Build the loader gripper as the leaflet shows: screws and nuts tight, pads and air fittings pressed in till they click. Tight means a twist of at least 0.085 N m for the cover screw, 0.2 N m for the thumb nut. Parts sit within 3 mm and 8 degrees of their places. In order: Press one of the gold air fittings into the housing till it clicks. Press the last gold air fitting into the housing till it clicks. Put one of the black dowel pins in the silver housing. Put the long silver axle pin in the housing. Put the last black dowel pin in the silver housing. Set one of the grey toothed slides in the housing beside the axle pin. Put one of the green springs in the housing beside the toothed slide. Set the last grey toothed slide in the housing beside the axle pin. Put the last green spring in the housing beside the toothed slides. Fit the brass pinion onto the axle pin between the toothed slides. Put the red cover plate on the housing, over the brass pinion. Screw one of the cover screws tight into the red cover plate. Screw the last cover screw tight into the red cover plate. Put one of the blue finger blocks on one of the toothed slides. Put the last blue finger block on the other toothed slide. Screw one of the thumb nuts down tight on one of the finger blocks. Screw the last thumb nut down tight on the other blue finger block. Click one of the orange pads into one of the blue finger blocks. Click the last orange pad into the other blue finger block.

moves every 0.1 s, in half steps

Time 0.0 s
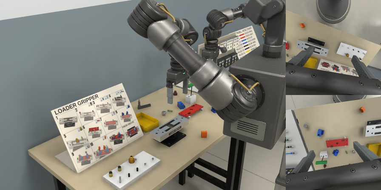C525 R591648638500600500438500422110e650562645 L536640539500600500438500421110e505545490

hold
R500496500 L500496500
R500486500e500486500 L500486500e500486500
R500472500e500472500 L500472500e500472500
R500460498e500460500 L500460498e500460500
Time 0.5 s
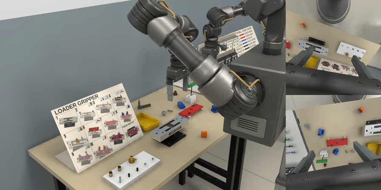C525 R591644638500600500438500422110e650560645 L536635539500600500438500421110e505542490

R502450498e502456498 L500452498e502454496
R500446500e502452498 L500446500e502452496
R500452500e500454500 L500452500e500454498
R500454500e500454500 L500452500e500454500
R500456500e500456500 L500456500e500456500
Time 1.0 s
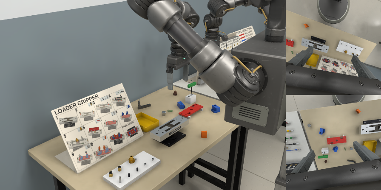C525 R591633638500600500438500422110e650548644 L536624539500600500438500421110e505530490

R500458500e500458500 L500458500e500458500
R500458498e500458500 L500460500e500458502
R500458498e500458500 L500460498e500458502
R500456500e500456500 L500456500e500456500
R500458500e500456500 L500456500e500458500
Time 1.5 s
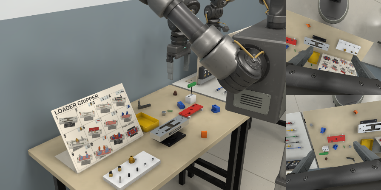C525 R591621638500600500438500422110e650537644 L536613539500600500438500421110e505519490

R500460500e500458500 L500458500e500458500
R500458500e500460500 L500460498e500458500
R500460500e500460502 L500462498e498460502
R500470498e498462504 L500470500e497464506
R500484498e498476502 L500482500e497478506
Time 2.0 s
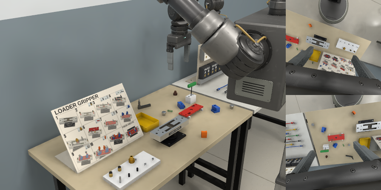C525 R591611638500600500438500422110e650526645 L536602539500600500438500421110e505509490

R500494500
hold
hold
hold
hold
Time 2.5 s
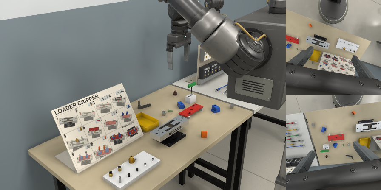C525 R591611638500600500438500422110e650525645 L536602539500600500438500421110e505508490

B501500497
B505500488
B512500474
R502502504 L501500506 B518499460
B523499448
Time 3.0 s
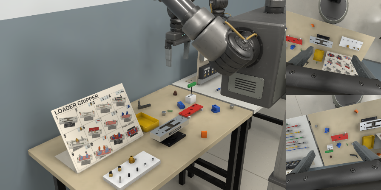C525 R599610643500600500431500427110e657525645 L536602550500600500432500427110e501508501

B528498438
B532498430
R502500502 B534498425
B535498422
B536497420
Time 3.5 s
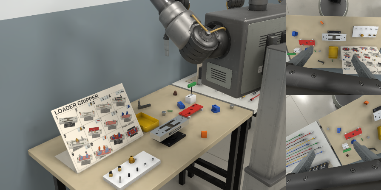C525 R626611658500600500415500447110e681525644 L541602583500600500415500447110e494508543

R502500500 B534497423
B532498431
B528498439
B524499447
B519499458
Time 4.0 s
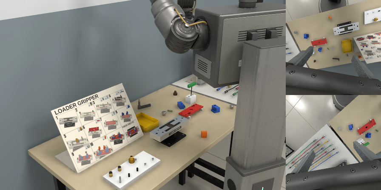C525 R651611664500600500406500467110e704525637 L551602610500600500406500466110e498508585

R498496496 B513499472
B506499485
R496498498 L498498496
hold
hold
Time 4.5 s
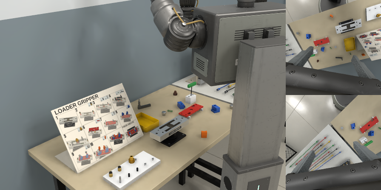C525 R656611664500600500404500472110e708525635 L554602615500600500404500471110e500508593

L498500498
hold
hold
hold
L500500498
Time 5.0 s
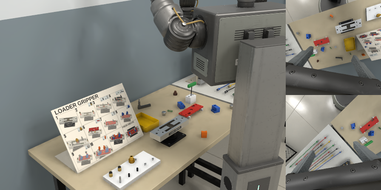C525 R656611664500600500404500472110e708525635 L554602615500600500404500471110e500508593

hold
hold
L476508498500484500460 B500500500
L448520497500462500460
L407540490500432500460
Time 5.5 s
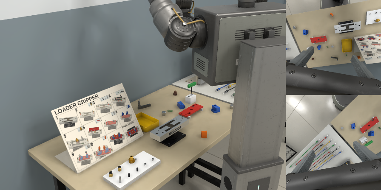C525 R657611664500600500404500472110e708525635 L548605614500600500411500455099e495510592

L374556483500408500460e397546465
L359570474500394500460e386558456
L361576468500392500460e389564447
L372578461500392500467e396568441
L380578456500388502500e404570432
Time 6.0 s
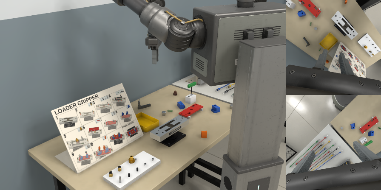C525 R656611664500600500404500472110e708525635 L513624607501600500485500401030e468525580

L389576451500390502500e413572425
L393578445500388502500e415590417
L398578439500390502500e420592407
L404580432500388502500
L415578427500390502500
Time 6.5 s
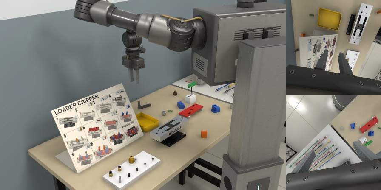C525 R656611664500600500404500472110e708525635 L489642593500600500568499427030e447547558

L423578420500390500500
L432576416502390502500e467584374
L438576411500390502500e479584371
L443578403500388502500e494574366
L449580398500390500500e509556369
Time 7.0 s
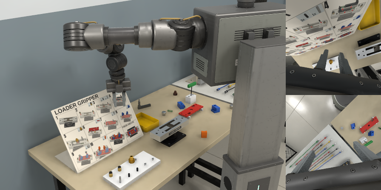C525 R656611664500600500404500472110e708525635 L470665568500600500596500528030e440568526

L458578391500390500500
L466576387500390502500
L474576380500390502500e525506397
L481576373500390500500e525488414
L486576367500390500500e522480434
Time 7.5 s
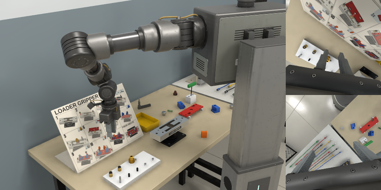C525 R656611664500600500404500472110e708525635 L462685537501600500528500596030e445572498

Re500502500 L492576364500392502500e513478467
L500572365500396502500e500486496
L505564373500406500500e490498519
L506546407502432500500e488510525
L506528449502462500500e492514521
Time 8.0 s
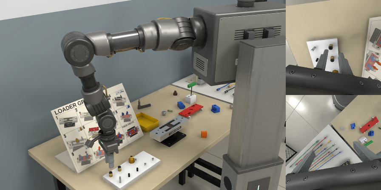C525 R656611664500600500404500472110e708525635 L463701507500600500452500588030e445570497

L504512480
L502504496500496500500
hold
hold
L500516500
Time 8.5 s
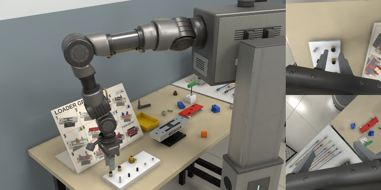C525 R656611664500600500404500472110e708525635 L463702505500600500449500586030e445572498

L500534500
L502542500
L500538502e498536524
L500530500e501532512
L502520498
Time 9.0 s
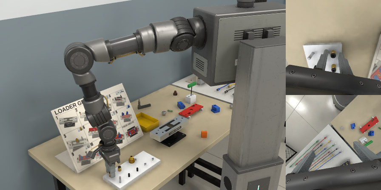C525 R656611664500600500404500472110e708525635 L463712505500600500449501586030e444581504

L500510500
hold
L500500500
hold
L500500500500500500470
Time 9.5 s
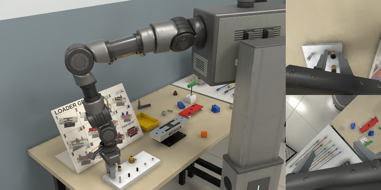C525 R656611664500600500404500472110e708525635 L463712505500600500449500586030e444582505

hold
hold
hold
hold
hold
L500498500
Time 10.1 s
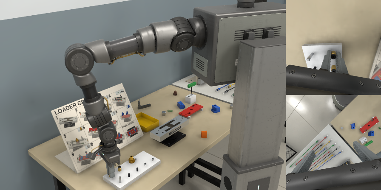C525 R656611664500600500404500472110e708525635 L463713505500600500449500586015e444582505

L500490500
L500480500
L505464506
L513452515
L531444533
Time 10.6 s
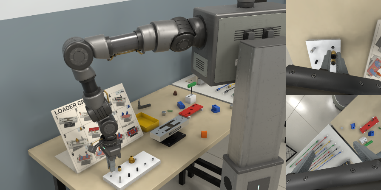C525 R656611664500600500404500472110e708525635 L465704507500600500449500586015e444576502

L549444554
L569448580
L583456595
L589470605
L592486608
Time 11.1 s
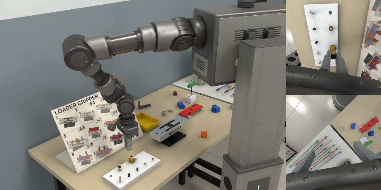C525 R656611664500600500404500472110e708525635 L484693530500600500449500586015e443576504

L594496608
L596500608e503608654
L592502608
L590500607
L576502590
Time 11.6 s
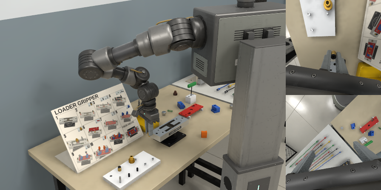C525 R656611664500600500404500472110e708525635 L508693557501600501449500586015e447601543

L560504571
L540504543
L522502522
L509502507
hold
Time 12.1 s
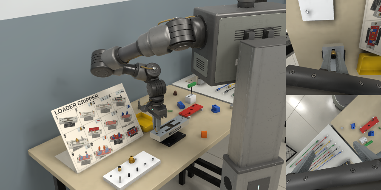C525 R656611664500600500404500472110e708525635 L515694566500600500449500586015e456607564

hold
hold
L502510498
L500518496
L498522498
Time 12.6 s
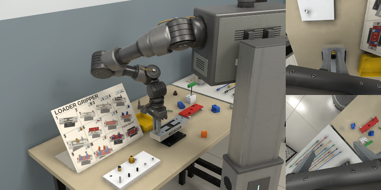C525 R656611664500600500404500472110e708525635 L515696565500600500449500586015e456608563

L498520500
L500514498
hold
hold
hold
L500502500500500500510
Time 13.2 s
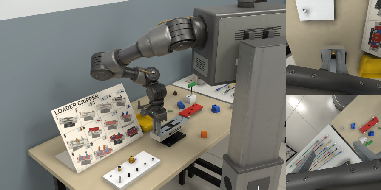C525 R656611664500600500404500472110e708525635 L515698565500600500449500586015e455609561

L500502500500500500508
hold
hold
hold
L500494500
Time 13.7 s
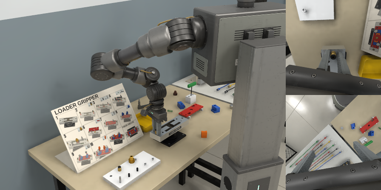C525 R656611664500600500404500472110e708525635 L515698565500600500449500586023e456609561

L500488500
L500480500
L500476500
L500478498
L500484498
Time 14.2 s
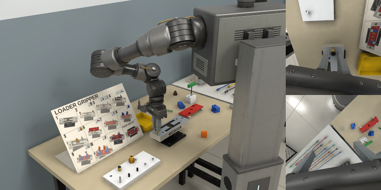C525 R656611664500600500404500472110e708525635 L515693565500600500449500586023e455607564

L500492500
hold
L500500500
hold
L500500500500500500478
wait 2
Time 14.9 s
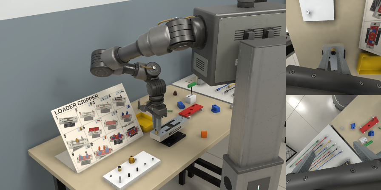C525 R656611664500600500404500472110e708525635 L515693565500600500449500586017e455606564

hold
hold
hold
hold
L500506500
L500514500
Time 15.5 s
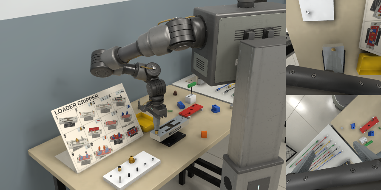C525 R656611664500600500404500472110e708525635 L515694565500600500449500586000e455607564

L500518500
L500518498e499506494
L500524498
L500530498
hold
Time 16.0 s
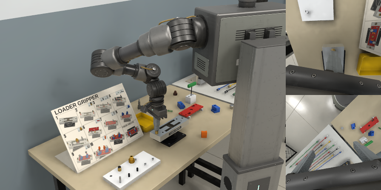C525 R657611664500600500404500472110e708525635 L515694566500600501449499586000e455607563

hold
L500524498
L500518498
L500510498
L500504498
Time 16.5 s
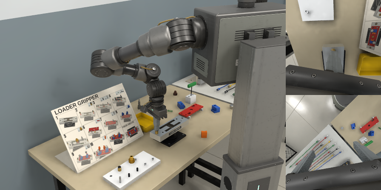C525 R656611664500600500404500472110e708525635 L515694566500600500449500586000e455607564

hold
hold
hold
hold
L498492496500500500530
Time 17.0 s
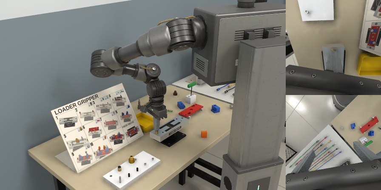C525 R656611664500600500404500472110e708525635 L515694566500600500449500586000e455607564

L495484492e497482508
L484484479e485476485
L471492464
L450502438
L435508421
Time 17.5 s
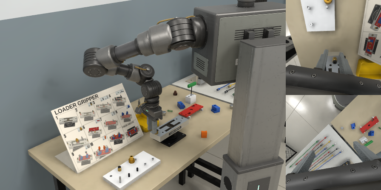C525 R656611664500600500404500472110e708525635 L509692558500600500449500586030e450602553

L424516406
L417520401
L413522401
L413520403
L415522405
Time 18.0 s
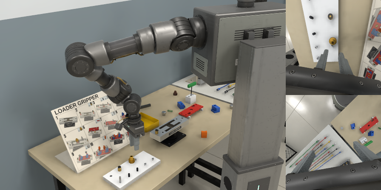C525 R656610664500600500404500472110e708525635 L486697531500600499449500586030e443585512

L420522411
L433522423
L446518436
L466514461
L482508479
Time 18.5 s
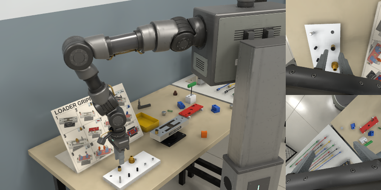C525 R656610664500600500404500472110e708525635 L472702515500600500449500586030e444576502

hold
L500500498
hold
hold
L500518498
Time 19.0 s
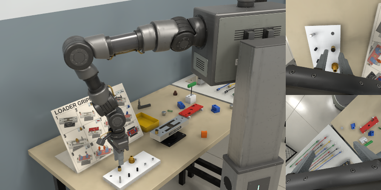C525 R656611664500600500404500472110e708525635 L472702514500600500449500586030e444576502

L502534498
L502540498
L500538500
L500530500
L500520500
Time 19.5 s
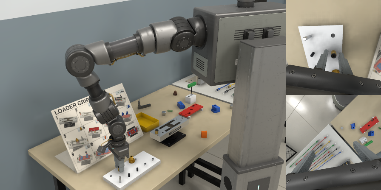C525 R656611664500600500404500472110e708525635 L472711514500600500449500586030e444584506

L500510500
hold
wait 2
L500500500500500500470
hold
hold
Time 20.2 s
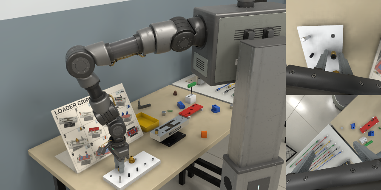C525 R656611664500600500404500472110e708525635 L472712514500600500449500586030e444585507

hold
hold
hold
L500494500
L500486500
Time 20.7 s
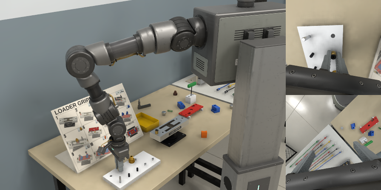C525 R656611664500600500404500472110e708525635 L472712514500600500449500586015e444585506

L502472504
L505458510
L512448527
L524444550
L539444579
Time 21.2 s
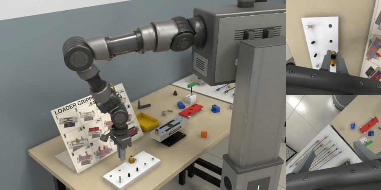C525 R656611664500600500404500472110e708525635 L475700522500600500449500586015e444577504

L553446602
L564452617
L571464620e490566597
L574478616
L578490616
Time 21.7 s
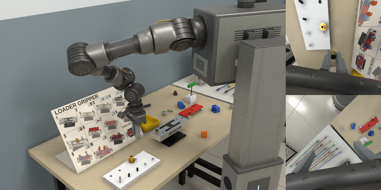C525 R656611664500600500404500472110e708525635 L493690550500600501449500586015e442588521

L584498611
L590502609
L595500604e568544701
L601500600e586510709
L602500593e601492694
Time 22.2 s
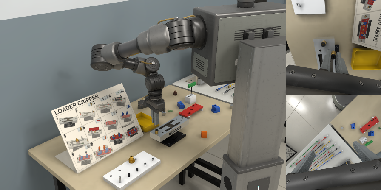C525 R656611664500600500404500472110e708525635 L516690577500600501449500586015e456601569

L606504591e613486669
L610506585e616494634
L611510581e618502608
L604512567e612496589
L589512555e596488570
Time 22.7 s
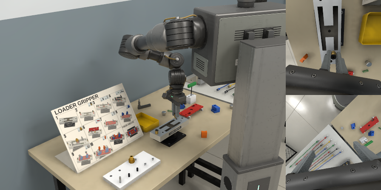C525 R656611664500600500404500472110e708525635 L541692596500600500449500586015e486600604

L566508540e568496542
L540506523
L517502509
hold
L500500500
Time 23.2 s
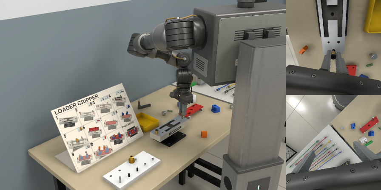C525 R656611664500600500404500472110e708525635 L551694602500600500449500586015e496600610

hold
hold
L500506500
L498514500
L498518500
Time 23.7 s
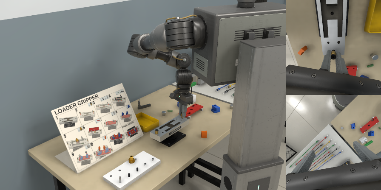C525 R656611664500600500404500472110e708525635 L551696602500600500449500586015e496601609

L500516500
L500514500
L500512500
L500508500
hold
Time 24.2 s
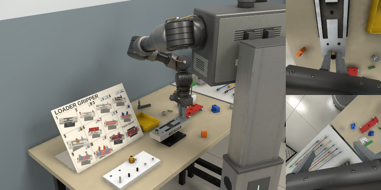C525 R656611664500600500404500472110e708525635 L551698602500600500449500586015e496603608

hold
hold
L500506500500500500510
L500506500500500500508
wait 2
L500500500
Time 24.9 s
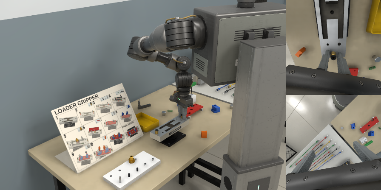C525 R656611664500600500404500472110e708525635 L551699602500600500449500586023e496604608

hold
L500494500
L500490500
L500484500
L500478500
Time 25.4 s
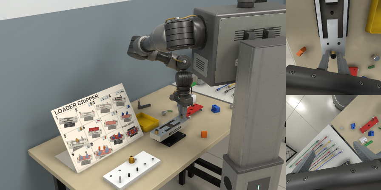C525 R656611664500600500404500472110e708525635 L551697602500600500449500586023e496602609

L500476500
L500480500
L500488498
L500494498
hold
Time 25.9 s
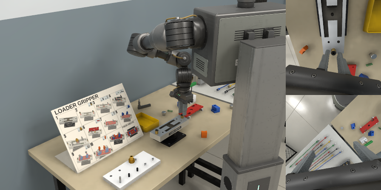C525 R656611664500600500404500472110e708525635 L551693602500600500449500586023e496600610

hold
hold
L500500500500500500478
hold
hold
hold
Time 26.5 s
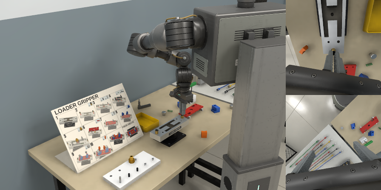C525 R656611664500600500404500472110e708525635 L551693602500600500449500586000e496599610

hold
hold
L500504500
L500510500
L500516500
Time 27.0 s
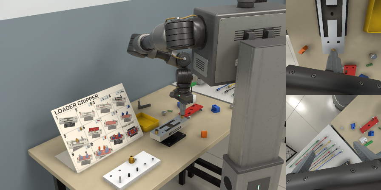C525 R656611664500600500404500472110e708525635 L551694602500600500449500586000e496600609

L500518500
L500524500
L500530500
L500532500
hold
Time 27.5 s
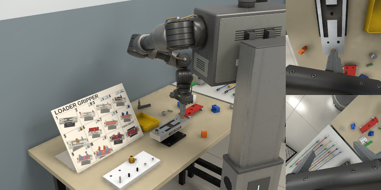C525 R656610663500600500404500472110e708525635 L551694602500600501449499586000e496601609

L500528500
L500522500
L500514500
L500508500
L500504500
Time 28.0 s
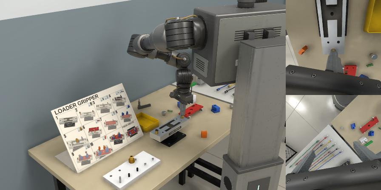C525 R656611664500600500404500472110e708525635 L551694602500600500449500586000e496601609

hold
hold
L498492498500500500522e500488504
L494484499
L475484492
L450492482
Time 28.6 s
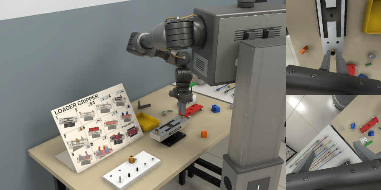C525 R656611664500600500404500472110e708525635 L549692602500600500449500586023e494598609

L415498467
L388502454
L374506439e375488404
L377508428e380486388
L387510420e389490373
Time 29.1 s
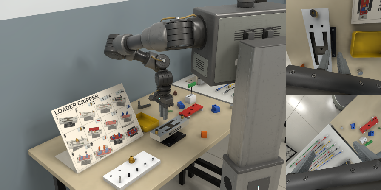C525 R656611664500600500404500472110e708525635 L522692589500600500449500586022e467596589

L398512412e402494362
L407516402e415494353
L419516397e428492346
L430514388e444486342
L439514381e458482339
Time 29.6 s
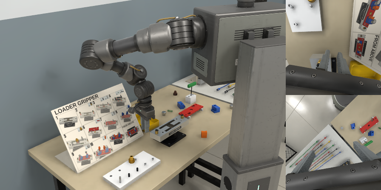C525 R656611664500600500404500472110e708525635 L499696564500600500449500586022e446593551

L455514373e472478338
L466516368e486476337
L478514361e497468354
L488514361
L497512372
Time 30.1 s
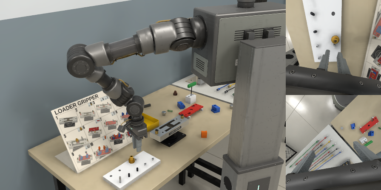C525 R656611664500600500404500472110e708525635 L491699533500600499449500586022e443587514

L501512394
L502508430
L503506462e504500480
hold
L502502496
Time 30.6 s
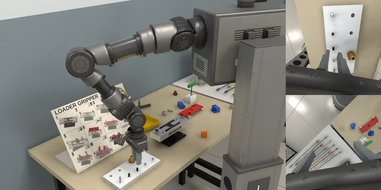C525 R656611664500600500404500472110e708525635 L491702512500600500449500586022e444585506

hold
hold
L500516500
L498532498
L498540498
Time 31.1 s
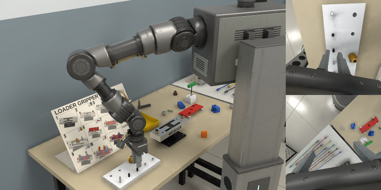C525 R656611664500600500404500472110e708525635 L491706512500600500449500586022e445588507

L498538500
L502530500
L502520500
L500510500
L500504500
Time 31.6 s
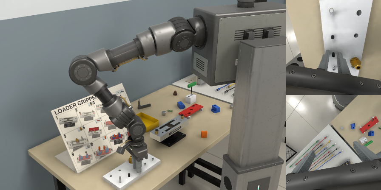C525 R656611664500600500404500472110e708525635 L491712512500600500449500586022e446594509

hold
hold
L500500500500500500478
hold
hold
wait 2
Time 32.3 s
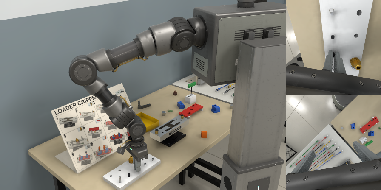C525 R656611664500600500404500472110e708525635 L491712512500600500449500586007e446594509

hold
L500498500
L500490500
L498478500
L495462508
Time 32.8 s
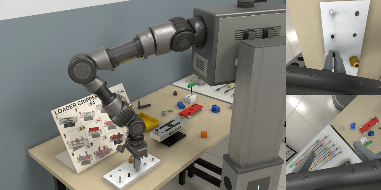C525 R656611664500600500404500472110e708525635 L490709512500600500449500586007e445592508

L492450523
L481442554
L471442587
L472442615
L481442628
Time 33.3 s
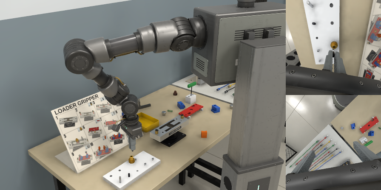C525 R656611664500600500404500472110e708525635 L485694532500600501449500586007e443580507

L499450627
L520460617
L549478604e499556629
L574492592
L601500576
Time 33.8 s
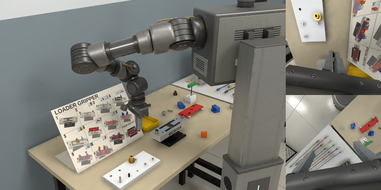C525 R656611664500600500404500472110e708525635 L496687559500600500449500586007e443591533

L624500562e559568714
L624500543500500500500e586542725
L607500527e604518708
L575512512e586516635
L542524502
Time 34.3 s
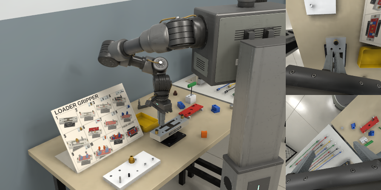C525 R657611665500600500404500472110e708525635 L521688568500600500449500586007e463601582

L518532498
L502532498
L498522498
L500508500
hold
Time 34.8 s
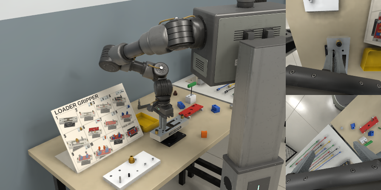C525 R656611664500600500404500472110e708525635 L523694568500600500449500586007e465606580

hold
hold
hold
L498508498
L500514500
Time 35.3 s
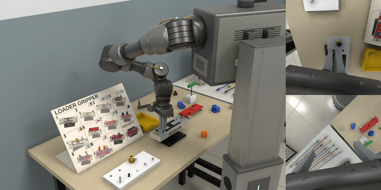C525 R656611664500600500404500472110e708525635 L523695568500600500449500586007e464606580

L500518500
L502516500
L500518498
L500524498
L500522498
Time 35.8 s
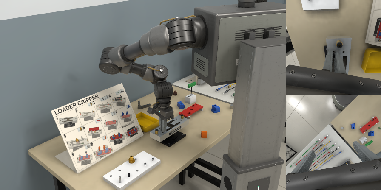C525 R656611664500600500404500472110e708525635 L523697568500600501449499586008e464608578

hold
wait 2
L500508500
L500504500
L500500500
L500496498
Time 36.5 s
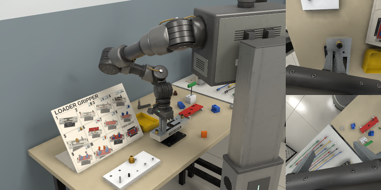C525 R656611664500600500404500472110e708525635 L523698568500600500449500586007e464609578

hold
L500498498
L498500498
L496500498
hold
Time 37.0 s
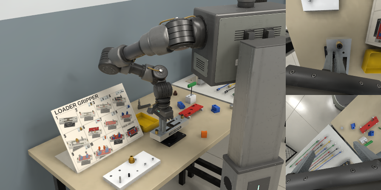C525 R656611664500600500404500472110e708525635 L522697567500600500449500586007e463608577

hold
hold
hold
L502500498
L502502498
L500504500
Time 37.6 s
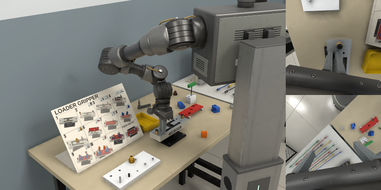C525 R656611664500600500404500472110e708525635 L522697567500600500449500586007e463608577

L500504500
L500504500
L502506500
L502506500
L502504500
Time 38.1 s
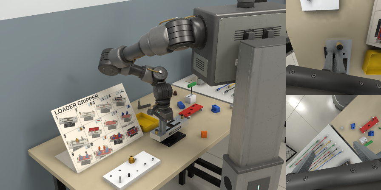C525 R656611664500600500404500472110e708525635 L522699567500600500449500586007e464609576

hold
hold
hold
L502500500500500500515
hold
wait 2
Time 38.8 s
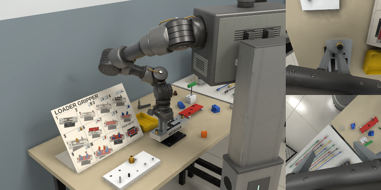C525 R656611664500600500404500472110e708525635 L523699567500600500449500586022e464610577

L500500500
hold
hold
L500498500
hold
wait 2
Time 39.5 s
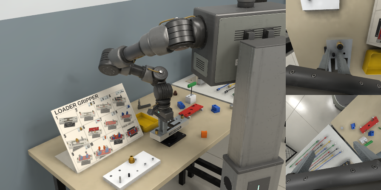C525 R656611664500600500404500472110e708525635 L523699567500600500449500586022e464609577

L500484500
L498468500
L494458497
L485462491
L466476475
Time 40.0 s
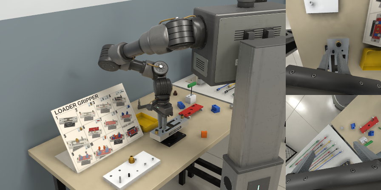C525 R656611664500600500404500472110e708525635 L521691567500600500449500586022e463605579

L442492459
L418502437
L403506420
L402510406e430434273
L409512399
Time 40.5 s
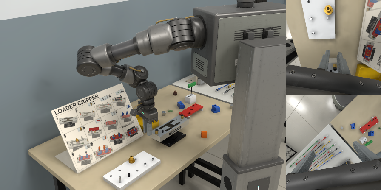C525 R656611664500600500404500472110e708525635 L501692550500600500449500586022e444595539

L417516397
L423520394
L428520388
L435522381
L445522374
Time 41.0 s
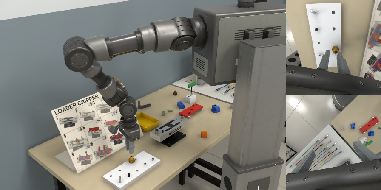C525 R656611664500600500404500472110e708525635 L482697522500600499449500586022e444577504

L455522375
L466520390
L476516412
L489512445
L495508468
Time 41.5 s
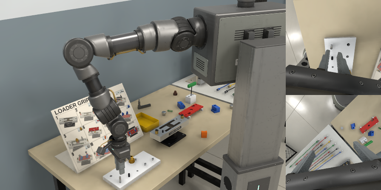C525 R656611664500600500404500472110e708525635 L474701496500600500449500586022e445575500

L499504488
hold
hold
hold
L500518500
L500534500
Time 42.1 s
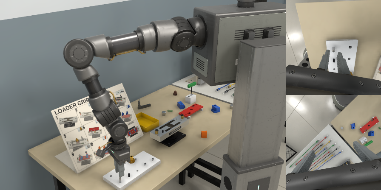C525 R656611664500600500404500472110e708525635 L474703495500600500449500586022e445577501

L500536500
L500526500
L500512500
hold
hold
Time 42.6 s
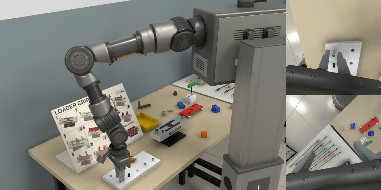C525 R656611664500600500404500472110e708525635 L474708495500600500449500586022e445583503

L500500500
L500500500500500500478
hold
L500500500
hold
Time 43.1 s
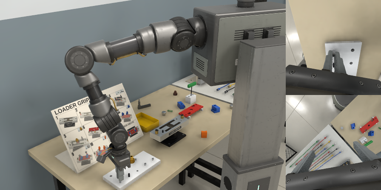C525 R656611664500600500404500472110e708525635 L474708495500600500449500586007e445583503

L500498500
L500484500
L499462506
L496432526
L497414552
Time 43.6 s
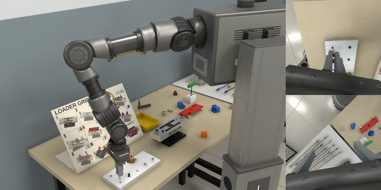C525 R656611664500600500404500472110e708525635 L473701497500600500449500586007e445574500

Re498500500 L500420588e508420475
L502444618
L508470636
L514490641
L528500638
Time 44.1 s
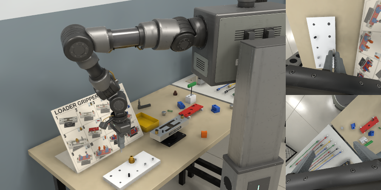C525 R656611664500600500404500472110e708525635 L475688526500600500449500586007e444568500

L540500633
L553500622
L564500615
L575500606
L585500597e521588651
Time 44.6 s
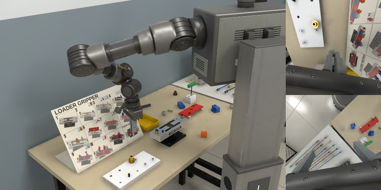C525 R656611664500600500404500472110e708525635 L489688557500600501449500586007e443592525

L598502592e535572678
L610502583e554546702
L623500576e580520724
L626500565e604496722
L617502552e617482695
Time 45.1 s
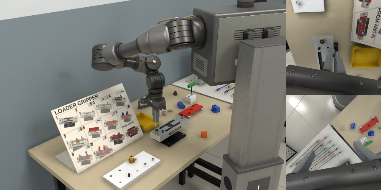C525 R656611664500600500404500472110e708525635 L518689578500600501449499586007e460602576

L600506538e611488643
L568506522e577498582
L537508509e541506537
L514506501
hold
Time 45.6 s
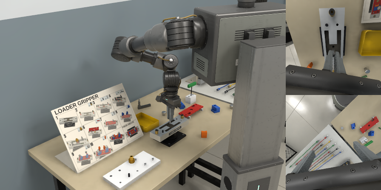C525 R656611664500600500404500472110e708525635 L533690584500600500449500586007e477601597

hold
hold
L500508500
L498518500
L498522498
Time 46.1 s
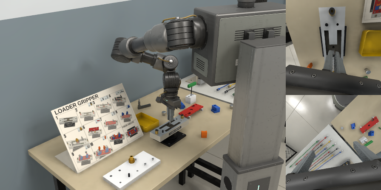C525 R656611664500600500404500472110e708525635 L533692584500600500449500586007e477602596

L498522498
L500522500
L502520500
L500518502
L500518500
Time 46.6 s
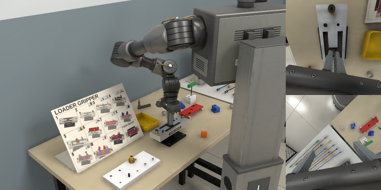C525 R656611664500600500404500472110e708525635 L533698584500600500449500586007e476606593

L500512500
hold
hold
hold
L500502500500500500515
hold
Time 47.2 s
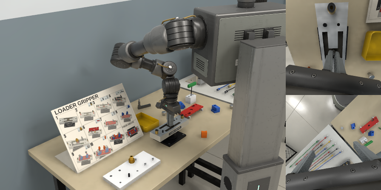C525 R656611664500600500404500472110e708525635 L533699584500600500449500586007e476607593

hold
hold
hold
hold
L500490500
L500474500
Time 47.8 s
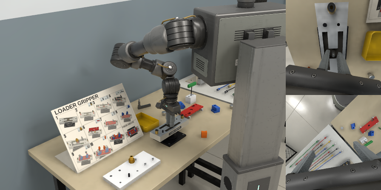C525 R656611664500600500404500472110e708525635 L533699584500600500449500586022e476607593

L494462497
L483458487
L463466471
L440482451
L418496431
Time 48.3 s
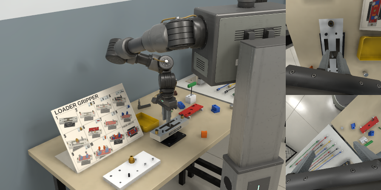C525 R657611664500600500404500472110e708525635 L526690579500600500449500586022e469601589

L404500414
L403502400e397478330
L408504394e409468305
L418510389e431460287
L426516388
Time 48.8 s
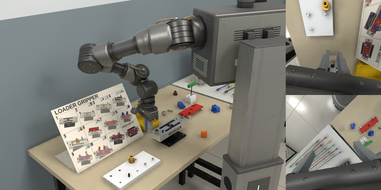C525 R656611664500600500404500472110e708525635 L502691553500600500449500586022e445595544

L432520383
L437524377
L443526372
L451526372
L461524379
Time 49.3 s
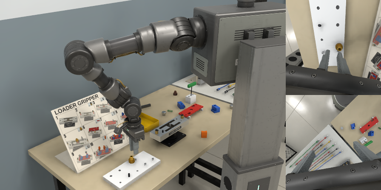C525 R656611664500600500404500472110e708525635 L487697521500600499449500586022e443580506

L471524396
L483520423
L492514453
L498508478
hold
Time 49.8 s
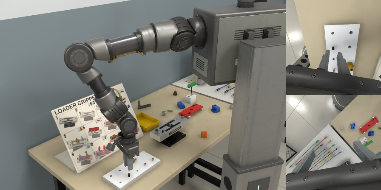C525 R656611664500600500404500472110e708525635 L482702504500600500449500586022e444579502

L500500500
hold
hold
L500526500
L500550500
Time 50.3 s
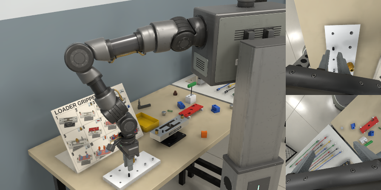C525 R656611664500600500404500472110e708525635 L482703504500600500449500586022e444581503

L500552500
L500536500
L500518500
L502506500
L502500500
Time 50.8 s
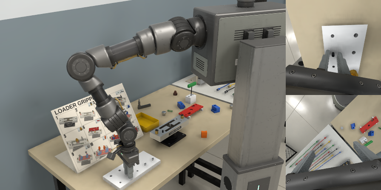C525 R656611664500600500404500472110e708525635 L482712504500600500449500586022e445589507

hold
L500500500500500500478
hold
hold
hold
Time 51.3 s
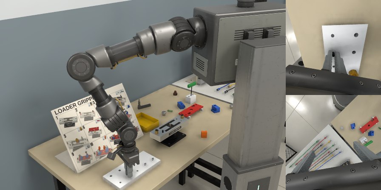C525 R656611664500600500404500472110e708525635 L482712504500600500449500586008e445589507

hold
hold
L500498500
L500494500
L500488500
L500478500
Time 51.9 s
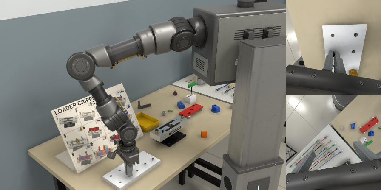C525 R656611664500600500404500472110e708525635 L482711504500600500449500586007e445588506

L500470500
L500464502
L501464510
L506464528
L512464551
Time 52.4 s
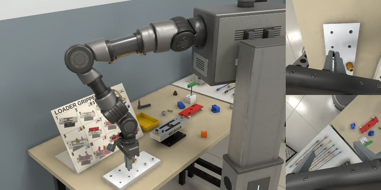C525 R656611664500600500404500472110e708525635 L483702506500600500449500586007e444580503

L523464582
L535464607
L545466623
L551466630
L555466626498500500500
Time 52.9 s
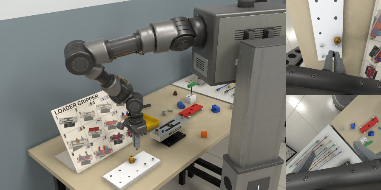C525 R656611664500600500404500472110e708525635 L492693533500600501449500586007e443584511

L559466625
L561474621
L567484621
L576494618e564528727
L580498612e583498718
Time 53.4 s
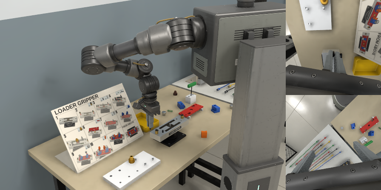C525 R656611664500600500404500472110e708525635 L509687564501600500449500586007e450599558

L584502609e594492687
L591508602e602492652
L597516598e608492631
L594522592e605500603
L585524577
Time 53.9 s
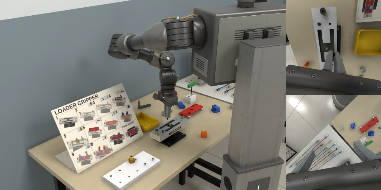C525 R656611664500600500404500472110e708525635 L532690591500600499449500586007e476597598

L571520560
L547516538
L524510520
L508506505
L502502500
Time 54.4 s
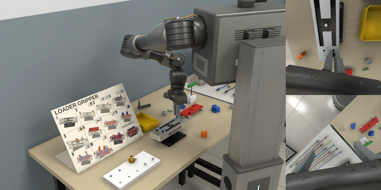C525 R656611664500600500404500472110e708525635 L543694600500600500449500586007e487600605

hold
hold
L498506502
L498514500
L498518498
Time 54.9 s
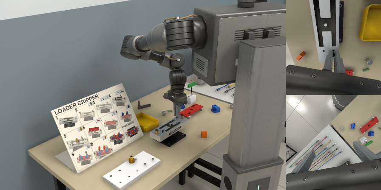C525 R656611664500600500404500472110e708525635 L543695600500600500449500586007e487601604

L498518498
L500516500
L500514500
L500508500
L500504500
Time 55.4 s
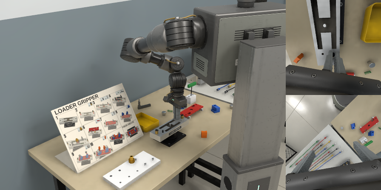C525 R656611664500600500404500472110e708525635 L543699600500600500449500586007e487604603

hold
hold
L500502500500500500519
hold
hold
hold
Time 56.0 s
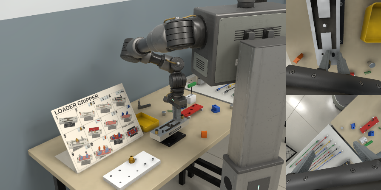C525 R656611664500600500404500472110e708525635 L543699600500600500449500586026e487604603

hold
hold
L500492500
L500476500
L493468511502494500500
L484472523502486498500
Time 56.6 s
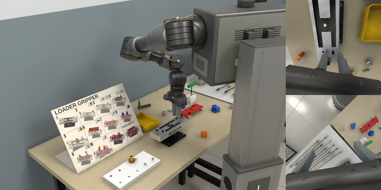C525 R656611664500600500404500472110e708525635 L543695601500600500448500585026e487601604

L468484545502472498500e467474489
L450494571504456496500e458474480
L434502592504442496500e451480472
L423506605505434494500e455486470
L418506614508430495500e468490477
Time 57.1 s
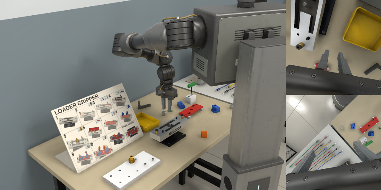C525 R656611664500600500404500472110e708525635 L529694620503600504418500557026e477596599

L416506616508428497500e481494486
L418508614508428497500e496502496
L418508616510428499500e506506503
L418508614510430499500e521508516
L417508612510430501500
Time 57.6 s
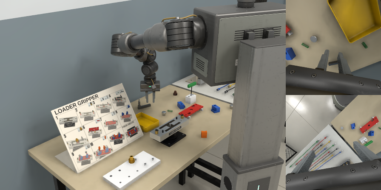C525 R656611664500600500404500472110e708525635 L510695646500599511400500503026e476596598

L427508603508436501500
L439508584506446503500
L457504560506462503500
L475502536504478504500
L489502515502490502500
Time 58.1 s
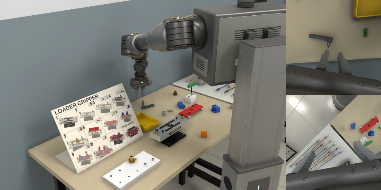C525 R656611664500600500404500472110e708525635 L493697668493599515410500457026e487599605

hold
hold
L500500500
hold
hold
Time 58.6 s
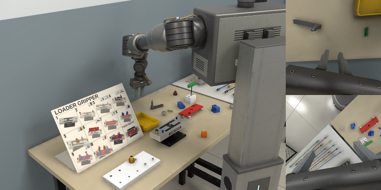C525 R656611664500600500404500472110e708525635 L492697669492599515411500455026e488600606

L512500499498500498500
L526500496494498497500
L551502492490496495500
L569502490485496493500
L577502489483496491500
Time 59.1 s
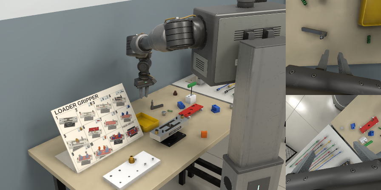C525 R656611664500600500404500472110e708525635 L502698668496600509412500453026e495600609

L570500492483496491500
L548502494490498495500
L524500496494498499500
L508500495
hold
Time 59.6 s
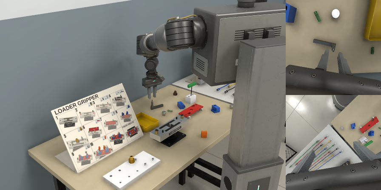C525 R656611664500600500404500472110e708525635 L513698666500600500413500451026e505601613

hold
hold
L500520500
L502542500
L502556498
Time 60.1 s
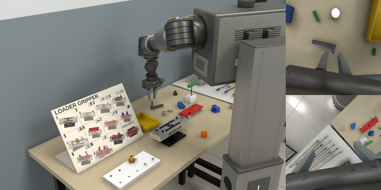C525 R656611664500600500404500472110e708525635 L513702666500600500413499451026e509604613

L500552500e575534504
L500542500500500500500e570530502
L500524502e554522499
L500510502e528514498
Le510504499
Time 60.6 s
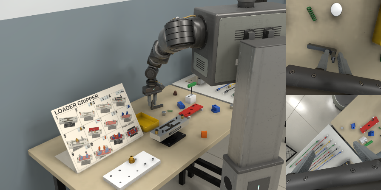C525 R656611664500600500404500472110e708525635 L513711666500600500413500451026e523610613

hold
L498500500
hold
hold
L500500500500500500474
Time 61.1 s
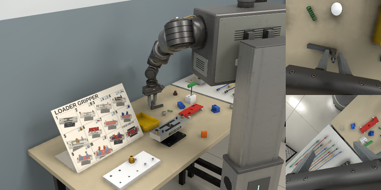C525 R656611664500600500404500472110e708525635 L513711666500600500413500451026e523611613

L500500500
hold
hold
hold
hold
L500500498
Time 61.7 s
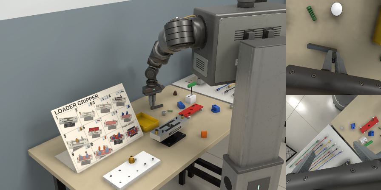C525 R656611664500600500404500472110e708525635 L513711666500600500413500451010e524611613

L501496490500504500500
L503484488500510500500
L505470486500524498500
L508466477500534498500
L511468467500538498500
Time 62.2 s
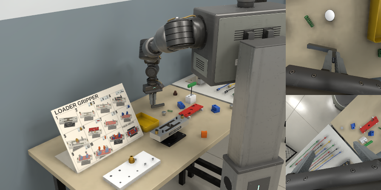C525 R656611664500600500404500472110e708525635 L514707663500600500406500465010e506606611

L513470463500538500500
L518464452500554498500
L528456431500580498500
L531446413500600498500
L534444401498610500500
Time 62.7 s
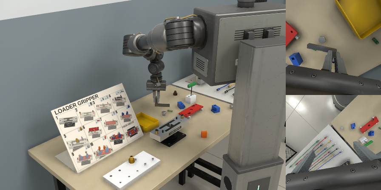C525 R656611664500600500404500472110e708525635 L519696648500600501403500524010e487598605

L534450401498612500500
L535464399498616500500
L536480401498614500500e479476492
L538492400498616500500e492484499
L536498401498614500500e498494500
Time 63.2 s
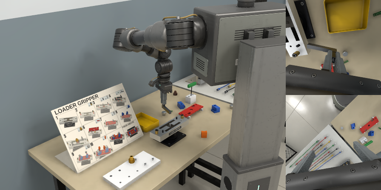C525 R656611664500600500404500472110e708525635 L527688625500600501459499591010e479591602

L535500399498614500500e504502504
L534502403498610500500e511506507
L534506407498608500500e519514510
L527508423498590500500e521518508
L520508448498560500500
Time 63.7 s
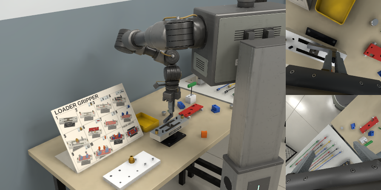C525 R656611664500600500404500472110e708525635 L537689599500600501560500580010e482593604

L510506475498528500500
L503504490498510500500
L500500498500502500500
hold
L500498500500500500500
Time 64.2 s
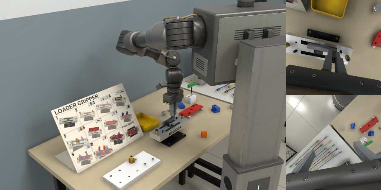C525 R656611664500600500404500472110e708525635 L538690596500600500570500571010e483595604

hold
hold
L500508500
L500516500
L500520498
L500520498
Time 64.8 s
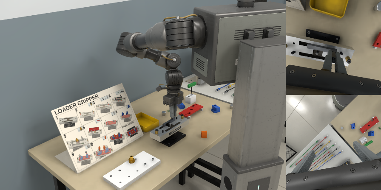C525 R656611664500600500404500472110e708525635 L538693596500600500570500572010e483597603

L498520500
L500516500
L502510500
L504502502
hold
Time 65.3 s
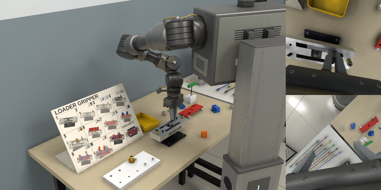C525 R656611664500600500404500472110e708525635 L538696596500600500570500571010e483600602

L502500504
hold
hold
L502502502500500500517
hold
hold
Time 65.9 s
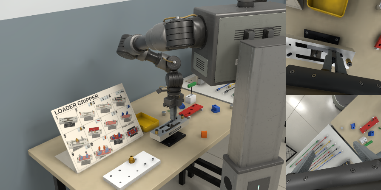C525 R656611664500600500404500472110e708525635 L538696596500600500570500571016e484600602

hold
hold
L502502502
L502500502
L502486502
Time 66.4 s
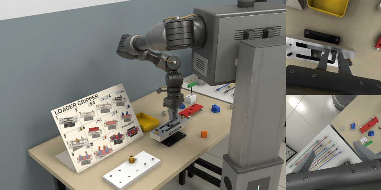C525 R656611664500600500404500472110e708525635 L538696596500600499570500571026e484600602

L502468504
L498458502
L490460505
L471478519500498500500
L451498536
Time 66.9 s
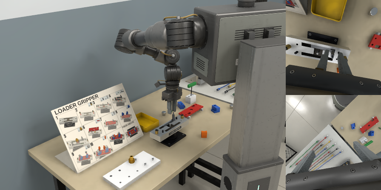C525 R657611664500600500404500472110e708525635 L535688599500600500569500572027e481593603

L425516557500496500500e445480463
L406522572500494500500
L391526584500492500500
L387528584500492500500
L385530586502494500500
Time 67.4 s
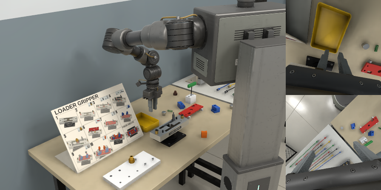C525 R656611664500600500404500472110e708525635 L509694619500600499565501576027e468589593

L389530586502494500500e489498489
L387532586502494500500e505500506
L391530586502494500500e515510513
L404528573500494502500
L427524557500494502500
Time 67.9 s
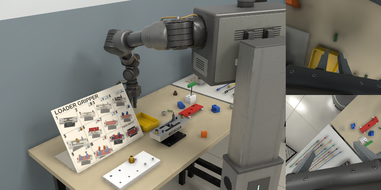C525 R656611664500600500404500472110e708525635 L482702639500600499561500579027e470591594

L453518538
L476512520
L493506507
hold
hold
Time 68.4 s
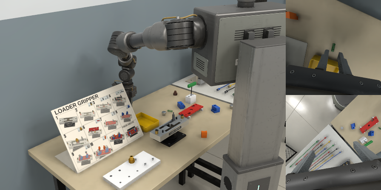C525 R656611664500600500404500472110e708525635 L477704643500600500561500579027e474594597

hold
L500520498
L500540498500498500500
L502552498
L500548500
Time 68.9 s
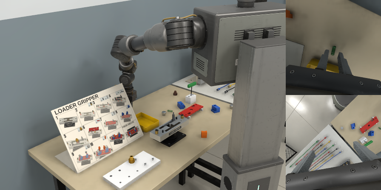C525 R656611664500600500404500472110e708525635 L477712643500600499560500580027e477599597

L502538500
L500526500
hold
L500504498
hold
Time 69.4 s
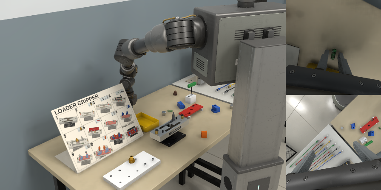C525 R656611664500600500404500472110e708525635 L477717643500600500560500580027e481604598

hold
L500500500500500500474
hold
hold
hold
hold
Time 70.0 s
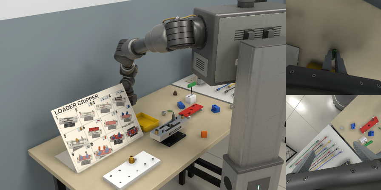C525 R656611664500600500404500472110e708525635 L477717643500600500560500580010e481604598

hold
L502496500
L504482500500498500500
L512462499500494500500
L540434495500484500500
L571412488500474500500
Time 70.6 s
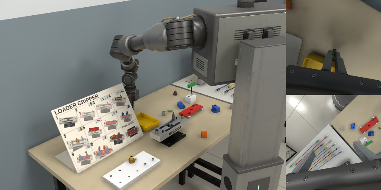C525 R656611664500600500404500472110e708525635 L481710642500600500556500583010e476599597

L604410475500460500500e469446493
L623426461500446498500e486468499
L626456447498438498500e500496502
L615484434498436498500e508520501
L599498417498436498500
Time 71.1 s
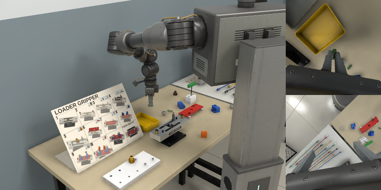C525 R656611664500600500404500472110e708525635 L512694630500600501507499600010e472593596

L580500407498436500500
L559502393498434500500
L544502382500436498500
L525502367500436498500e476530460
L508500365500438500500e475514466
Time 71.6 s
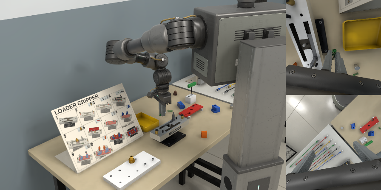C525 R656611664500600500404500472110e708525635 L524694600500600501452499588010e470602589

L493504374498446500500e475506468
L487508393498456498500e472510460
L487510425498470498500e479514464
L490508459498484500500e488512475
L495506484
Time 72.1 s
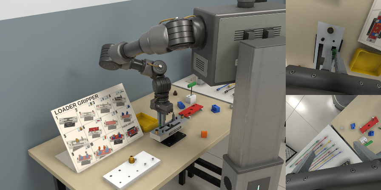C525 R656610664500600500404500472110e708525635 L522696579500600500429500570010e464605581

hold
hold
hold
L500504500
L500510498
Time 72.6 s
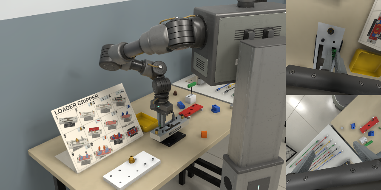C525 R656611664500600500404500472110e708525635 L522697579500600500429500570010e464605580

L500512498
L500510498
L500506500
hold
L502502502
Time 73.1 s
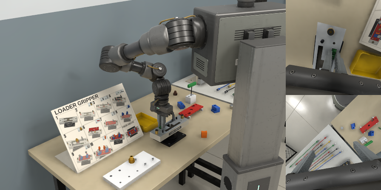C525 R656611664500600500404500472110e708525635 L522699579500600500429500570010e464607579

hold
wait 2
L500500500500500500510
L500500500500500500506
hold
hold
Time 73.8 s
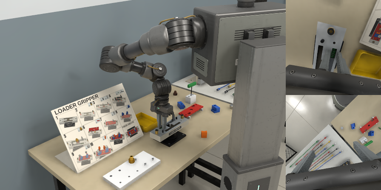C525 R656611664500600500404500472110e708525635 L522699579500600500429500570016e464607579

hold
hold
L500496500
L500488502500498500500
L497478506500496500500
L495468514500492500500
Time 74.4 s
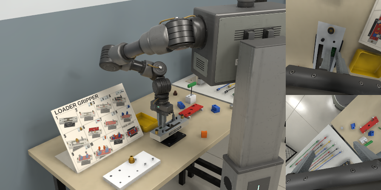C525 R656611664500600500404500472110e708525635 L522697580500600500428500569016e464605580

L489464531500484500500
L481466554500472500500
L471474579500460500500
L462482600500450500500
L455490610500442500500e495464512
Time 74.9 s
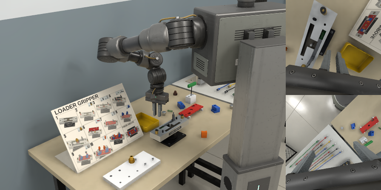C525 R656611664500600500404500472110e708525635 L516689596500600500411500546016e462596582

L450496617502436500500
L444500617502434500500
L438506614502432500500
L427510611504432500500
L419512605506432501500e514500517
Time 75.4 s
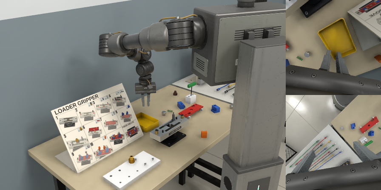C525 R656611664500600500404500472110e708525635 L501690626500600501401500489016e463593586

L412512596508438503500e516500521
L405512589508446503500
L396512577508454505500
L391512566511460507500
L386512546511464507500
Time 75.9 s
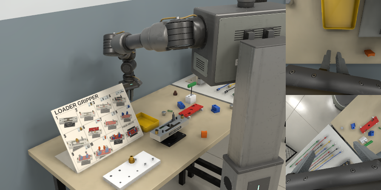C525 R656611664500600500404500472110e708525635 L476693647496600507417500445016e467594591

L381512522509468507500
L381510496507474507500
L381508470507480507500e473500470
L385508448506484505500e458496453
L391506429505490506500
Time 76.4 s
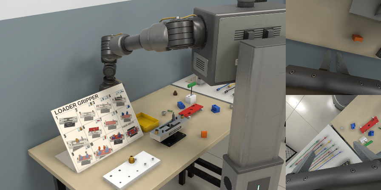C525 R656611664500600500404500472110e708525635 L446695645489599511431501427016e464595586

L399508418502494504500
L402506412
L408506410
L412504411
L419504419
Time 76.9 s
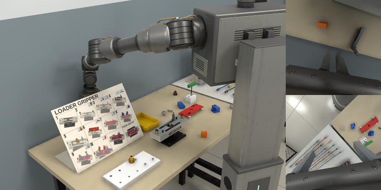C525 R656611664500600500404500472110e708525635 L421697623487598512433500425016e453595568

L432504432
L449502448
L469502467
L482500481
L494500495
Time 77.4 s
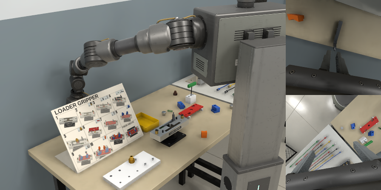C525 R656611664500600500404500472110e708525635 L409697611487598512433500425016e450595562

hold
hold
L502520500500500500510
L504542498500502500500
L504554498
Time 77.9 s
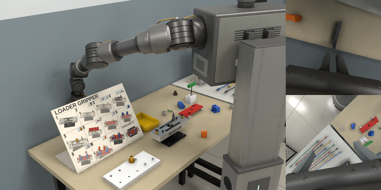C525 R656611664500600500404500472110e708525635 L409700611487598512433500426016e452598563

L500550500
L500538500
L500524500
L500512498
hold
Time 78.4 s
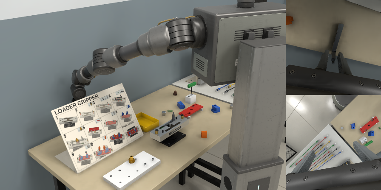C525 R656611664500600500404500472110e708525635 L409710611487598512433500426026e457606568

hold
hold
L500500502500500500474
hold
hold
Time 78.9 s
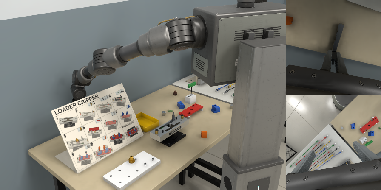C525 R656611664500600500404500472110e708525635 L409711611487598512433500426010e457606569

hold
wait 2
L500492500
L500482500
L504468504e475462484
L511454509
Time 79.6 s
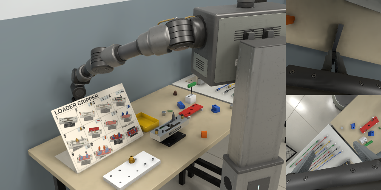C525 R656611664500600500404500472110e708525635 L409707611487598512433500426010e455603567

L524446520
L541446535
L559454555500502500500
L572468572
L584480585500504498500
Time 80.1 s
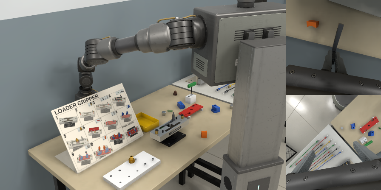C525 R656611664500600500404500472110e708525635 L421696622487598512432500427010e451593566

L590488591498504498500
L592492588498506500500e540500571
L596494586500508500500e544500570
L599494580500514500500e546502562
L605494573500522500500e545502558
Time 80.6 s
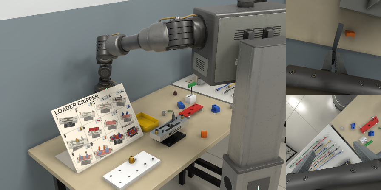C525 R656611664500600500404500472110e708525635 L442694642488599512428500430010e462594584

L609492559500532500500e534496543
L616488544500544500500e523492530
L620486520500560498500e507486513
L620482498500574498500e496480504
L618478476500588498500e485476491
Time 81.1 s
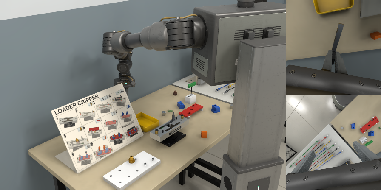C525 R656611664500600500404500472110e708525635 L474691653495599516405500470010e466591590

L617476458500600500500e483474489
L610476444500606498500e483472489
L603476437500610498500e488470495
L590476430500614498500e490472497
L576474423500616500500e492468499
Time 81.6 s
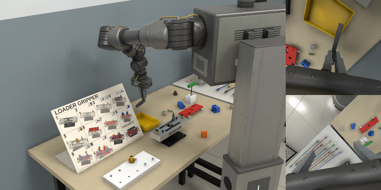C525 R656611664500600500404500472110e708525635 L502685640510598515420499560010e463584588

L563476418498614500500
L555476417498614500500
L551476415498616500500
L549474413498618498500e509472515
L545476412498616500500e518472525
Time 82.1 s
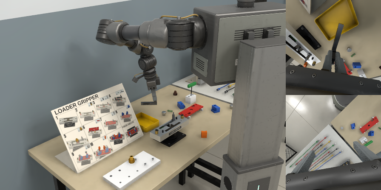C525 R656611664500600500404500472110e708525635 L517679618517598498511500599010e463577590

L541478414500616500500e525474530
L534482411500616500500e527478532
L528484411500616500500e533484535
L520488408498616500500e537492537
L516490408498616500500e548498542
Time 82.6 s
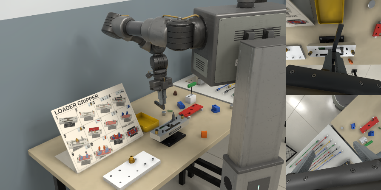C525 R656611664500600500404500472110e708525635 L525674595507599485592500540010e470572598

L512498411500612500500e547520538
L511504415500612500500e547548534
L508518429500604500500
L505536443500590500500
L505552459500568500500
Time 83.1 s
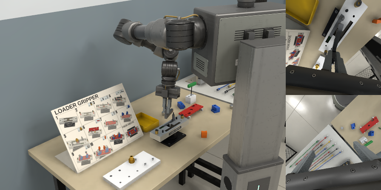C525 R656611664500600500404500472110e708525635 L527678576492599485586500449010e483584607

L504558476500546500500
L501552488500526500500
L500536496500512500500
L498522498
hold
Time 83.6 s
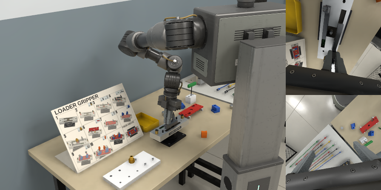C525 R656611664500600500404500472110e708525635 L528689572488598487571500430010e486597606

hold
L502498500
hold
L502504500
L500512500
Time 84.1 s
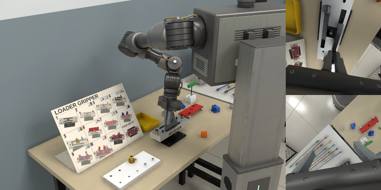C525 R656611664500600500404500472110e708525635 L528690572488598487572500430010e486597605

L500518500
L500520500
L502518498
L500518500
L500512498
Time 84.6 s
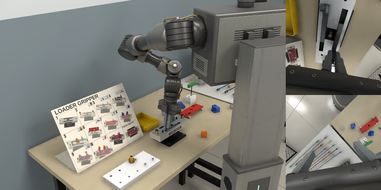C525 R656611664500600500404500472110e708525635 L528695572488598487572500430010e486601603

L500506498
L498500498
L498500496
L498500496
hold
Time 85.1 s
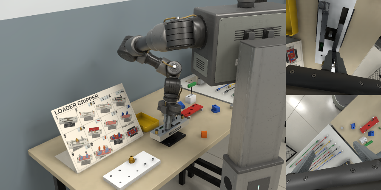C525 R656611664500600500404500472110e708525635 L528696572488598487572500430010e485602603

hold
hold
L500500498500500500517
hold
hold
hold
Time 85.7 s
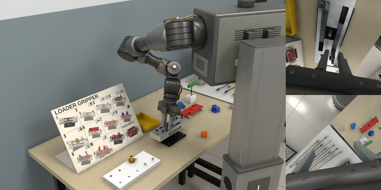C525 R656611664500600500404500472110e708525635 L527696571488598487572500430027e485602603

L500492502
L500478502e507478513
L500456502
L500438502
L501440514500490500500
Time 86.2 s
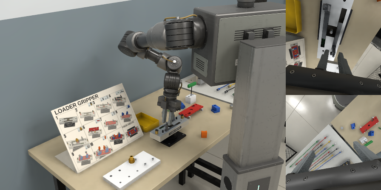C525 R656611664500600500404500472110e708525635 L527688572488599488572500430027e486595606

L507460536502476500500
L510484563504456498500
L514496595504438498500
L516500619506424497500
L519500631508416497500e490476497
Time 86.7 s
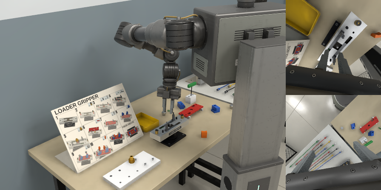C525 R656611664500600500404500472110e708525635 L530683591495599487594501467027e481585606

L522506637510412497500e502486504
L522514639510412499500
L520528635508414501500
L518544637508412501500
L518556635508412503500
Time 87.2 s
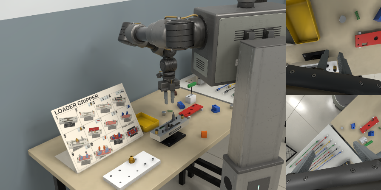C525 R656611664500600500404500472110e708525635 L536688626503600494590500544027e487587609

L518562633508414505500
L517560623506422505500
L513556599505436506500
L510546569505452506500
L505530538504474504500
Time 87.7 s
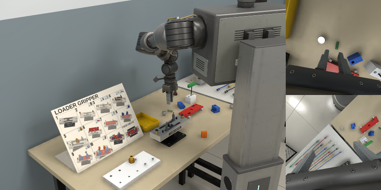C525 R656611664500600500404500472110e708525635 L539701653502600498549501587027e507600614

L502518518504488502500
L498508504502496502500
L500502500
hold
hold
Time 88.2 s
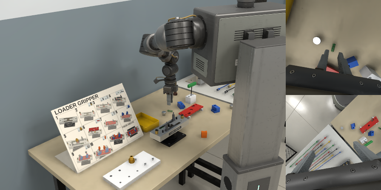C525 R656611664500600500404500472110e708525635 L539704657500600500541500591027e510601615

hold
L502520498
L502542498500498500500
L502552498
L500548500
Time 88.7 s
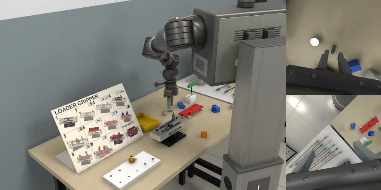C525 R656611664500600500404500472110e708525635 L539711657500600500541500591027e514606614

L502538500
L500526500
L500512500
hold
hold
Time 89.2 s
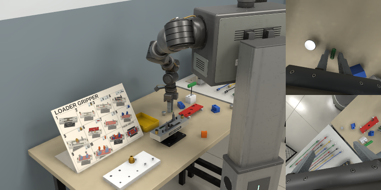C525 R656611664500600500404500472110e708525635 L540717657500600500541500591027e519610613

hold
L498500500500500500474
hold
hold
hold
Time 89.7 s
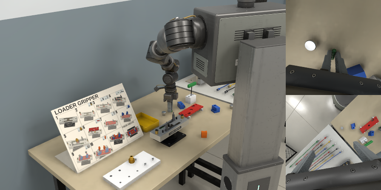C525 R656611664500600500404500472110e708525635 L540717657500600500541500591011e519610613

hold
hold
L500498498
L502484496500498500500
L501464490500494500500
L501436468500484500500e432456502
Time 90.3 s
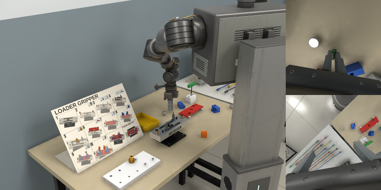C525 R656611664500600500404500472110e708525635 L540712655500600500538500593010e515608613

L503412440498470500500e407454490
L506398407498454500500e396462477
L508396385500442498500e403464472
L509404369500434498500e422436485
L508418359498428498500e452416500
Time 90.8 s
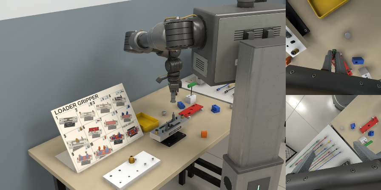C525 R656611664500600500404500472110e708525635 L541687629500600502492498600010e491596609

L507448353496426500500e478436506
L509474355494428501500e494472505
L508492363496430498500e502504500
L507500377496436498500e512520501
L506512403498452500500e516530505
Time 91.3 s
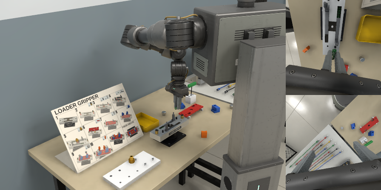C525 R656611664500600500404500472110e708525635 L544682595500600500437500578010e488589609

L504524431498468500500e520528504
L503546466498482500500
L501564488
L500560498
L498542500
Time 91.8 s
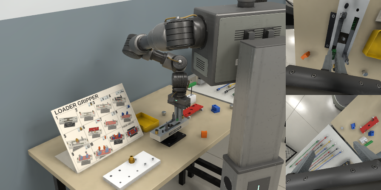C525 R656611664500600500404500472110e708525635 L544694589500600500429500570010e490600606

L500520500
L500506498
hold
hold
L500506500
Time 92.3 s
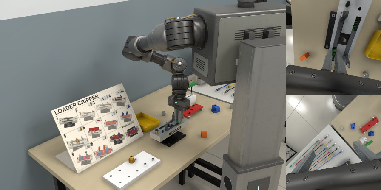C525 R656611664500600500404500472110e708525635 L544696589500600500429500570010e490603605

L500510500
L500512500
L500510500
L500508500
hold
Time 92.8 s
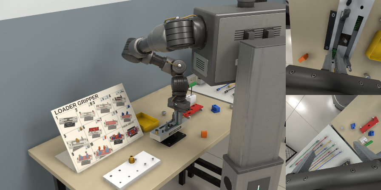C525 R656611664500600500404500472110e708525635 L544699588500600500429500570010e490605604

L500502498
hold
L498500498
hold
hold
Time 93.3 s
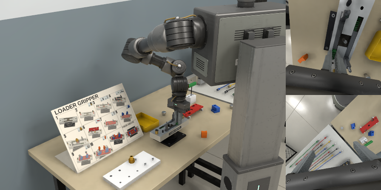C525 R656611664500600500404500472110e708525635 L544699588500600500429500570010e489605604

hold
L500500500500500500510
L500500500500500500506
hold
hold
L500500500
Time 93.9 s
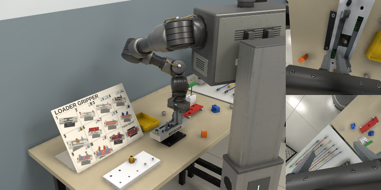C525 R656611664500600500404500472110e708525635 L544699588500600500429500570016e489605604

hold
L500490500
L500474500
L492454497
L479438492
L454442480e459448493
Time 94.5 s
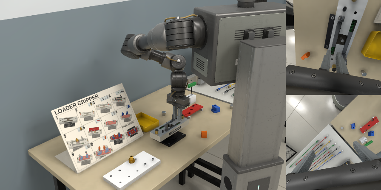C525 R656611664500600500404500472110e708525635 L542690588500600500429500570016e488599606

L423466467e422464459
L397490449e388482417
L382500434e369490379
L381504420
L388508409
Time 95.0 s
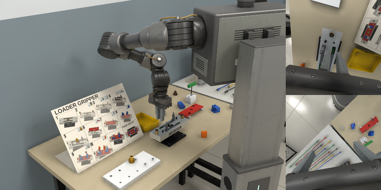C525 R656611664500600500404500472110e708525635 L520686576500600500429500570016e460593582

L397514403
L407524396
L414534389
L422538382
L432538385
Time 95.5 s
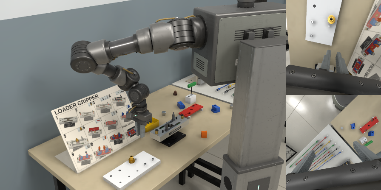C525 R656611664500600500404500472110e708525635 L495692550500600499429501570016e442588529

L447534398
L463528423
L480518456502500500500
L492510479
L497504492
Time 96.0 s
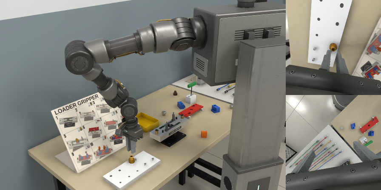C525 R656611664500600500404500472110e708525635 L485699529500600500429500570016e443582511

L500502498
hold
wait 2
L500500500500500500514
hold
L500500500
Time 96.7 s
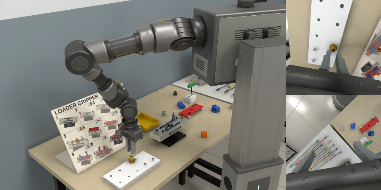C525 R656611664500600500404500472110e708525635 L484700529500600500429500570024e443582511

hold
hold
hold
L500504500
L500522500
L500540500
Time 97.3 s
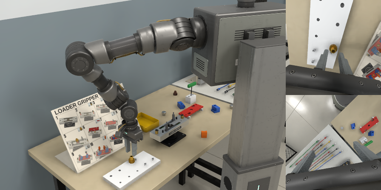C525 R656611664500600500404500472110e708525635 L484703529500600500429500570030e443584512

L500544500
L500534500e505528508
L500518500e504516500
hold
hold
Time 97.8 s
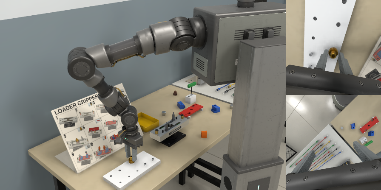C525 R656611664500600500404500472110e708525635 L484709529500600500429500570030e443590515

hold
L500498500500500500470
hold
L500500500
hold
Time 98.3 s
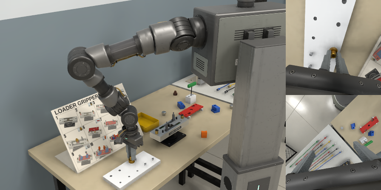C525 R656611664500600500404500472110e708525635 L484709529500600500429500570015e443589514

hold
hold
L500498500
L500486500
L500466502
L503440512
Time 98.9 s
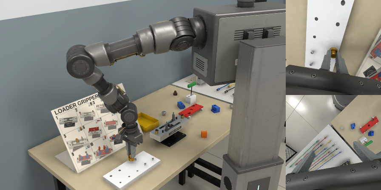C525 R656611664500600500404500472110e708525635 L484704529500600500429500570015e443587513

L508420525
L516422551
L525438578
L539466601
L550486614e501560648
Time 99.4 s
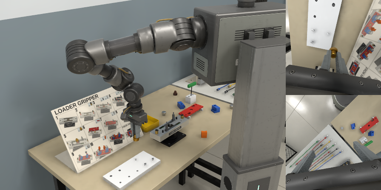C525 R656611664500600500404500472110e708525635 L491689547500600501429500570015e442584518

L562498615
L574500610
L587500599
L596498590
L605500579e595522689
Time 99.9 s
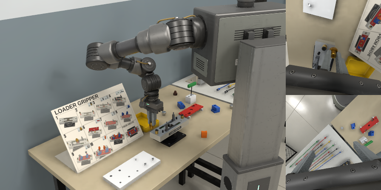C525 R656611664500600500404500472110e708525635 L509689571500600500429500570015e452598564

L609500571e610508677
L597502554e607502641
L580504537e591494604
L552504522e562492565
L527502510
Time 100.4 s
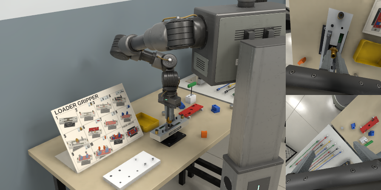C525 R657611664500600500404500472110e708525635 L532690584500600500429500570015e476599597

L510500501
hold
L500500500
hold
L502500500
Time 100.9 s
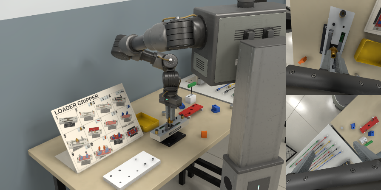C525 R656611664500600500404500472110e708525635 L533690584500600500429500570015e477599598

L500508498
L500518498
L498524500
L498522500
L500522500
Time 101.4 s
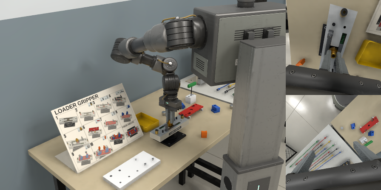C525 R656611664500600500404500472110e708525635 L533695584500600500429500570015e477602596

L502520500
L502520500
L500518500
L500512500
L500504500
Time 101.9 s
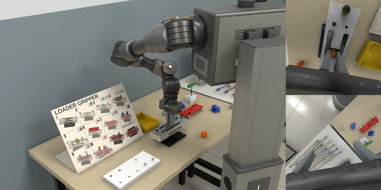C525 R656611664500600500404500472110e708525635 L533698584500600500429500570015e477605594

hold
hold
L500504500500500500535
hold
hold
hold
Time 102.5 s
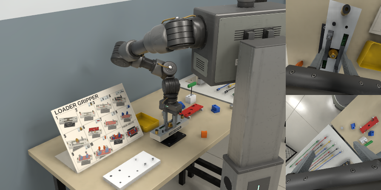C525 R656611664500600500404500472110e708525635 L533699584500600500429500570048e477606594

hold
hold
L498490498
L494476499
L482450496
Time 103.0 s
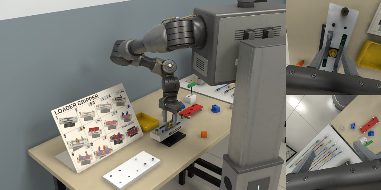C525 R656611664500600500404500472110e708525635 L532696584500600500429500570050e476604594

L461424489
L455418486
L461436487
L475462492
L490484497
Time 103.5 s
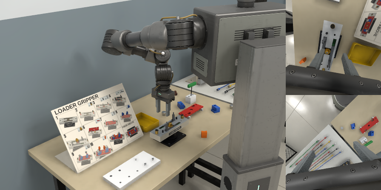C525 R656611664500600500404500472110e708525635 L524680581500600500429500570050e467591592

L498496500
hold
hold
B500500503
B500500513
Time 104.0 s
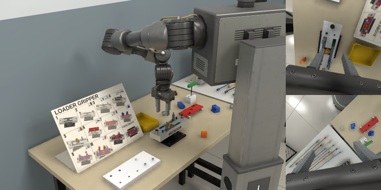C525 R656611664500600500404500471110e708525635 L523680581500600500428500570050e467590592

B500500527
R496500500 B500500541
B500500553
R494498501 L496502498 B500500563
L498500496 B500500572
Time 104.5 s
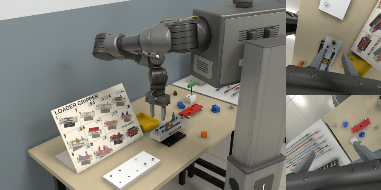C525 R635611671500600500410500457110e690525650 L516680568500600500419500558050e459590570

R498500498 B500500577
R498500498 B500500577
B500500577
B499500573
B499500567
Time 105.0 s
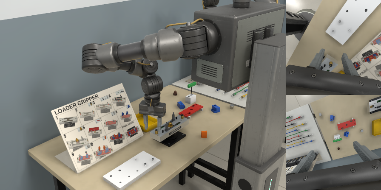C525 R591611674500600500426500432110e654525670 L509680541500600500405500531050e454590530

B500500557
B500500546
R504500502 B500500534
L500500504 B499500519
R506500501
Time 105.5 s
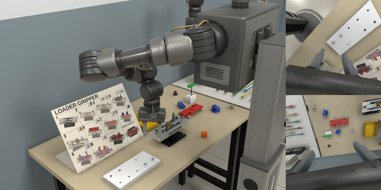C525 R573611672500600500436500424110e633525676 L508680529500600500402500519050e456590507

R506500501
hold
hold
hold
hold
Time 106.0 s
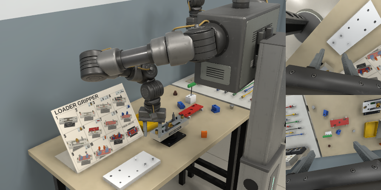C525 R574611672500600500435500424110e633525676 L509680529500600500402500519050e456590507

hold
hold
R501514492500482500464
R498532482500460500500
R495562466500430500500
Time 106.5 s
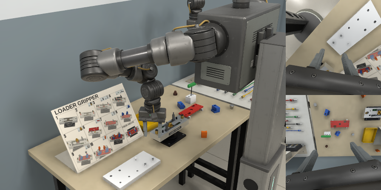C525 R574614670500600500446500416093e632526677 L509680529500600500402500519050e456590507

R490586455500404500500
R491608447500388500500e450564524
R491616447500384500500
R493618446500388502500e442586521
R494618450500396502500e445594519
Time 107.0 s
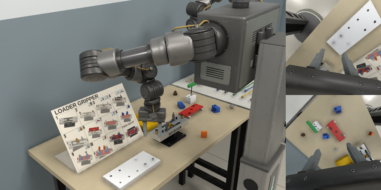C525 R572644656500600500545500411074e619542682 L509680529500600500402500519050e456590507

R497618462500420500500
R498616478500450500500
R499618490500476502500e483604508
R500620496e494608505
R502620502
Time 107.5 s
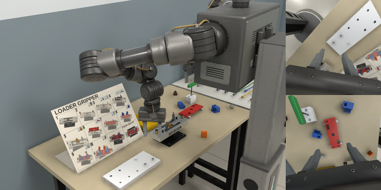C525 R571675651500600500572500430074e610569684 L509680529500600500402500519050e456590507

R500618502500502500500
R500610502
R498600502
R498574502e491550489
R500546502e491526493
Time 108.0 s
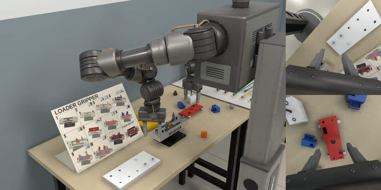C525 R571699652501600500571500430074e607589681 L509680529500600500402500519050e456590507

R500520502e498510498
hold
hold
hold
R498520500
R498542498e503540490
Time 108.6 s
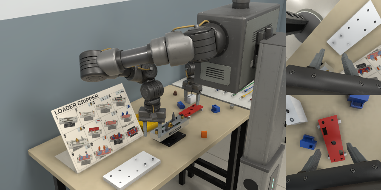C525 R571702652500600500571500430074e607591681 L509680529500600500402500519050e456590508

R500552498e511552487
R502548500
R502538500
R500526500
R498512500
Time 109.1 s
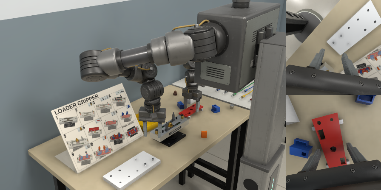C525 R571713651500600500571500430074e607601678 L509680529500600500402500519050e456590507

hold
hold
R502500500
hold
hold
R500500500500500500460
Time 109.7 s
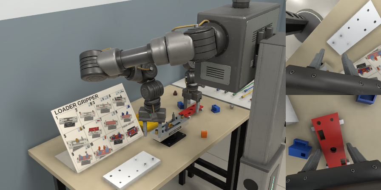C525 R571714651500600500571500430074e607601678 L509680529500600500402500519050e456590507

R500500500500500500460
R500500500500500500460
R500500500500500502460
R500500500500500502490
R500500500500500500490
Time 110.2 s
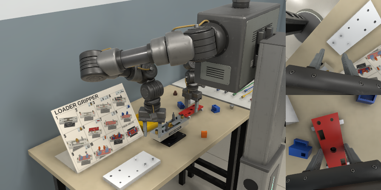C525 R571714651500600500571500430059e608601678 L509680529500600500402500519050e456590507

R498492498500500500490
R496478496
R489454487
R475428472
R455408450e448450501
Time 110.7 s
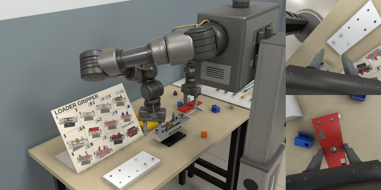C525 R568703648499600500571501430059e606597679 L509680529500600500402500519050e456590507

R436400429e417446487
R422406412e395452471
R413418403e384462454
R411442397e380474440
R413470397e385492426
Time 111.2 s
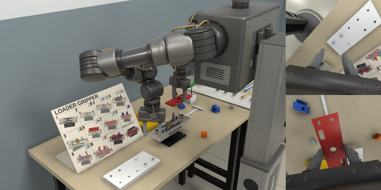C525 R547683624500600500571500430059e581586670 L509680529500600500402500519050e456590508

R413488399e395502419
R415496403e406508414
R424500412e423506420
R435502427
R455502450
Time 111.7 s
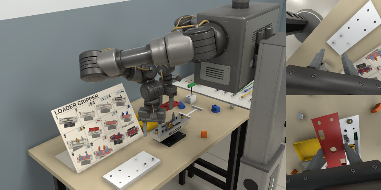C525 R529683604500600500571500430059e558587650 L508680529500600500402500519050e456590508

R473504470
R489504489
R498502498
hold
hold
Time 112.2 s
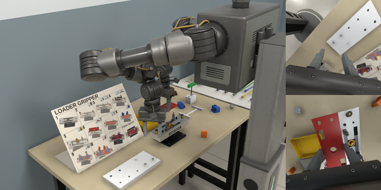C525 R525684600500600500571500430059e555588645 L509680529500600500402500519050e456590507

hold
R509498483
R517498466500498500500
R527498443
R530498433e474500460
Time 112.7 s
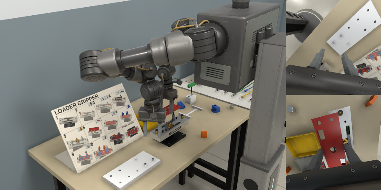C525 R528684594499600500572500430059e554590642 L509680529500600500402500519050e456590507

R529498437e470486456
R520500456e479488470
R512510477e492506483
R505522494e499518490
R502528500e504520498
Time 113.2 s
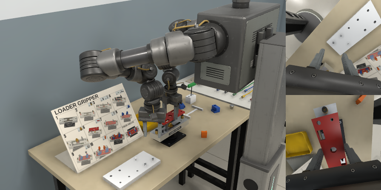C525 R533687584500600500572501430059e549590635 L509680529500600500402500519050e456590507

R500530500e504522496
R500528500e506526495
R500528500e510532499
R500528500e510530499
R502528500e506524495
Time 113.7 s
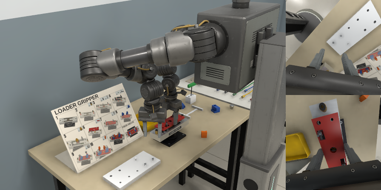C525 R533695584500600500572500430059e551597635 L509680529500600500402500519050e456590507

R502526500e504518496
R500520500e504514496
R500512500e502508496
hold
hold
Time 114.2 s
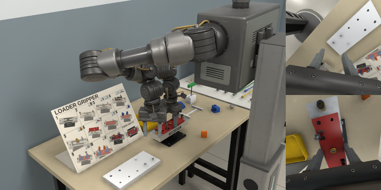C525 R533699584500600500572500430059e552600634 L509680529500600500402500519050e456590507

hold
hold
R500502500500500500510
R500500500500500500509
hold
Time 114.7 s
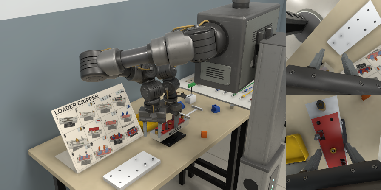C525 R533699584500600500572500430069e552600634 L509680529500600500402500519050e456590507

R500500500
R500492500 L500506500500494500500
R500474500 L500516502500480500500
R500450500 L500534504500462500500
R502428500 L501558506500442500500
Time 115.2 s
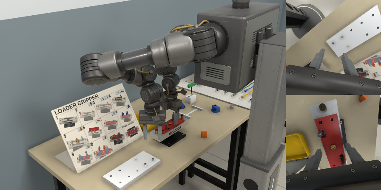C525 R533693584500600500572500430068e551597635 L509684530500600500400500505050e456593507

R511430509500490500500 L500574504500442500500
R524452524500474498500 L500580504500458500500
R546478546500452498500 L500568502502476500500
R572492568500428500500e538472567 L502548502
R592500586500410500500 L502524502
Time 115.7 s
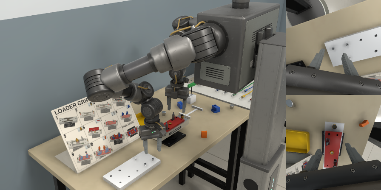C525 R544683594500600500594501465068e555587645 L509702530500600500404500473050e460606501

R601502596500398500500 L502508502
R605508599500394498500
R607516599500392498500
R601526596500396500500
R596534590500400500500e625510577
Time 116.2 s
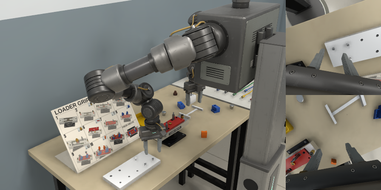C525 R570687620500600500584500554068e580586670 L509702530500600500404500473050e461607500

R594536586500404500500
R590536585500406500500
R587534581500410500500
R585534581502410500500
R585536581500410500500e632496521
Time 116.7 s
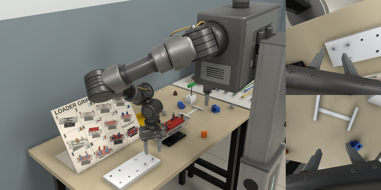C525 R593696641500600500518500598068e615588683 L509702531500600500404500473050e461607500

R581536577500414500500e627496511
R574536572500420502500e631506501
R561532557500436502500e612516490
R541524539500458500500e575516489
R520512520500478500500
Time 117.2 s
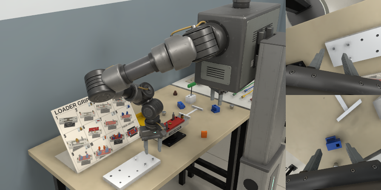C525 R609704656500600500464500593068e644590683 L509702531500600500404500473050e461607500

R505504506500490500500
R500500500
hold
hold
hold
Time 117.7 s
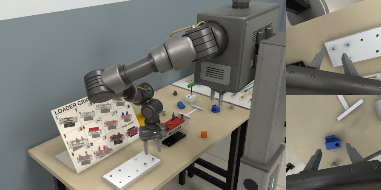C525 R609704656500600500462500592068e645590683 L509702531500600500404500473050e461607500

R500500500 L500524500498500500472e504510504
L500548500e512526499
L500552498e513530493
L500538498e509522491
L500520500
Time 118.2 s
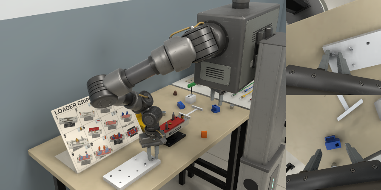C525 R609704656500600500462500592068e645590683 L509712530500600499404500473022e463612499

hold
L502500500
hold
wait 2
L500500500500500500478
hold
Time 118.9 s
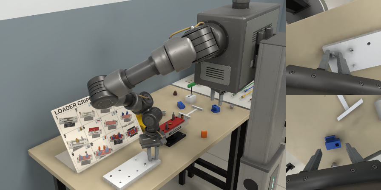C525 R609704656500600500462500592068e645590683 L509712530500600500404500473022e463612499

hold
hold
hold
hold
L500490500
L500472500
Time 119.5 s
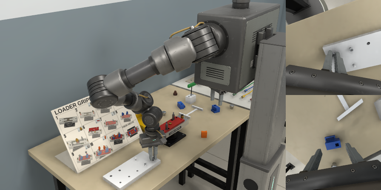C525 R609704656500600500462500592068e645590683 L509711530500600500404500473009e463612499

L500446504
L503418512500498500500
L507404536500496500500e484438568
L512408567498494500500e493434605
L519430599498492500500e511444626
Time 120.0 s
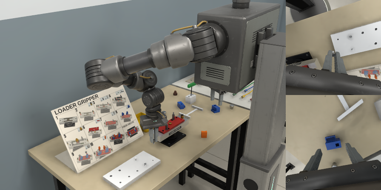C525 R609704656500600500462500592068e645590683 L510690540500600500405500470009e460600511

L525460626498490500500
L528484634500488500500
L527496626500488500500
L521500601502492500500
L514506569502494500500
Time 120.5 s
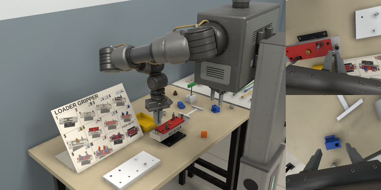C525 R609704656500600500462500592068e645590683 L517687570500600499408500462009e469595539

L507516536
L501526514
L498526502
hold
hold
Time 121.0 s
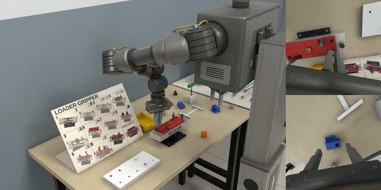C525 R609704656500600500462500592068e645590683 L517692573500600500408500461009e472599541

hold
L502506498
L502514498e504504504
L500520498
L500518498
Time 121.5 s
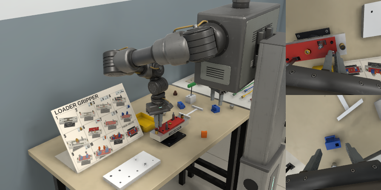C525 R609704656500600500462500592068e645590683 L517694573500600500408500461009e472600541

L500516498
L500514500
hold
L500504500
hold
hold
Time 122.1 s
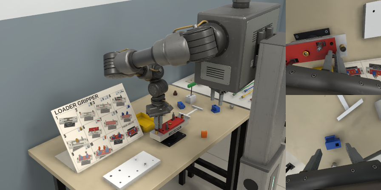C525 R609704656500600500462500592068e645590683 L517696573500600500408500461009e472601541

L500504500500524500500
L500504500500552500500
L500504500500584500500
L502504500500606500500e504478520
L502504500500618500500
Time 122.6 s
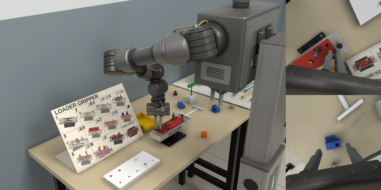C525 R609704656500600500462500592068e645590683 L517696573500600500401500513009e473599543

L502504500500620500500
L502504500500622500500e506478520
L502504500500622500500
L502504500500620500500
L502504498500622500500
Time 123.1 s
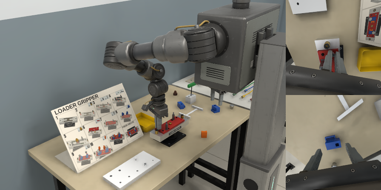C525 R609704656500600500462500592068e645590683 L517696573500600500464500593009e473592547

L502504498500622500500e505490510
L502504498500620500500
L502504498500620500500e502504500
L502502498500622500500
L502502498500622500500e500504498
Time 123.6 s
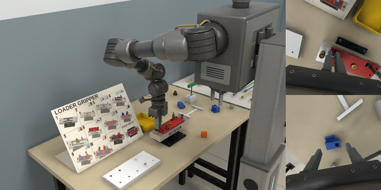C525 R609704656500600500462500592068e645590683 L517696573500600500565500576009e474590549

L502502498498622500500e500506498
L502502498498622500500
L502502498500622500500e500504498
L502502498500620500500
L500502496500620500500e497506494
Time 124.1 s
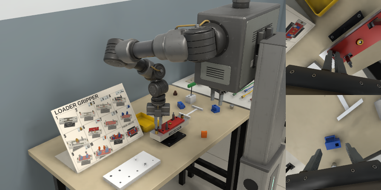C525 R609704656500600500462500592068e645590683 L517696573499600500598501479009e474590549

L500502496498620500500
L500502498498622500500e500508496
L500502498498620500500
L500502498500622500500e498504496
L500502498500622500500e500504498
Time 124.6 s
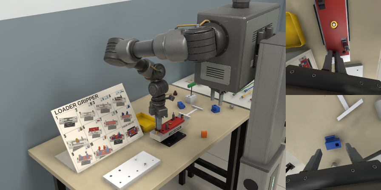C525 R609704656500600500462500592068e645590683 L517697573500600500528500404009e474590549

L500502498498616500500
L500502498498596500500
L500502498498572500500
L500502498500538500500
hold
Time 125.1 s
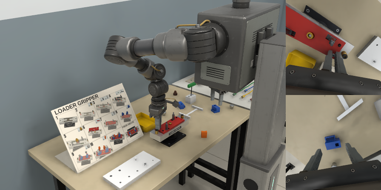C525 R609704656500600500462500592068e645590683 L517697573500600500456500410009e475588551

hold
hold
L500502500498500500510
L500502500498500500508
hold
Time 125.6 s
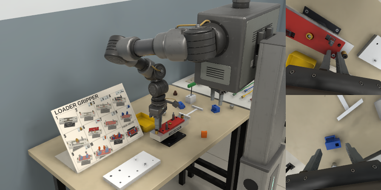C525 R609704656500600500462500592068e645590683 L517697573499600499455499411018e475588551

hold
L500500500502486500500
L500498498502464500500
L500498498500434500500
L500500500500404500500
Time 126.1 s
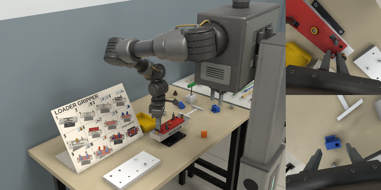C525 R609704656500600500462500592068e645590683 L517697573500600500478500402017e474590549

L500502500500386500500
L500500498500380500500
L500500498500380500500e494522482
L500500500500380500500
L500500500500380500500
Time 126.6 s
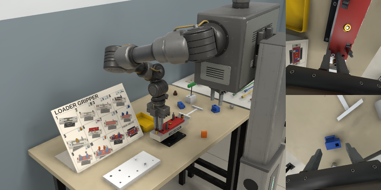C525 R609704656500600500462500592068e645590683 L517697573500600500580500440017e473596545

L500500500500380500500
L500500500500378502500
L500500500500380502500e501520488
L500500500500380500500
L500500500500380500500e499510492
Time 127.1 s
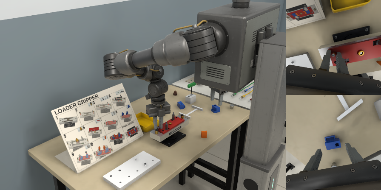C525 R609704656500600500462500592068e645590683 L517697573500600500595500532017e473602540

L502500498500380500500e500500502
L500500500500380500500
L500500500500380500500e500498502
L500500500500380500500e502498504
L500498500500380500500e502500502
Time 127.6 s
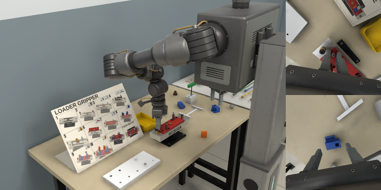C525 R609704656500600500462500592068e645590683 L517697573500600500506500600017e473602540

L502500500500378500500e500498502
L500500500500380500500
L500500500500380500500e500498502
L500500498500380500500e500498502
L498498500500380500500
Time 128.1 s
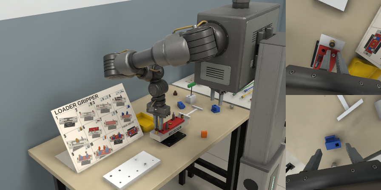C525 R609704656500600500462500592068e645590683 L517697573500600500415500552017e473603540

L500500500500380500500e500498502
L500500500500380500500
L500500500500392500500e500504498
L502502498500416498500
L498500500500446500500
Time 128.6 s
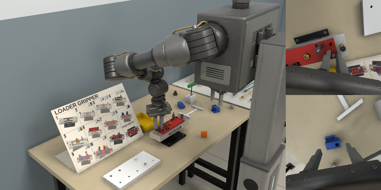C525 R609704656500600500462500592068e645590683 L517697573500600500406500465017e473604539

hold
L500500500500494500500
hold
hold
L500500498500500500483
hold
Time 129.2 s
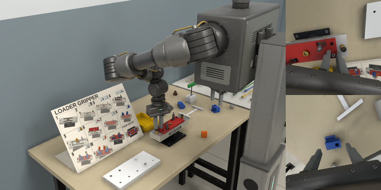C525 R609704656500600500462500592068e645590683 L517697573500600500409500459012e473605539

hold
hold
L500500500500514500500
L500500500500536500500
L500500500500566500500
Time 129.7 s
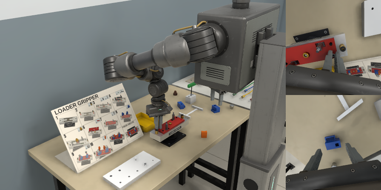C525 R609704656500600500462500592068e645590683 L517697573500600500406500466009e473605539

L500500500500594500500e499478514
L500500500500612500500
L502500500500618500500
L502500500500620500500
L502500500500622500500e504474520
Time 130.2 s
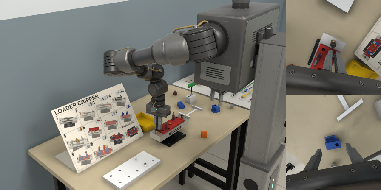C525 R609704656500600500462500592068e645590683 L517697573500600500414500552009e473599542

L502500500500620500500
L502500500500620500500
L502500500500620500500e506476520
L502500498500622500500
L502500498500620500500
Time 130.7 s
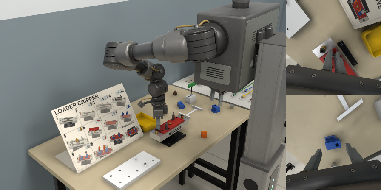C525 R609704656500600500462500592068e645590683 L517697573500600500516500599009e474593547

L502500498500620500500e505490510
L502500498500620500500
L502500498500620500500e502498504
L502500498500618500500e500504498
L502500498500620500500
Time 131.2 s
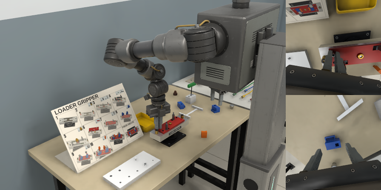C525 R609704656500600500462500592068e645590683 L517697573499600500594500534009e474591549

L502500498500622500500e500502498
L502500498498620500500
L502500498498620500500e497508494
L502500498500620500500
L500500498500620498500e495502494
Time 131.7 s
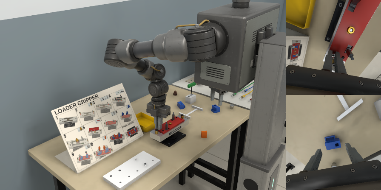C525 R609704656500600500462500592068e645590683 L517697573499600500574501433009e474591549

L500500498498620498500e498500498
L500500498500620500500e500500500
L500500498500620500500e500500500
L500500498500608500500
L500500498500584500500
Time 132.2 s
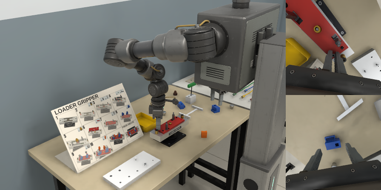C525 R609704656500600500462500592068e645590683 L517697573500600500479500402009e474590549

L500500498500554500500
L500500498500526500500
hold
hold
L500500498500500500510
L500500498498500500509
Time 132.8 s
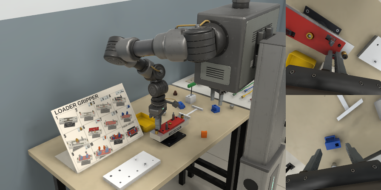C525 R609704656500600500462500592068e645590683 L517697573500600500456500410009e475589550

hold
hold
L500498500502494500500
L500498502502476500500
L500500500500450500500
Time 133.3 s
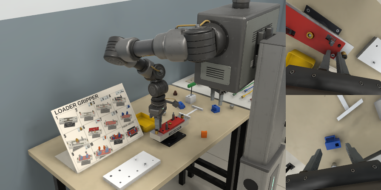C525 R609704656500600500462500592068e645590683 L517697573500600500462500408018e474589550

L500500500500418500500
L500500500500394500500
L500500500500384500500
L500500500500380500500
L500500500500380500500
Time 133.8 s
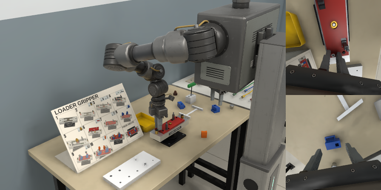C525 R609704656500600500462500592068e645590683 L517697573500600500549500413018e473595545

L500500500500380500500
L500500500500378500500
L500500500500378500500e501520488
L500500500500380502500
L500500498500380502500
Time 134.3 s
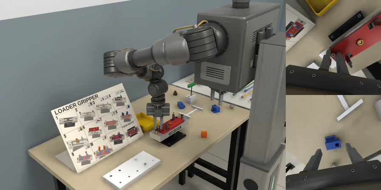C525 R609704656500600500462500592068e645590683 L517697573500600500600500502018e473601541

L500500500500380500500e501512494
L500500500500380500500e500498502
L500500500500378500500
L502500500500380500500e500498502
L500500498500380500500e500498502
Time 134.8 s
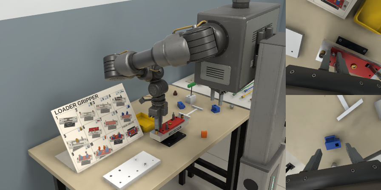C525 R609704656500600500462500592068e645590683 L517697573500600500546500589018e473603540

L500498500500380500500e500500500
L502500500500378500500e498498500
L500500500500380500500
L500500500500380500500e500496502
L500500498500380500500e500496502
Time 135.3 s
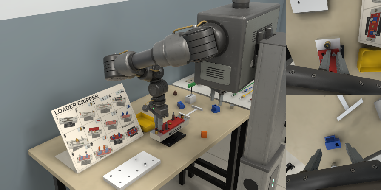C525 R609704656500600500462500592068e645590683 L517697573500600500453500588018e473603540

L498498500500380500500
L500500500500378500500e500500502
L500500500500380500500
L500500500500384500500e500506496
L502500498500404500500
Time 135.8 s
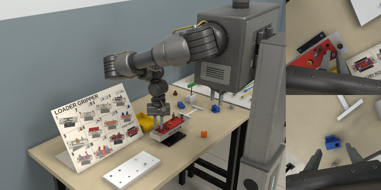C525 R609704656500600500462500592068e645590683 L517697573500600500400500491018e473604539

L500498500500430500500
L500500500500462500500
hold
L500500500500498500500
hold
L500500500500500500483
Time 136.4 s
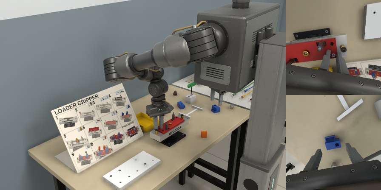C525 R609704656500600500462500592068e645590683 L517697573500600500409500458018e473605539

hold
hold
hold
L500500500500504500500
L500500500500524500500
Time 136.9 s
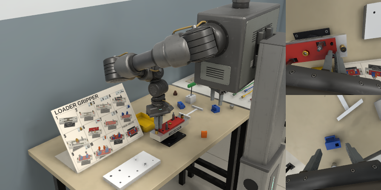C525 R609704656500600500462500592068e645590683 L517697573500600500409500459009e473605539

L500500500500550500500
L500500500500582500500
L500500500500606500500e497478512
L502500500500616500500
L502500500500618500500
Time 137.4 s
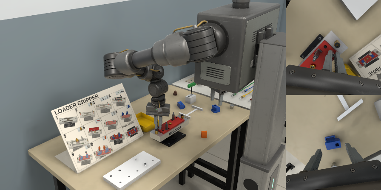C525 R609704656500600500462500592068e645590683 L517697573500600500405500531009e473602541

L502500500500622500500e500472518
L502500500500620500500
L502500500500620500500
L502500500500618500500
L502500498498622500500e504472520
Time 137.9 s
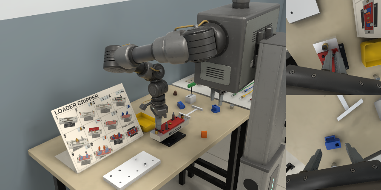C525 R609704656500600500462500592068e645590683 L517697573500600500483500599009e473596545

L502500498498620500500
L502500498500618500500
L502500498500620500500
L502500498500620500500e503494506
L502500498498622500500
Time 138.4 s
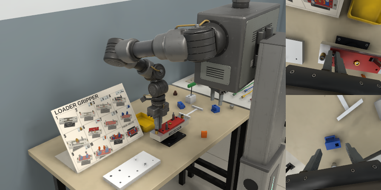C525 R609704656500600500462500592068e645590683 L517697573500600500578500562009e474590549

L502500498498622500500e500506498
L502500498500620500500
L502500498500620498500e497506494
L502500498500620500500
L502500498500622500500e497506494
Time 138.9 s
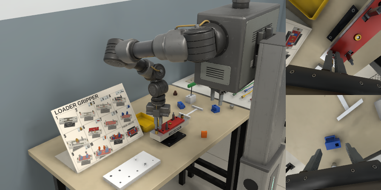C525 R609704656500600500462500592068e645590683 L517697573500600500592500461009e474590549

L502500498498622500500
L500500498498620500500e500504498
L500500498500620500500
L500500498500620498500
L500500498498618500500
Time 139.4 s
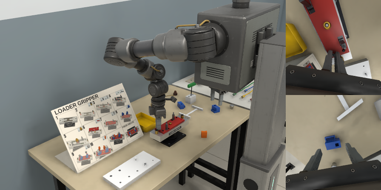C525 R609704656500600500462500592068e645590683 L517697573500600500508500400009e475589550

L500500498498596500500
L500500498500570500500
L500500498500538500500
hold
hold
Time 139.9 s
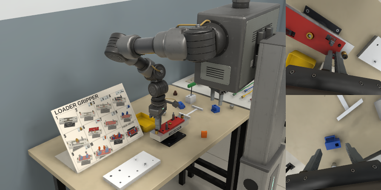C525 R609704656500600500462500592068e645590683 L517697573500600500456500410009e476586552

hold
L500500498500500500510
L500500498500500500509
hold
hold
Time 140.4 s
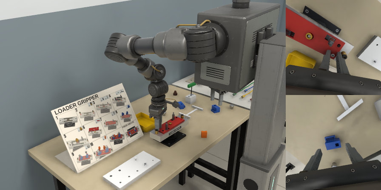C525 R609704656500600500462500592068e645590683 L517697572500600500456500410018e476586552

L500498502500486500500
L500498502500464500500
L500500500500434500500
L500500498500404500500
L500500498500386500500
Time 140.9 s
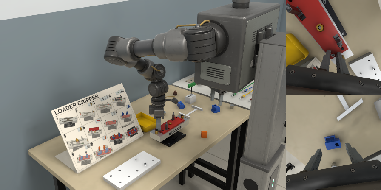C525 R609704656500600500462500592068e645590683 L517697573500600500508500400018e475589550

L500500500500382500500
L500500500500380500500
L500500500500380500500
L500500500500380500500
L500500500500382500500
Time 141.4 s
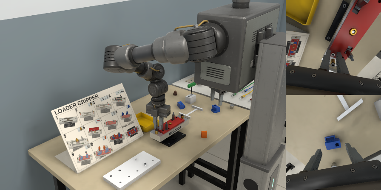C525 R609704656500600500462500592068e645590683 L517697573500600500592500460018e473596544

L500500500500382502500
L500500500500382502500e501520490
L500500500500380500500
L500500500500378500500
L500500500500380500500
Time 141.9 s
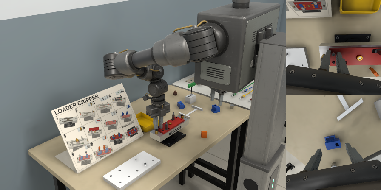C525 R609704656500600500462500592068e645590683 L517697573500600500579500561018e473602540

L500500500500380500500e502502500
L500500498500382500500e500496504
L500500500500380500500e500496504
L502500500500382500500e500496504
L500500500500382500500
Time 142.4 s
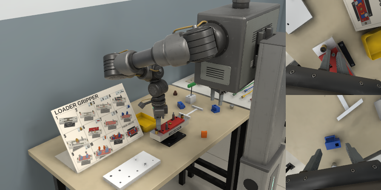C525 R609704656500600500462500592068e645590683 L517697573500600500485500599018e473603540

L500500498500380500500e502500502
L500500498500380500500e500498502
L500498502500382500500e500500500
L502500500500380500500e500498502
L500500500500380500500
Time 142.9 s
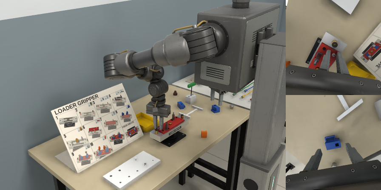C525 R609704656500600500462500592068e645590683 L517697573500600500406500534018e473603540

L500500500500380500500e500498502
L500500498500392500500e500494504
L498498500500416500500
L500500500500446498500
L500502500500476500500
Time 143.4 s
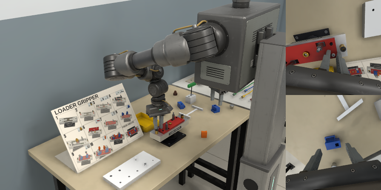C525 R609704656500600500462500592068e645590683 L517697573500600500408500461018e473603540

L500500500500494500500
hold
hold
L500500498500500500482
hold
hold
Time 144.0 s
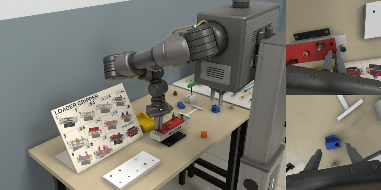C525 R609704656500600500462500592068e645590683 L517697573500600500408500461010e473604539

hold
L500500500500514500500
L500500500500536500500
L500500500500566500500e499484512
L500500500500594500500
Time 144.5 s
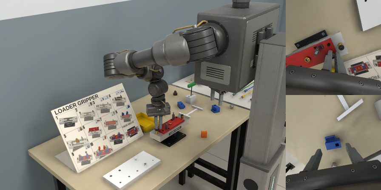C525 R609704656500600500462500592068e645590683 L517697573500600500400500493009e473602540

L500500500500614500500
L502500500500618500500e502474518
L502500500500620500500
L502500500500620500500
L502500500500620500500e504476518
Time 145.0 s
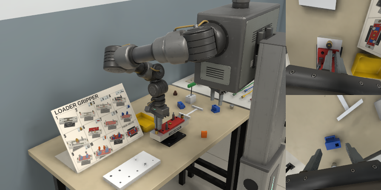C525 R609704656500600500462500592068e645590683 L517697573500600500445500584009e473596545

L502500500500620500500
L502500500500618500500
L502500500500620500500
L502500498500620500500e503490508
L502500498500618500500
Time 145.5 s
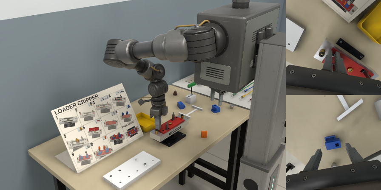C525 R609704656500600500462500592068e645590683 L517697573500600500547500588009e474591548

L502500498500620500500e500500500
L502500498500620500500
L502500498500620500500e500502498
L502500498498620500500e500504498
L502500498498620500500
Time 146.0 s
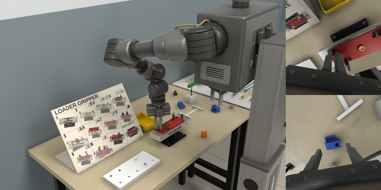C525 R609704656500600500462500592068e645590683 L517697573500600500599500512009e474591549

L502500498500620500500e500502500
L502500498500620500500
L500500498500620500500e497506494
L500500498500620500500
L500498498498620500500e498504496
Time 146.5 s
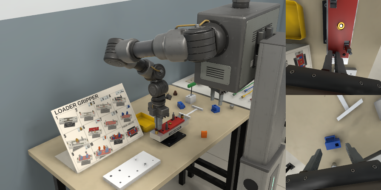C525 R609704656500600500462500592068e645590683 L517697573500600500557500418009e474590549

L500498498498618500500
L500498498500620500500
L500500498500608500500
L500498498500586500500
L500498498498554500500
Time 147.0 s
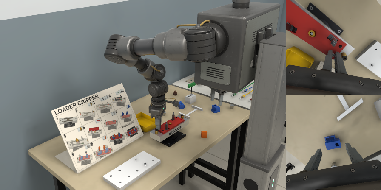C525 R609704656500600500462500592068e645590683 L517697573500600500462500408009e475588551

L500498498498526500500
hold
hold
L500498500500498500510
L500498500500500500508
L500498500500500500500
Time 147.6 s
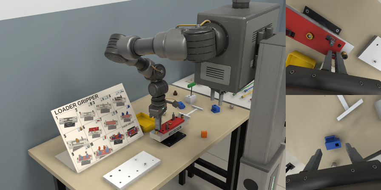C525 R609704656500600500462500592068e645590683 L517697573500600500456500410017e476587552

hold
L500500500500496500500
L500500500500476500500
L500500500500452500500
L500500498500422500500
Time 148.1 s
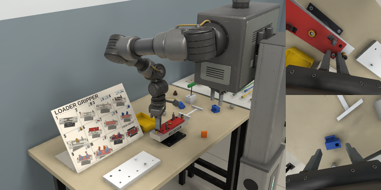C525 R609704656500600500462500592068e645590683 L517697573500600500471500404017e475588551

L500500498500400500500
L500500500500388500500
L500500500500388500500
L500500500500386502500
L500500500500384502500
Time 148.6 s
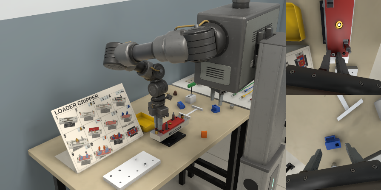C525 R609704656500600500462500592068e645590683 L517697573500600500561500421017e473594546

L500500500500384500500
L500500498500386500500
L498500498500386500500e499516488
L500500500500386500500
L500500500500388502500
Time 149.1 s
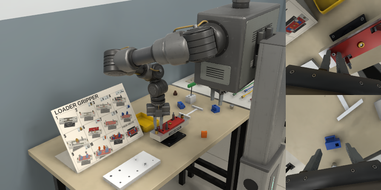C525 R609704656500600500462500592068e645590683 L517697573500600500599500512017e473600542

L502502500500386502500
L500500500500386500500e501518490
L500500500500386500500e500500500
L500500500500388500500
L500500500500384500500e500496502
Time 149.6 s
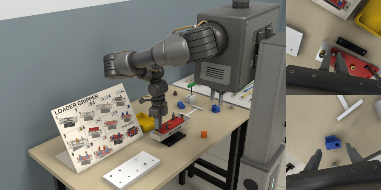C525 R609704656500600500462500592068e645590683 L517697573500600500542500591017e473603540

L500500498500386500500e500496502
L500498500500386500500
L502500500500386500500e500498502
L500500498500384500500e500496504
L500498500500384500500e500498502
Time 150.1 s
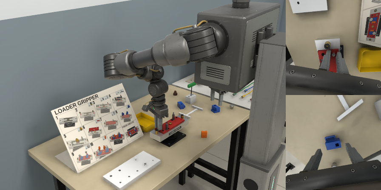C525 R609704656500600500462500592068e645590683 L517697573500600500444500583017e473602540

L502500500500386500500e500498502
L500500500500386500500
L500500500500390500500e500500500
L500500498500410500500e499492506
L498498500500434500500
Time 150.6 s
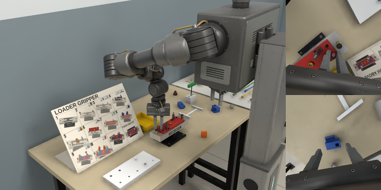C525 R609704656500600500462500592068e645590683 L517697573500600500400500502017e473602540

L500500500500464500500
L500500500500486500500
hold
hold
L500500500500500500483
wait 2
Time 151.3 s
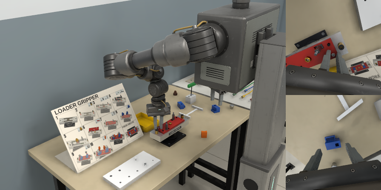C525 R609704656500600500462500592068e645590683 L517697573500600500401500485017e473603540

hold
hold
hold
hold
hold
L502500500500504500500
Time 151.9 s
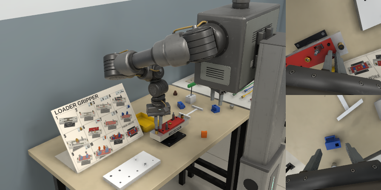C525 R609704656500600500462500592068e645590683 L517697573500600500401500485009e473603540

L502500500500524500500
L502500500500548500500
L502500500500578500500e499480510
L502500500500600500500
L502500500500612500500
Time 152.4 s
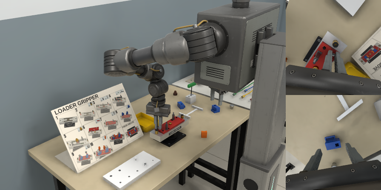C525 R609704656500600500462500592068e645590683 L517697573500600500411499545009e473600542

L502500500498614500500e502476518
L502500498498616500500
L502500498500614500500
L502500498500614498500e504474518
L502500498500614500500
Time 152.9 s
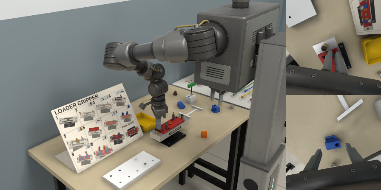C525 R609704656500600500462500592068e645590683 L517697573500600500492500600009e473594546

L502500498500616500500
L502500498498614500500e505488512
L502500498498614500500e502498504
L502500498500614500500
L502500498500616500500e500500500
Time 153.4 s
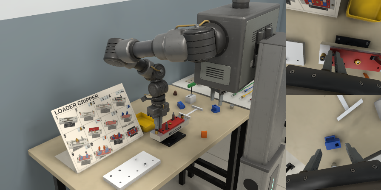C525 R609704656500600500462500592068e645590683 L517697573500600500581500558009e474590549

L502500498500614500500
L502500498498614500500e497508494
L502500498498616500500
L500500500500616498500e498502496
L502500500500614498500e498502496
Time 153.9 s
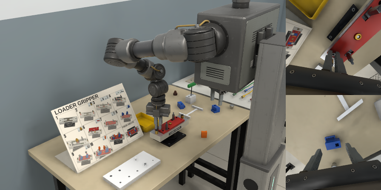C525 R609704656500600500462500592068e645590683 L517697573500600500592500461009e474590549

L502500500500614498500
L502500500500614500500e500500500
L502500500500618500500
L502500498500616500500e498504496
L502500498500616500500
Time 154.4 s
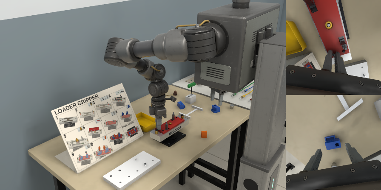C525 R609704656500600500462500592068e645590683 L517697573500600500515500401009e474590549

L500500498500610500500
L500500498498592500500
L498500498498568500500
L498500498498538500500
L498500500500514500500
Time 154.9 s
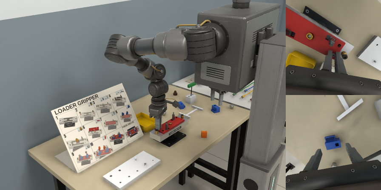C525 R609704656500600500462500592068e645590683 L517697573500600500455500411009e475587552

L500500500500504500500
hold
L500500500500500500510
L500500500500500500509
hold
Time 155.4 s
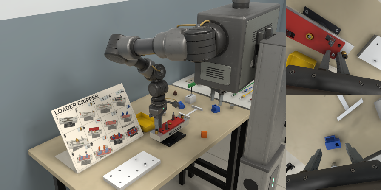C525 R609704656500600500462500592068e645590683 L517697573500600500455500411018e476587552

hold
L500496498
L500484498
L500472498500498500500
L495468492500488500500
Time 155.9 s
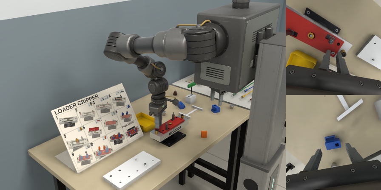C525 R609704656500600500462500592068e645590683 L517694573500600500455500411018e475585552

L492472479500474500500
L484484457500446500500
L479494438500420500500e458524433
L475502424500404500500e452542412
L473506420500398500500
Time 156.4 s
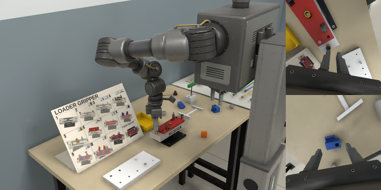C525 R609704656500600500462500592068e645590683 L513690559500600500516500401018e467587539

L473510418500396500500
L473516420500396500500
L475524420500396500500
L473528422500396500500e480524409
L473530418500396500500
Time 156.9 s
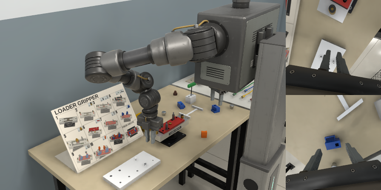C525 R609704656500600500462500592068e645590683 L506696538500600500589500454018e459594515

L473530420500398500500e490532386
L475528426500404500500e498536380
L478524434500414500500
L484518453500440500500
L492510475500466500500
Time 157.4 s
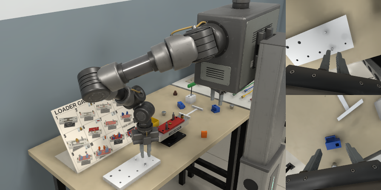C525 R609704656500600500462500592068e645590683 L500702522500600500597500524018e458600489

L495504492
hold
L500500500
L502500500500500500500
hold
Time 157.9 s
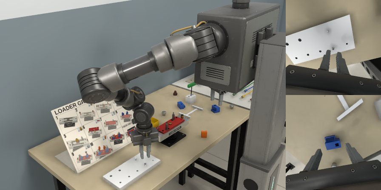C525 R609704656500600500462500592068e645590683 L500702522500600500596500527018e458601487

hold
L500516500
L498532500
L498540500
L500538500
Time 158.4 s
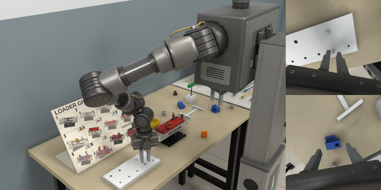C525 R609704656500600500462500592068e645590683 L500708522500600500596500527018e459604486

L500530500
L500520500
L500510500
hold
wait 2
L500500500500500500482
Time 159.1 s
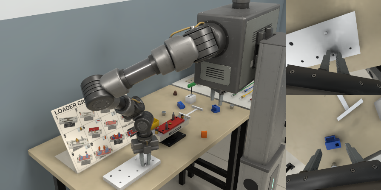C525 R609704656500600500462500592068e645590683 L500712521500600500596500527018e460607486

hold
hold
hold
hold
hold
L500490500
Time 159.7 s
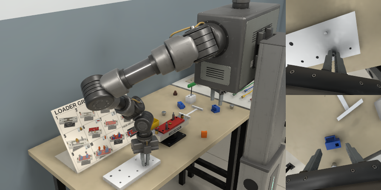C525 R609704656500600500462500592068e645590683 L500712522500600500596500527009e460607486

L500474500
L505446508500490500500
L514420523500472500500e484458542
L528408540498452500500
L537414555498434500500
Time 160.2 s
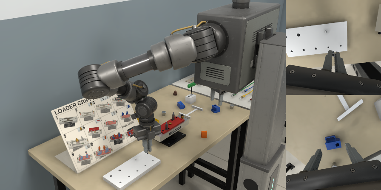C525 R609704656500600500462500592068e645590683 L504695527500600501587499549009e457599493

L544422566498420500500
L549438574498410500500
L553458580498406500500e527472644
L557476583498398500500e541466649
L560488589500390500500e552470640
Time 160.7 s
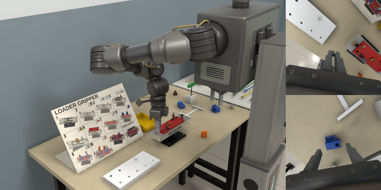C525 R609704656500600500462500592068e645590683 L517683547500600500522500598009e462591528

L562496595500386500500e559488619
L565500597500384500500e561502601
L564500595500384500500e569490598
L562500593502384500500e570486588
L562504593502384500500e569498574
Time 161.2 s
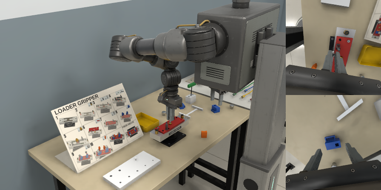C525 R609704656500600500462500592068e645590683 L533683572499600500428500569009e479588555

L564512595502382500500
L562522591500386500500
L558534587500392500500
L546536572502412500500
L530528546502442500500
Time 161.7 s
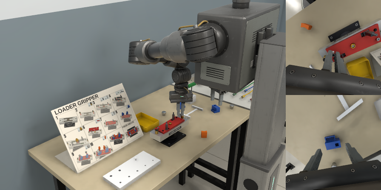C525 R609704656500600500462500592068e645590683 L548690593500600499401500486009e497597568

L514516521502472500500
L503508506502490500500
hold
hold
L500500500
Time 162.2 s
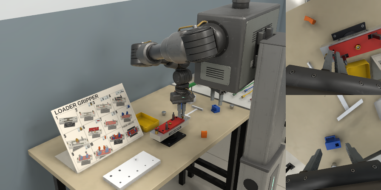C525 R609704656500600500462500592068e645590683 L548691595500600500402500478009e500600568

L500504500
L500510500
L498516498
L498518498
L500518498e504506500
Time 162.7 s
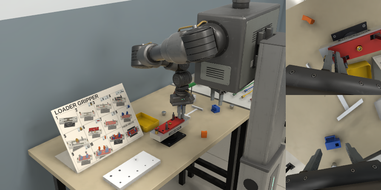C525 R609704656500600500462500592068e645590683 L548695595500600500402500478009e500602568

L502516500
L500510500
L500506500
hold
hold
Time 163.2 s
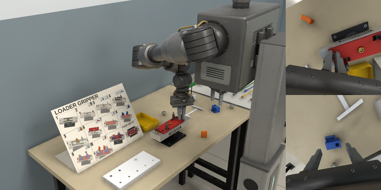C525 R609704656500600500462500592068e645590683 L548696595500600500402500478009e501602568

hold
L500502500500522500500
L500502500500550500500
L500502500500584500500
L500502500500606500500
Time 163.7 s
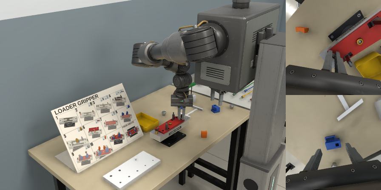C525 R609704656500600500462500592068e645590683 L548696595500600500402500521009e501600569

L500502498500618500500e503484508
L500502498500620500500e502498502
L500502498500620500500e502498502
L500502498500620500500e500504498
L500502498500622500500e500506498
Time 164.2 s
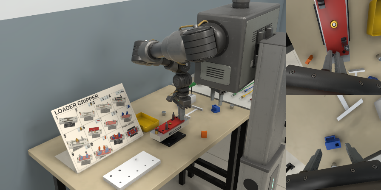C525 R609704656500600500462500592068e645590683 L548697595500600500471500596009e501598570

L500502498500622500500e500502500
L500502498500622500500e500502500
L500502498500620500500e502498502
L500502498500620500500e500504498
L500502498500622500500e502502500
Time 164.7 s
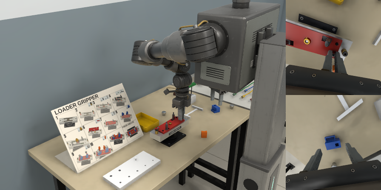C525 R609704656500600500462500592068e645590683 L548697595500600500570500571009e501598570

L500502498500620500500e500500500
L500502498500620500500e500504498
L500502498500622500500e500500500
L500502498500620500500e500504498
L500502498500620500500e502500502
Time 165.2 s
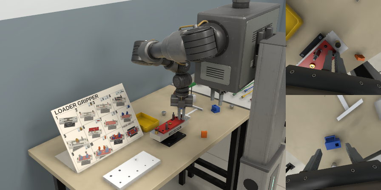C525 R609704656500600500462500592068e645590683 L548697595500600500596500472009e501598570

L500502498500620500500e498502498
L500502498500620500500e500500500
L498500498500622500500e500500500
L498500498500622500500e500504498
L500500498500620500500e502498502
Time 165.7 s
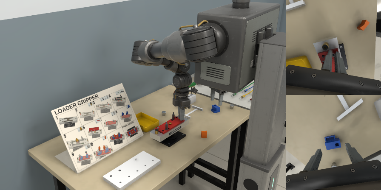C525 R609704656500600500462500592068e645590683 L548697595500600500521500402009e501598570

L500500498500618500500e502502500
L500500498500616500500
L500500498500598500500
L500500498500572500500
L500500498500540500500
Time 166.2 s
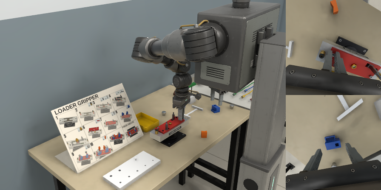C525 R609704656500600500462500592068e645590683 L548697595500600500441500419009e502595571

hold
hold
hold
L500500498500500500510
L500500498500500500508
hold
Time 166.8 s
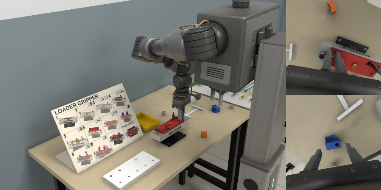C525 R609704656500600500462500592068e645590683 L548697595500600500439500420019e502594572

hold
L500500500500486500500
L500500500500464500500
L498500500500434500500
L498500500500404500500
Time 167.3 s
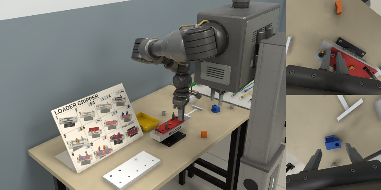C525 R609704656500600500462500592068e645590683 L548697595500600500461500408017e502596571

L500500500500386500500
L500500500500380500500
L500500500500378500500
L500500498500378502500e499518492
L502500498500378502500e502504500
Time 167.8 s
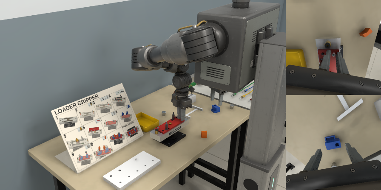C525 R609704656500600500462500592068e645590683 L548697595500600500561500420017e500604567

L502500500500380500500e502500502
L502500500500380500500e500500500
L500500500500378500500e500504498
L500500500500380500500e500498502
L500500500500380500500e500500500
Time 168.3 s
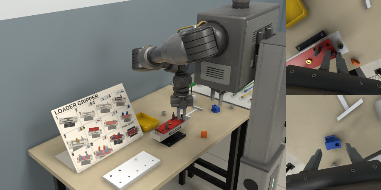C525 R609704656500600500462500592068e645590683 L548697595500600500599500516017e500604567

L500500500500380500500e500496502
L500500500500378500500
L500498500500378500500e500500500
L500500498500380500500e500496502
L498500500500380500500e502494504
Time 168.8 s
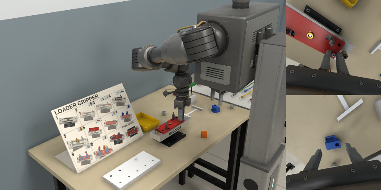C525 R609704656500600500462500592068e645590683 L548697595500600500533500594017e500604567

L500500500500378500500e502498502
L500498500500380500500e502502500
L500500500500378500500e502496504
L500500498500380500500
L500500500500378500500e502500502
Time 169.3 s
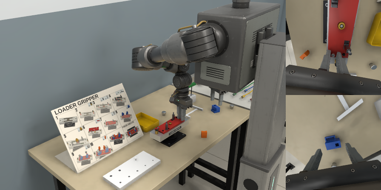C525 R609704656500600500462500592068e645590683 L548697595500600500432500574017e500604567

L500500498500378500500e500500500
L498500500500378500500e500494504
L502500500500392498500
L500498500500414500500
L500500498500446500500
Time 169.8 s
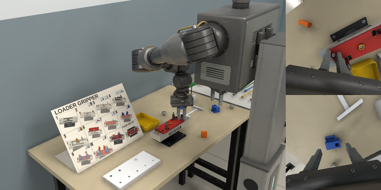C525 R609704656500600500462500592068e645590683 L548697595500600500401500485017e500606566

L500500500500476500500
hold
L500500500
hold
L500500498500500500483
hold
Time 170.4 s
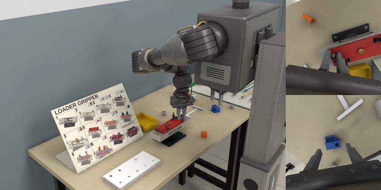C525 R609704656500600500462500592068e645590683 L548697595500600500403500474016e500607565

hold
hold
L500500500500512500500
L500500500500536500500e501484508
L500500500500566500500
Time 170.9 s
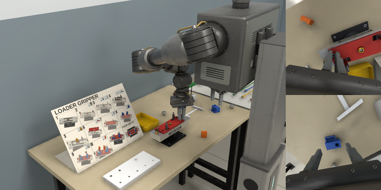C525 R609704656500600500462500592068e645590683 L548697595500600500402500480009e500606566

L500500500500596500500
L500500500500614500500
L500500500500618500500e506462520
L500500500500620500500e505470516
L500500500500620500500e503484508
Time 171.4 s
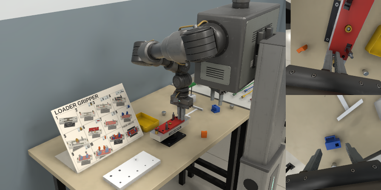C525 R609704656500600500462500592068e645590683 L548697595500600500431500573009e501598570

L500500500500620500500e500500500
L500500500500620500500e502500502
L502500500500620500500e500504498
L502500498500620500500e500500500
L502500498500620500500e500500500
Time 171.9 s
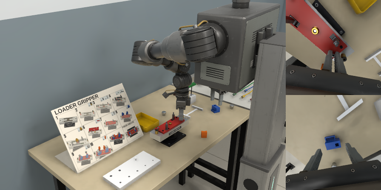C525 R609704656500600500462500592068e645590683 L548697595500600500531500595009e501598570

L502500498500622500500e500500500
L502500498500620500500e500502498
L500500498500620500500e500504498
L500500498500620500500e500506498
L500500498498622500500e500500500
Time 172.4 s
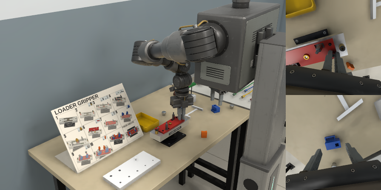C525 R609704656500600500462500592068e645590683 L548697595500600500598500518009e501598570

L500500498498620500500e500504498
L500500498500620500500
L500500498500620500500e498502498
L500500498500620500500e498502498
L498500498500620500500e498502498
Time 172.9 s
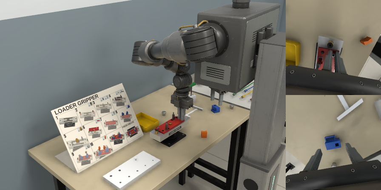C525 R609704656500600500462500592068e645590683 L548697595500600500562500422009e501598570

L498500498500620500500e500500500
L498500498500620500500e500500500
L498500498500620500500e500502500
L498500498500606500500
L498500498500586500500
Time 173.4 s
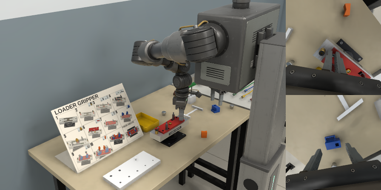C525 R609704656500600500462500592068e645590683 L549697595500600500464500407009e501598570

L498500498500556502500e505488506
hold
L498500500500506500500
hold
hold
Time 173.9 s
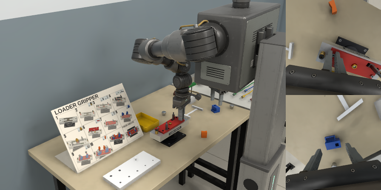C525 R609704656500600500462500592068e645590683 L548697595500600500442500419009e502596571

hold
L498500500500500500510
L498500500500500502509
hold
hold
L500498498500486500500
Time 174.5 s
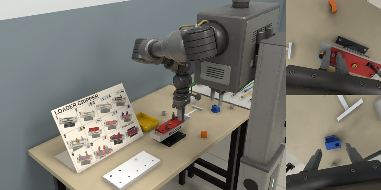C525 R609704656500600500462500592068e645590683 L548697595499600500442500418018e502596571

L502498498500464498500
L502500498500434498500
L500500500500404500500
L500500500500386500500
L500500500500382500500
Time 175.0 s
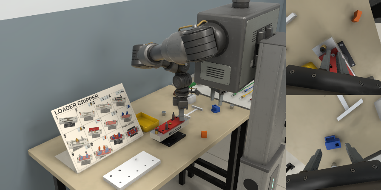C525 R609704656500600500462500592068e645590683 L548697595500600500513500401018e501602568

L500500500500380500500e499518492
L500500500500378500500e502508498
L500500500500380500500e502500502
L500500500500378500500e502506498
L500500500500380500500e502500502
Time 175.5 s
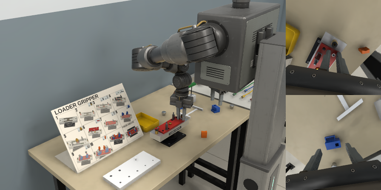C525 R609704656500600500462500592068e645590683 L548697595500600500594500465018e500604566

L500500500500380500500e502500502
L500498500500380502500e502498502
L502498500500380500500e500496502
L502500500500380500500e500502500
L500500498500378500500e500500500
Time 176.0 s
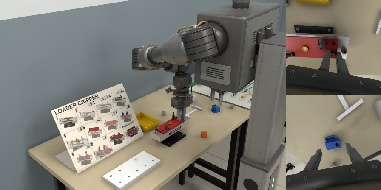C525 R609704656500600500462500592068e645590683 L549697595500600500575500566018e500604567

L500500498500378500500e500504498
L498500500500380500500e500496502
L500500500500382500500e500500500
L500498500500380500500e502498502
L500500498500378500500e502498502
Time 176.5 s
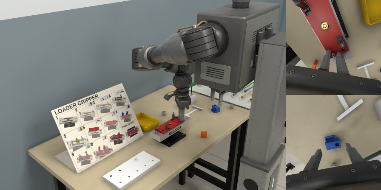C525 R609704656500600500462500592068e645590683 L548697595500600500477500597018e500604567

L500500500500380500500e500500500
L500500500500380500500e500502500
L500500498500380500500e500504498
L500500498500378500500e500496502
L500500500500380500500e500502498
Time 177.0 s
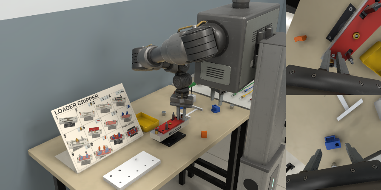C525 R609704656500600500462500592068e645590683 L548697595500600500407500536018e500604567

L500500500500394500500
L500500500500414500500
L500500500500444500500
hold
L500500500500494500500
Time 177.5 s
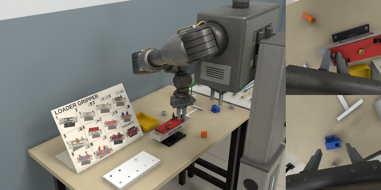C525 R609704656500600500462500592068e645590683 L548697595500600500404500473018e501608565

hold
hold
L500498498500502500483
hold
L498500500500500500500
hold
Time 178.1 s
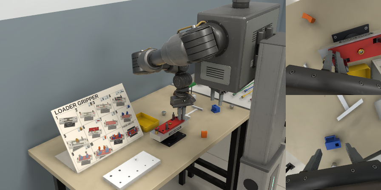C525 R609704656500600500462500592068e645590683 L548697595500600500404500473009e501608565

L500500500500512500500
L500500500500536500500
L500500500500566500500e499478512
L500500500500594500500
L500500500500614500500
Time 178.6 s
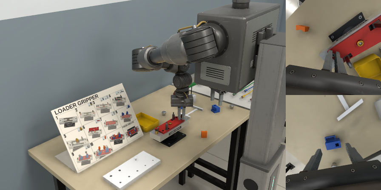C525 R609704656500600500462500592068e645590683 L548697595500600500401500515009e501604567

L500500500500620500500e504464518
L500500500500620500500
L500500500500620500500e505482510
L500500500500620500500e502492504
L500500500500622500500e502498502
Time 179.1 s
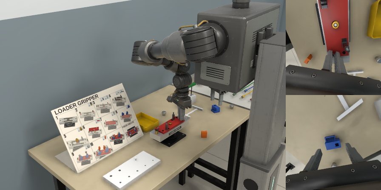C525 R609704656500600500462500592068e645590683 L548697595500600500466500594009e501598570

L500500500500620500500e502502500
L500500498500622500500e500500500
L500500498500620500500e500502500
L502500498500620500500e500504498
L500500498500620500500e500504498
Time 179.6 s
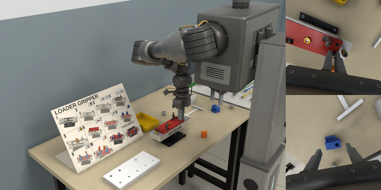C525 R609704656500600500462500592068e645590683 L548697595500600500567500574009e501598570

L500500498500622500500e500504498
L500500498500620500500e500498502
L500500498500620500500e500502500
L500500498500620500500e500500500
L500500498500620500500e500502498
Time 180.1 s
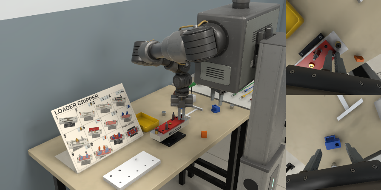C525 R609704656500600500462500592068e645590683 L548697595500600500597500476009e501598570

L500500498500620500500e500500500
L500500498500620500500e500496502
L500500498500622500500e500502500
L498500498500620500500e500498500
L498500498500620500500e500504498
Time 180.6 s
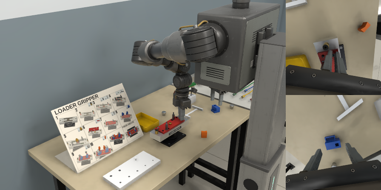C525 R609704656500600500462500592068e645590683 L549697595500600500536500407009e501598570

L498500498500622500500
L498500498500608502500
L498500498500584502500
L498500498500554500500
L498500498498526500500
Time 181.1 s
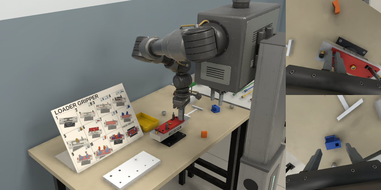C525 R609704656500600500462500592068e645590683 L548697595500600500445500416009e502594572

hold
hold
L498500500500500500510
L498500500500500500508
hold
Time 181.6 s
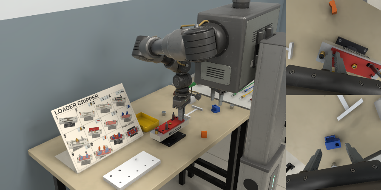C525 R609704656500600500462500592068e645590683 L548697595500600500442500418009e503594572

hold
L500500500500494500500
L502500500500476500500
L502500498500450500500
L502500498500418500500
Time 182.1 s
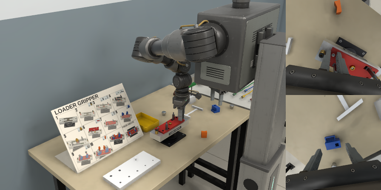C525 R609704656500600500462500592068e645590683 L548697595500600500457500410017e502595571

L498500500500394500500
L498500500500384500500
L498500500500380502500
L500500498500380502500
L502500500500380500500e499516492
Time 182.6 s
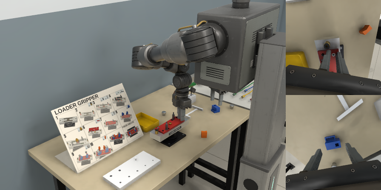C525 R609704656500600500462500592068e645590683 L548697595500600500554500416017e501604567

L500500500500382500500
L500498500500380500500e500500500
L500500498500380500500e502496504
L500500500500382502500e500494504
L500500500500382500500e502496504
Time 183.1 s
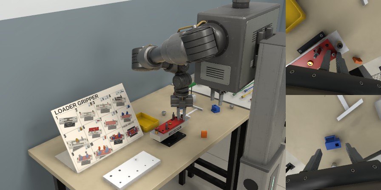C525 R609704656500600500462500592068e645590683 L548697595500600500600500507017e500604567

L500498500500380500500e500502498
L500498500500380500500e500500500
L502500498500378500500e502504500
L500500500500380500500e500496502
L500500500500380500500e500498500
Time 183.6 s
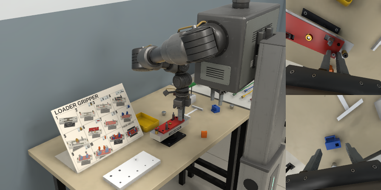C525 R609704656500600500462500592068e645590683 L548697595500600500551500586017e500604567

L500500500500380500500e500498502
L500500500500380500500e502504500
L500498500500380500500e502502500
L500500498500380500500e502498502
L500500498500380500500e500500500
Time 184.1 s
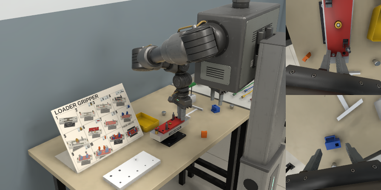C525 R609704656500600500462500592068e645590683 L548697595500600500440500580017e500604567

L500500500500380500500e500496502
L500498500500380500500e500504498
L500500500500384500500e499512494
L500500498500404500500e500504498
L498500498500430500500
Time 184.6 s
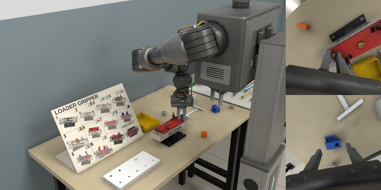C525 R609704656500600500462500592068e645590683 L548697595500600500400500493017e500605566

L500498500500460500500e500496502
hold
hold
hold
L500500500500500500483
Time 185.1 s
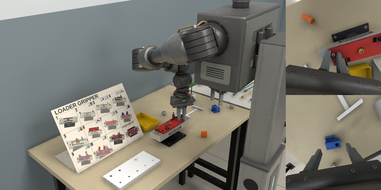C525 R609704656500600500462500592068e645590683 L548697595500600500403500475017e501605566

hold
hold
hold
L500500498500514500500
L500500498500536500500
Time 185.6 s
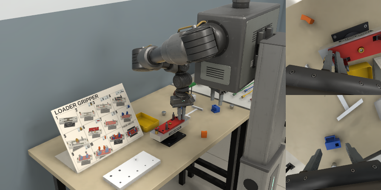C525 R609704656500600500462500592068e645590683 L548697595500600500402500478009e501605567

L500500498500566500500
L500500498500594500500
L500500498500614500500e506466518
L500500498500620500500
L500500498498620500500e505484510
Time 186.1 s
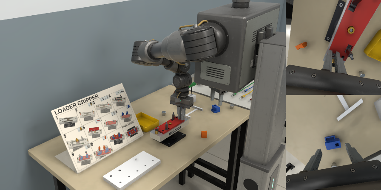C525 R609704656500600500462500592068e645590683 L548697595500600500425500566009e501598570

L500500498498620500500e500502500
L500500498500620500500
L500500498500620500500e500500500
L500500498500620500500e500500500
L500500498500622500500e500506498
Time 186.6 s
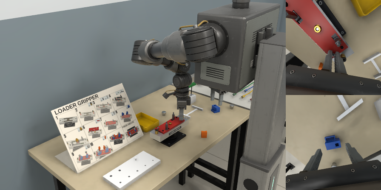C525 R609704656500600500462500592068e645590683 L548697595500600500522500598009e501598570

L500500498500620500500e500504498
L500500498500620500500e500500500
L500500498500620500500e500500500
L500500498500622500500e502498502
L500500498500622500500e500502498
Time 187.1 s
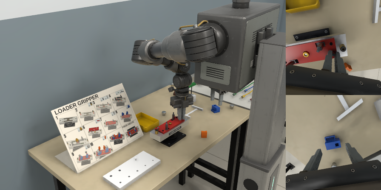C525 R609704656500600500462500592068e645590683 L548697595500600500596500526009e502598570

L500500498500622500500e498506496
L500500498500620500500e500506498
L500500498500620500500e500506498
L500500498500620500500e500500500
L500500498500620500500e500500500
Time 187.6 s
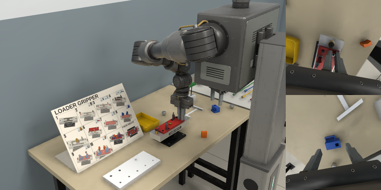C525 R609704656500600500462500592068e645590683 L548697595500600500569500428009e501598570

L500500498500620500500e500500500
L500500498500620500500e502498502
L500500498500620500500e500502500
L500500498500620500500e502496504
L500500498500606500500
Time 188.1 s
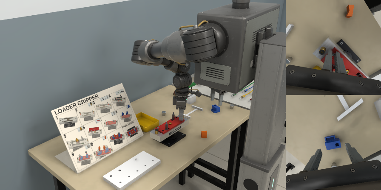C525 R609704656500600500462500592068e645590683 L548697595500600500470500405009e501598570

L500500498500584500500
L500500498500556500500
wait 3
L500500498500500500510
L500500498500500500508
hold
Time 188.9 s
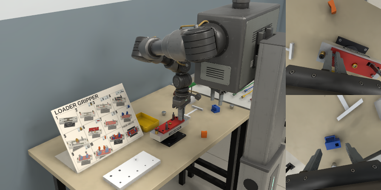C525 R609704656500600500462500592068e645590683 L548697595500600500441500420009e502594572

hold
hold
hold
hold
hold
L500500500500488500500
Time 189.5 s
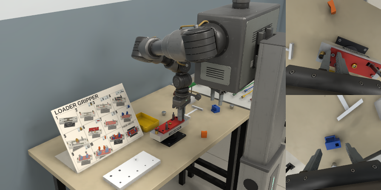C525 R609704656500600500462500592068e645590683 L548697595500600500441500419017e502595572

L500500500500464500500
L500500500500432500500
L498498502500402500500
L498500500500384500500
L500500500500378500500
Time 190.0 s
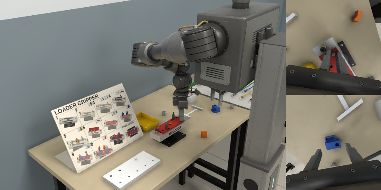C525 R609704656500600500462500592068e645590683 L548697595500600500513500401017e501600569

L500500498500378500500
L500500500500378500500e501518492
L500500500500378500500e502506498
L502500500500376500500e502500502
L500500500500376500500e502498502
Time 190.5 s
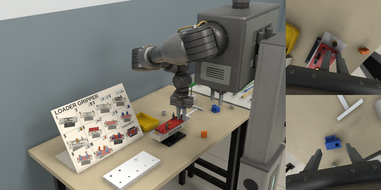C525 R609704656500600500462500592068e645590683 L548697595500600500595500467017e500604566

L500500500500376500500e502502500
L500500500500378500500e502498502
L500500498500378500500e502504500
L500498500500378500500e500496502
L500500498500376500500e500498502
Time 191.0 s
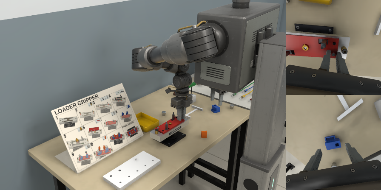C525 R609704656500600500462500592068e645590683 L548697595500600500572500569017e500604566

L500500500500376500500e502498502
L500500500500376500500e500504498
L500500500500376500500e502502500
L500500498500378500500e500498502
L500500500500378500500e500500500
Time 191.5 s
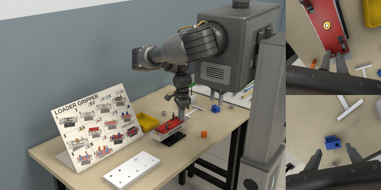C525 R609704656500600500462500592068e645590683 L548697595500600500471500596017e500604567

L500500500500376500500e500496502
L500500500500376500500e500500500
L500498500500376500500e500498500
L500500498500390500500
L500500498500414500500e500500500
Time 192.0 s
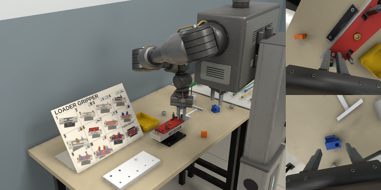C525 R609704656500600500462500592068e645590683 L548697595500600500403500523017e501605566

L500500498500444500500e501490506
hold
L500500500500494498500
hold
L500500500500500500500
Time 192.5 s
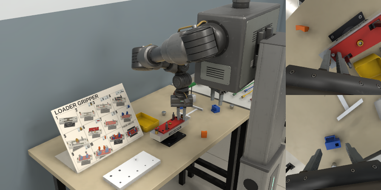C525 R609704656500600500462500592068e645590683 L548697595500600500400500506017e500604567

hold
hold
L500500500500500500483
hold
hold
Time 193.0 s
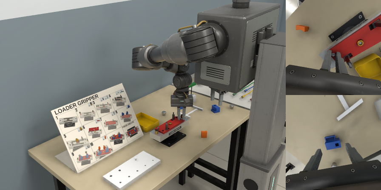C525 R609704656500600500462500592068e645590683 L548697595500600500400500506013e501604567

L500500498
hold
hold
L500500498500514500500
L500500498500536500500
L500500498500568500500
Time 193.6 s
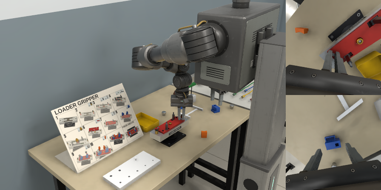C525 R609704656500600500462500592068e645590683 L548697595500600500401500517009e501603567

L500500498500598500500e506468518
L500500498500616500500e505472516
L500500498500622500500e505484510
L500500498500622500500e502500502
L500500498500624502500e502498502
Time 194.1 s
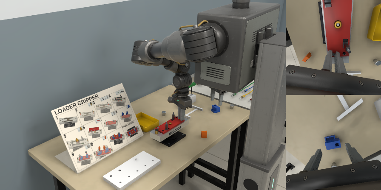C525 R609704656500600500462500592068e645590683 L548697595500600500450500587009e501598570

L500500498500624502500e502502500
L500500498500622500500e500498500
L500500498500624500500e500500500
L500500498500624500500e500504498
L500500498500624500500e500502500
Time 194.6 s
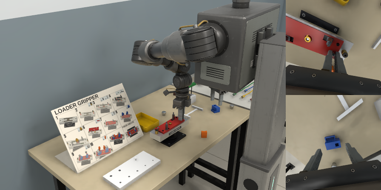C525 R609704656500600500462500592068e645590683 L548697595500600500564500577009e501598570

L500500498500622500500e500502500
L500500498500624500500e502504500
L500500498500624500500e502498502
L500500498500624500500e502498502
L500500500500622500500e500500500
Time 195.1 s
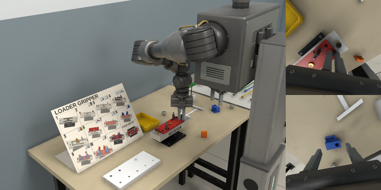C525 R609704656500600500462500592068e645590683 L548697594500600500597500478009e501598570

L500500502500622500500e500504498
L500500500500624500500e500504498
L500500500500624500500e500500500
L500500500500624500500e500500500
L502500500500624500500e500496502
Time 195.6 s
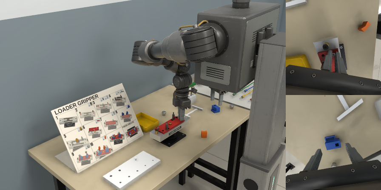C525 R609704656500600500462500592068e645590683 L548697595500600500525500403009e502598570

L500500498500624500500e500498500
L500500498500612500500
L500500498498588500500
L500500498498558500500
hold
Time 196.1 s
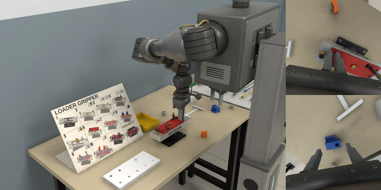C525 R609704656500600500462500592068e645590683 L548697595500600500443500418009e503595571

L500500498500508500500
hold
hold
R500516498e506518495
R500534498e505532492
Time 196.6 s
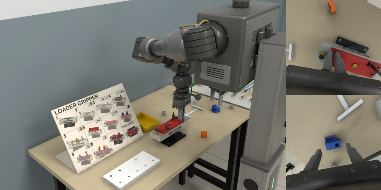C525 R609704656500600500462500592068e645591683 L548697595500600500440500420009e503595572

R502542498
R500538500
R498530498
R500520498
R500510500
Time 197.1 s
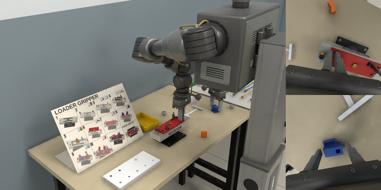C525 R609714656500600500462500592068e644598681 L548697595500600500440500420009e503595572

hold
hold
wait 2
R500500498500502500460 L500500498500500500510
R500500498500502500460 L500500498500500500509
R500500498500500500460
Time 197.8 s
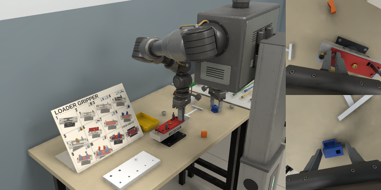C525 R609715656500600500463500593060e644598681 L548697595500600500440500420018e503595572

hold
R500498500500500500460
R500498500500500500490
R500498500500500500490 L500498502
R498490498502500500490 L500490500
R491478493502498500500 L498482498
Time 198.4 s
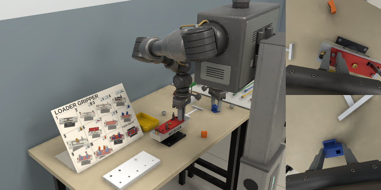C525 R609714656500600500462500593049e644598681 L548696595500600500440500420018e502595572

R474460476500496500500 L495466494500498500500
R454446458500492500500 L493454489500496500500
R428438434500488500500 L481446468500492500500
R409436418500484500500e376494505 L465446445500486500500
R396436407500482498500 L447446420500480500500
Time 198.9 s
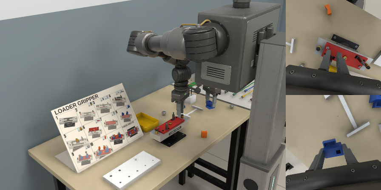C525 R596701644499600500455500589049e629596683 L545685589499600500445500416018e495587569

R391436403500482498500 L435446401500476498500
R391436401500482498500 L430454390500472498500
R393436401500482500500e323474445 L430464384498470500500
R393440401500482500500e329466428 L430478382498470500500
R395448403500482500500e346466415 L430490382498472500500
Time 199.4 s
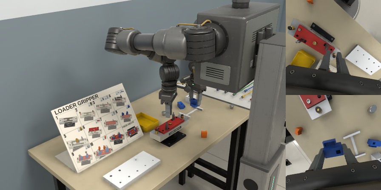C525 R568685619499600500441500581049e585590672 L527674561500600500467500406018e473579551

R395466403500482500500e368474409 L430500384498472500500
R395482405500482500500e379466404 L428502384498470500500
R411492417500484500500e404472410 L430500386500470500500
R428496434500488500500e436486431 L432500387500472500500
R456504458498492502500e466502455 L441500401500476500500
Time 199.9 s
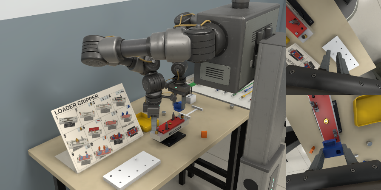C525 R544680597500600501430500572049e557584649 L509674532500600500492501400018e456580516

R476510478498496502500 L451500416498478502500
L465498443498484502500
L477498466500490500500
L489500487500496500500
R500500500
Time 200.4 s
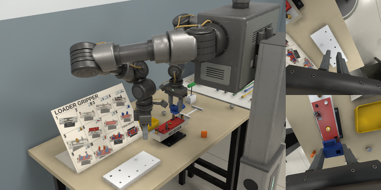C525 R540682594499600500429500570049e555585646 L501674518500600500505500400018e453579489

L500500500
hold
R500502502
R500512502
R502524500
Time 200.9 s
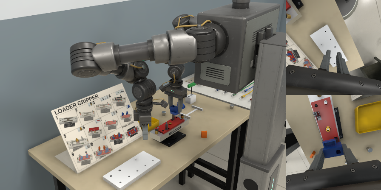C525 R540683594500600500429500570049e555586646 L501674518500600500504500400018e453579490

R502530500
R500532500
R500532500
R502532500500498500500
R500528500
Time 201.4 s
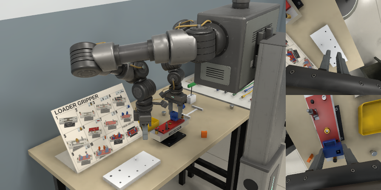C525 R540692594500600500428500570049e556592645 L501674518500600500504500400018e453579490

R500524500
R500516500
hold
hold
hold
R500502500500500500515
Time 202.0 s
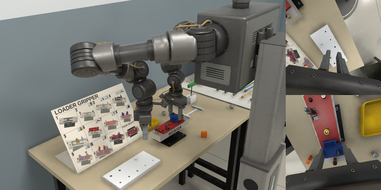C525 R540694594500600500428500570049e556595645 L501674518500600500504500400018e453579490

hold
hold
hold
R502496502
R502482500
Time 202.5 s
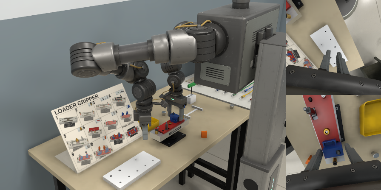C525 R541694594500600500428500570064e556595645 L501674518500600500504500400018e453579490

R500466500
R500458504500502500500
R503462512
R507476534500506498500
R513492559500512498500
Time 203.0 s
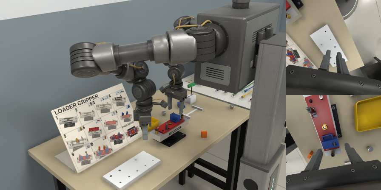C525 R541686597500600500430500571064e557588648 L500674518500600500504500400018e453579490

R522504592500520500500
R528510618500524500500
R532520636500526500500
R532530642500528500500e601498580
R532538642500528500500e598502566
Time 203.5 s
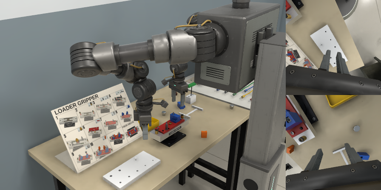C525 R549691630500600500448500586064e578587668 L501674518500600500504500400018e453579490

R530540640500528500500e593504554
R530542640500528500500e586510543
R530542636500528502500e575510532
R528540616500524502500
R522534594502518502500
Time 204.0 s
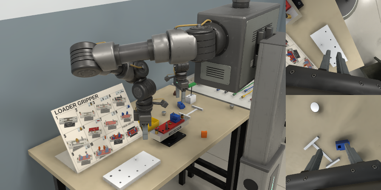C525 R556701664500600499470501595064e598589678 L501674518500600500504500400018e453578490

R513524561502512500500
R507516532
R501508512500502500500
hold
hold
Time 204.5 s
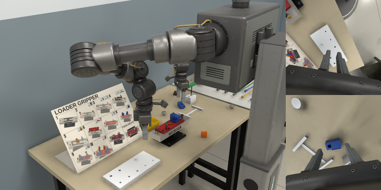C525 R557704670500600500474500596064e601591679 L500674518500600500504500400018e453578490

hold
R502516500
R502534500
R502542498
R500538500
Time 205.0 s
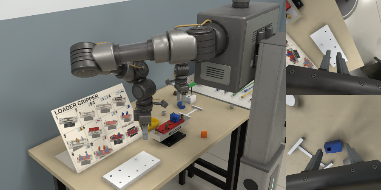C525 R558711670500600500474500596064e600595677 L501674518500600500504500400018e453578490

R500532498
R500522500
R500510500
hold
R500500500
hold
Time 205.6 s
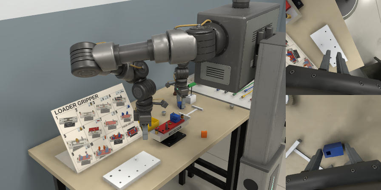C525 R558715670500600500473500596064e598599675 L501674518500600500504500400018e453578490

R500500500500500500460
R500500500500500500460
R500500500500500500460
R500500500502500500460
R500496500502500500490
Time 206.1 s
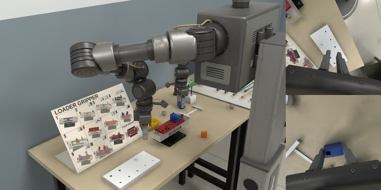C525 R558715670500600500473500596049e598599675 L501674518500600500504500400018e453578490

R500484498500500500490
R497466490498498500490
R491438471500496500500
R483414447500492500500
R471400416500488500500
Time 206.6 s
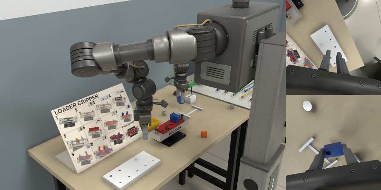C525 R555701663499600500470499595049e599591678 L501674518500600500504500400018e453578490

R462398391500484500500e449444492
R457404375500480498500e426446478
R455414369500478498500e411456464
R457444369500478498500e403472450
R456468365500478498500
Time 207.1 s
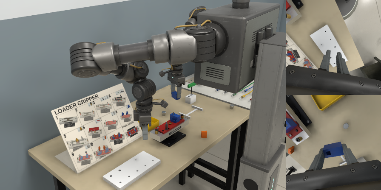C525 R544681631500600501453499588049e581580672 L501674518500600500504500400018e453579490

R456488365498480498500
R459496369498480500500
R457500369500480500500
R457500369500480500500
R457502369500480500500
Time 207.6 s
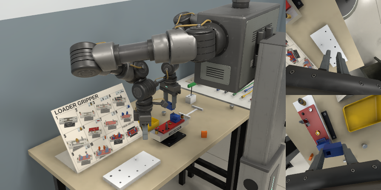C525 R533680597500600500438500579049e556583649 L500674518500600500504500400018e453578490

R459502373500480502500
R464506391500482502500
R473506416500486500500
R483506447498492500500
R492504475498496502500
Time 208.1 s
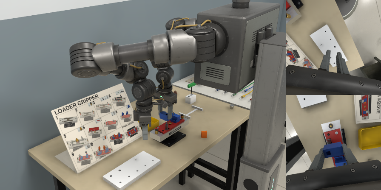C525 R526681575500600500429500571049e544586626 L500674517500600500504500400018e453578490

R497502492
hold
hold
hold
R500512500
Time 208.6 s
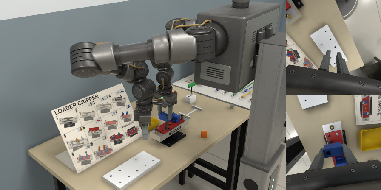C525 R525682574499600500429500570049e544586625 L501674518500600500504500400018e453579490

R500524500
R502532500
R500532500
R500532500
R500530500
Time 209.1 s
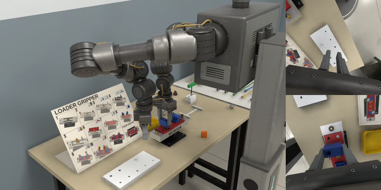C525 R525690574500600500429500570049e545592624 L501674518500600500504500400018e453578490

R500528500
R500524500
R502514500
hold
hold
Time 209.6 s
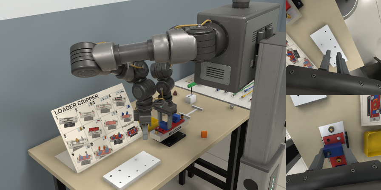C525 R525694574499600500429500570049e545595623 L501674518500600500504500400018e453578490

R500502500500500498510
R500502500500500498509
hold
hold
R500498502
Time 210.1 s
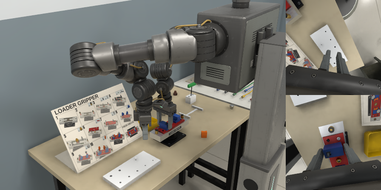C525 R525694574500600500429500570058e545595623 L501674518500600500504500400018e453579490

R500484500
R500468502
R501452506e491456509
R501446514e493450517
R503458534e505464534
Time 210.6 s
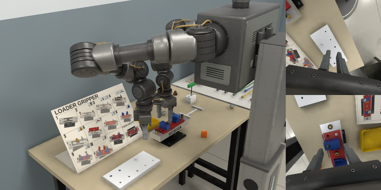C525 R525684576500600500429500570058e544588625 L501674518500600500504500400018e453579490

R505478560500500500500
R506494592
R508500616
R509504628
R509510632
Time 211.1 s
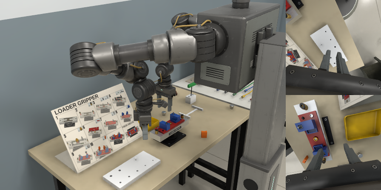C525 R527683602500600500429500570058e553583644 L501674518500600500504500400018e453579490

R507524632
R509538632
R509556632
R509566624
R507568608
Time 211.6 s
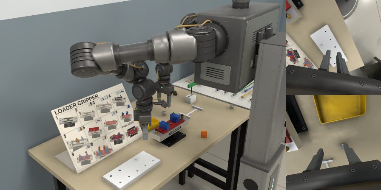C525 R529696636501600500429501570058e568587661 L501674518500600500504500400018e453579490

R505558582
R503542552
R500526526
R501512510
hold
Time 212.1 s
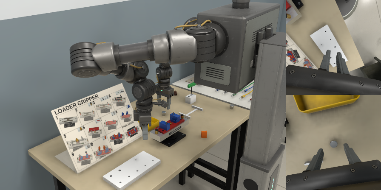C525 R530704645500600500429500570058e572593662 L500674518500600500504500400018e453579490

hold
R500500500
R500502500500500500480
R498518500
R500534500e505536490
R500542500
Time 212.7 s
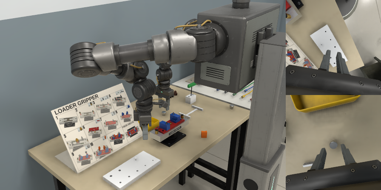C525 R530708645500600500429500570037e572596661 L501674518500600500504500400018e453579490

R502542502
R500534500
R500522500
R500510500
R500502500
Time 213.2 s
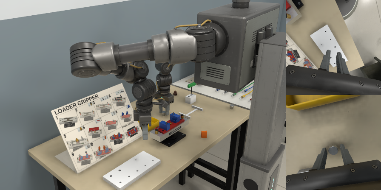C525 R530715646500600500429500570038e572602658 L501674518500600500504500400018e453579490

hold
R500500500
R500500500500500500462
hold
hold
hold
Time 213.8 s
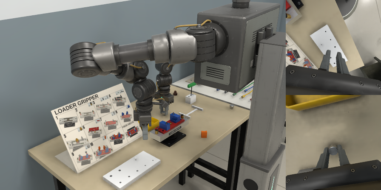C525 R530715646500600500429500570024e572602658 L501674518500600500504500400018e453579490

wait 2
R500498500
R500484500
R502466496500496500500
R504438478500480500500
R508416453500458500500
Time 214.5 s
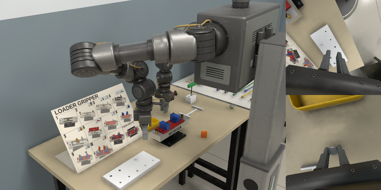C525 R530709644500600500425500566024e572597660 L500674518500600500504500400018e453579490

R513402423500434500500
R517402400500414500500
R520408388500404498500
R520420386500400498500
R521448390500402498500
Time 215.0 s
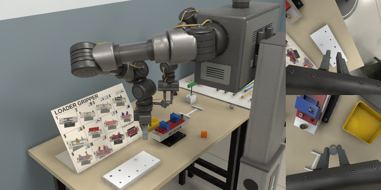C525 R534685620499600500400499499024e564578658 L501674518500600500504500400018e453579490

R519472390500402498500
R519490400500412498500
R517498416500426500500
R509502447500454500500
R506504473500478500500
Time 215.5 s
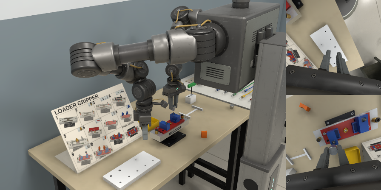C525 R538682597500600501424500435024e552575644 L500674518500600500504500400018e453578490

hold
R502502498498498500500
hold
hold
R500506500
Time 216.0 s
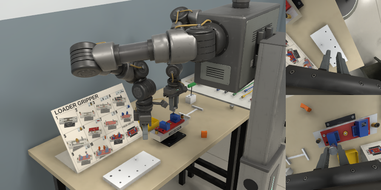C525 R538682596500600500426500432024e552576643 L501674518500600500504500400018e453578490

R500514500
R500520502
R498518502
R500510500
hold
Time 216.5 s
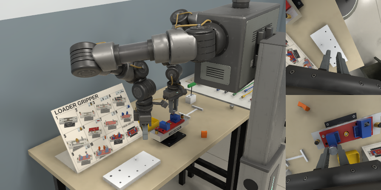C525 R538686596500600500426500432024e552579643 L501674518500600500504500400018e453578490

hold
hold
R500500500500524500500
R500500500500550500500
R500500500500582500500
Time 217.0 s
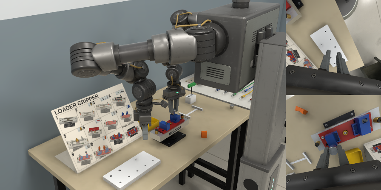C525 R538686596500600500420500441024e552580643 L501674518500600500504500400018e453579490

R500502500500606500500e506518505
R500502500500618500500
R500502500500618500500
R500500500500618500500
R500500500500620500500
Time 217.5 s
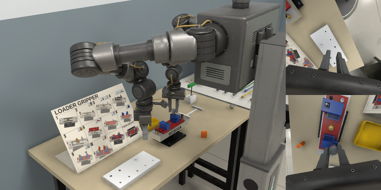C525 R538686596500600500405500531024e555586646 L501674518500600500504500400018e453579490

R500502500500620500500
R500502500500618500500
R500500500500620502500
R500500500500620502500e506512503
R500500500500620500500e498496498
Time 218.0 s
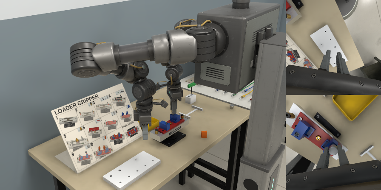C525 R538686596500600500493500600024e558592648 L501674518500600500504500400018e453579490

R500500500500618500500
R500500500500618500500e500502498
R500502500500618500500e498498498
R500500500500618500500
R500500500500620500500e498496498
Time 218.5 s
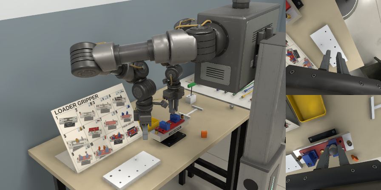C525 R538686596500600500583500555024e558592647 L501674518500600500504500400018e453579490

R500500500500620500500e498496498
R500502502500620500500
R500500502500620500500e500498500
R500500502500618500500e498494500
R500500500500618500500e500502500
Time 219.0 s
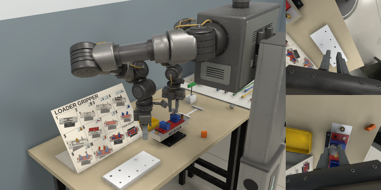C525 R538686596500600500589500454024e558591647 L501674518500600500504500400018e453579490

R500500500500620500500e498498498
R500500500500620500500
R502500500500614500500e506514501
R502500500500594500500
R500500500500570500500e500500500
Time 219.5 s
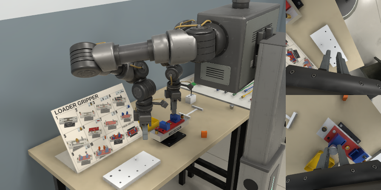C525 R538686596500600500509500400024e559594648 L500674518500600500504500400018e453579490

R500500500500538500500
R500500500500514500500
hold
hold
R500502500500500500510
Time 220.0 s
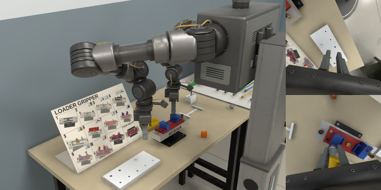C525 R538686596500600500491500400024e558593648 L501674518500600500504500400018e453579490

R500502500500500500508
hold
hold
R500498500500486500500
R502498500500464500500
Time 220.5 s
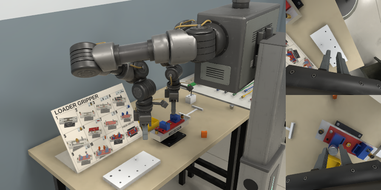C525 R538686596500600500495500400032e558593648 L501674518500600500504500400018e453579490

R502500500500434500500e492482497
R500500500500404500500
R500500500500386500500
R500498500500382500500e487472493
R500500500500380500500
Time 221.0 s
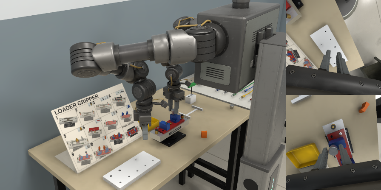C525 R538686596500600500570500429032e556588646 L501674518500600500504500400018e453579490

R500500500500380500500
R502500500500378500500
R500498500500380500500e487472489
R500498500500380500500
R500500500500380500500
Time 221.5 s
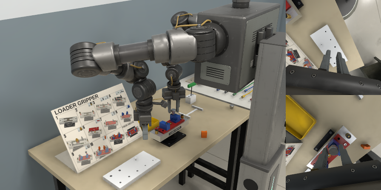C525 R538686596500600500596500528032e552581644 L501674518500600500504500400018e453579490

R500500500500380500500e487474485
R500500500500380500500e496490496
R500498500500380500500
R502500500500380500500e502502504
R500500500500380500500
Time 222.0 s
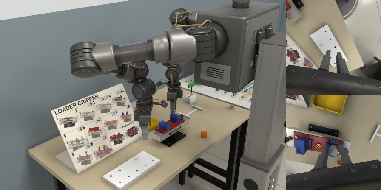C525 R538686596500600500531500595032e551578642 L501674518500600500504500400018e453579490

R500500500500380500500e498494498
R500498500500380500500e502502504
R500500500500380500500
R500500502500378500500e502502504
R500500500500378500500
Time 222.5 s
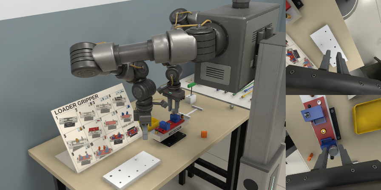C525 R538686596500600500423500564032e551578642 L501674518500600500504500400018e453579490

R502500500500380500500e502502504
R500498500500378500500e502504502
R500500500500378500500
R500500500500378500500e502502504
R502500500500392500500
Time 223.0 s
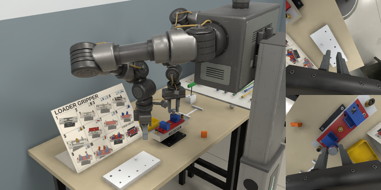C525 R538686596500600500407500463032e551578642 L501674518500600500504500400018e453579490

R502500502500416498500
R500500500500444500500
R498500500500474500500
R500498500
hold
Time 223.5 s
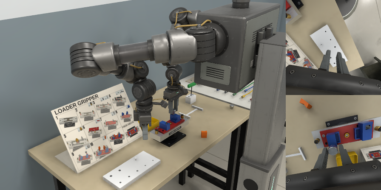C525 R538686596500600500432500427032e550576641 L501674518500600500504500400018e453579490

hold
R502500500500502500468
hold
hold
R500500500
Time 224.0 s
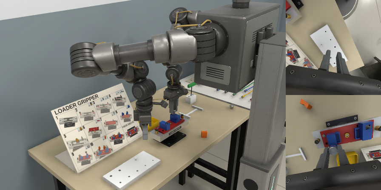C525 R538686596500600500431500427024e550576641 L501674518500600500504500400018e453579490

hold
hold
R500500500500512500500
R500500500500536500500
R500500500500566500500
R500500500500594500500
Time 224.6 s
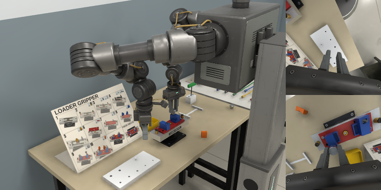C525 R538686596500600500420500440024e551578642 L501674518500600500504500400018e453579490

R500500500500612500500
R500500500500620500500
R500502500500622500500
R500502500500620500500
R500502500500620500500
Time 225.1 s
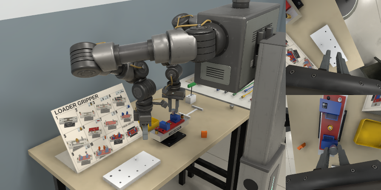C525 R538686596500600500411500546024e555585646 L501674518500600500504500400018e453579490

R500502500500620500500e508522503
R500502500500620500500
R500502500500620500500
R500502500500622500500
R500502500502622500500e502508500
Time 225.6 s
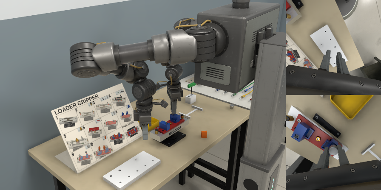C525 R538686596500600500499500600024e558591648 L501674518500600500504500400018e453579490

R500502500500620500500e495496494
R500502500500620500500
R500502500500620500500e500502498
R500502500500620500500e498500496
R500502500500620500500e500504498
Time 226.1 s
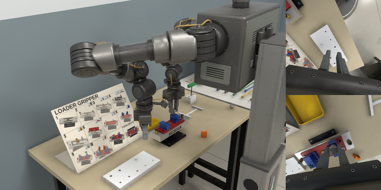C525 R538686596500600500588500548024e557591647 L501674518500600500504500400018e453579490

R500502500500620500500e498498498
R500502500500618500500
R500502500500618500500e502508498
R500502500500622500500e498500496
R500502500500620500500
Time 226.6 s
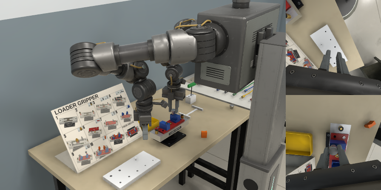C525 R538686596500600500584500446024e558591648 L501674518500600500504500400018e453579490

R500502500500620500500e498496498
R500502500500622500500e498496498
R500502500500608500500
R500502500500584500500
R500502500500554500500
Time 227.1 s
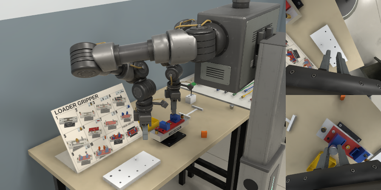C525 R538686596500600500503500400024e558593648 L501674518500600500504500400018e453579490

R500502500500526500500
hold
hold
R500502500500498500510
R500502500500498500508
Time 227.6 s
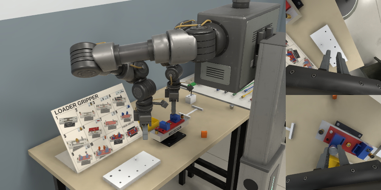C525 R538686596500600500492500400028e559593648 L501674518500600500504500400018e453579490

hold
hold
R500500500500496500500
R500500500500476500500
R500500500500450500500
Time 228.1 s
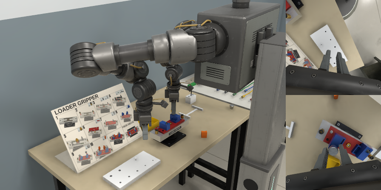C525 R538687596500600500498500400032e558593648 L501674518500600500504500400018e453579490

R500498500500418500500e490480495
R500498500500394500500
R500498500500382500500e487474493
R500500500500380500500
R500500500500380500500e487472493
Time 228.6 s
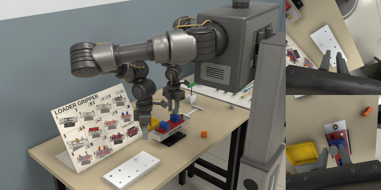C525 R538686596500600500578500437032e556588646 L501674518500600500504500400018e453579490

R502500500500380500500
R500498500500380500500
R500500500500380500500e487472489
R500500500500380500500
R500498500500378500500
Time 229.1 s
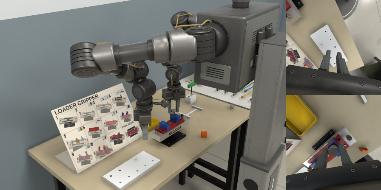C525 R538687596500600500592500539032e552581643 L501674518500600500504500400018e453579490

R502498500500380500500
R500500500500380500500e496490496
R500500500500380500500
R500500500500380500500e500500500
R500498500500378500500e502502504
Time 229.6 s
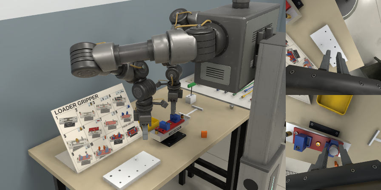C525 R538686596500600500509500600032e551578642 L501674518500600500504500400018e453579490

R502500500500380500500
R500500500500380500500e500500500
R500500500500378500500
R500500502500380500500e505506506
R500498500500378500500
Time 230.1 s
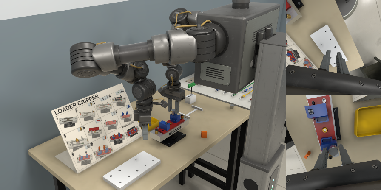C525 R538686596500600500417500555032e551578642 L501674518500600500504500400018e453579490

R502500500500380500500e502502504
R500500500500378500500e500500500
R500500500500380500500
R500498500500384500500
R500498500500402500500
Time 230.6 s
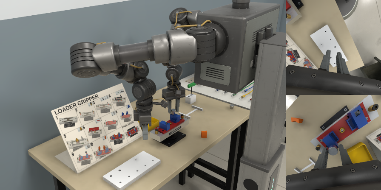C525 R538686596500600500412500453032e550576641 L501674518500600500504500400018e453579490

R500500500500430500500
R502500500500462500500
R502500500500486500500
hold
R500500500
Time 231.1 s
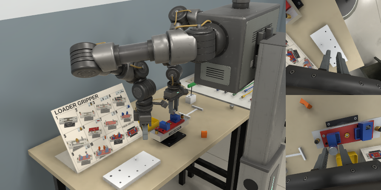C525 R538686596500600500432500427032e549574640 L501674518500600500504500400018e453579490

R500500500500502500468
hold
hold
hold
R500500500500504500500
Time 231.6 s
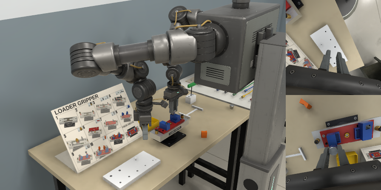C525 R538686596500600500431500427024e549574640 L501674518500600500504500400018e453579490

R500500500500524500500
R500500500500550500500
R500500500500582500500
R500500500500606500500
R500500500500618500500
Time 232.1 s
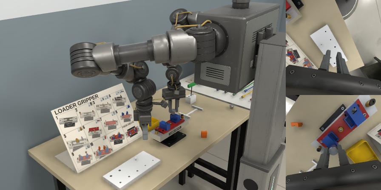C525 R538686596500600500401500483024e551578642 L501674518500600500504500400018e453579490

R500500500500620500500e511524511
R500500500500620500500
R500500500500620500500
R500500500500620500500
R500500500500620500500e511522509
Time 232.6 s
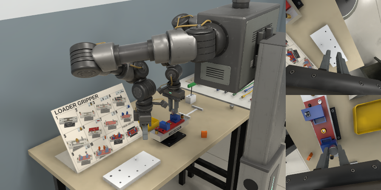C525 R538686596500600500438500578024e554585645 L501674518500600500504500400018e453579490

R500500500500620500500
R500500500500622500500
R502500500500622500500
R500500500500622500500
R500500500500618500500e508518503
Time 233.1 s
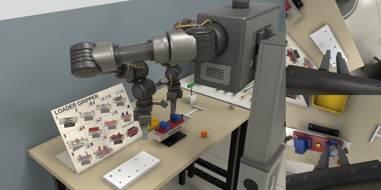C525 R538686596500600500540500592024e557591647 L501674518500600500504500400018e453579490

R500500500500618500500e498496498
R500500498500620500500
R500500498500620500500e502506500
R500500500500622500500e498496498
R500500500500622500500
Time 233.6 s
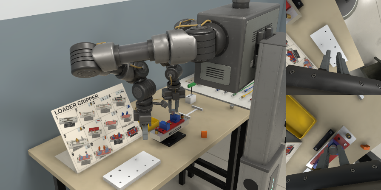C525 R538686596500600500598500520024e558592647 L501674518500600500504500400018e453579490

R500500500500620500500e498496498
R502500500500618500500e498496498
R500502500500620500500
R500502500500620500500e498500496
R500502500500622500500
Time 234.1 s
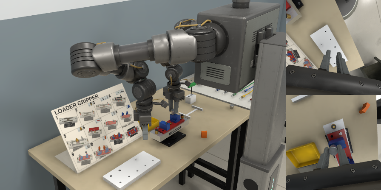C525 R538686596500600500555500417024e558592647 L501674518500600500504500400018e453579490

R500502500500616500500e502508500
R500502500500596500500
R500502500500572500500
R500502500500538500500
R500502500500514500500
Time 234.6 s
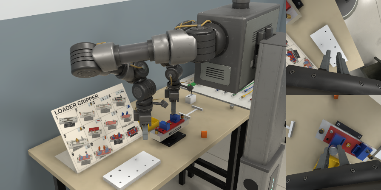C525 R538686596500600500495500400024e559594648 L501674518500600500504500400018e453579490

hold
hold
R500502500500498500510
R500502500500498500508
hold
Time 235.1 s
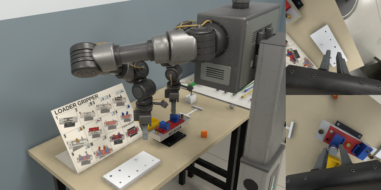C525 R538687596500600500494500400034e559594648 L501674518500600500504500400018e453579490

hold
R500498500500496500500
R502498500500476500500
R502500500500450500500
R500500500500418500500e492482497
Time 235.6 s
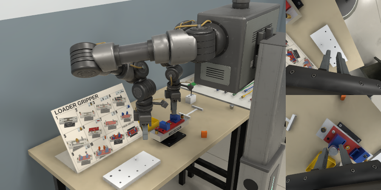C525 R538687596500600500511500401032e558594648 L501674518500600500504500400018e453579490

R500500500500394500500
R500498500500382500500
R502500500500380500500e487474493
R500498500500380500500
R500500500500380500500
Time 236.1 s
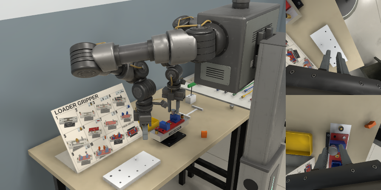C525 R538687596500600500594500466032e555587646 L501674518500600500504500400018e453579490

R500500500500378500500e487472491
R500500500500380500500
R500498500500382500500
R500498500500380500500
R500498500500380500500e487472487
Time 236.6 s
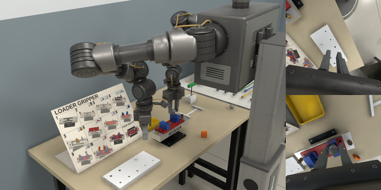C525 R538686596500600500575500567032e552581643 L501674518500600500504500400018e453579490

R500500502500380500500
R500500500500380500500e498494498
R500500500500380500500
R502500500500380500500e502502504
R500500500500380500500
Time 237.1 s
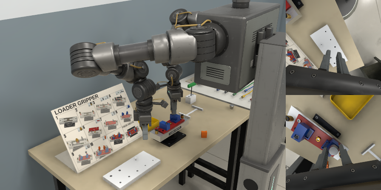C525 R538686596500600500476500597032e551578642 L501674518500600500504500400018e453579490

R500500500500380500500e505506508
R500498500500380500500
R502500500500380500500e502502504
R500500500500378500500e502502504
R500500502500380498500
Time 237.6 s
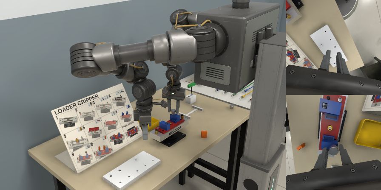C525 R538687596500600500403500526032e551579642 L501674518500600500504500400018e453579490

R500500500500380500500e500500500
R500498500500380500500
R502500500500384500500
R500498500500402500500
R500500500500430500500
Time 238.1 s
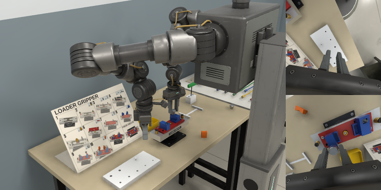C525 R538686596500600500424500435032e550576641 L501674518500600500504500400018e453579490

R500500500500462500500
hold
hold
hold
R500500500500500500468
hold
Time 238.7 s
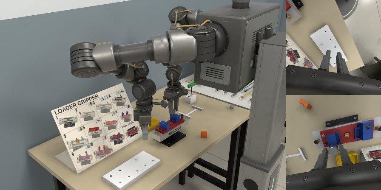C525 R538686596500600500431500427030e549575640 L501674518500600500504500400018e453579490

hold
hold
R502500500500512500500
R502500500500536500500
R502500500500566500500
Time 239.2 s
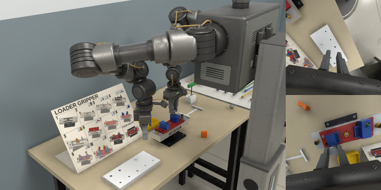C525 R538686596500600500424500435024e550576640 L501674518500600500504500400018e453579490

R500500500500594500500
R500500500500612500500
R500500500500620500500
R500500500500620500500
R500500500500620500500
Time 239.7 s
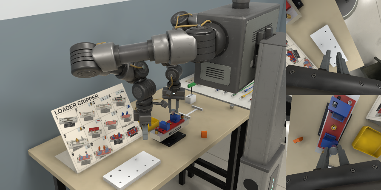C525 R538686596500600500403500526024e553582644 L501674518500600500504500400018e453579490

R500500500500618500500
R500500500500620502500
R500500500500620502500e511520507
R500500500500618500500
R500500500500620500500
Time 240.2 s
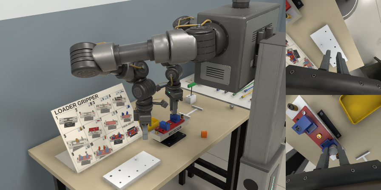C525 R538687596500600500466500594024e556589647 L501674518500600500504500400018e453579489

R500500500500622500500
R500500500500620500500e506516501
R500500500500620500500e498498498
R500500500500620500500
R500500500500620500500e498498498
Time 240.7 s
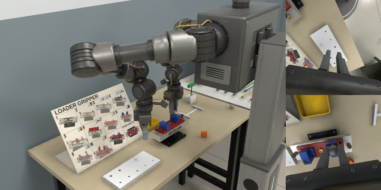C525 R538687596500600500574500567024e558592648 L501674518500600500504500400018e453579490

R500500500500620500500e496494496
R500500500500620500500
R500500500500618500500e500500498
R500502500500620500500e498498498
R500502500500622500500e500502498
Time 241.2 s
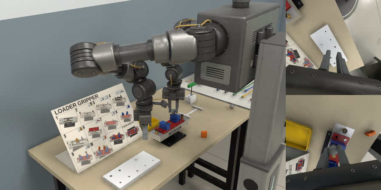C525 R538687596500600500595500468024e557591647 L501674518500600500504500400018e453579490

R500502500500622500500e498498498
R500502500500620500500
R500502500500620500500e504512502
R500502500500608500500e498498498
R500502500500584500500
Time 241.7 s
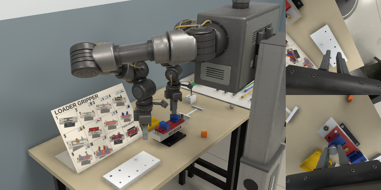C525 R538687596500600500527500404024e558592647 L501674518500600500504500400018e453579490

R500502500500554500500
R500502500500524500500
hold
hold
R500502500500500500510
R500502500500500500508
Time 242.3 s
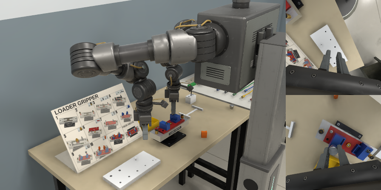C525 R538687596500600500494500400024e558592647 L501674518500600500504500400018e453579490

hold
hold
R500498500500496500500
R502498500500476500500e496488500
R502500500500452500500
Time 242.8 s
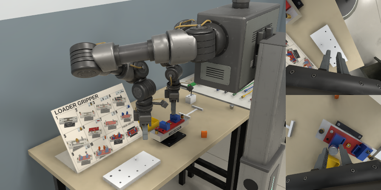C525 R538687596500600500500500400032e558592647 L501674518500600500504500400018e453579490

R500500500500422500500
R500500500500398500500
R500498500500388500500e487476491
R500498500500386500500
R500500500500386500500e485472487
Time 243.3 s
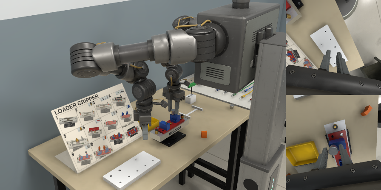C525 R538687596500600500576500435032e555587646 L501674518500600500504500400018e453579490

R502500500500386500500
R502498500500386500500
R500498500500386500500e489476491
R500500500500386500500
R500500500500384500500e487474485
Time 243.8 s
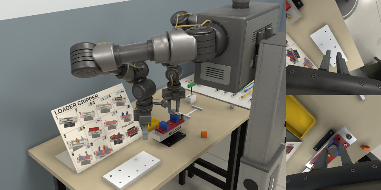C525 R538687596500600500595500531032e552581643 L501674518500600500504500400018e453579490

R500500500500386500500e495492494
R500498500500386500500
R500500500500386500500e498494498
R500500500500384500500e500500500
R500500500500386500500
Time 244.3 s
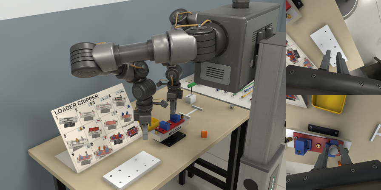C525 R538687596500600500523500597032e551578642 L501674518500600500504500400018e453579490

R500500500500384500500e505508506
R500498500500384500500
R502500502500386500500e502504502
R500500500500386500500e500500500
R502500500500386500500
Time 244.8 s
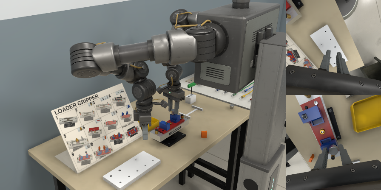C525 R538687596500600500428500570032e551579642 L501674518500600500504500400018e453579489

R500500500500384500500e500500500
R500500500500384500500
R500500500500386498500e502506502
R500498500500388500500
R500500500500410500500e500498502
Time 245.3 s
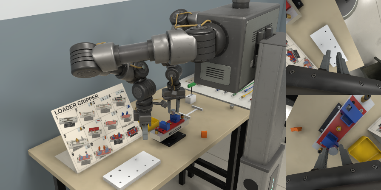C525 R538687596500600500403500476032e551578642 L501674518500600500504500400018e453579489

R500500500500432500500
R500500500500462500500
hold
hold
hold
R502500500500500500468
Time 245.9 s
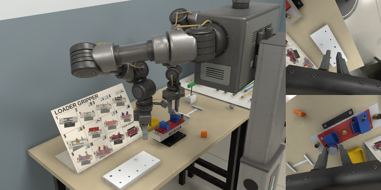C525 R538687596500600500416500446032e551578642 L501674518500600500504500400018e453579490

hold
hold
hold
R500500500500514500500
R500500500500536500500
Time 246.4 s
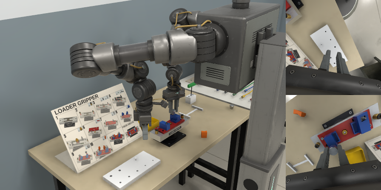C525 R538687596500600500414500449024e551578642 L501674518500600500504500400018e453579490

R500500500500564500500
R500500500500590500500
R500500500500608500500
R500500500500614500500
R500500500500616500500
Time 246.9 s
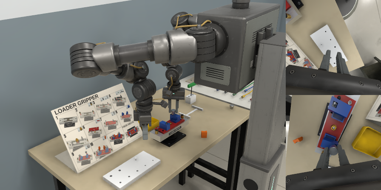C525 R538687596500600500403500525024e553583644 L501674518500600500504500400018e453579490

R500500500500616500500e511520509
R500500500500614500500
R500500500500616500500
R502500500500616500500
R500500500500614500500
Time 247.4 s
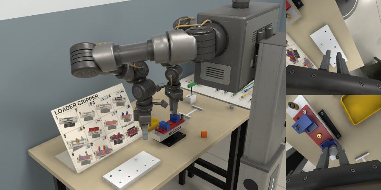C525 R538687596500600500472500596024e556589647 L501674518500600500504500400018e453579489

R500500500500614500500
R500500500500616500500e508516505
R502500498500616500500e498498498
R500500498500614500500e498498498
R500500498500614500500e500498502
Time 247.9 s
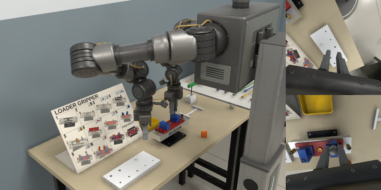C525 R538687596500600500559500580024e558592647 L501674518500600500504500400018e453579489

R500500500500618500500e498494500
R500500500500616500500
R500502500500618500500e502506500
R500502500500618500500e498498498
R500502500500618500500
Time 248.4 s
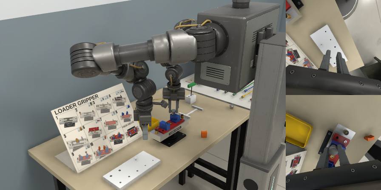C525 R538687596500600500598500480024e558592647 L501674518500600500504500400018e453579489

R500500500500616500500e498498498
R500500500500618500500e498496498
R500500500500618500500
R500502500500618500500e502502502
R500502502500606500500e498494500
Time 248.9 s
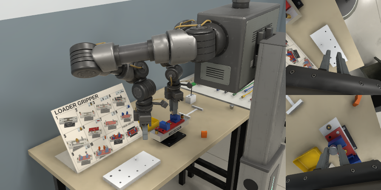C525 R538687596500600500534500406024e558593647 L501674518500600500504500400018e453579489

R500502500500584500500
R500500500500554500500
R500500500500526500500
hold
hold
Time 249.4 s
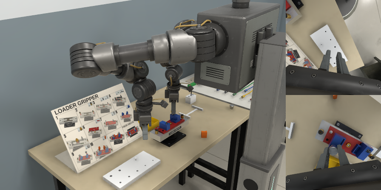C525 R538687596500600500493500400024e558593647 L501674518500600500504500400018e453579489

R500500500500502500514
hold
hold
hold
R500498502
R500484500
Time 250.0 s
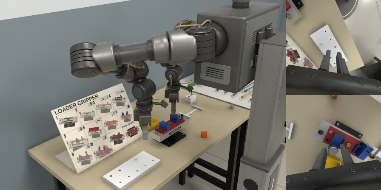C525 R538687596500600500492500400038e558593647 L501674518500600500504500400018e453579489

R502470500
R504466504500496500500
R513472509500494500500e497460510
R532482521500484500500e504454520
R555494535500474500500e523472536
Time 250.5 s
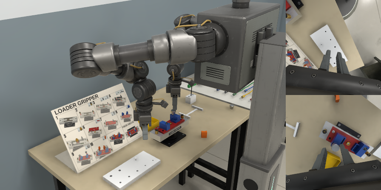C525 R541680598500600500497500400038e558585650 L500674518500600500504500400018e453579489

R581506553500462500500e549492558
R598512568500452500500e577514576
R611520577500446500500
R615526576500444498500
R613530575500444498500
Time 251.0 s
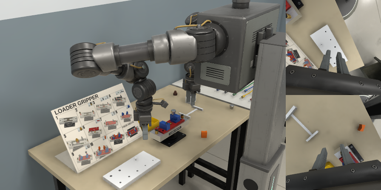C525 R566684615500600500539500408038e578587668 L501674518500600500504500400018e453579489

R613532573500444500500
R613530575500446500500
R613530577500446500500
R615532576500444500500
R615532576500442500500e698502517
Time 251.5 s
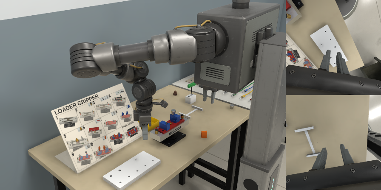C525 R595692634500600500578500437038e620592683 L501674518500600500504500400018e453579489

R615532576500442500500e700496497
R613530577502444500500
R611530575502444502500
R607530571500446502500
R592528560500454500500
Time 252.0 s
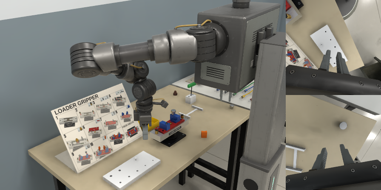C525 R624700654500600500598500481038e663588679 L501674518500600500504500400018e453579489

R573524550500462500500
R543516530500476500500
R523510516500486500500
R508504505
hold
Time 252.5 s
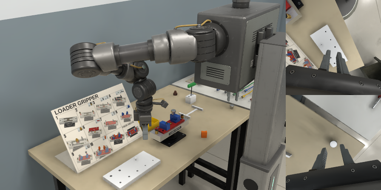C525 R635704661500600500600500501038e672585675 L501674518500600500504500400018e453579489

R500500500
hold
R500504500
R500518498
R500534498
R500544498
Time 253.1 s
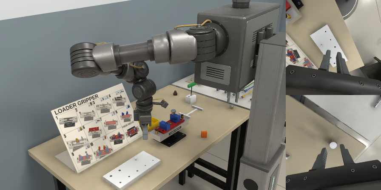C525 R635708661500600500600500501038e670587676 L501674518500600500504500400018e453579489

R500542498
R500534500
R500522500
R500512500
hold
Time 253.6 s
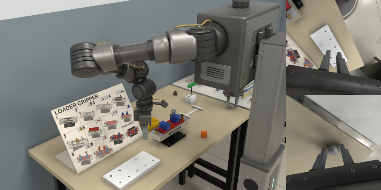C525 R635716661500600500600500501038e666592676 L501674518500600500504500400018e453579489

hold
hold
R500498500500500500462
hold
hold
hold
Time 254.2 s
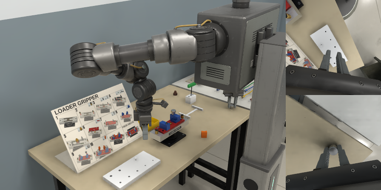C525 R635715661500600500600500501024e666592676 L501674518500600500504500400018e453579489

hold
hold
R498494498500498500500
R494484495500494500500
R474468480500474500500
R448452456500446500500
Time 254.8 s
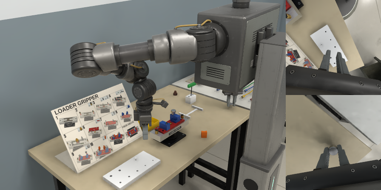C525 R632711658500600500599500514024e666591677 L501674518500600500504500400018e453579489

R422442434500420500500e448498521
R403438420500400500500e410504530
R394438415500390500500
R394436411500388500500
R394436411500388500500
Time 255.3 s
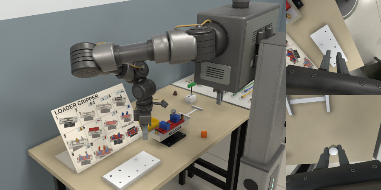C525 R609696640499600500558500581024e642593683 L501674518500600500504500400018e453579490

R394436413500388498500e281498495
R396442413502390498500e269488474
R396450413502390498500e279480449
R394464411500390500500e307482426
R396480411500390500500
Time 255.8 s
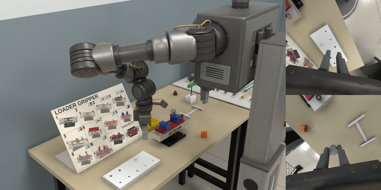C525 R580682615500600500454500589024e588590674 L500674518500600500504500400018e453579490

R398492412500392500500
R396498413500390500500
R396500413500390500500
R396500413498392500500e416492409
R394498411498390500500e422484406
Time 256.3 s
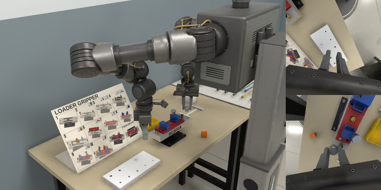C525 R553682593500600500401500511024e559589650 L500674518500600500504500400018e453579490

R394498413500388500500e427480404
R398500414500390502500e437482403
R405500420498396502500e448480404
R424500434498416502500
R450502458500446500500
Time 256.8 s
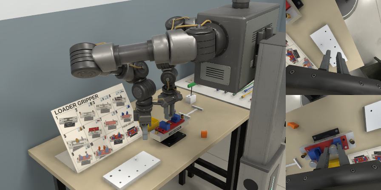C525 R529682573500600500427500431024e544584626 L500674518500600500504500400018e453579490

R476502482500472502500
R492500497
hold
hold
hold
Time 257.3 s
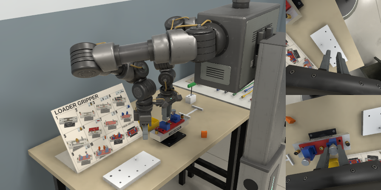C525 R527682572499600500433500426024e542584622 L501674518500600500504500400018e453579489

R502508500
R502516500500500498500
R502520502
R502516502500500500500
R500510500
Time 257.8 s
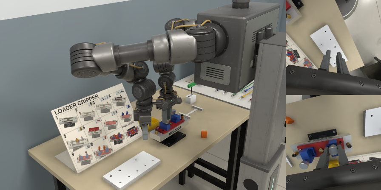C525 R527686572500600500433500426024e543586622 L501674518500600500504500400018e453579489

hold
hold
hold
R500504500500524500500
R500504500500552500500
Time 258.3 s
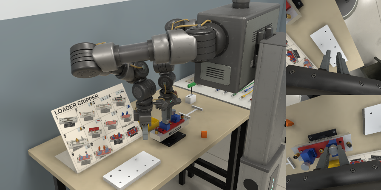C525 R527686572500600500425500433024e543587622 L501674518500600500504500400018e453579489

R500504500500582500500
R500504500500606500500
R500504500500618500500
R500504500500622500500e508522505
R500504500500622500500e504512504
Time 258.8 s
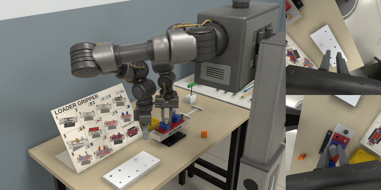C525 R528686572500600500403500522024e545593624 L501674518500600500504500400018e453579489

R500504498500620502500e500502500
R500504498500622502500e500502498
R498504498500622500500e500500498
R498504500498622500500e502504502
R498504500500620502500e500502500
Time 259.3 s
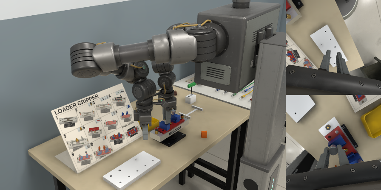C525 R528686572500600500473500596024e545593624 L501674518500600500504500400018e453579489

R498504500500620502500e502506502
R498504500500620500500e502508500
R498504500500624500500e502504500
R500504500500622500500e500504496
R500504500500620500500e500500500
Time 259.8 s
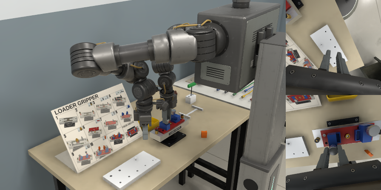C525 R528686572500600500563500577024e545593624 L501674518500600500504500400018e453579489

R500504500500622500500e500502500
R500504500500622500500e500502498
R500504500500620502500e502506500
R500504502500622502500e500502498
R500502502500622500500e502504502
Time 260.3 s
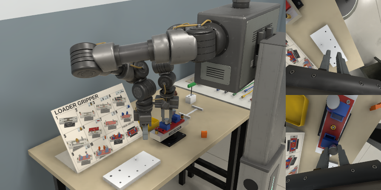C525 R528686571500600500596500471024e545593624 L501674518500600500504500400018e453579489

R500504502500622500500e500500502
R500504502500620500500e500502500
R500504502500620500500e500500500
R500504500500618500500
R502504500500598500500
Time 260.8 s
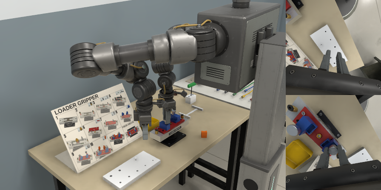C525 R527686572500600500523500403024e545594624 L501674518500600500504500400018e453579489

R502502500500572500500e506516503
R500502500500540500500
hold
hold
hold
R502504500500500500510
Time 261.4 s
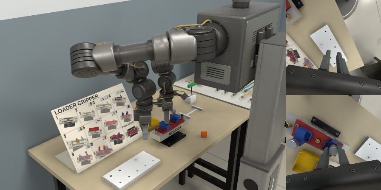C525 R527686572500600500498500400024e546596624 L501674518500600500504500400018e453579489

R502504500500500500508
hold
hold
R500500502500496500500
R500498502500476500500
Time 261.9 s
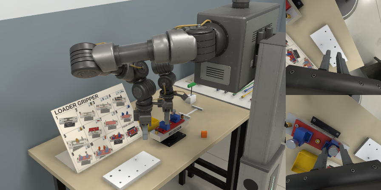C525 R528687572500600500501500400034e546596624 L501674518500600500504500400018e453579489

R500498500500450500500
R500500500500418500500
R500500500500394500500e490470497
R500498500500382500500
R500498498500380500500
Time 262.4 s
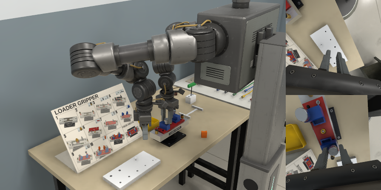C525 R527687572500600500575500434032e544591623 L501674518500600500504500400018e453579489

R500500500500378500500e494482495
R500500500500380500500
R500500500500378498500e500498500
R500498500500378500500
R500500500500378500500e502504504
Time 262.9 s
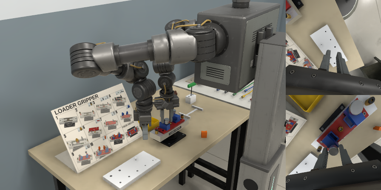C525 R527686572500600500594500535032e543588622 L501674518500600500504500400018e453579489

R500500500500378500500
R502500500500380500500e502506504
R500498500500380500500
R500500500500378500500e502506504
R500498500500378500500
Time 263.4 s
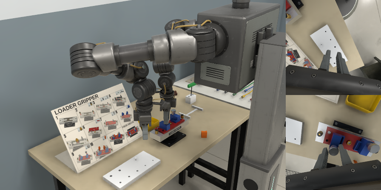C525 R527686571500600500513500599032e543587622 L501674518500600500504500400018e453579489

R502500502500380500500e502504504
R500500502500380500500e502502504
R500500500500380500500e502504504
R500500500500378500500e500500500
R500500500500378500500e500498502
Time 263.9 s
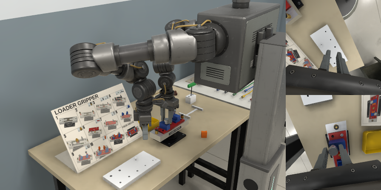C525 R527686572500600500419500558032e543588622 L501674518500600500504500400018e453579489

R500500500500380500500e502504504
R500498500500378500500e500500500
R502500500500380500500e500500500
R502500500500378500500e498494498
R502500500500382500500
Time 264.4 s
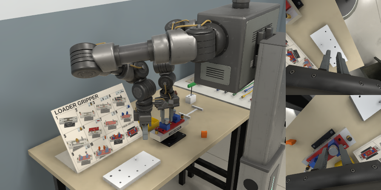C525 R528686572500600500410500456032e543587622 L501674518500600500504500400018e453579489

R500498500500402500500
R500498500500430500500
R500500500500462498500
hold
hold
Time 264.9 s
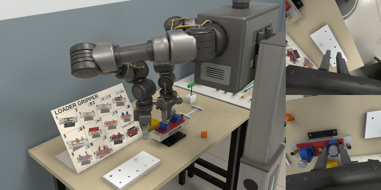C525 R527686572500600500437500422032e542584620 L501674518500600500504500400018e453579489

hold
R500498500500500500468
hold
hold
hold
R502500500500504500500
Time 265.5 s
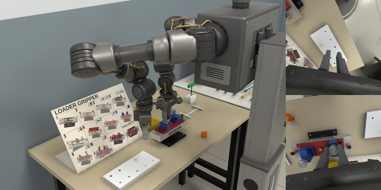C525 R527686572500600500437500422024e542583621 L501674518500600500504500400018e453579489

R502500500500524500500
R502500500500550500500
R500502500500582500500
R500502500500606500500
R500502500500618500500
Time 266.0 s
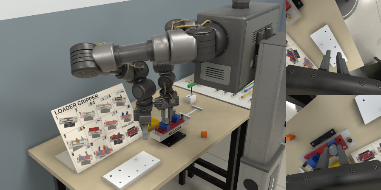C525 R528686572500600500406500465024e543588622 L501674518500600500504500400018e453579489

R500502500500620502500
R500502500500620500500
R500502500500620500500e506514505
R500502498500622500500e502506500
R500502498500622502500e500500500
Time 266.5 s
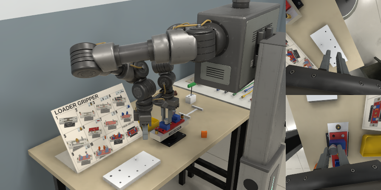C525 R528686572501600500425500566024e545593624 L501674518500600500504500400018e453579489

R500502498500620502500e502504502
R500502500500620500500e500498502
R498502500500620500500e500502500
R498502500500620500500e498498498
R500502500500622500500e502504502
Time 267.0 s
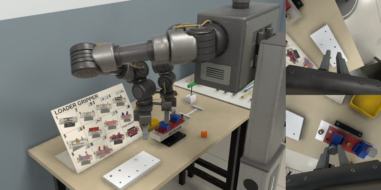C525 R528686572500600500522500598024e545593624 L501674518500600500504500400018e453579489

R500502500500622500500e500498500
R500502500502622500500e500502498
R500502500500622500500e498498496
R500502502500620500500
R500502502500620500500e500502498
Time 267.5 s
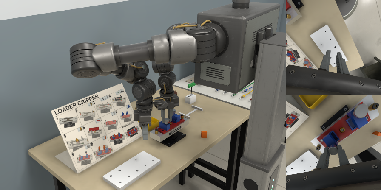C525 R527686571500600500597500526024e545594624 L501674518500600500504500400018e453579489

R500502502500620500500e500504496
R500502502500620500500e498496498
R502502502500622500500e502504502
R502502502500620500500e500500500
R502502500500620500500e502504500
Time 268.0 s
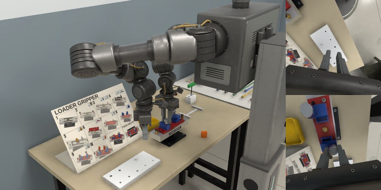C525 R527686572500600500569500427024e545594624 L500674518500600500504500400018e453579489

R502502500500616500500
R502502500500598500500e500502500
R502502500498572498500
R502502500498538498500
R502502500500514500500
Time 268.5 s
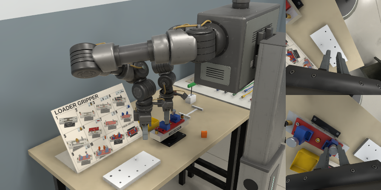C525 R527686572500600500503500400024e546595624 L501674518500600500504500400018e453579489

R502502500500502500500
hold
R500502500500498500510
R500502500500498500508
hold
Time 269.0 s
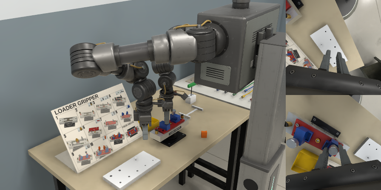C525 R527687572500600501500501400034e546595624 L501674518500600500504500400018e453579489

hold
R500500500500496500500e498492500
R502500500500476500500e496488498
R502500500500450500500
R500500500500418500500
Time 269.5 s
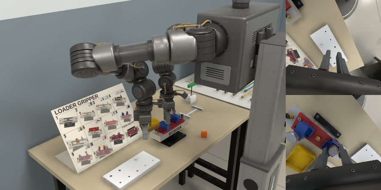C525 R528687572500600500517500401032e545593624 L501674518500600500504500400018e453579489

R500498500500394500500e489468493
R500498500500382498500
R500500500500380498500e493482493
R500500500500378500500e498494498
R500500500500378500500e502504504
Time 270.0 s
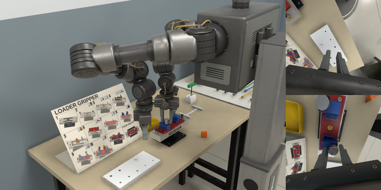C525 R527687571500600500593500463032e543588622 L500674518500600500504500400018e453579489

R500498502500380500500
R500500500500380500500e500500500
R500500500500378500500e502504504
R502500500500378500500e502506504
R500498500500378500500e500500500
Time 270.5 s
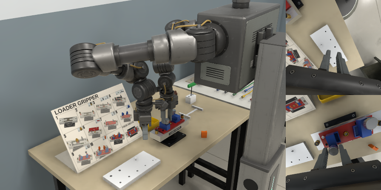C525 R528687572500600500569500572032e543588622 L501674518500600500504500400018e453579489

R500500500500378500500e500498500
R500500500500380500500e500498500
R502500500500380500500e500498502
R500500500500380500500e502504504
R500498500500378500500
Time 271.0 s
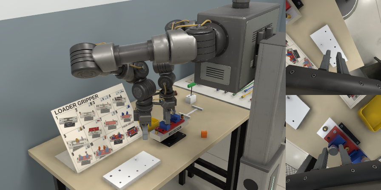C525 R527686572500600500469500595032e543588622 L501674518500600500504500400018e453579489

R500500500500378500500e500500500
R500500500500378500500e500500502
R500500500500380500500e505510508
R500498500500378500500
R502500500500380500500e500500500
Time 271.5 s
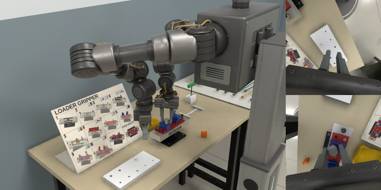C525 R527686572500600500401500517032e543588622 L501674518500600500504500400018e453579489

R502500500500380500500e500498502
R500500500500378498500e502504504
R500498500500384498500
R500500500500404500500
R500500500500430500500
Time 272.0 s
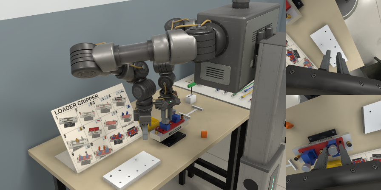C525 R527686572500600500430500428032e542586621 L501674518500600500504500400018e453579489

R502500500500460500500
hold
R500500502
hold
R500500502500500500468
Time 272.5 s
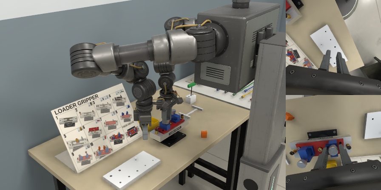C525 R527686572500600500439500421032e542584621 L501674518500600500504500400018e453579489

hold
hold
hold
R500500500500504500500
R500500500500524500500
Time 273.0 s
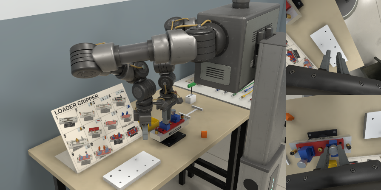C525 R528686572500600500437500422024e542584621 L501674518500600500504500400018e453579489

R500500500500550500500
R500500500500582500500
R500500500500608500500
R502500500500618500500
R502500498500620500500
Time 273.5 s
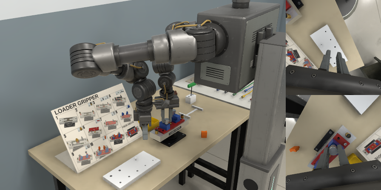C525 R527686572500600500400500495024e544590623 L500674518500600500504500400018e453579489

R500500498500620500500e506520503
R500500500500622500500e504512504
R500500500500622500500e500500500
R502500500500622500500e500502498
R500500500500620500500e498496496
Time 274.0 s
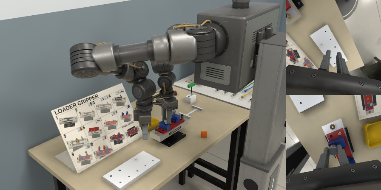C525 R527686572500600500449500586024e545593624 L500674518500600500504500400018e453579489

R500500500500620500500e500502498
R500500500500622500500e500498500
R502500500500620502500e502506502
R500500500500620502500e498496498
R500500500500622500500
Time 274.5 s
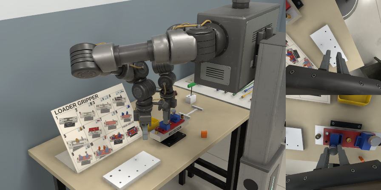C525 R527686572500600500552500585024e545593624 L501674518500600500504500400018e453579489

R500500500500622500500e500498500
R502500500500620500500e500500500
R500500500500620500500e500500500
R500500500500622500500e502504502
R500500500500622500500e500500500
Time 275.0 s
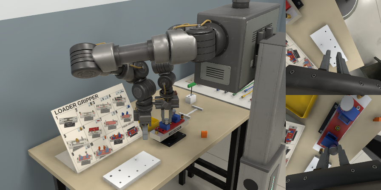C525 R527687572500600500600500506024e545594624 L501674518500600500504500400018e453579489

R502500500500622500500e500500500
R502500500500622500500e500500502
R500500500500622500500e500500502
R500500500500622500500e500500500
R500500500500618500500e500498500
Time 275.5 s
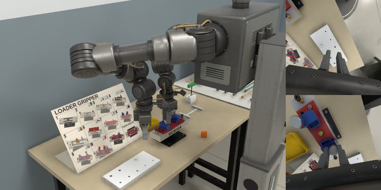C525 R527687572500600500542500409024e545594624 L501674518500600500504500400018e453579489

R500500500500596500500
R500500500500572500500
R500500500500538500500
R502500500500514500500
hold
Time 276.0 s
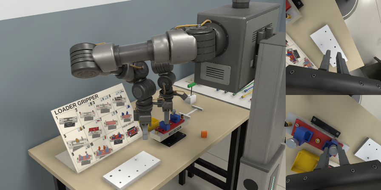C525 R527687572500600500500500400024e546596624 L501674518500600500504500400018e453579489

hold
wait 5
R502500500500500500510
R502500500500500500508
hold
hold
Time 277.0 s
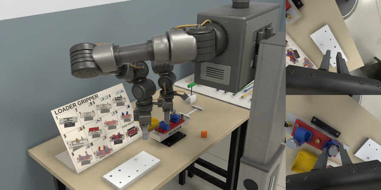C525 R528687572500600500500500400032e546596624 L501674518500600500504500400018e453579489

R500500500500486500500
R500500500500464500500
R500500500500434500500e492478497
R500500500500406500500
R500498502500386500500
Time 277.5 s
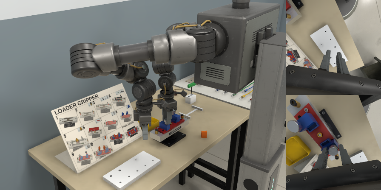C525 R528687572500600500551500414032e545592623 L501674518500600500504500400018e453579489

R500500500500380500500e489466493
R500500500500380500500e494480495
R500498500500380500500
R502500500500380500500e500500502
R500500500500380500500e500500500
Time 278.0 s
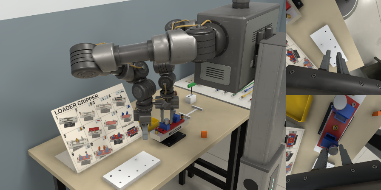C525 R528687572500600500600500494032e543587622 L501674518500600500504500400018e453579489

R500500500500380500500e502508502
R500498500500378500500
R502500500500380500500e500500500
R500500500500380500500e502504502
R500500500500380500500e502506502
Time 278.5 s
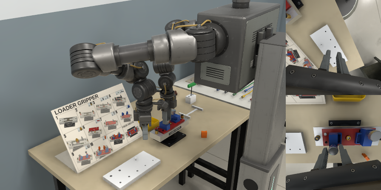C525 R528687571500600500543500590032e543588622 L501674518500600500504500400018e453579489

R500500502500378500500e500500500
R500500500500380500500e500500500
R500500500500380500500e500498500
R500500500500380500500e500500500
R500498500500380500500e502504504
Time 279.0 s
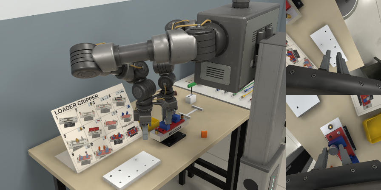C525 R528687572500600500441500581032e543588622 L501674518500600500504500400018e453579489

R500498500500378500500
R502500500500378500500e500500502
R502500500500378500500e500500502
R500500500500382500500e502504504
R500500500500380500500e500496500
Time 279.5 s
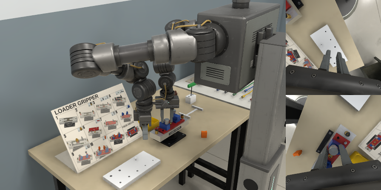C525 R528687572500600500401500487032e543588622 L501674518500600500504500400018e453579489

R500500500500380500500e500500500
R500500500500392500500e500498502
R500500500500416500500
R502500500500446498500
R500498500500474500500
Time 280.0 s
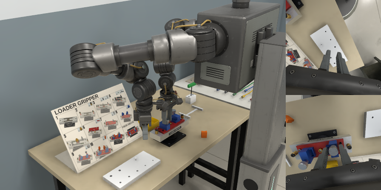C525 R528687571500600500435500424032e543586622 L501674518500600500504500400018e453579489

R500498502500494500500
hold
hold
R500500500500500500468
hold
hold
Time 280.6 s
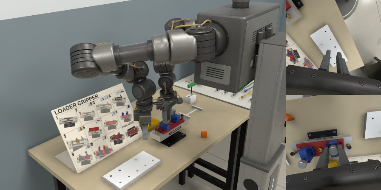C525 R528686572500600500438500422024e543586622 L501674518500600500504500400018e453579489

hold
R502500500500514500500
R502500500500536500500
R500500500500566500500
R500500500500596500500
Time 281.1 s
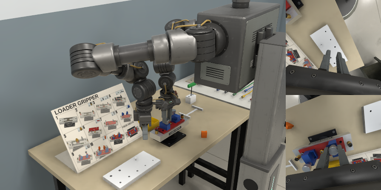C525 R528686572500600500420500440024e543588622 L500674518500600500504500400018e453579489

R500500500500614500500
R502502500500618500500
R500502500500620500500e506518505
R500502500500620500500
R500502500500620500500e500500500
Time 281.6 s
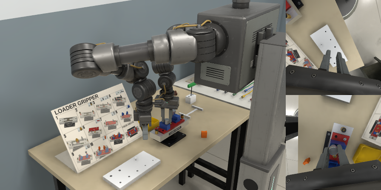C525 R528687572500600500408500539024e545594624 L501674518500600500504500400018e453579489

R502502500500620500500e500500500
R502502500500622500500e498494498
R502502498500622500500
R500502500500620500500e500498500
R500502500500620500500e500500500
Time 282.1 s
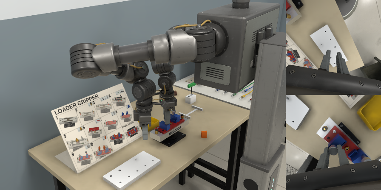C525 R528687572500600500491500600024e545594624 L501674518500600500504500400018e453579489

R500502500500622500500e498496498
R502502498500622500500e500504498
R502502500500620500500e498498496
R502502500500620500500
R500502500500620500500e500500498
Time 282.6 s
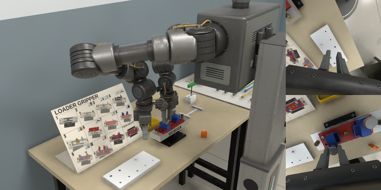C525 R528687572500600500584500554024e545594624 L500674518500600500504500400018e453579489

R500502500500620500500e500500498
R500502500500620500500e498496498
R502502500500620500500e500504498
R502502500500620500500e498498496
R500502500500622500500e502504502
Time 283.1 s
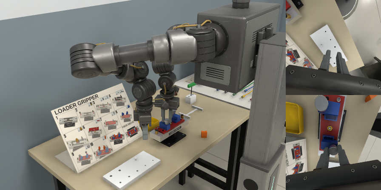C525 R528687572500600500588500452024e545593624 L500674518500600500504500400018e453579489

R500502500500620500500e500500498
R500502500500622500500e502506500
R502502500500608500500
R502502500500584500500
R500502500498554500500
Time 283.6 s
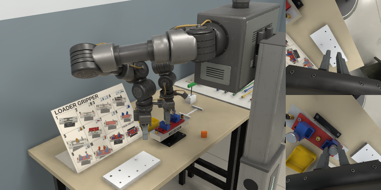C525 R528687572500600501510501400024e546596624 L501674518500600500504500400018e453579489

R500502500498526500500
hold
R502502498500500500500
hold
hold
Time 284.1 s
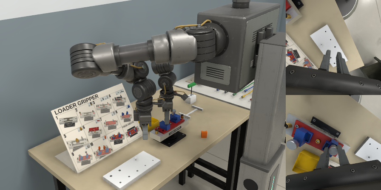C525 R528687572500600500498500400024e547597625 L501674518500600500504500400018e453579489

R500502500500498500510
R500502500500498500508
hold
hold
R500500500500486500500
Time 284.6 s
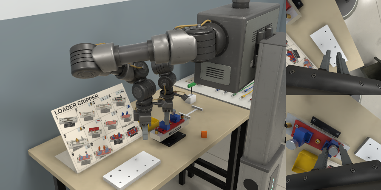C525 R528687572500600501498501400032e547597624 L501674518500600500504500400018e453579489

R502500500500462500500e494484499
R502498500500432500500
R500498500500404498500
R500500500500386498500
R500500500500378500500e487466489
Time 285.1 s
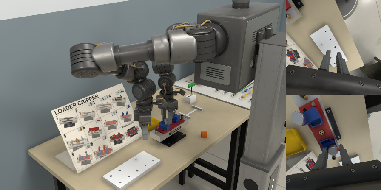C525 R528687572500600500559500420032e545592623 L501674518500600500504500400018e453579489

R502500500500376500500
R500498500500376500500e496484498
R500498500500376500500e503502506
R500500500500378500500e502504504
R500500500500378500500e500500500
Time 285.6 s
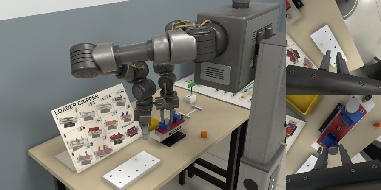C525 R528687572500600500596500528032e543589622 L501674518500600500504500400018e453579489

R500500500500378500500e498496496
R500500500500378500500e500500500
R502500500500376500500e500500500
R502500500500378500500e502504504
R500500500500376500500
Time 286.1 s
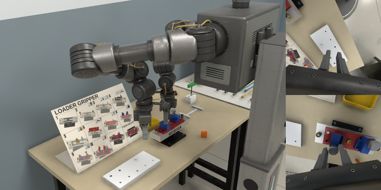C525 R528687572500600500520500598032e543588622 L501674518500600500504500400018e453579489

R500498500500376500500e500500500
R500498500500376500500
R500500500500376500500e502506504
R500500500500378500500
R500500502500378500500e502504504
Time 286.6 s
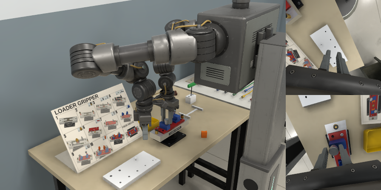C525 R528687572500600500421500562032e543588622 L501674518500600500504500400018e453579489

R500498502500376500500e502502504
R500500500500378500500e502504504
R500500500500378500500e500500500
R502500500500390500500e500502500
R502500500500412500500
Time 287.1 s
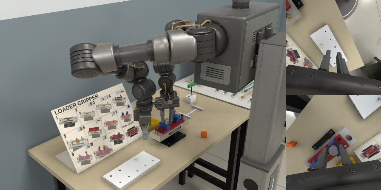C525 R528687572500600500407500464032e543588622 L501674518500600500504500400018e453579489

R500500500500444500500
hold
R500498500500494500500
hold
hold
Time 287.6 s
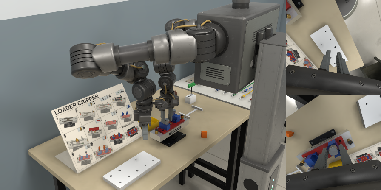C525 R528687572500600500415500448032e543587622 L501674518500600500504500400018e453579489

R500500500500502500468
hold
hold
hold
R500500500500512500500
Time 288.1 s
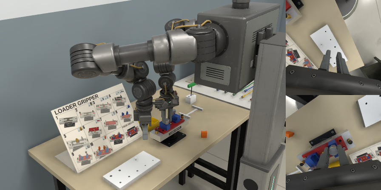C525 R528687572500600500414500449024e543587622 L501674518500600500504500400018e453579489

R500500500500536500500
R500500500500568500500
R500502500500598500500
R502502500500616500500
R502502500498620500500
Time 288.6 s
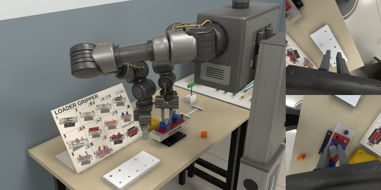C525 R528687572500600501402500522024e544592623 L501674518500600500504500400018e453579489

R502502500498622500500e506514505
R502502500500624500500e500500498
R502502500500622500500e498496496
R502502500500622500500e500504498
R502502500500622500500e500504498
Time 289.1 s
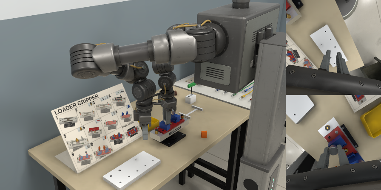C525 R528687572500600501475499597024e545593624 L500674518500600500504500400018e453579489

R502502500498624500500e502504502
R502502500498622500500e500502498
R502502500498622500500e500500500
R502502500500622500500e500502500
R502502498498624500500e502506500
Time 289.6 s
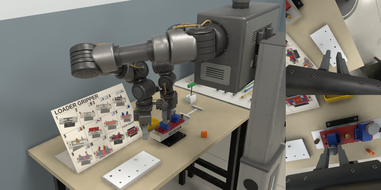C525 R528687572500600501575500567024e545593624 L501674518500600500504500400018e453579489

R502502498498624500500e502504502
R500502498498624500500e502504502
R500502500500624498500e500502498
R500502502500626498500e500502498
R502502502500626500500e500500500
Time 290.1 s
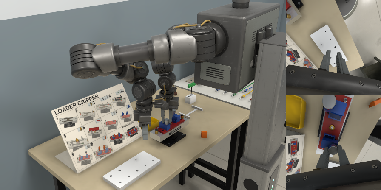C525 R527687571500600500593500464024e545594624 L500674518500600500504500400018e453579489

R502502502500626500500e500502500
R502502502500624500500e500502500
R502500500500626500500
R500500498500612500500e502508498
R500500500500588500500e498496496
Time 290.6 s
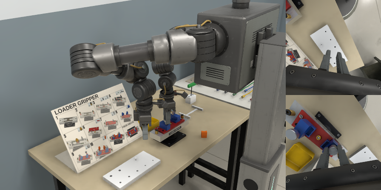C525 R528687572500600500517501401024e546595624 L501674518500600500504500400018e453579489

R500502500500558500500
R502500500498528500500
hold
hold
R502500500500500500510
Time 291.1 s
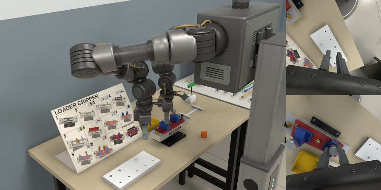C525 R528687572500600500499500400024e546595624 L500674518500600500504500400018e453579489

R502500500500500500508
hold
R500500500
R500500500500498500500
R500500500500478500500
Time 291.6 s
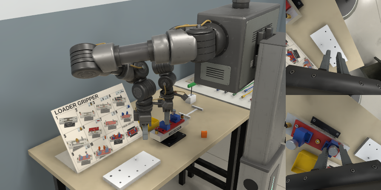C525 R528687572500600500500500400032e546595624 L501674518500600500504500400018e453579489

R500500500500450500500
R500500500500418500500e489474493
R500500500500396500500
R500498500500384500500
R500498500500382500500e493482493
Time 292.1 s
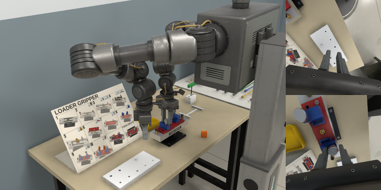C525 R528687572500600500574500433032e544590623 L501674518500600500504500400018e453579489

R500500500500380500500
R500500500500382500500e500500500
R500500500500382500500e500502498
R500500500500382500500e502508502
R500500500500380500500
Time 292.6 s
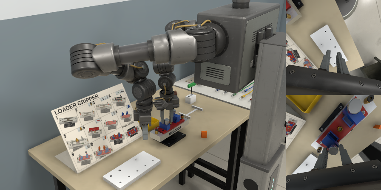C525 R528687572500600500598500521032e543588622 L501674518500600500504500400018e453579489

R502500500500384500500e502504504
R500498502500404502500
R500500502500432500500
R500500500500462500500
R500500498500486500500
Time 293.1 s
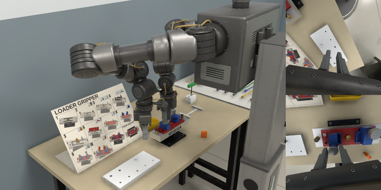C525 R528687572500600500557500582032e543587622 L501674518500600500504500400018e453579489

hold
hold
R502500502500500500468
hold
hold
hold
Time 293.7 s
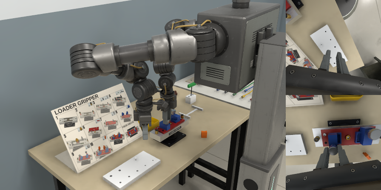C525 R528687572500600500557500582024e543587622 L501674518500600500504500400018e453579489

R500498500500504500500
R500500500500524500500
R500500500500550500500
R500500500500582500500
R500500500500608500500
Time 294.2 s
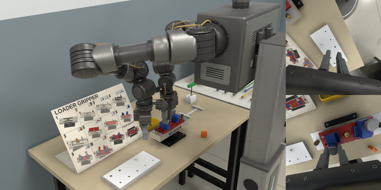C525 R528687572500600500580500560024e544590623 L501674518500600500504500400018e453579489

R500500500500618500500
R500502500500620500500e506516503
R502502500500620500500e502504502
R502502500500622500500e498498498
R502502500500622500500e500504498
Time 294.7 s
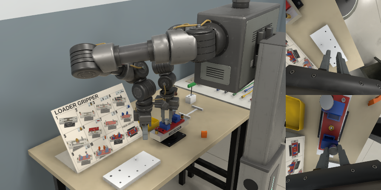C525 R528687572500600500592500460024e545594624 L501674518500600500504500400018e453579489

R502502500500622500500e500500498
R502502500500622500500e502506500
R502502500500618500500
R500502500500600500500
R500502500500572498500e506514503
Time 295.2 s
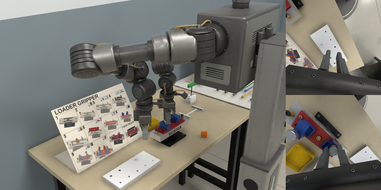C525 R528687572500600501515501401024e546597624 L501674518500600500504500400018e453579489

R500502500498540500500
R500502500500516500500
hold
R502500498500502500500
hold
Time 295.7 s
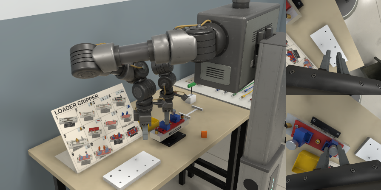C525 R528687572500600500498500400024e547597624 L501674518500600500504500400018e453579489

hold
R500500500498500500518 L500500500500500500524
hold
hold
hold
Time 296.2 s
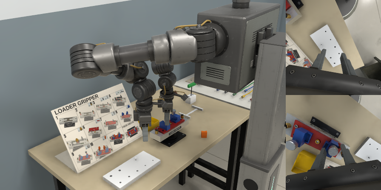C525 R528687572500600500498500400042e547597625 L500674518500600500504500400042e453579489

R500498500 L502498500500496500500
R500486500e492478497 L502498500500476500500e499492506
R502474500e486458497 L500500500500452500500
R502470502e488460499 L500500500500422500500
R506474501500494500500 L500500500500398500500
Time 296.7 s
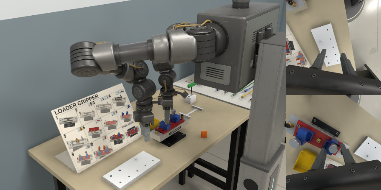C525 R528683572500600500498500400042e545591625 L501674518500600500536500407042e453578490

R527484508500476500500 L500500500500388500500e502506496
R551498514500456498500 L500500500500384500500
R578510519500434498500 L502500500500382500500
R594522524500416500500 L502498502500384500500
R603538527500408500500 L500498502500384500500
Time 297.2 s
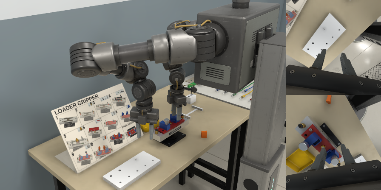C525 R542683575500600500542500409042e547591631 L501674518500600500599500483042e453578490

R605552527500406500500 L500500500500384500500
R605560527500408500500 L500500500500384500500e502504500
R605564525500408500500 L500500500500382500500
R596562524502412500500 L500500500500382500500
R584552521502424500500 L500500500500384500500
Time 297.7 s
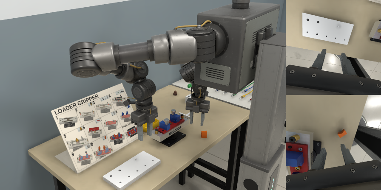C525 R569698582499600500595501469042e556605637 L500674518500600500564500577042e453578489

R562538515500446498500e540548519 L502500500500384500500
R533524509500470498500e534536519 L502500500500384500500e502502502
R512512505500488500500 L500500500500382500500
L500500500500382500500
L498500500500382500500
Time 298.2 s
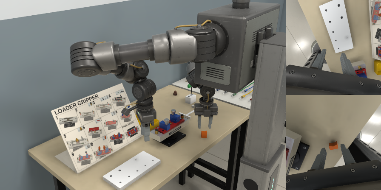C525 R577704584500600500600500496042e562613640 L501674518500600500466500594042e453578490

L500500500500384500500
L500500500500384500500e500504498
L502500500500388500500e499510494
L502500500500406498500
L500500500500430500500
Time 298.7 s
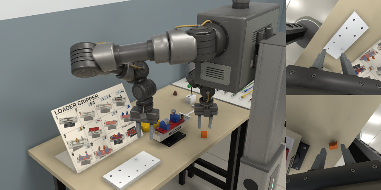C525 R577704584500600500600500495042e562613640 L501674518500600500403500524042e453579490

L498500500500462500500
L500498500
hold
hold
L500500500500500500500
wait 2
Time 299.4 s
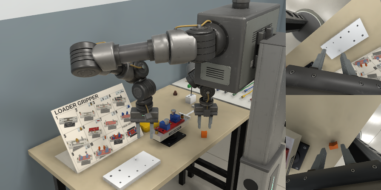C525 R577704584500600500600500495042e562613640 L501674518500600500400500507042e453578490

R498500500
hold
hold
hold
R502522500500498500500e525526508
R502544500e545548512
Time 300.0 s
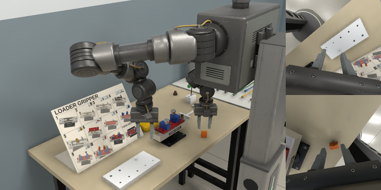C525 R577706584500600500600500496042e564614641 L500674518500600500400500507042e453578490

R502546500500498500500e543546510
R502534502
R500518500
R500506500
hold
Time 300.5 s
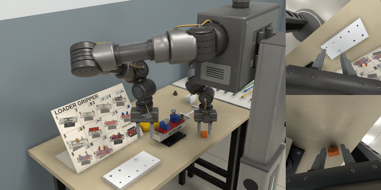C525 R577713584500600500600500497042e570621642 L501674518500600500400500507042e453578490

hold
R500500500500500500460
R500500500500500500460
R500500500500500500460
R500500500500500500468
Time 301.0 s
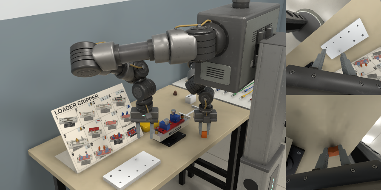C525 R577713584500600500600500497027e570621642 L501674518500600500400500507042e453578490

hold
hold
R500496500
R498482500500496500500
R492464501500488500500
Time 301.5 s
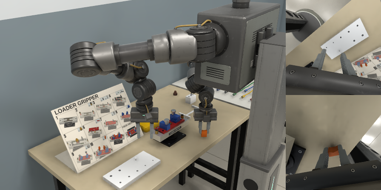C525 R577711584500600500600500499027e569620642 L501674518500600500400500507042e453578490

R478436502500460500500
R460412503500432500500
R444398505500408500500
R438398505502394498500e439388493
R436402506502388500500e449386496
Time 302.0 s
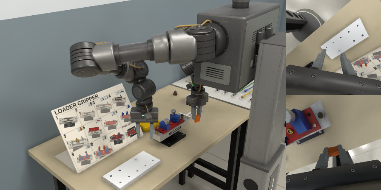C525 R565688585500600500576500565027e556599641 L500674518500600500400500507042e453578490

R436414506500388500500e468398501
R434442508500388500500e484426503
R434470508500386500500e492452503
R434490508500386500500e494468499
R434496506498386500500
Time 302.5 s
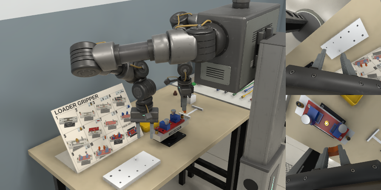C525 R548677587500600500485500599027e551581641 L501674518500600500400500507042e453578490

R436500506500392500500
R444500505500402500500
R460500505500430500500
R478500504498458500500
R492500501
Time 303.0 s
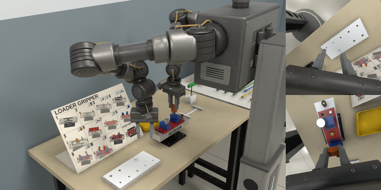C525 R537677588500600500429500570027e549578640 L500674518500600500400500507042e453578490

R498500500500496502500
hold
hold
R500520500
R500540500
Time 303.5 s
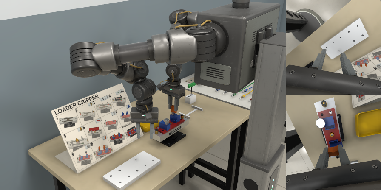C525 R537678588500600500429500570027e549579639 L500674518500600500400500507042e453578490

R500550500
R500548502
R502540502500500500500
R502528500
R500522500
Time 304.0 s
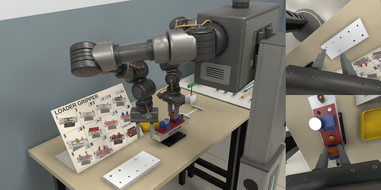C525 R537690588500600500429500570027e550587638 L500674518500600500400500507042e453578490

R500520500
R500518500
R500520500
hold
hold
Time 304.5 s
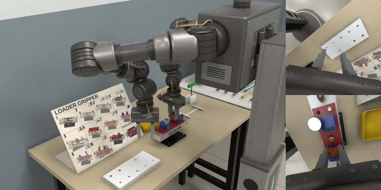C525 R537691588499600501429499570027e550589638 L501674517500600500400500507042e453578490

R500516500
R500512500
R500508500
R500504500
hold
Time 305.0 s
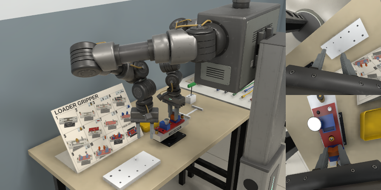C525 R537691588500600501429499570027e550589638 L501674518500600500400500507042e453578490

hold
R500502500
R500500500
R500498500
R500496500
hold
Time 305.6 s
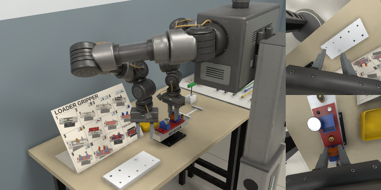C525 R537691588500600500429500570027e551589638 L500674518500600500400500507042e453578490

hold
hold
R500498500500500500523
hold
hold
hold
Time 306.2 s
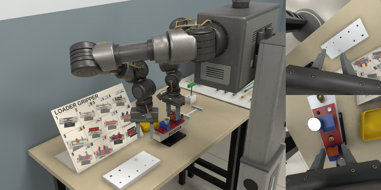C525 R537691588500600500429500570050e551589638 L500674518500600500400500507042e453578490

hold
hold
R500490500
R500476500e494474501
R502456502
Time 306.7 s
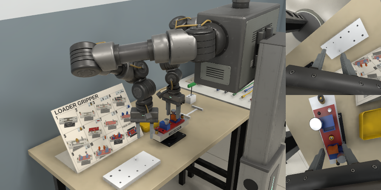C525 R537687588500600500429500570050e550586638 L500674518500600500400500507042e453578490

R504436502
R511438513
R525460528
R531484537
R529496536
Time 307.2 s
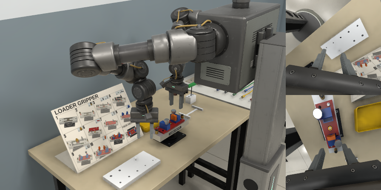C525 R541677593500600500429500570050e552577644 L500674518500600500400500507042e453578490

R520500522
R509500509
hold
hold
hold
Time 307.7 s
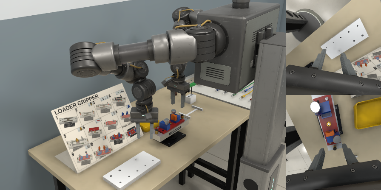C525 R544677596500600500429500570050e554577647 L500674518500600500400500507042e453578490

B500500497
B500500487
B500500473
R502500502 B500500458
L502500504 B500500446
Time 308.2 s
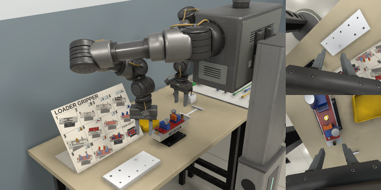C525 R549677600500600500435500576050e562577650 L500674526500600500401500515042e450578500

B500500434
L502500504 B500500428
R502500502 B500500424
B500500422
L500498500 B500500424
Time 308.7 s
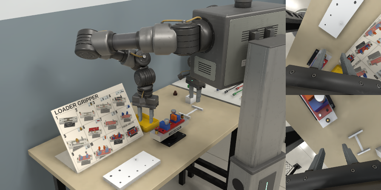C525 R570677612500600500458500591050e595577657 L502674554500600500409500541042e448578540

B500500430
B500500438
L500500498 B500500448
B500500460
B500500475
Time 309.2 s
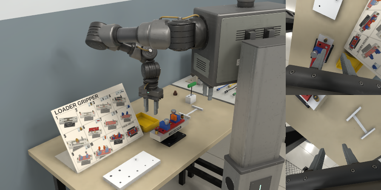C525 R587677617500600500476500597050e621577655 L509674573500600500418500558042e453578572

R498498498 L498500496 B500500489
R496498498
hold
hold
hold
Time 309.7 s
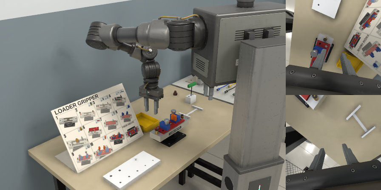C525 R587677617500600500477500597050e623577655 L509674573500600500419500559042e454578575

L502500500
hold
hold
hold
L499502514500496500500
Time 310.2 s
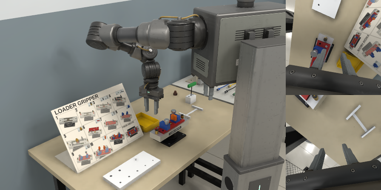C525 R587677617500600500477500597050e623576655 L509674573500600500419500558042e454578575

L499506534500490500500
L499508558500480500500
L499512578500474500500
L497516599500468500500
L492520613500462500500
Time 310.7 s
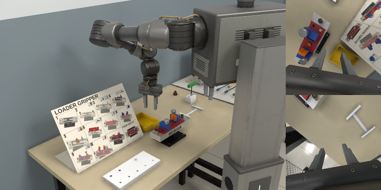C525 R587677617500600500477500597050e623576655 L508677592500600500408500540042e456577579

L486522618500456500500e523496536
L480524620500452500500e527500538
L468526613502448500500e525508530
L455530610502444500500
L443532603502440500500
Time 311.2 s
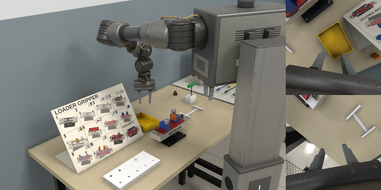C525 R587677617500600500477500597050e623577655 L500684622500600500400500494042e463579588

L436532600502438500500
L426534591500438502500
L417534585500442502500
L408532576502448500500e535530529
L403530563502452500500
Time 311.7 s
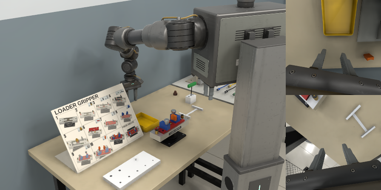C525 R587677617500600500477500597050e623576655 L480693645501600499416501446042e471587594

L397528541502458502500
L395528517500462502500
L398524485500470502500
L402524456500476502500
L410524434500482502500
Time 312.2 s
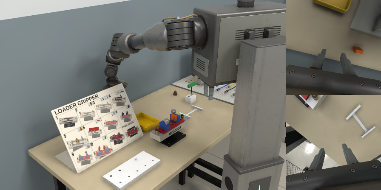C525 R587677617500600500477500597050e623576655 L454699643501600500435500424042e475596596

L423526422500488502500
L439522427
L454520436500496500500e456496452
L472512456e471494464
L484506473
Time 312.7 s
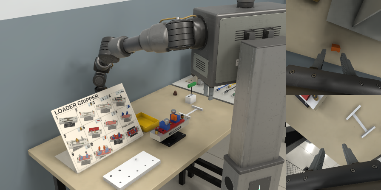C525 R587677617500600500477500597050e623577655 L441704627500600500439500421042e464597583

L495502488
hold
L500500498
hold
L500504500
L500522500
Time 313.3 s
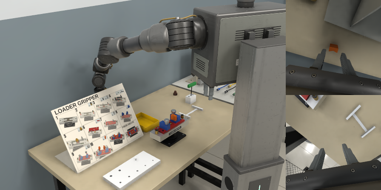C525 R587677617500600500477500597050e623577655 L441705626500600500439500421042e463597582

L500542500500498502500
L500546500
L500534502
L500518500502500500500
hold
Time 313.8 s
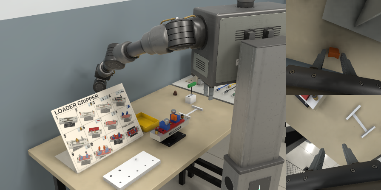C525 R587677617500600500477500597050e623577655 L441713626500600500439500420042e470606585

hold
hold
L500498502500500500460
L500498502500500500460
L500500500500500500460
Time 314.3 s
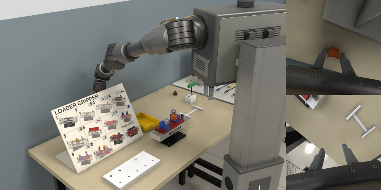C525 R587677617500600500477500597050e623577655 L441713627500600500439500421033e469606585

L500500498500500500468
hold
hold
L500498500
L500492502
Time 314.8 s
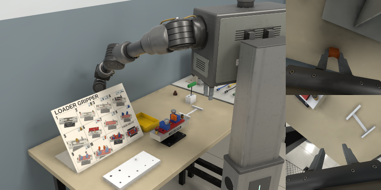C525 R587677617500600500477500597050e623577655 L441713626500600500439500421027e469606585

L503482506
L507468511
L512458519500502500500
L523452534
L539452551498504500500
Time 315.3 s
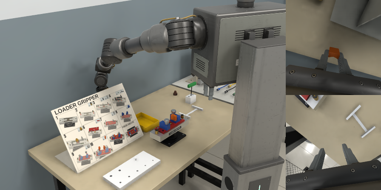C525 R587677617500600500477500597050e623577655 L444704632500600501438501421027e466599585

L558454567498508500500
L574462570500514500500
L590468562500520500500e530472542
L598472548500524500500e523470532
L604476521500532500500e505468516
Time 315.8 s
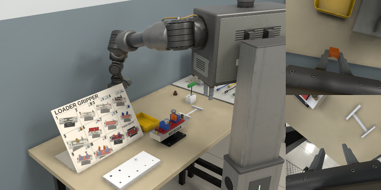C525 R587677617500600500477500597050e623577655 L465695647500600500426500432027e474592595

L608476495500540498500
L606474467500546498500
L604472447500550498500
L596472431500556500500
L591470418498562500500e479468486
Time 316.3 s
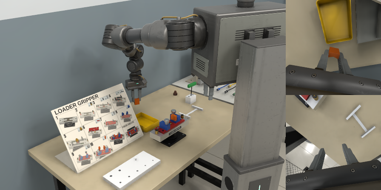C525 R587677617500600500477500597050e623577655 L489689638500600501406500465027e468585592

L586468408498566498500e481466488
L580468403498568498500
L575468397498570498500
L567470398498570500500
L565476392498568500500e503488506
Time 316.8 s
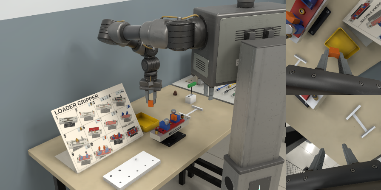C525 R587677617500600500477500597050e623577655 L511680610500600501405500532027e464578590

L561482390500562500500
L557488391500554500500
L553494393498546500500
L546496410498534500500
L538496428498522500500
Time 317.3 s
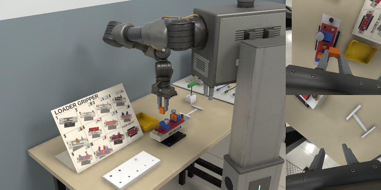C525 R587677617500600500477500597050e623577655 L525677585500600501426499567027e470582595

L528498451498512500500e537516531
L518498470498506500500e526508522
L509500487e515504511
Le506498505
hold
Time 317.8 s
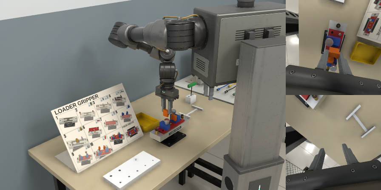C525 R587677617500600500477500597050e623577655 L528677579500600500429500570027e476584599

hold
L502520502
L504540504
L502550504
L500550502
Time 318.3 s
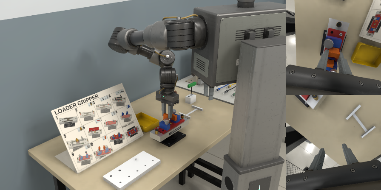C525 R587677617500600500477500597050e623577655 L528685580500600499429500570027e475590597

L500540500
L500528500
L500520500
L500518500
L500518500
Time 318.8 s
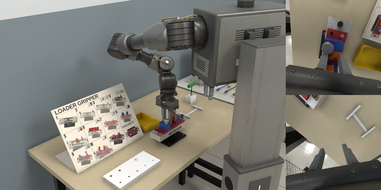C525 R587677617500600500477500597050e623576655 L528691580500600500429500570027e474596594

L500520500
L500520500
hold
L500518500
L500514500
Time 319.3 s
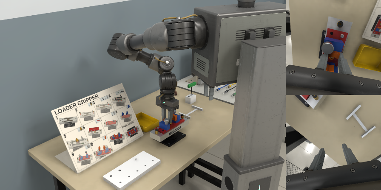C525 R587677617500600500477500597050e623577655 L528691580500600500428500570027e474596594

L500510500
L500506500
hold
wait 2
L500502500
L500500500
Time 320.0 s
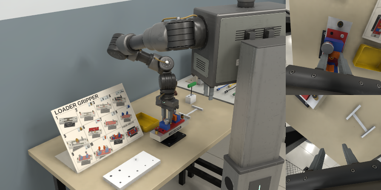C525 R587677617500600500477500597050e623577655 L528691580500600500429500570027e474596594

L500498500
L500496500
hold
L500496500
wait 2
L500498500500500500523
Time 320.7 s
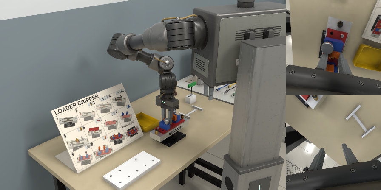C525 R587677617500600500477500597050e623576655 L528691580500600500428500570027e474596594

hold
hold
hold
hold
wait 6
L500498500
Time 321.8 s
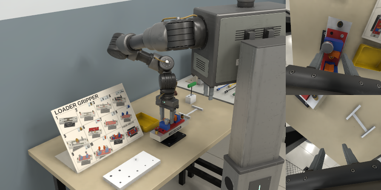C525 R587677617500600500477500597050e623576655 L528691580500600500428500570050e474596594

L500496500
L500490500
L500482500
L500474500
L500472500
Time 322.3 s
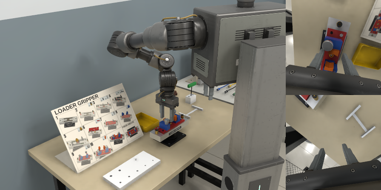C525 R587677617500600500477500597050e623576655 L528687580500600500428500570050e474593595

L500472498
L498470500
L492470499
L474470498
L451472496
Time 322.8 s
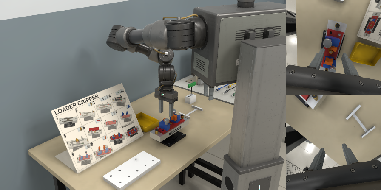C525 R587677617500600500477500597050e623577655 L526680580500600500428500570050e472586596

L421476495e415458417
L399482493e397460380
L395492491e404466368
L405496492
L433500494
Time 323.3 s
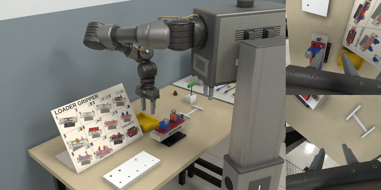C525 R587677617500600500477500597050e623576655 L503676578500600500428500570050e450577568

L460498497
L484500501
hold
L500500500
hold
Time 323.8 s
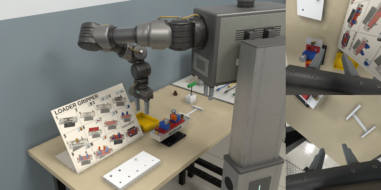C525 R587677617500600500477500597050e623577655 L498676578500600500428500570050e447576561

hold
hold
hold
hold
hold
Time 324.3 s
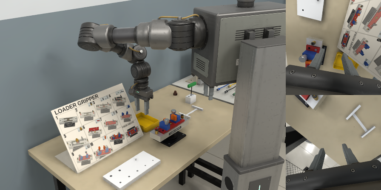C525 R587677617500600500477500597050e623576655 L498676578500600500428500570050e447576561

hold
hold
hold
hold
hold
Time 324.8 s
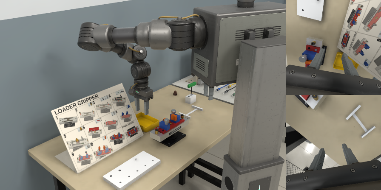C525 R587677617500600500477500597050e623576655 L498676577500600500428500570050e447576561

hold
hold
hold
hold
hold
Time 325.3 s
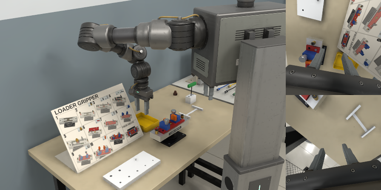C525 R587677617500600500477500597050e623576655 L498676578500600500428500570050e447576561

done
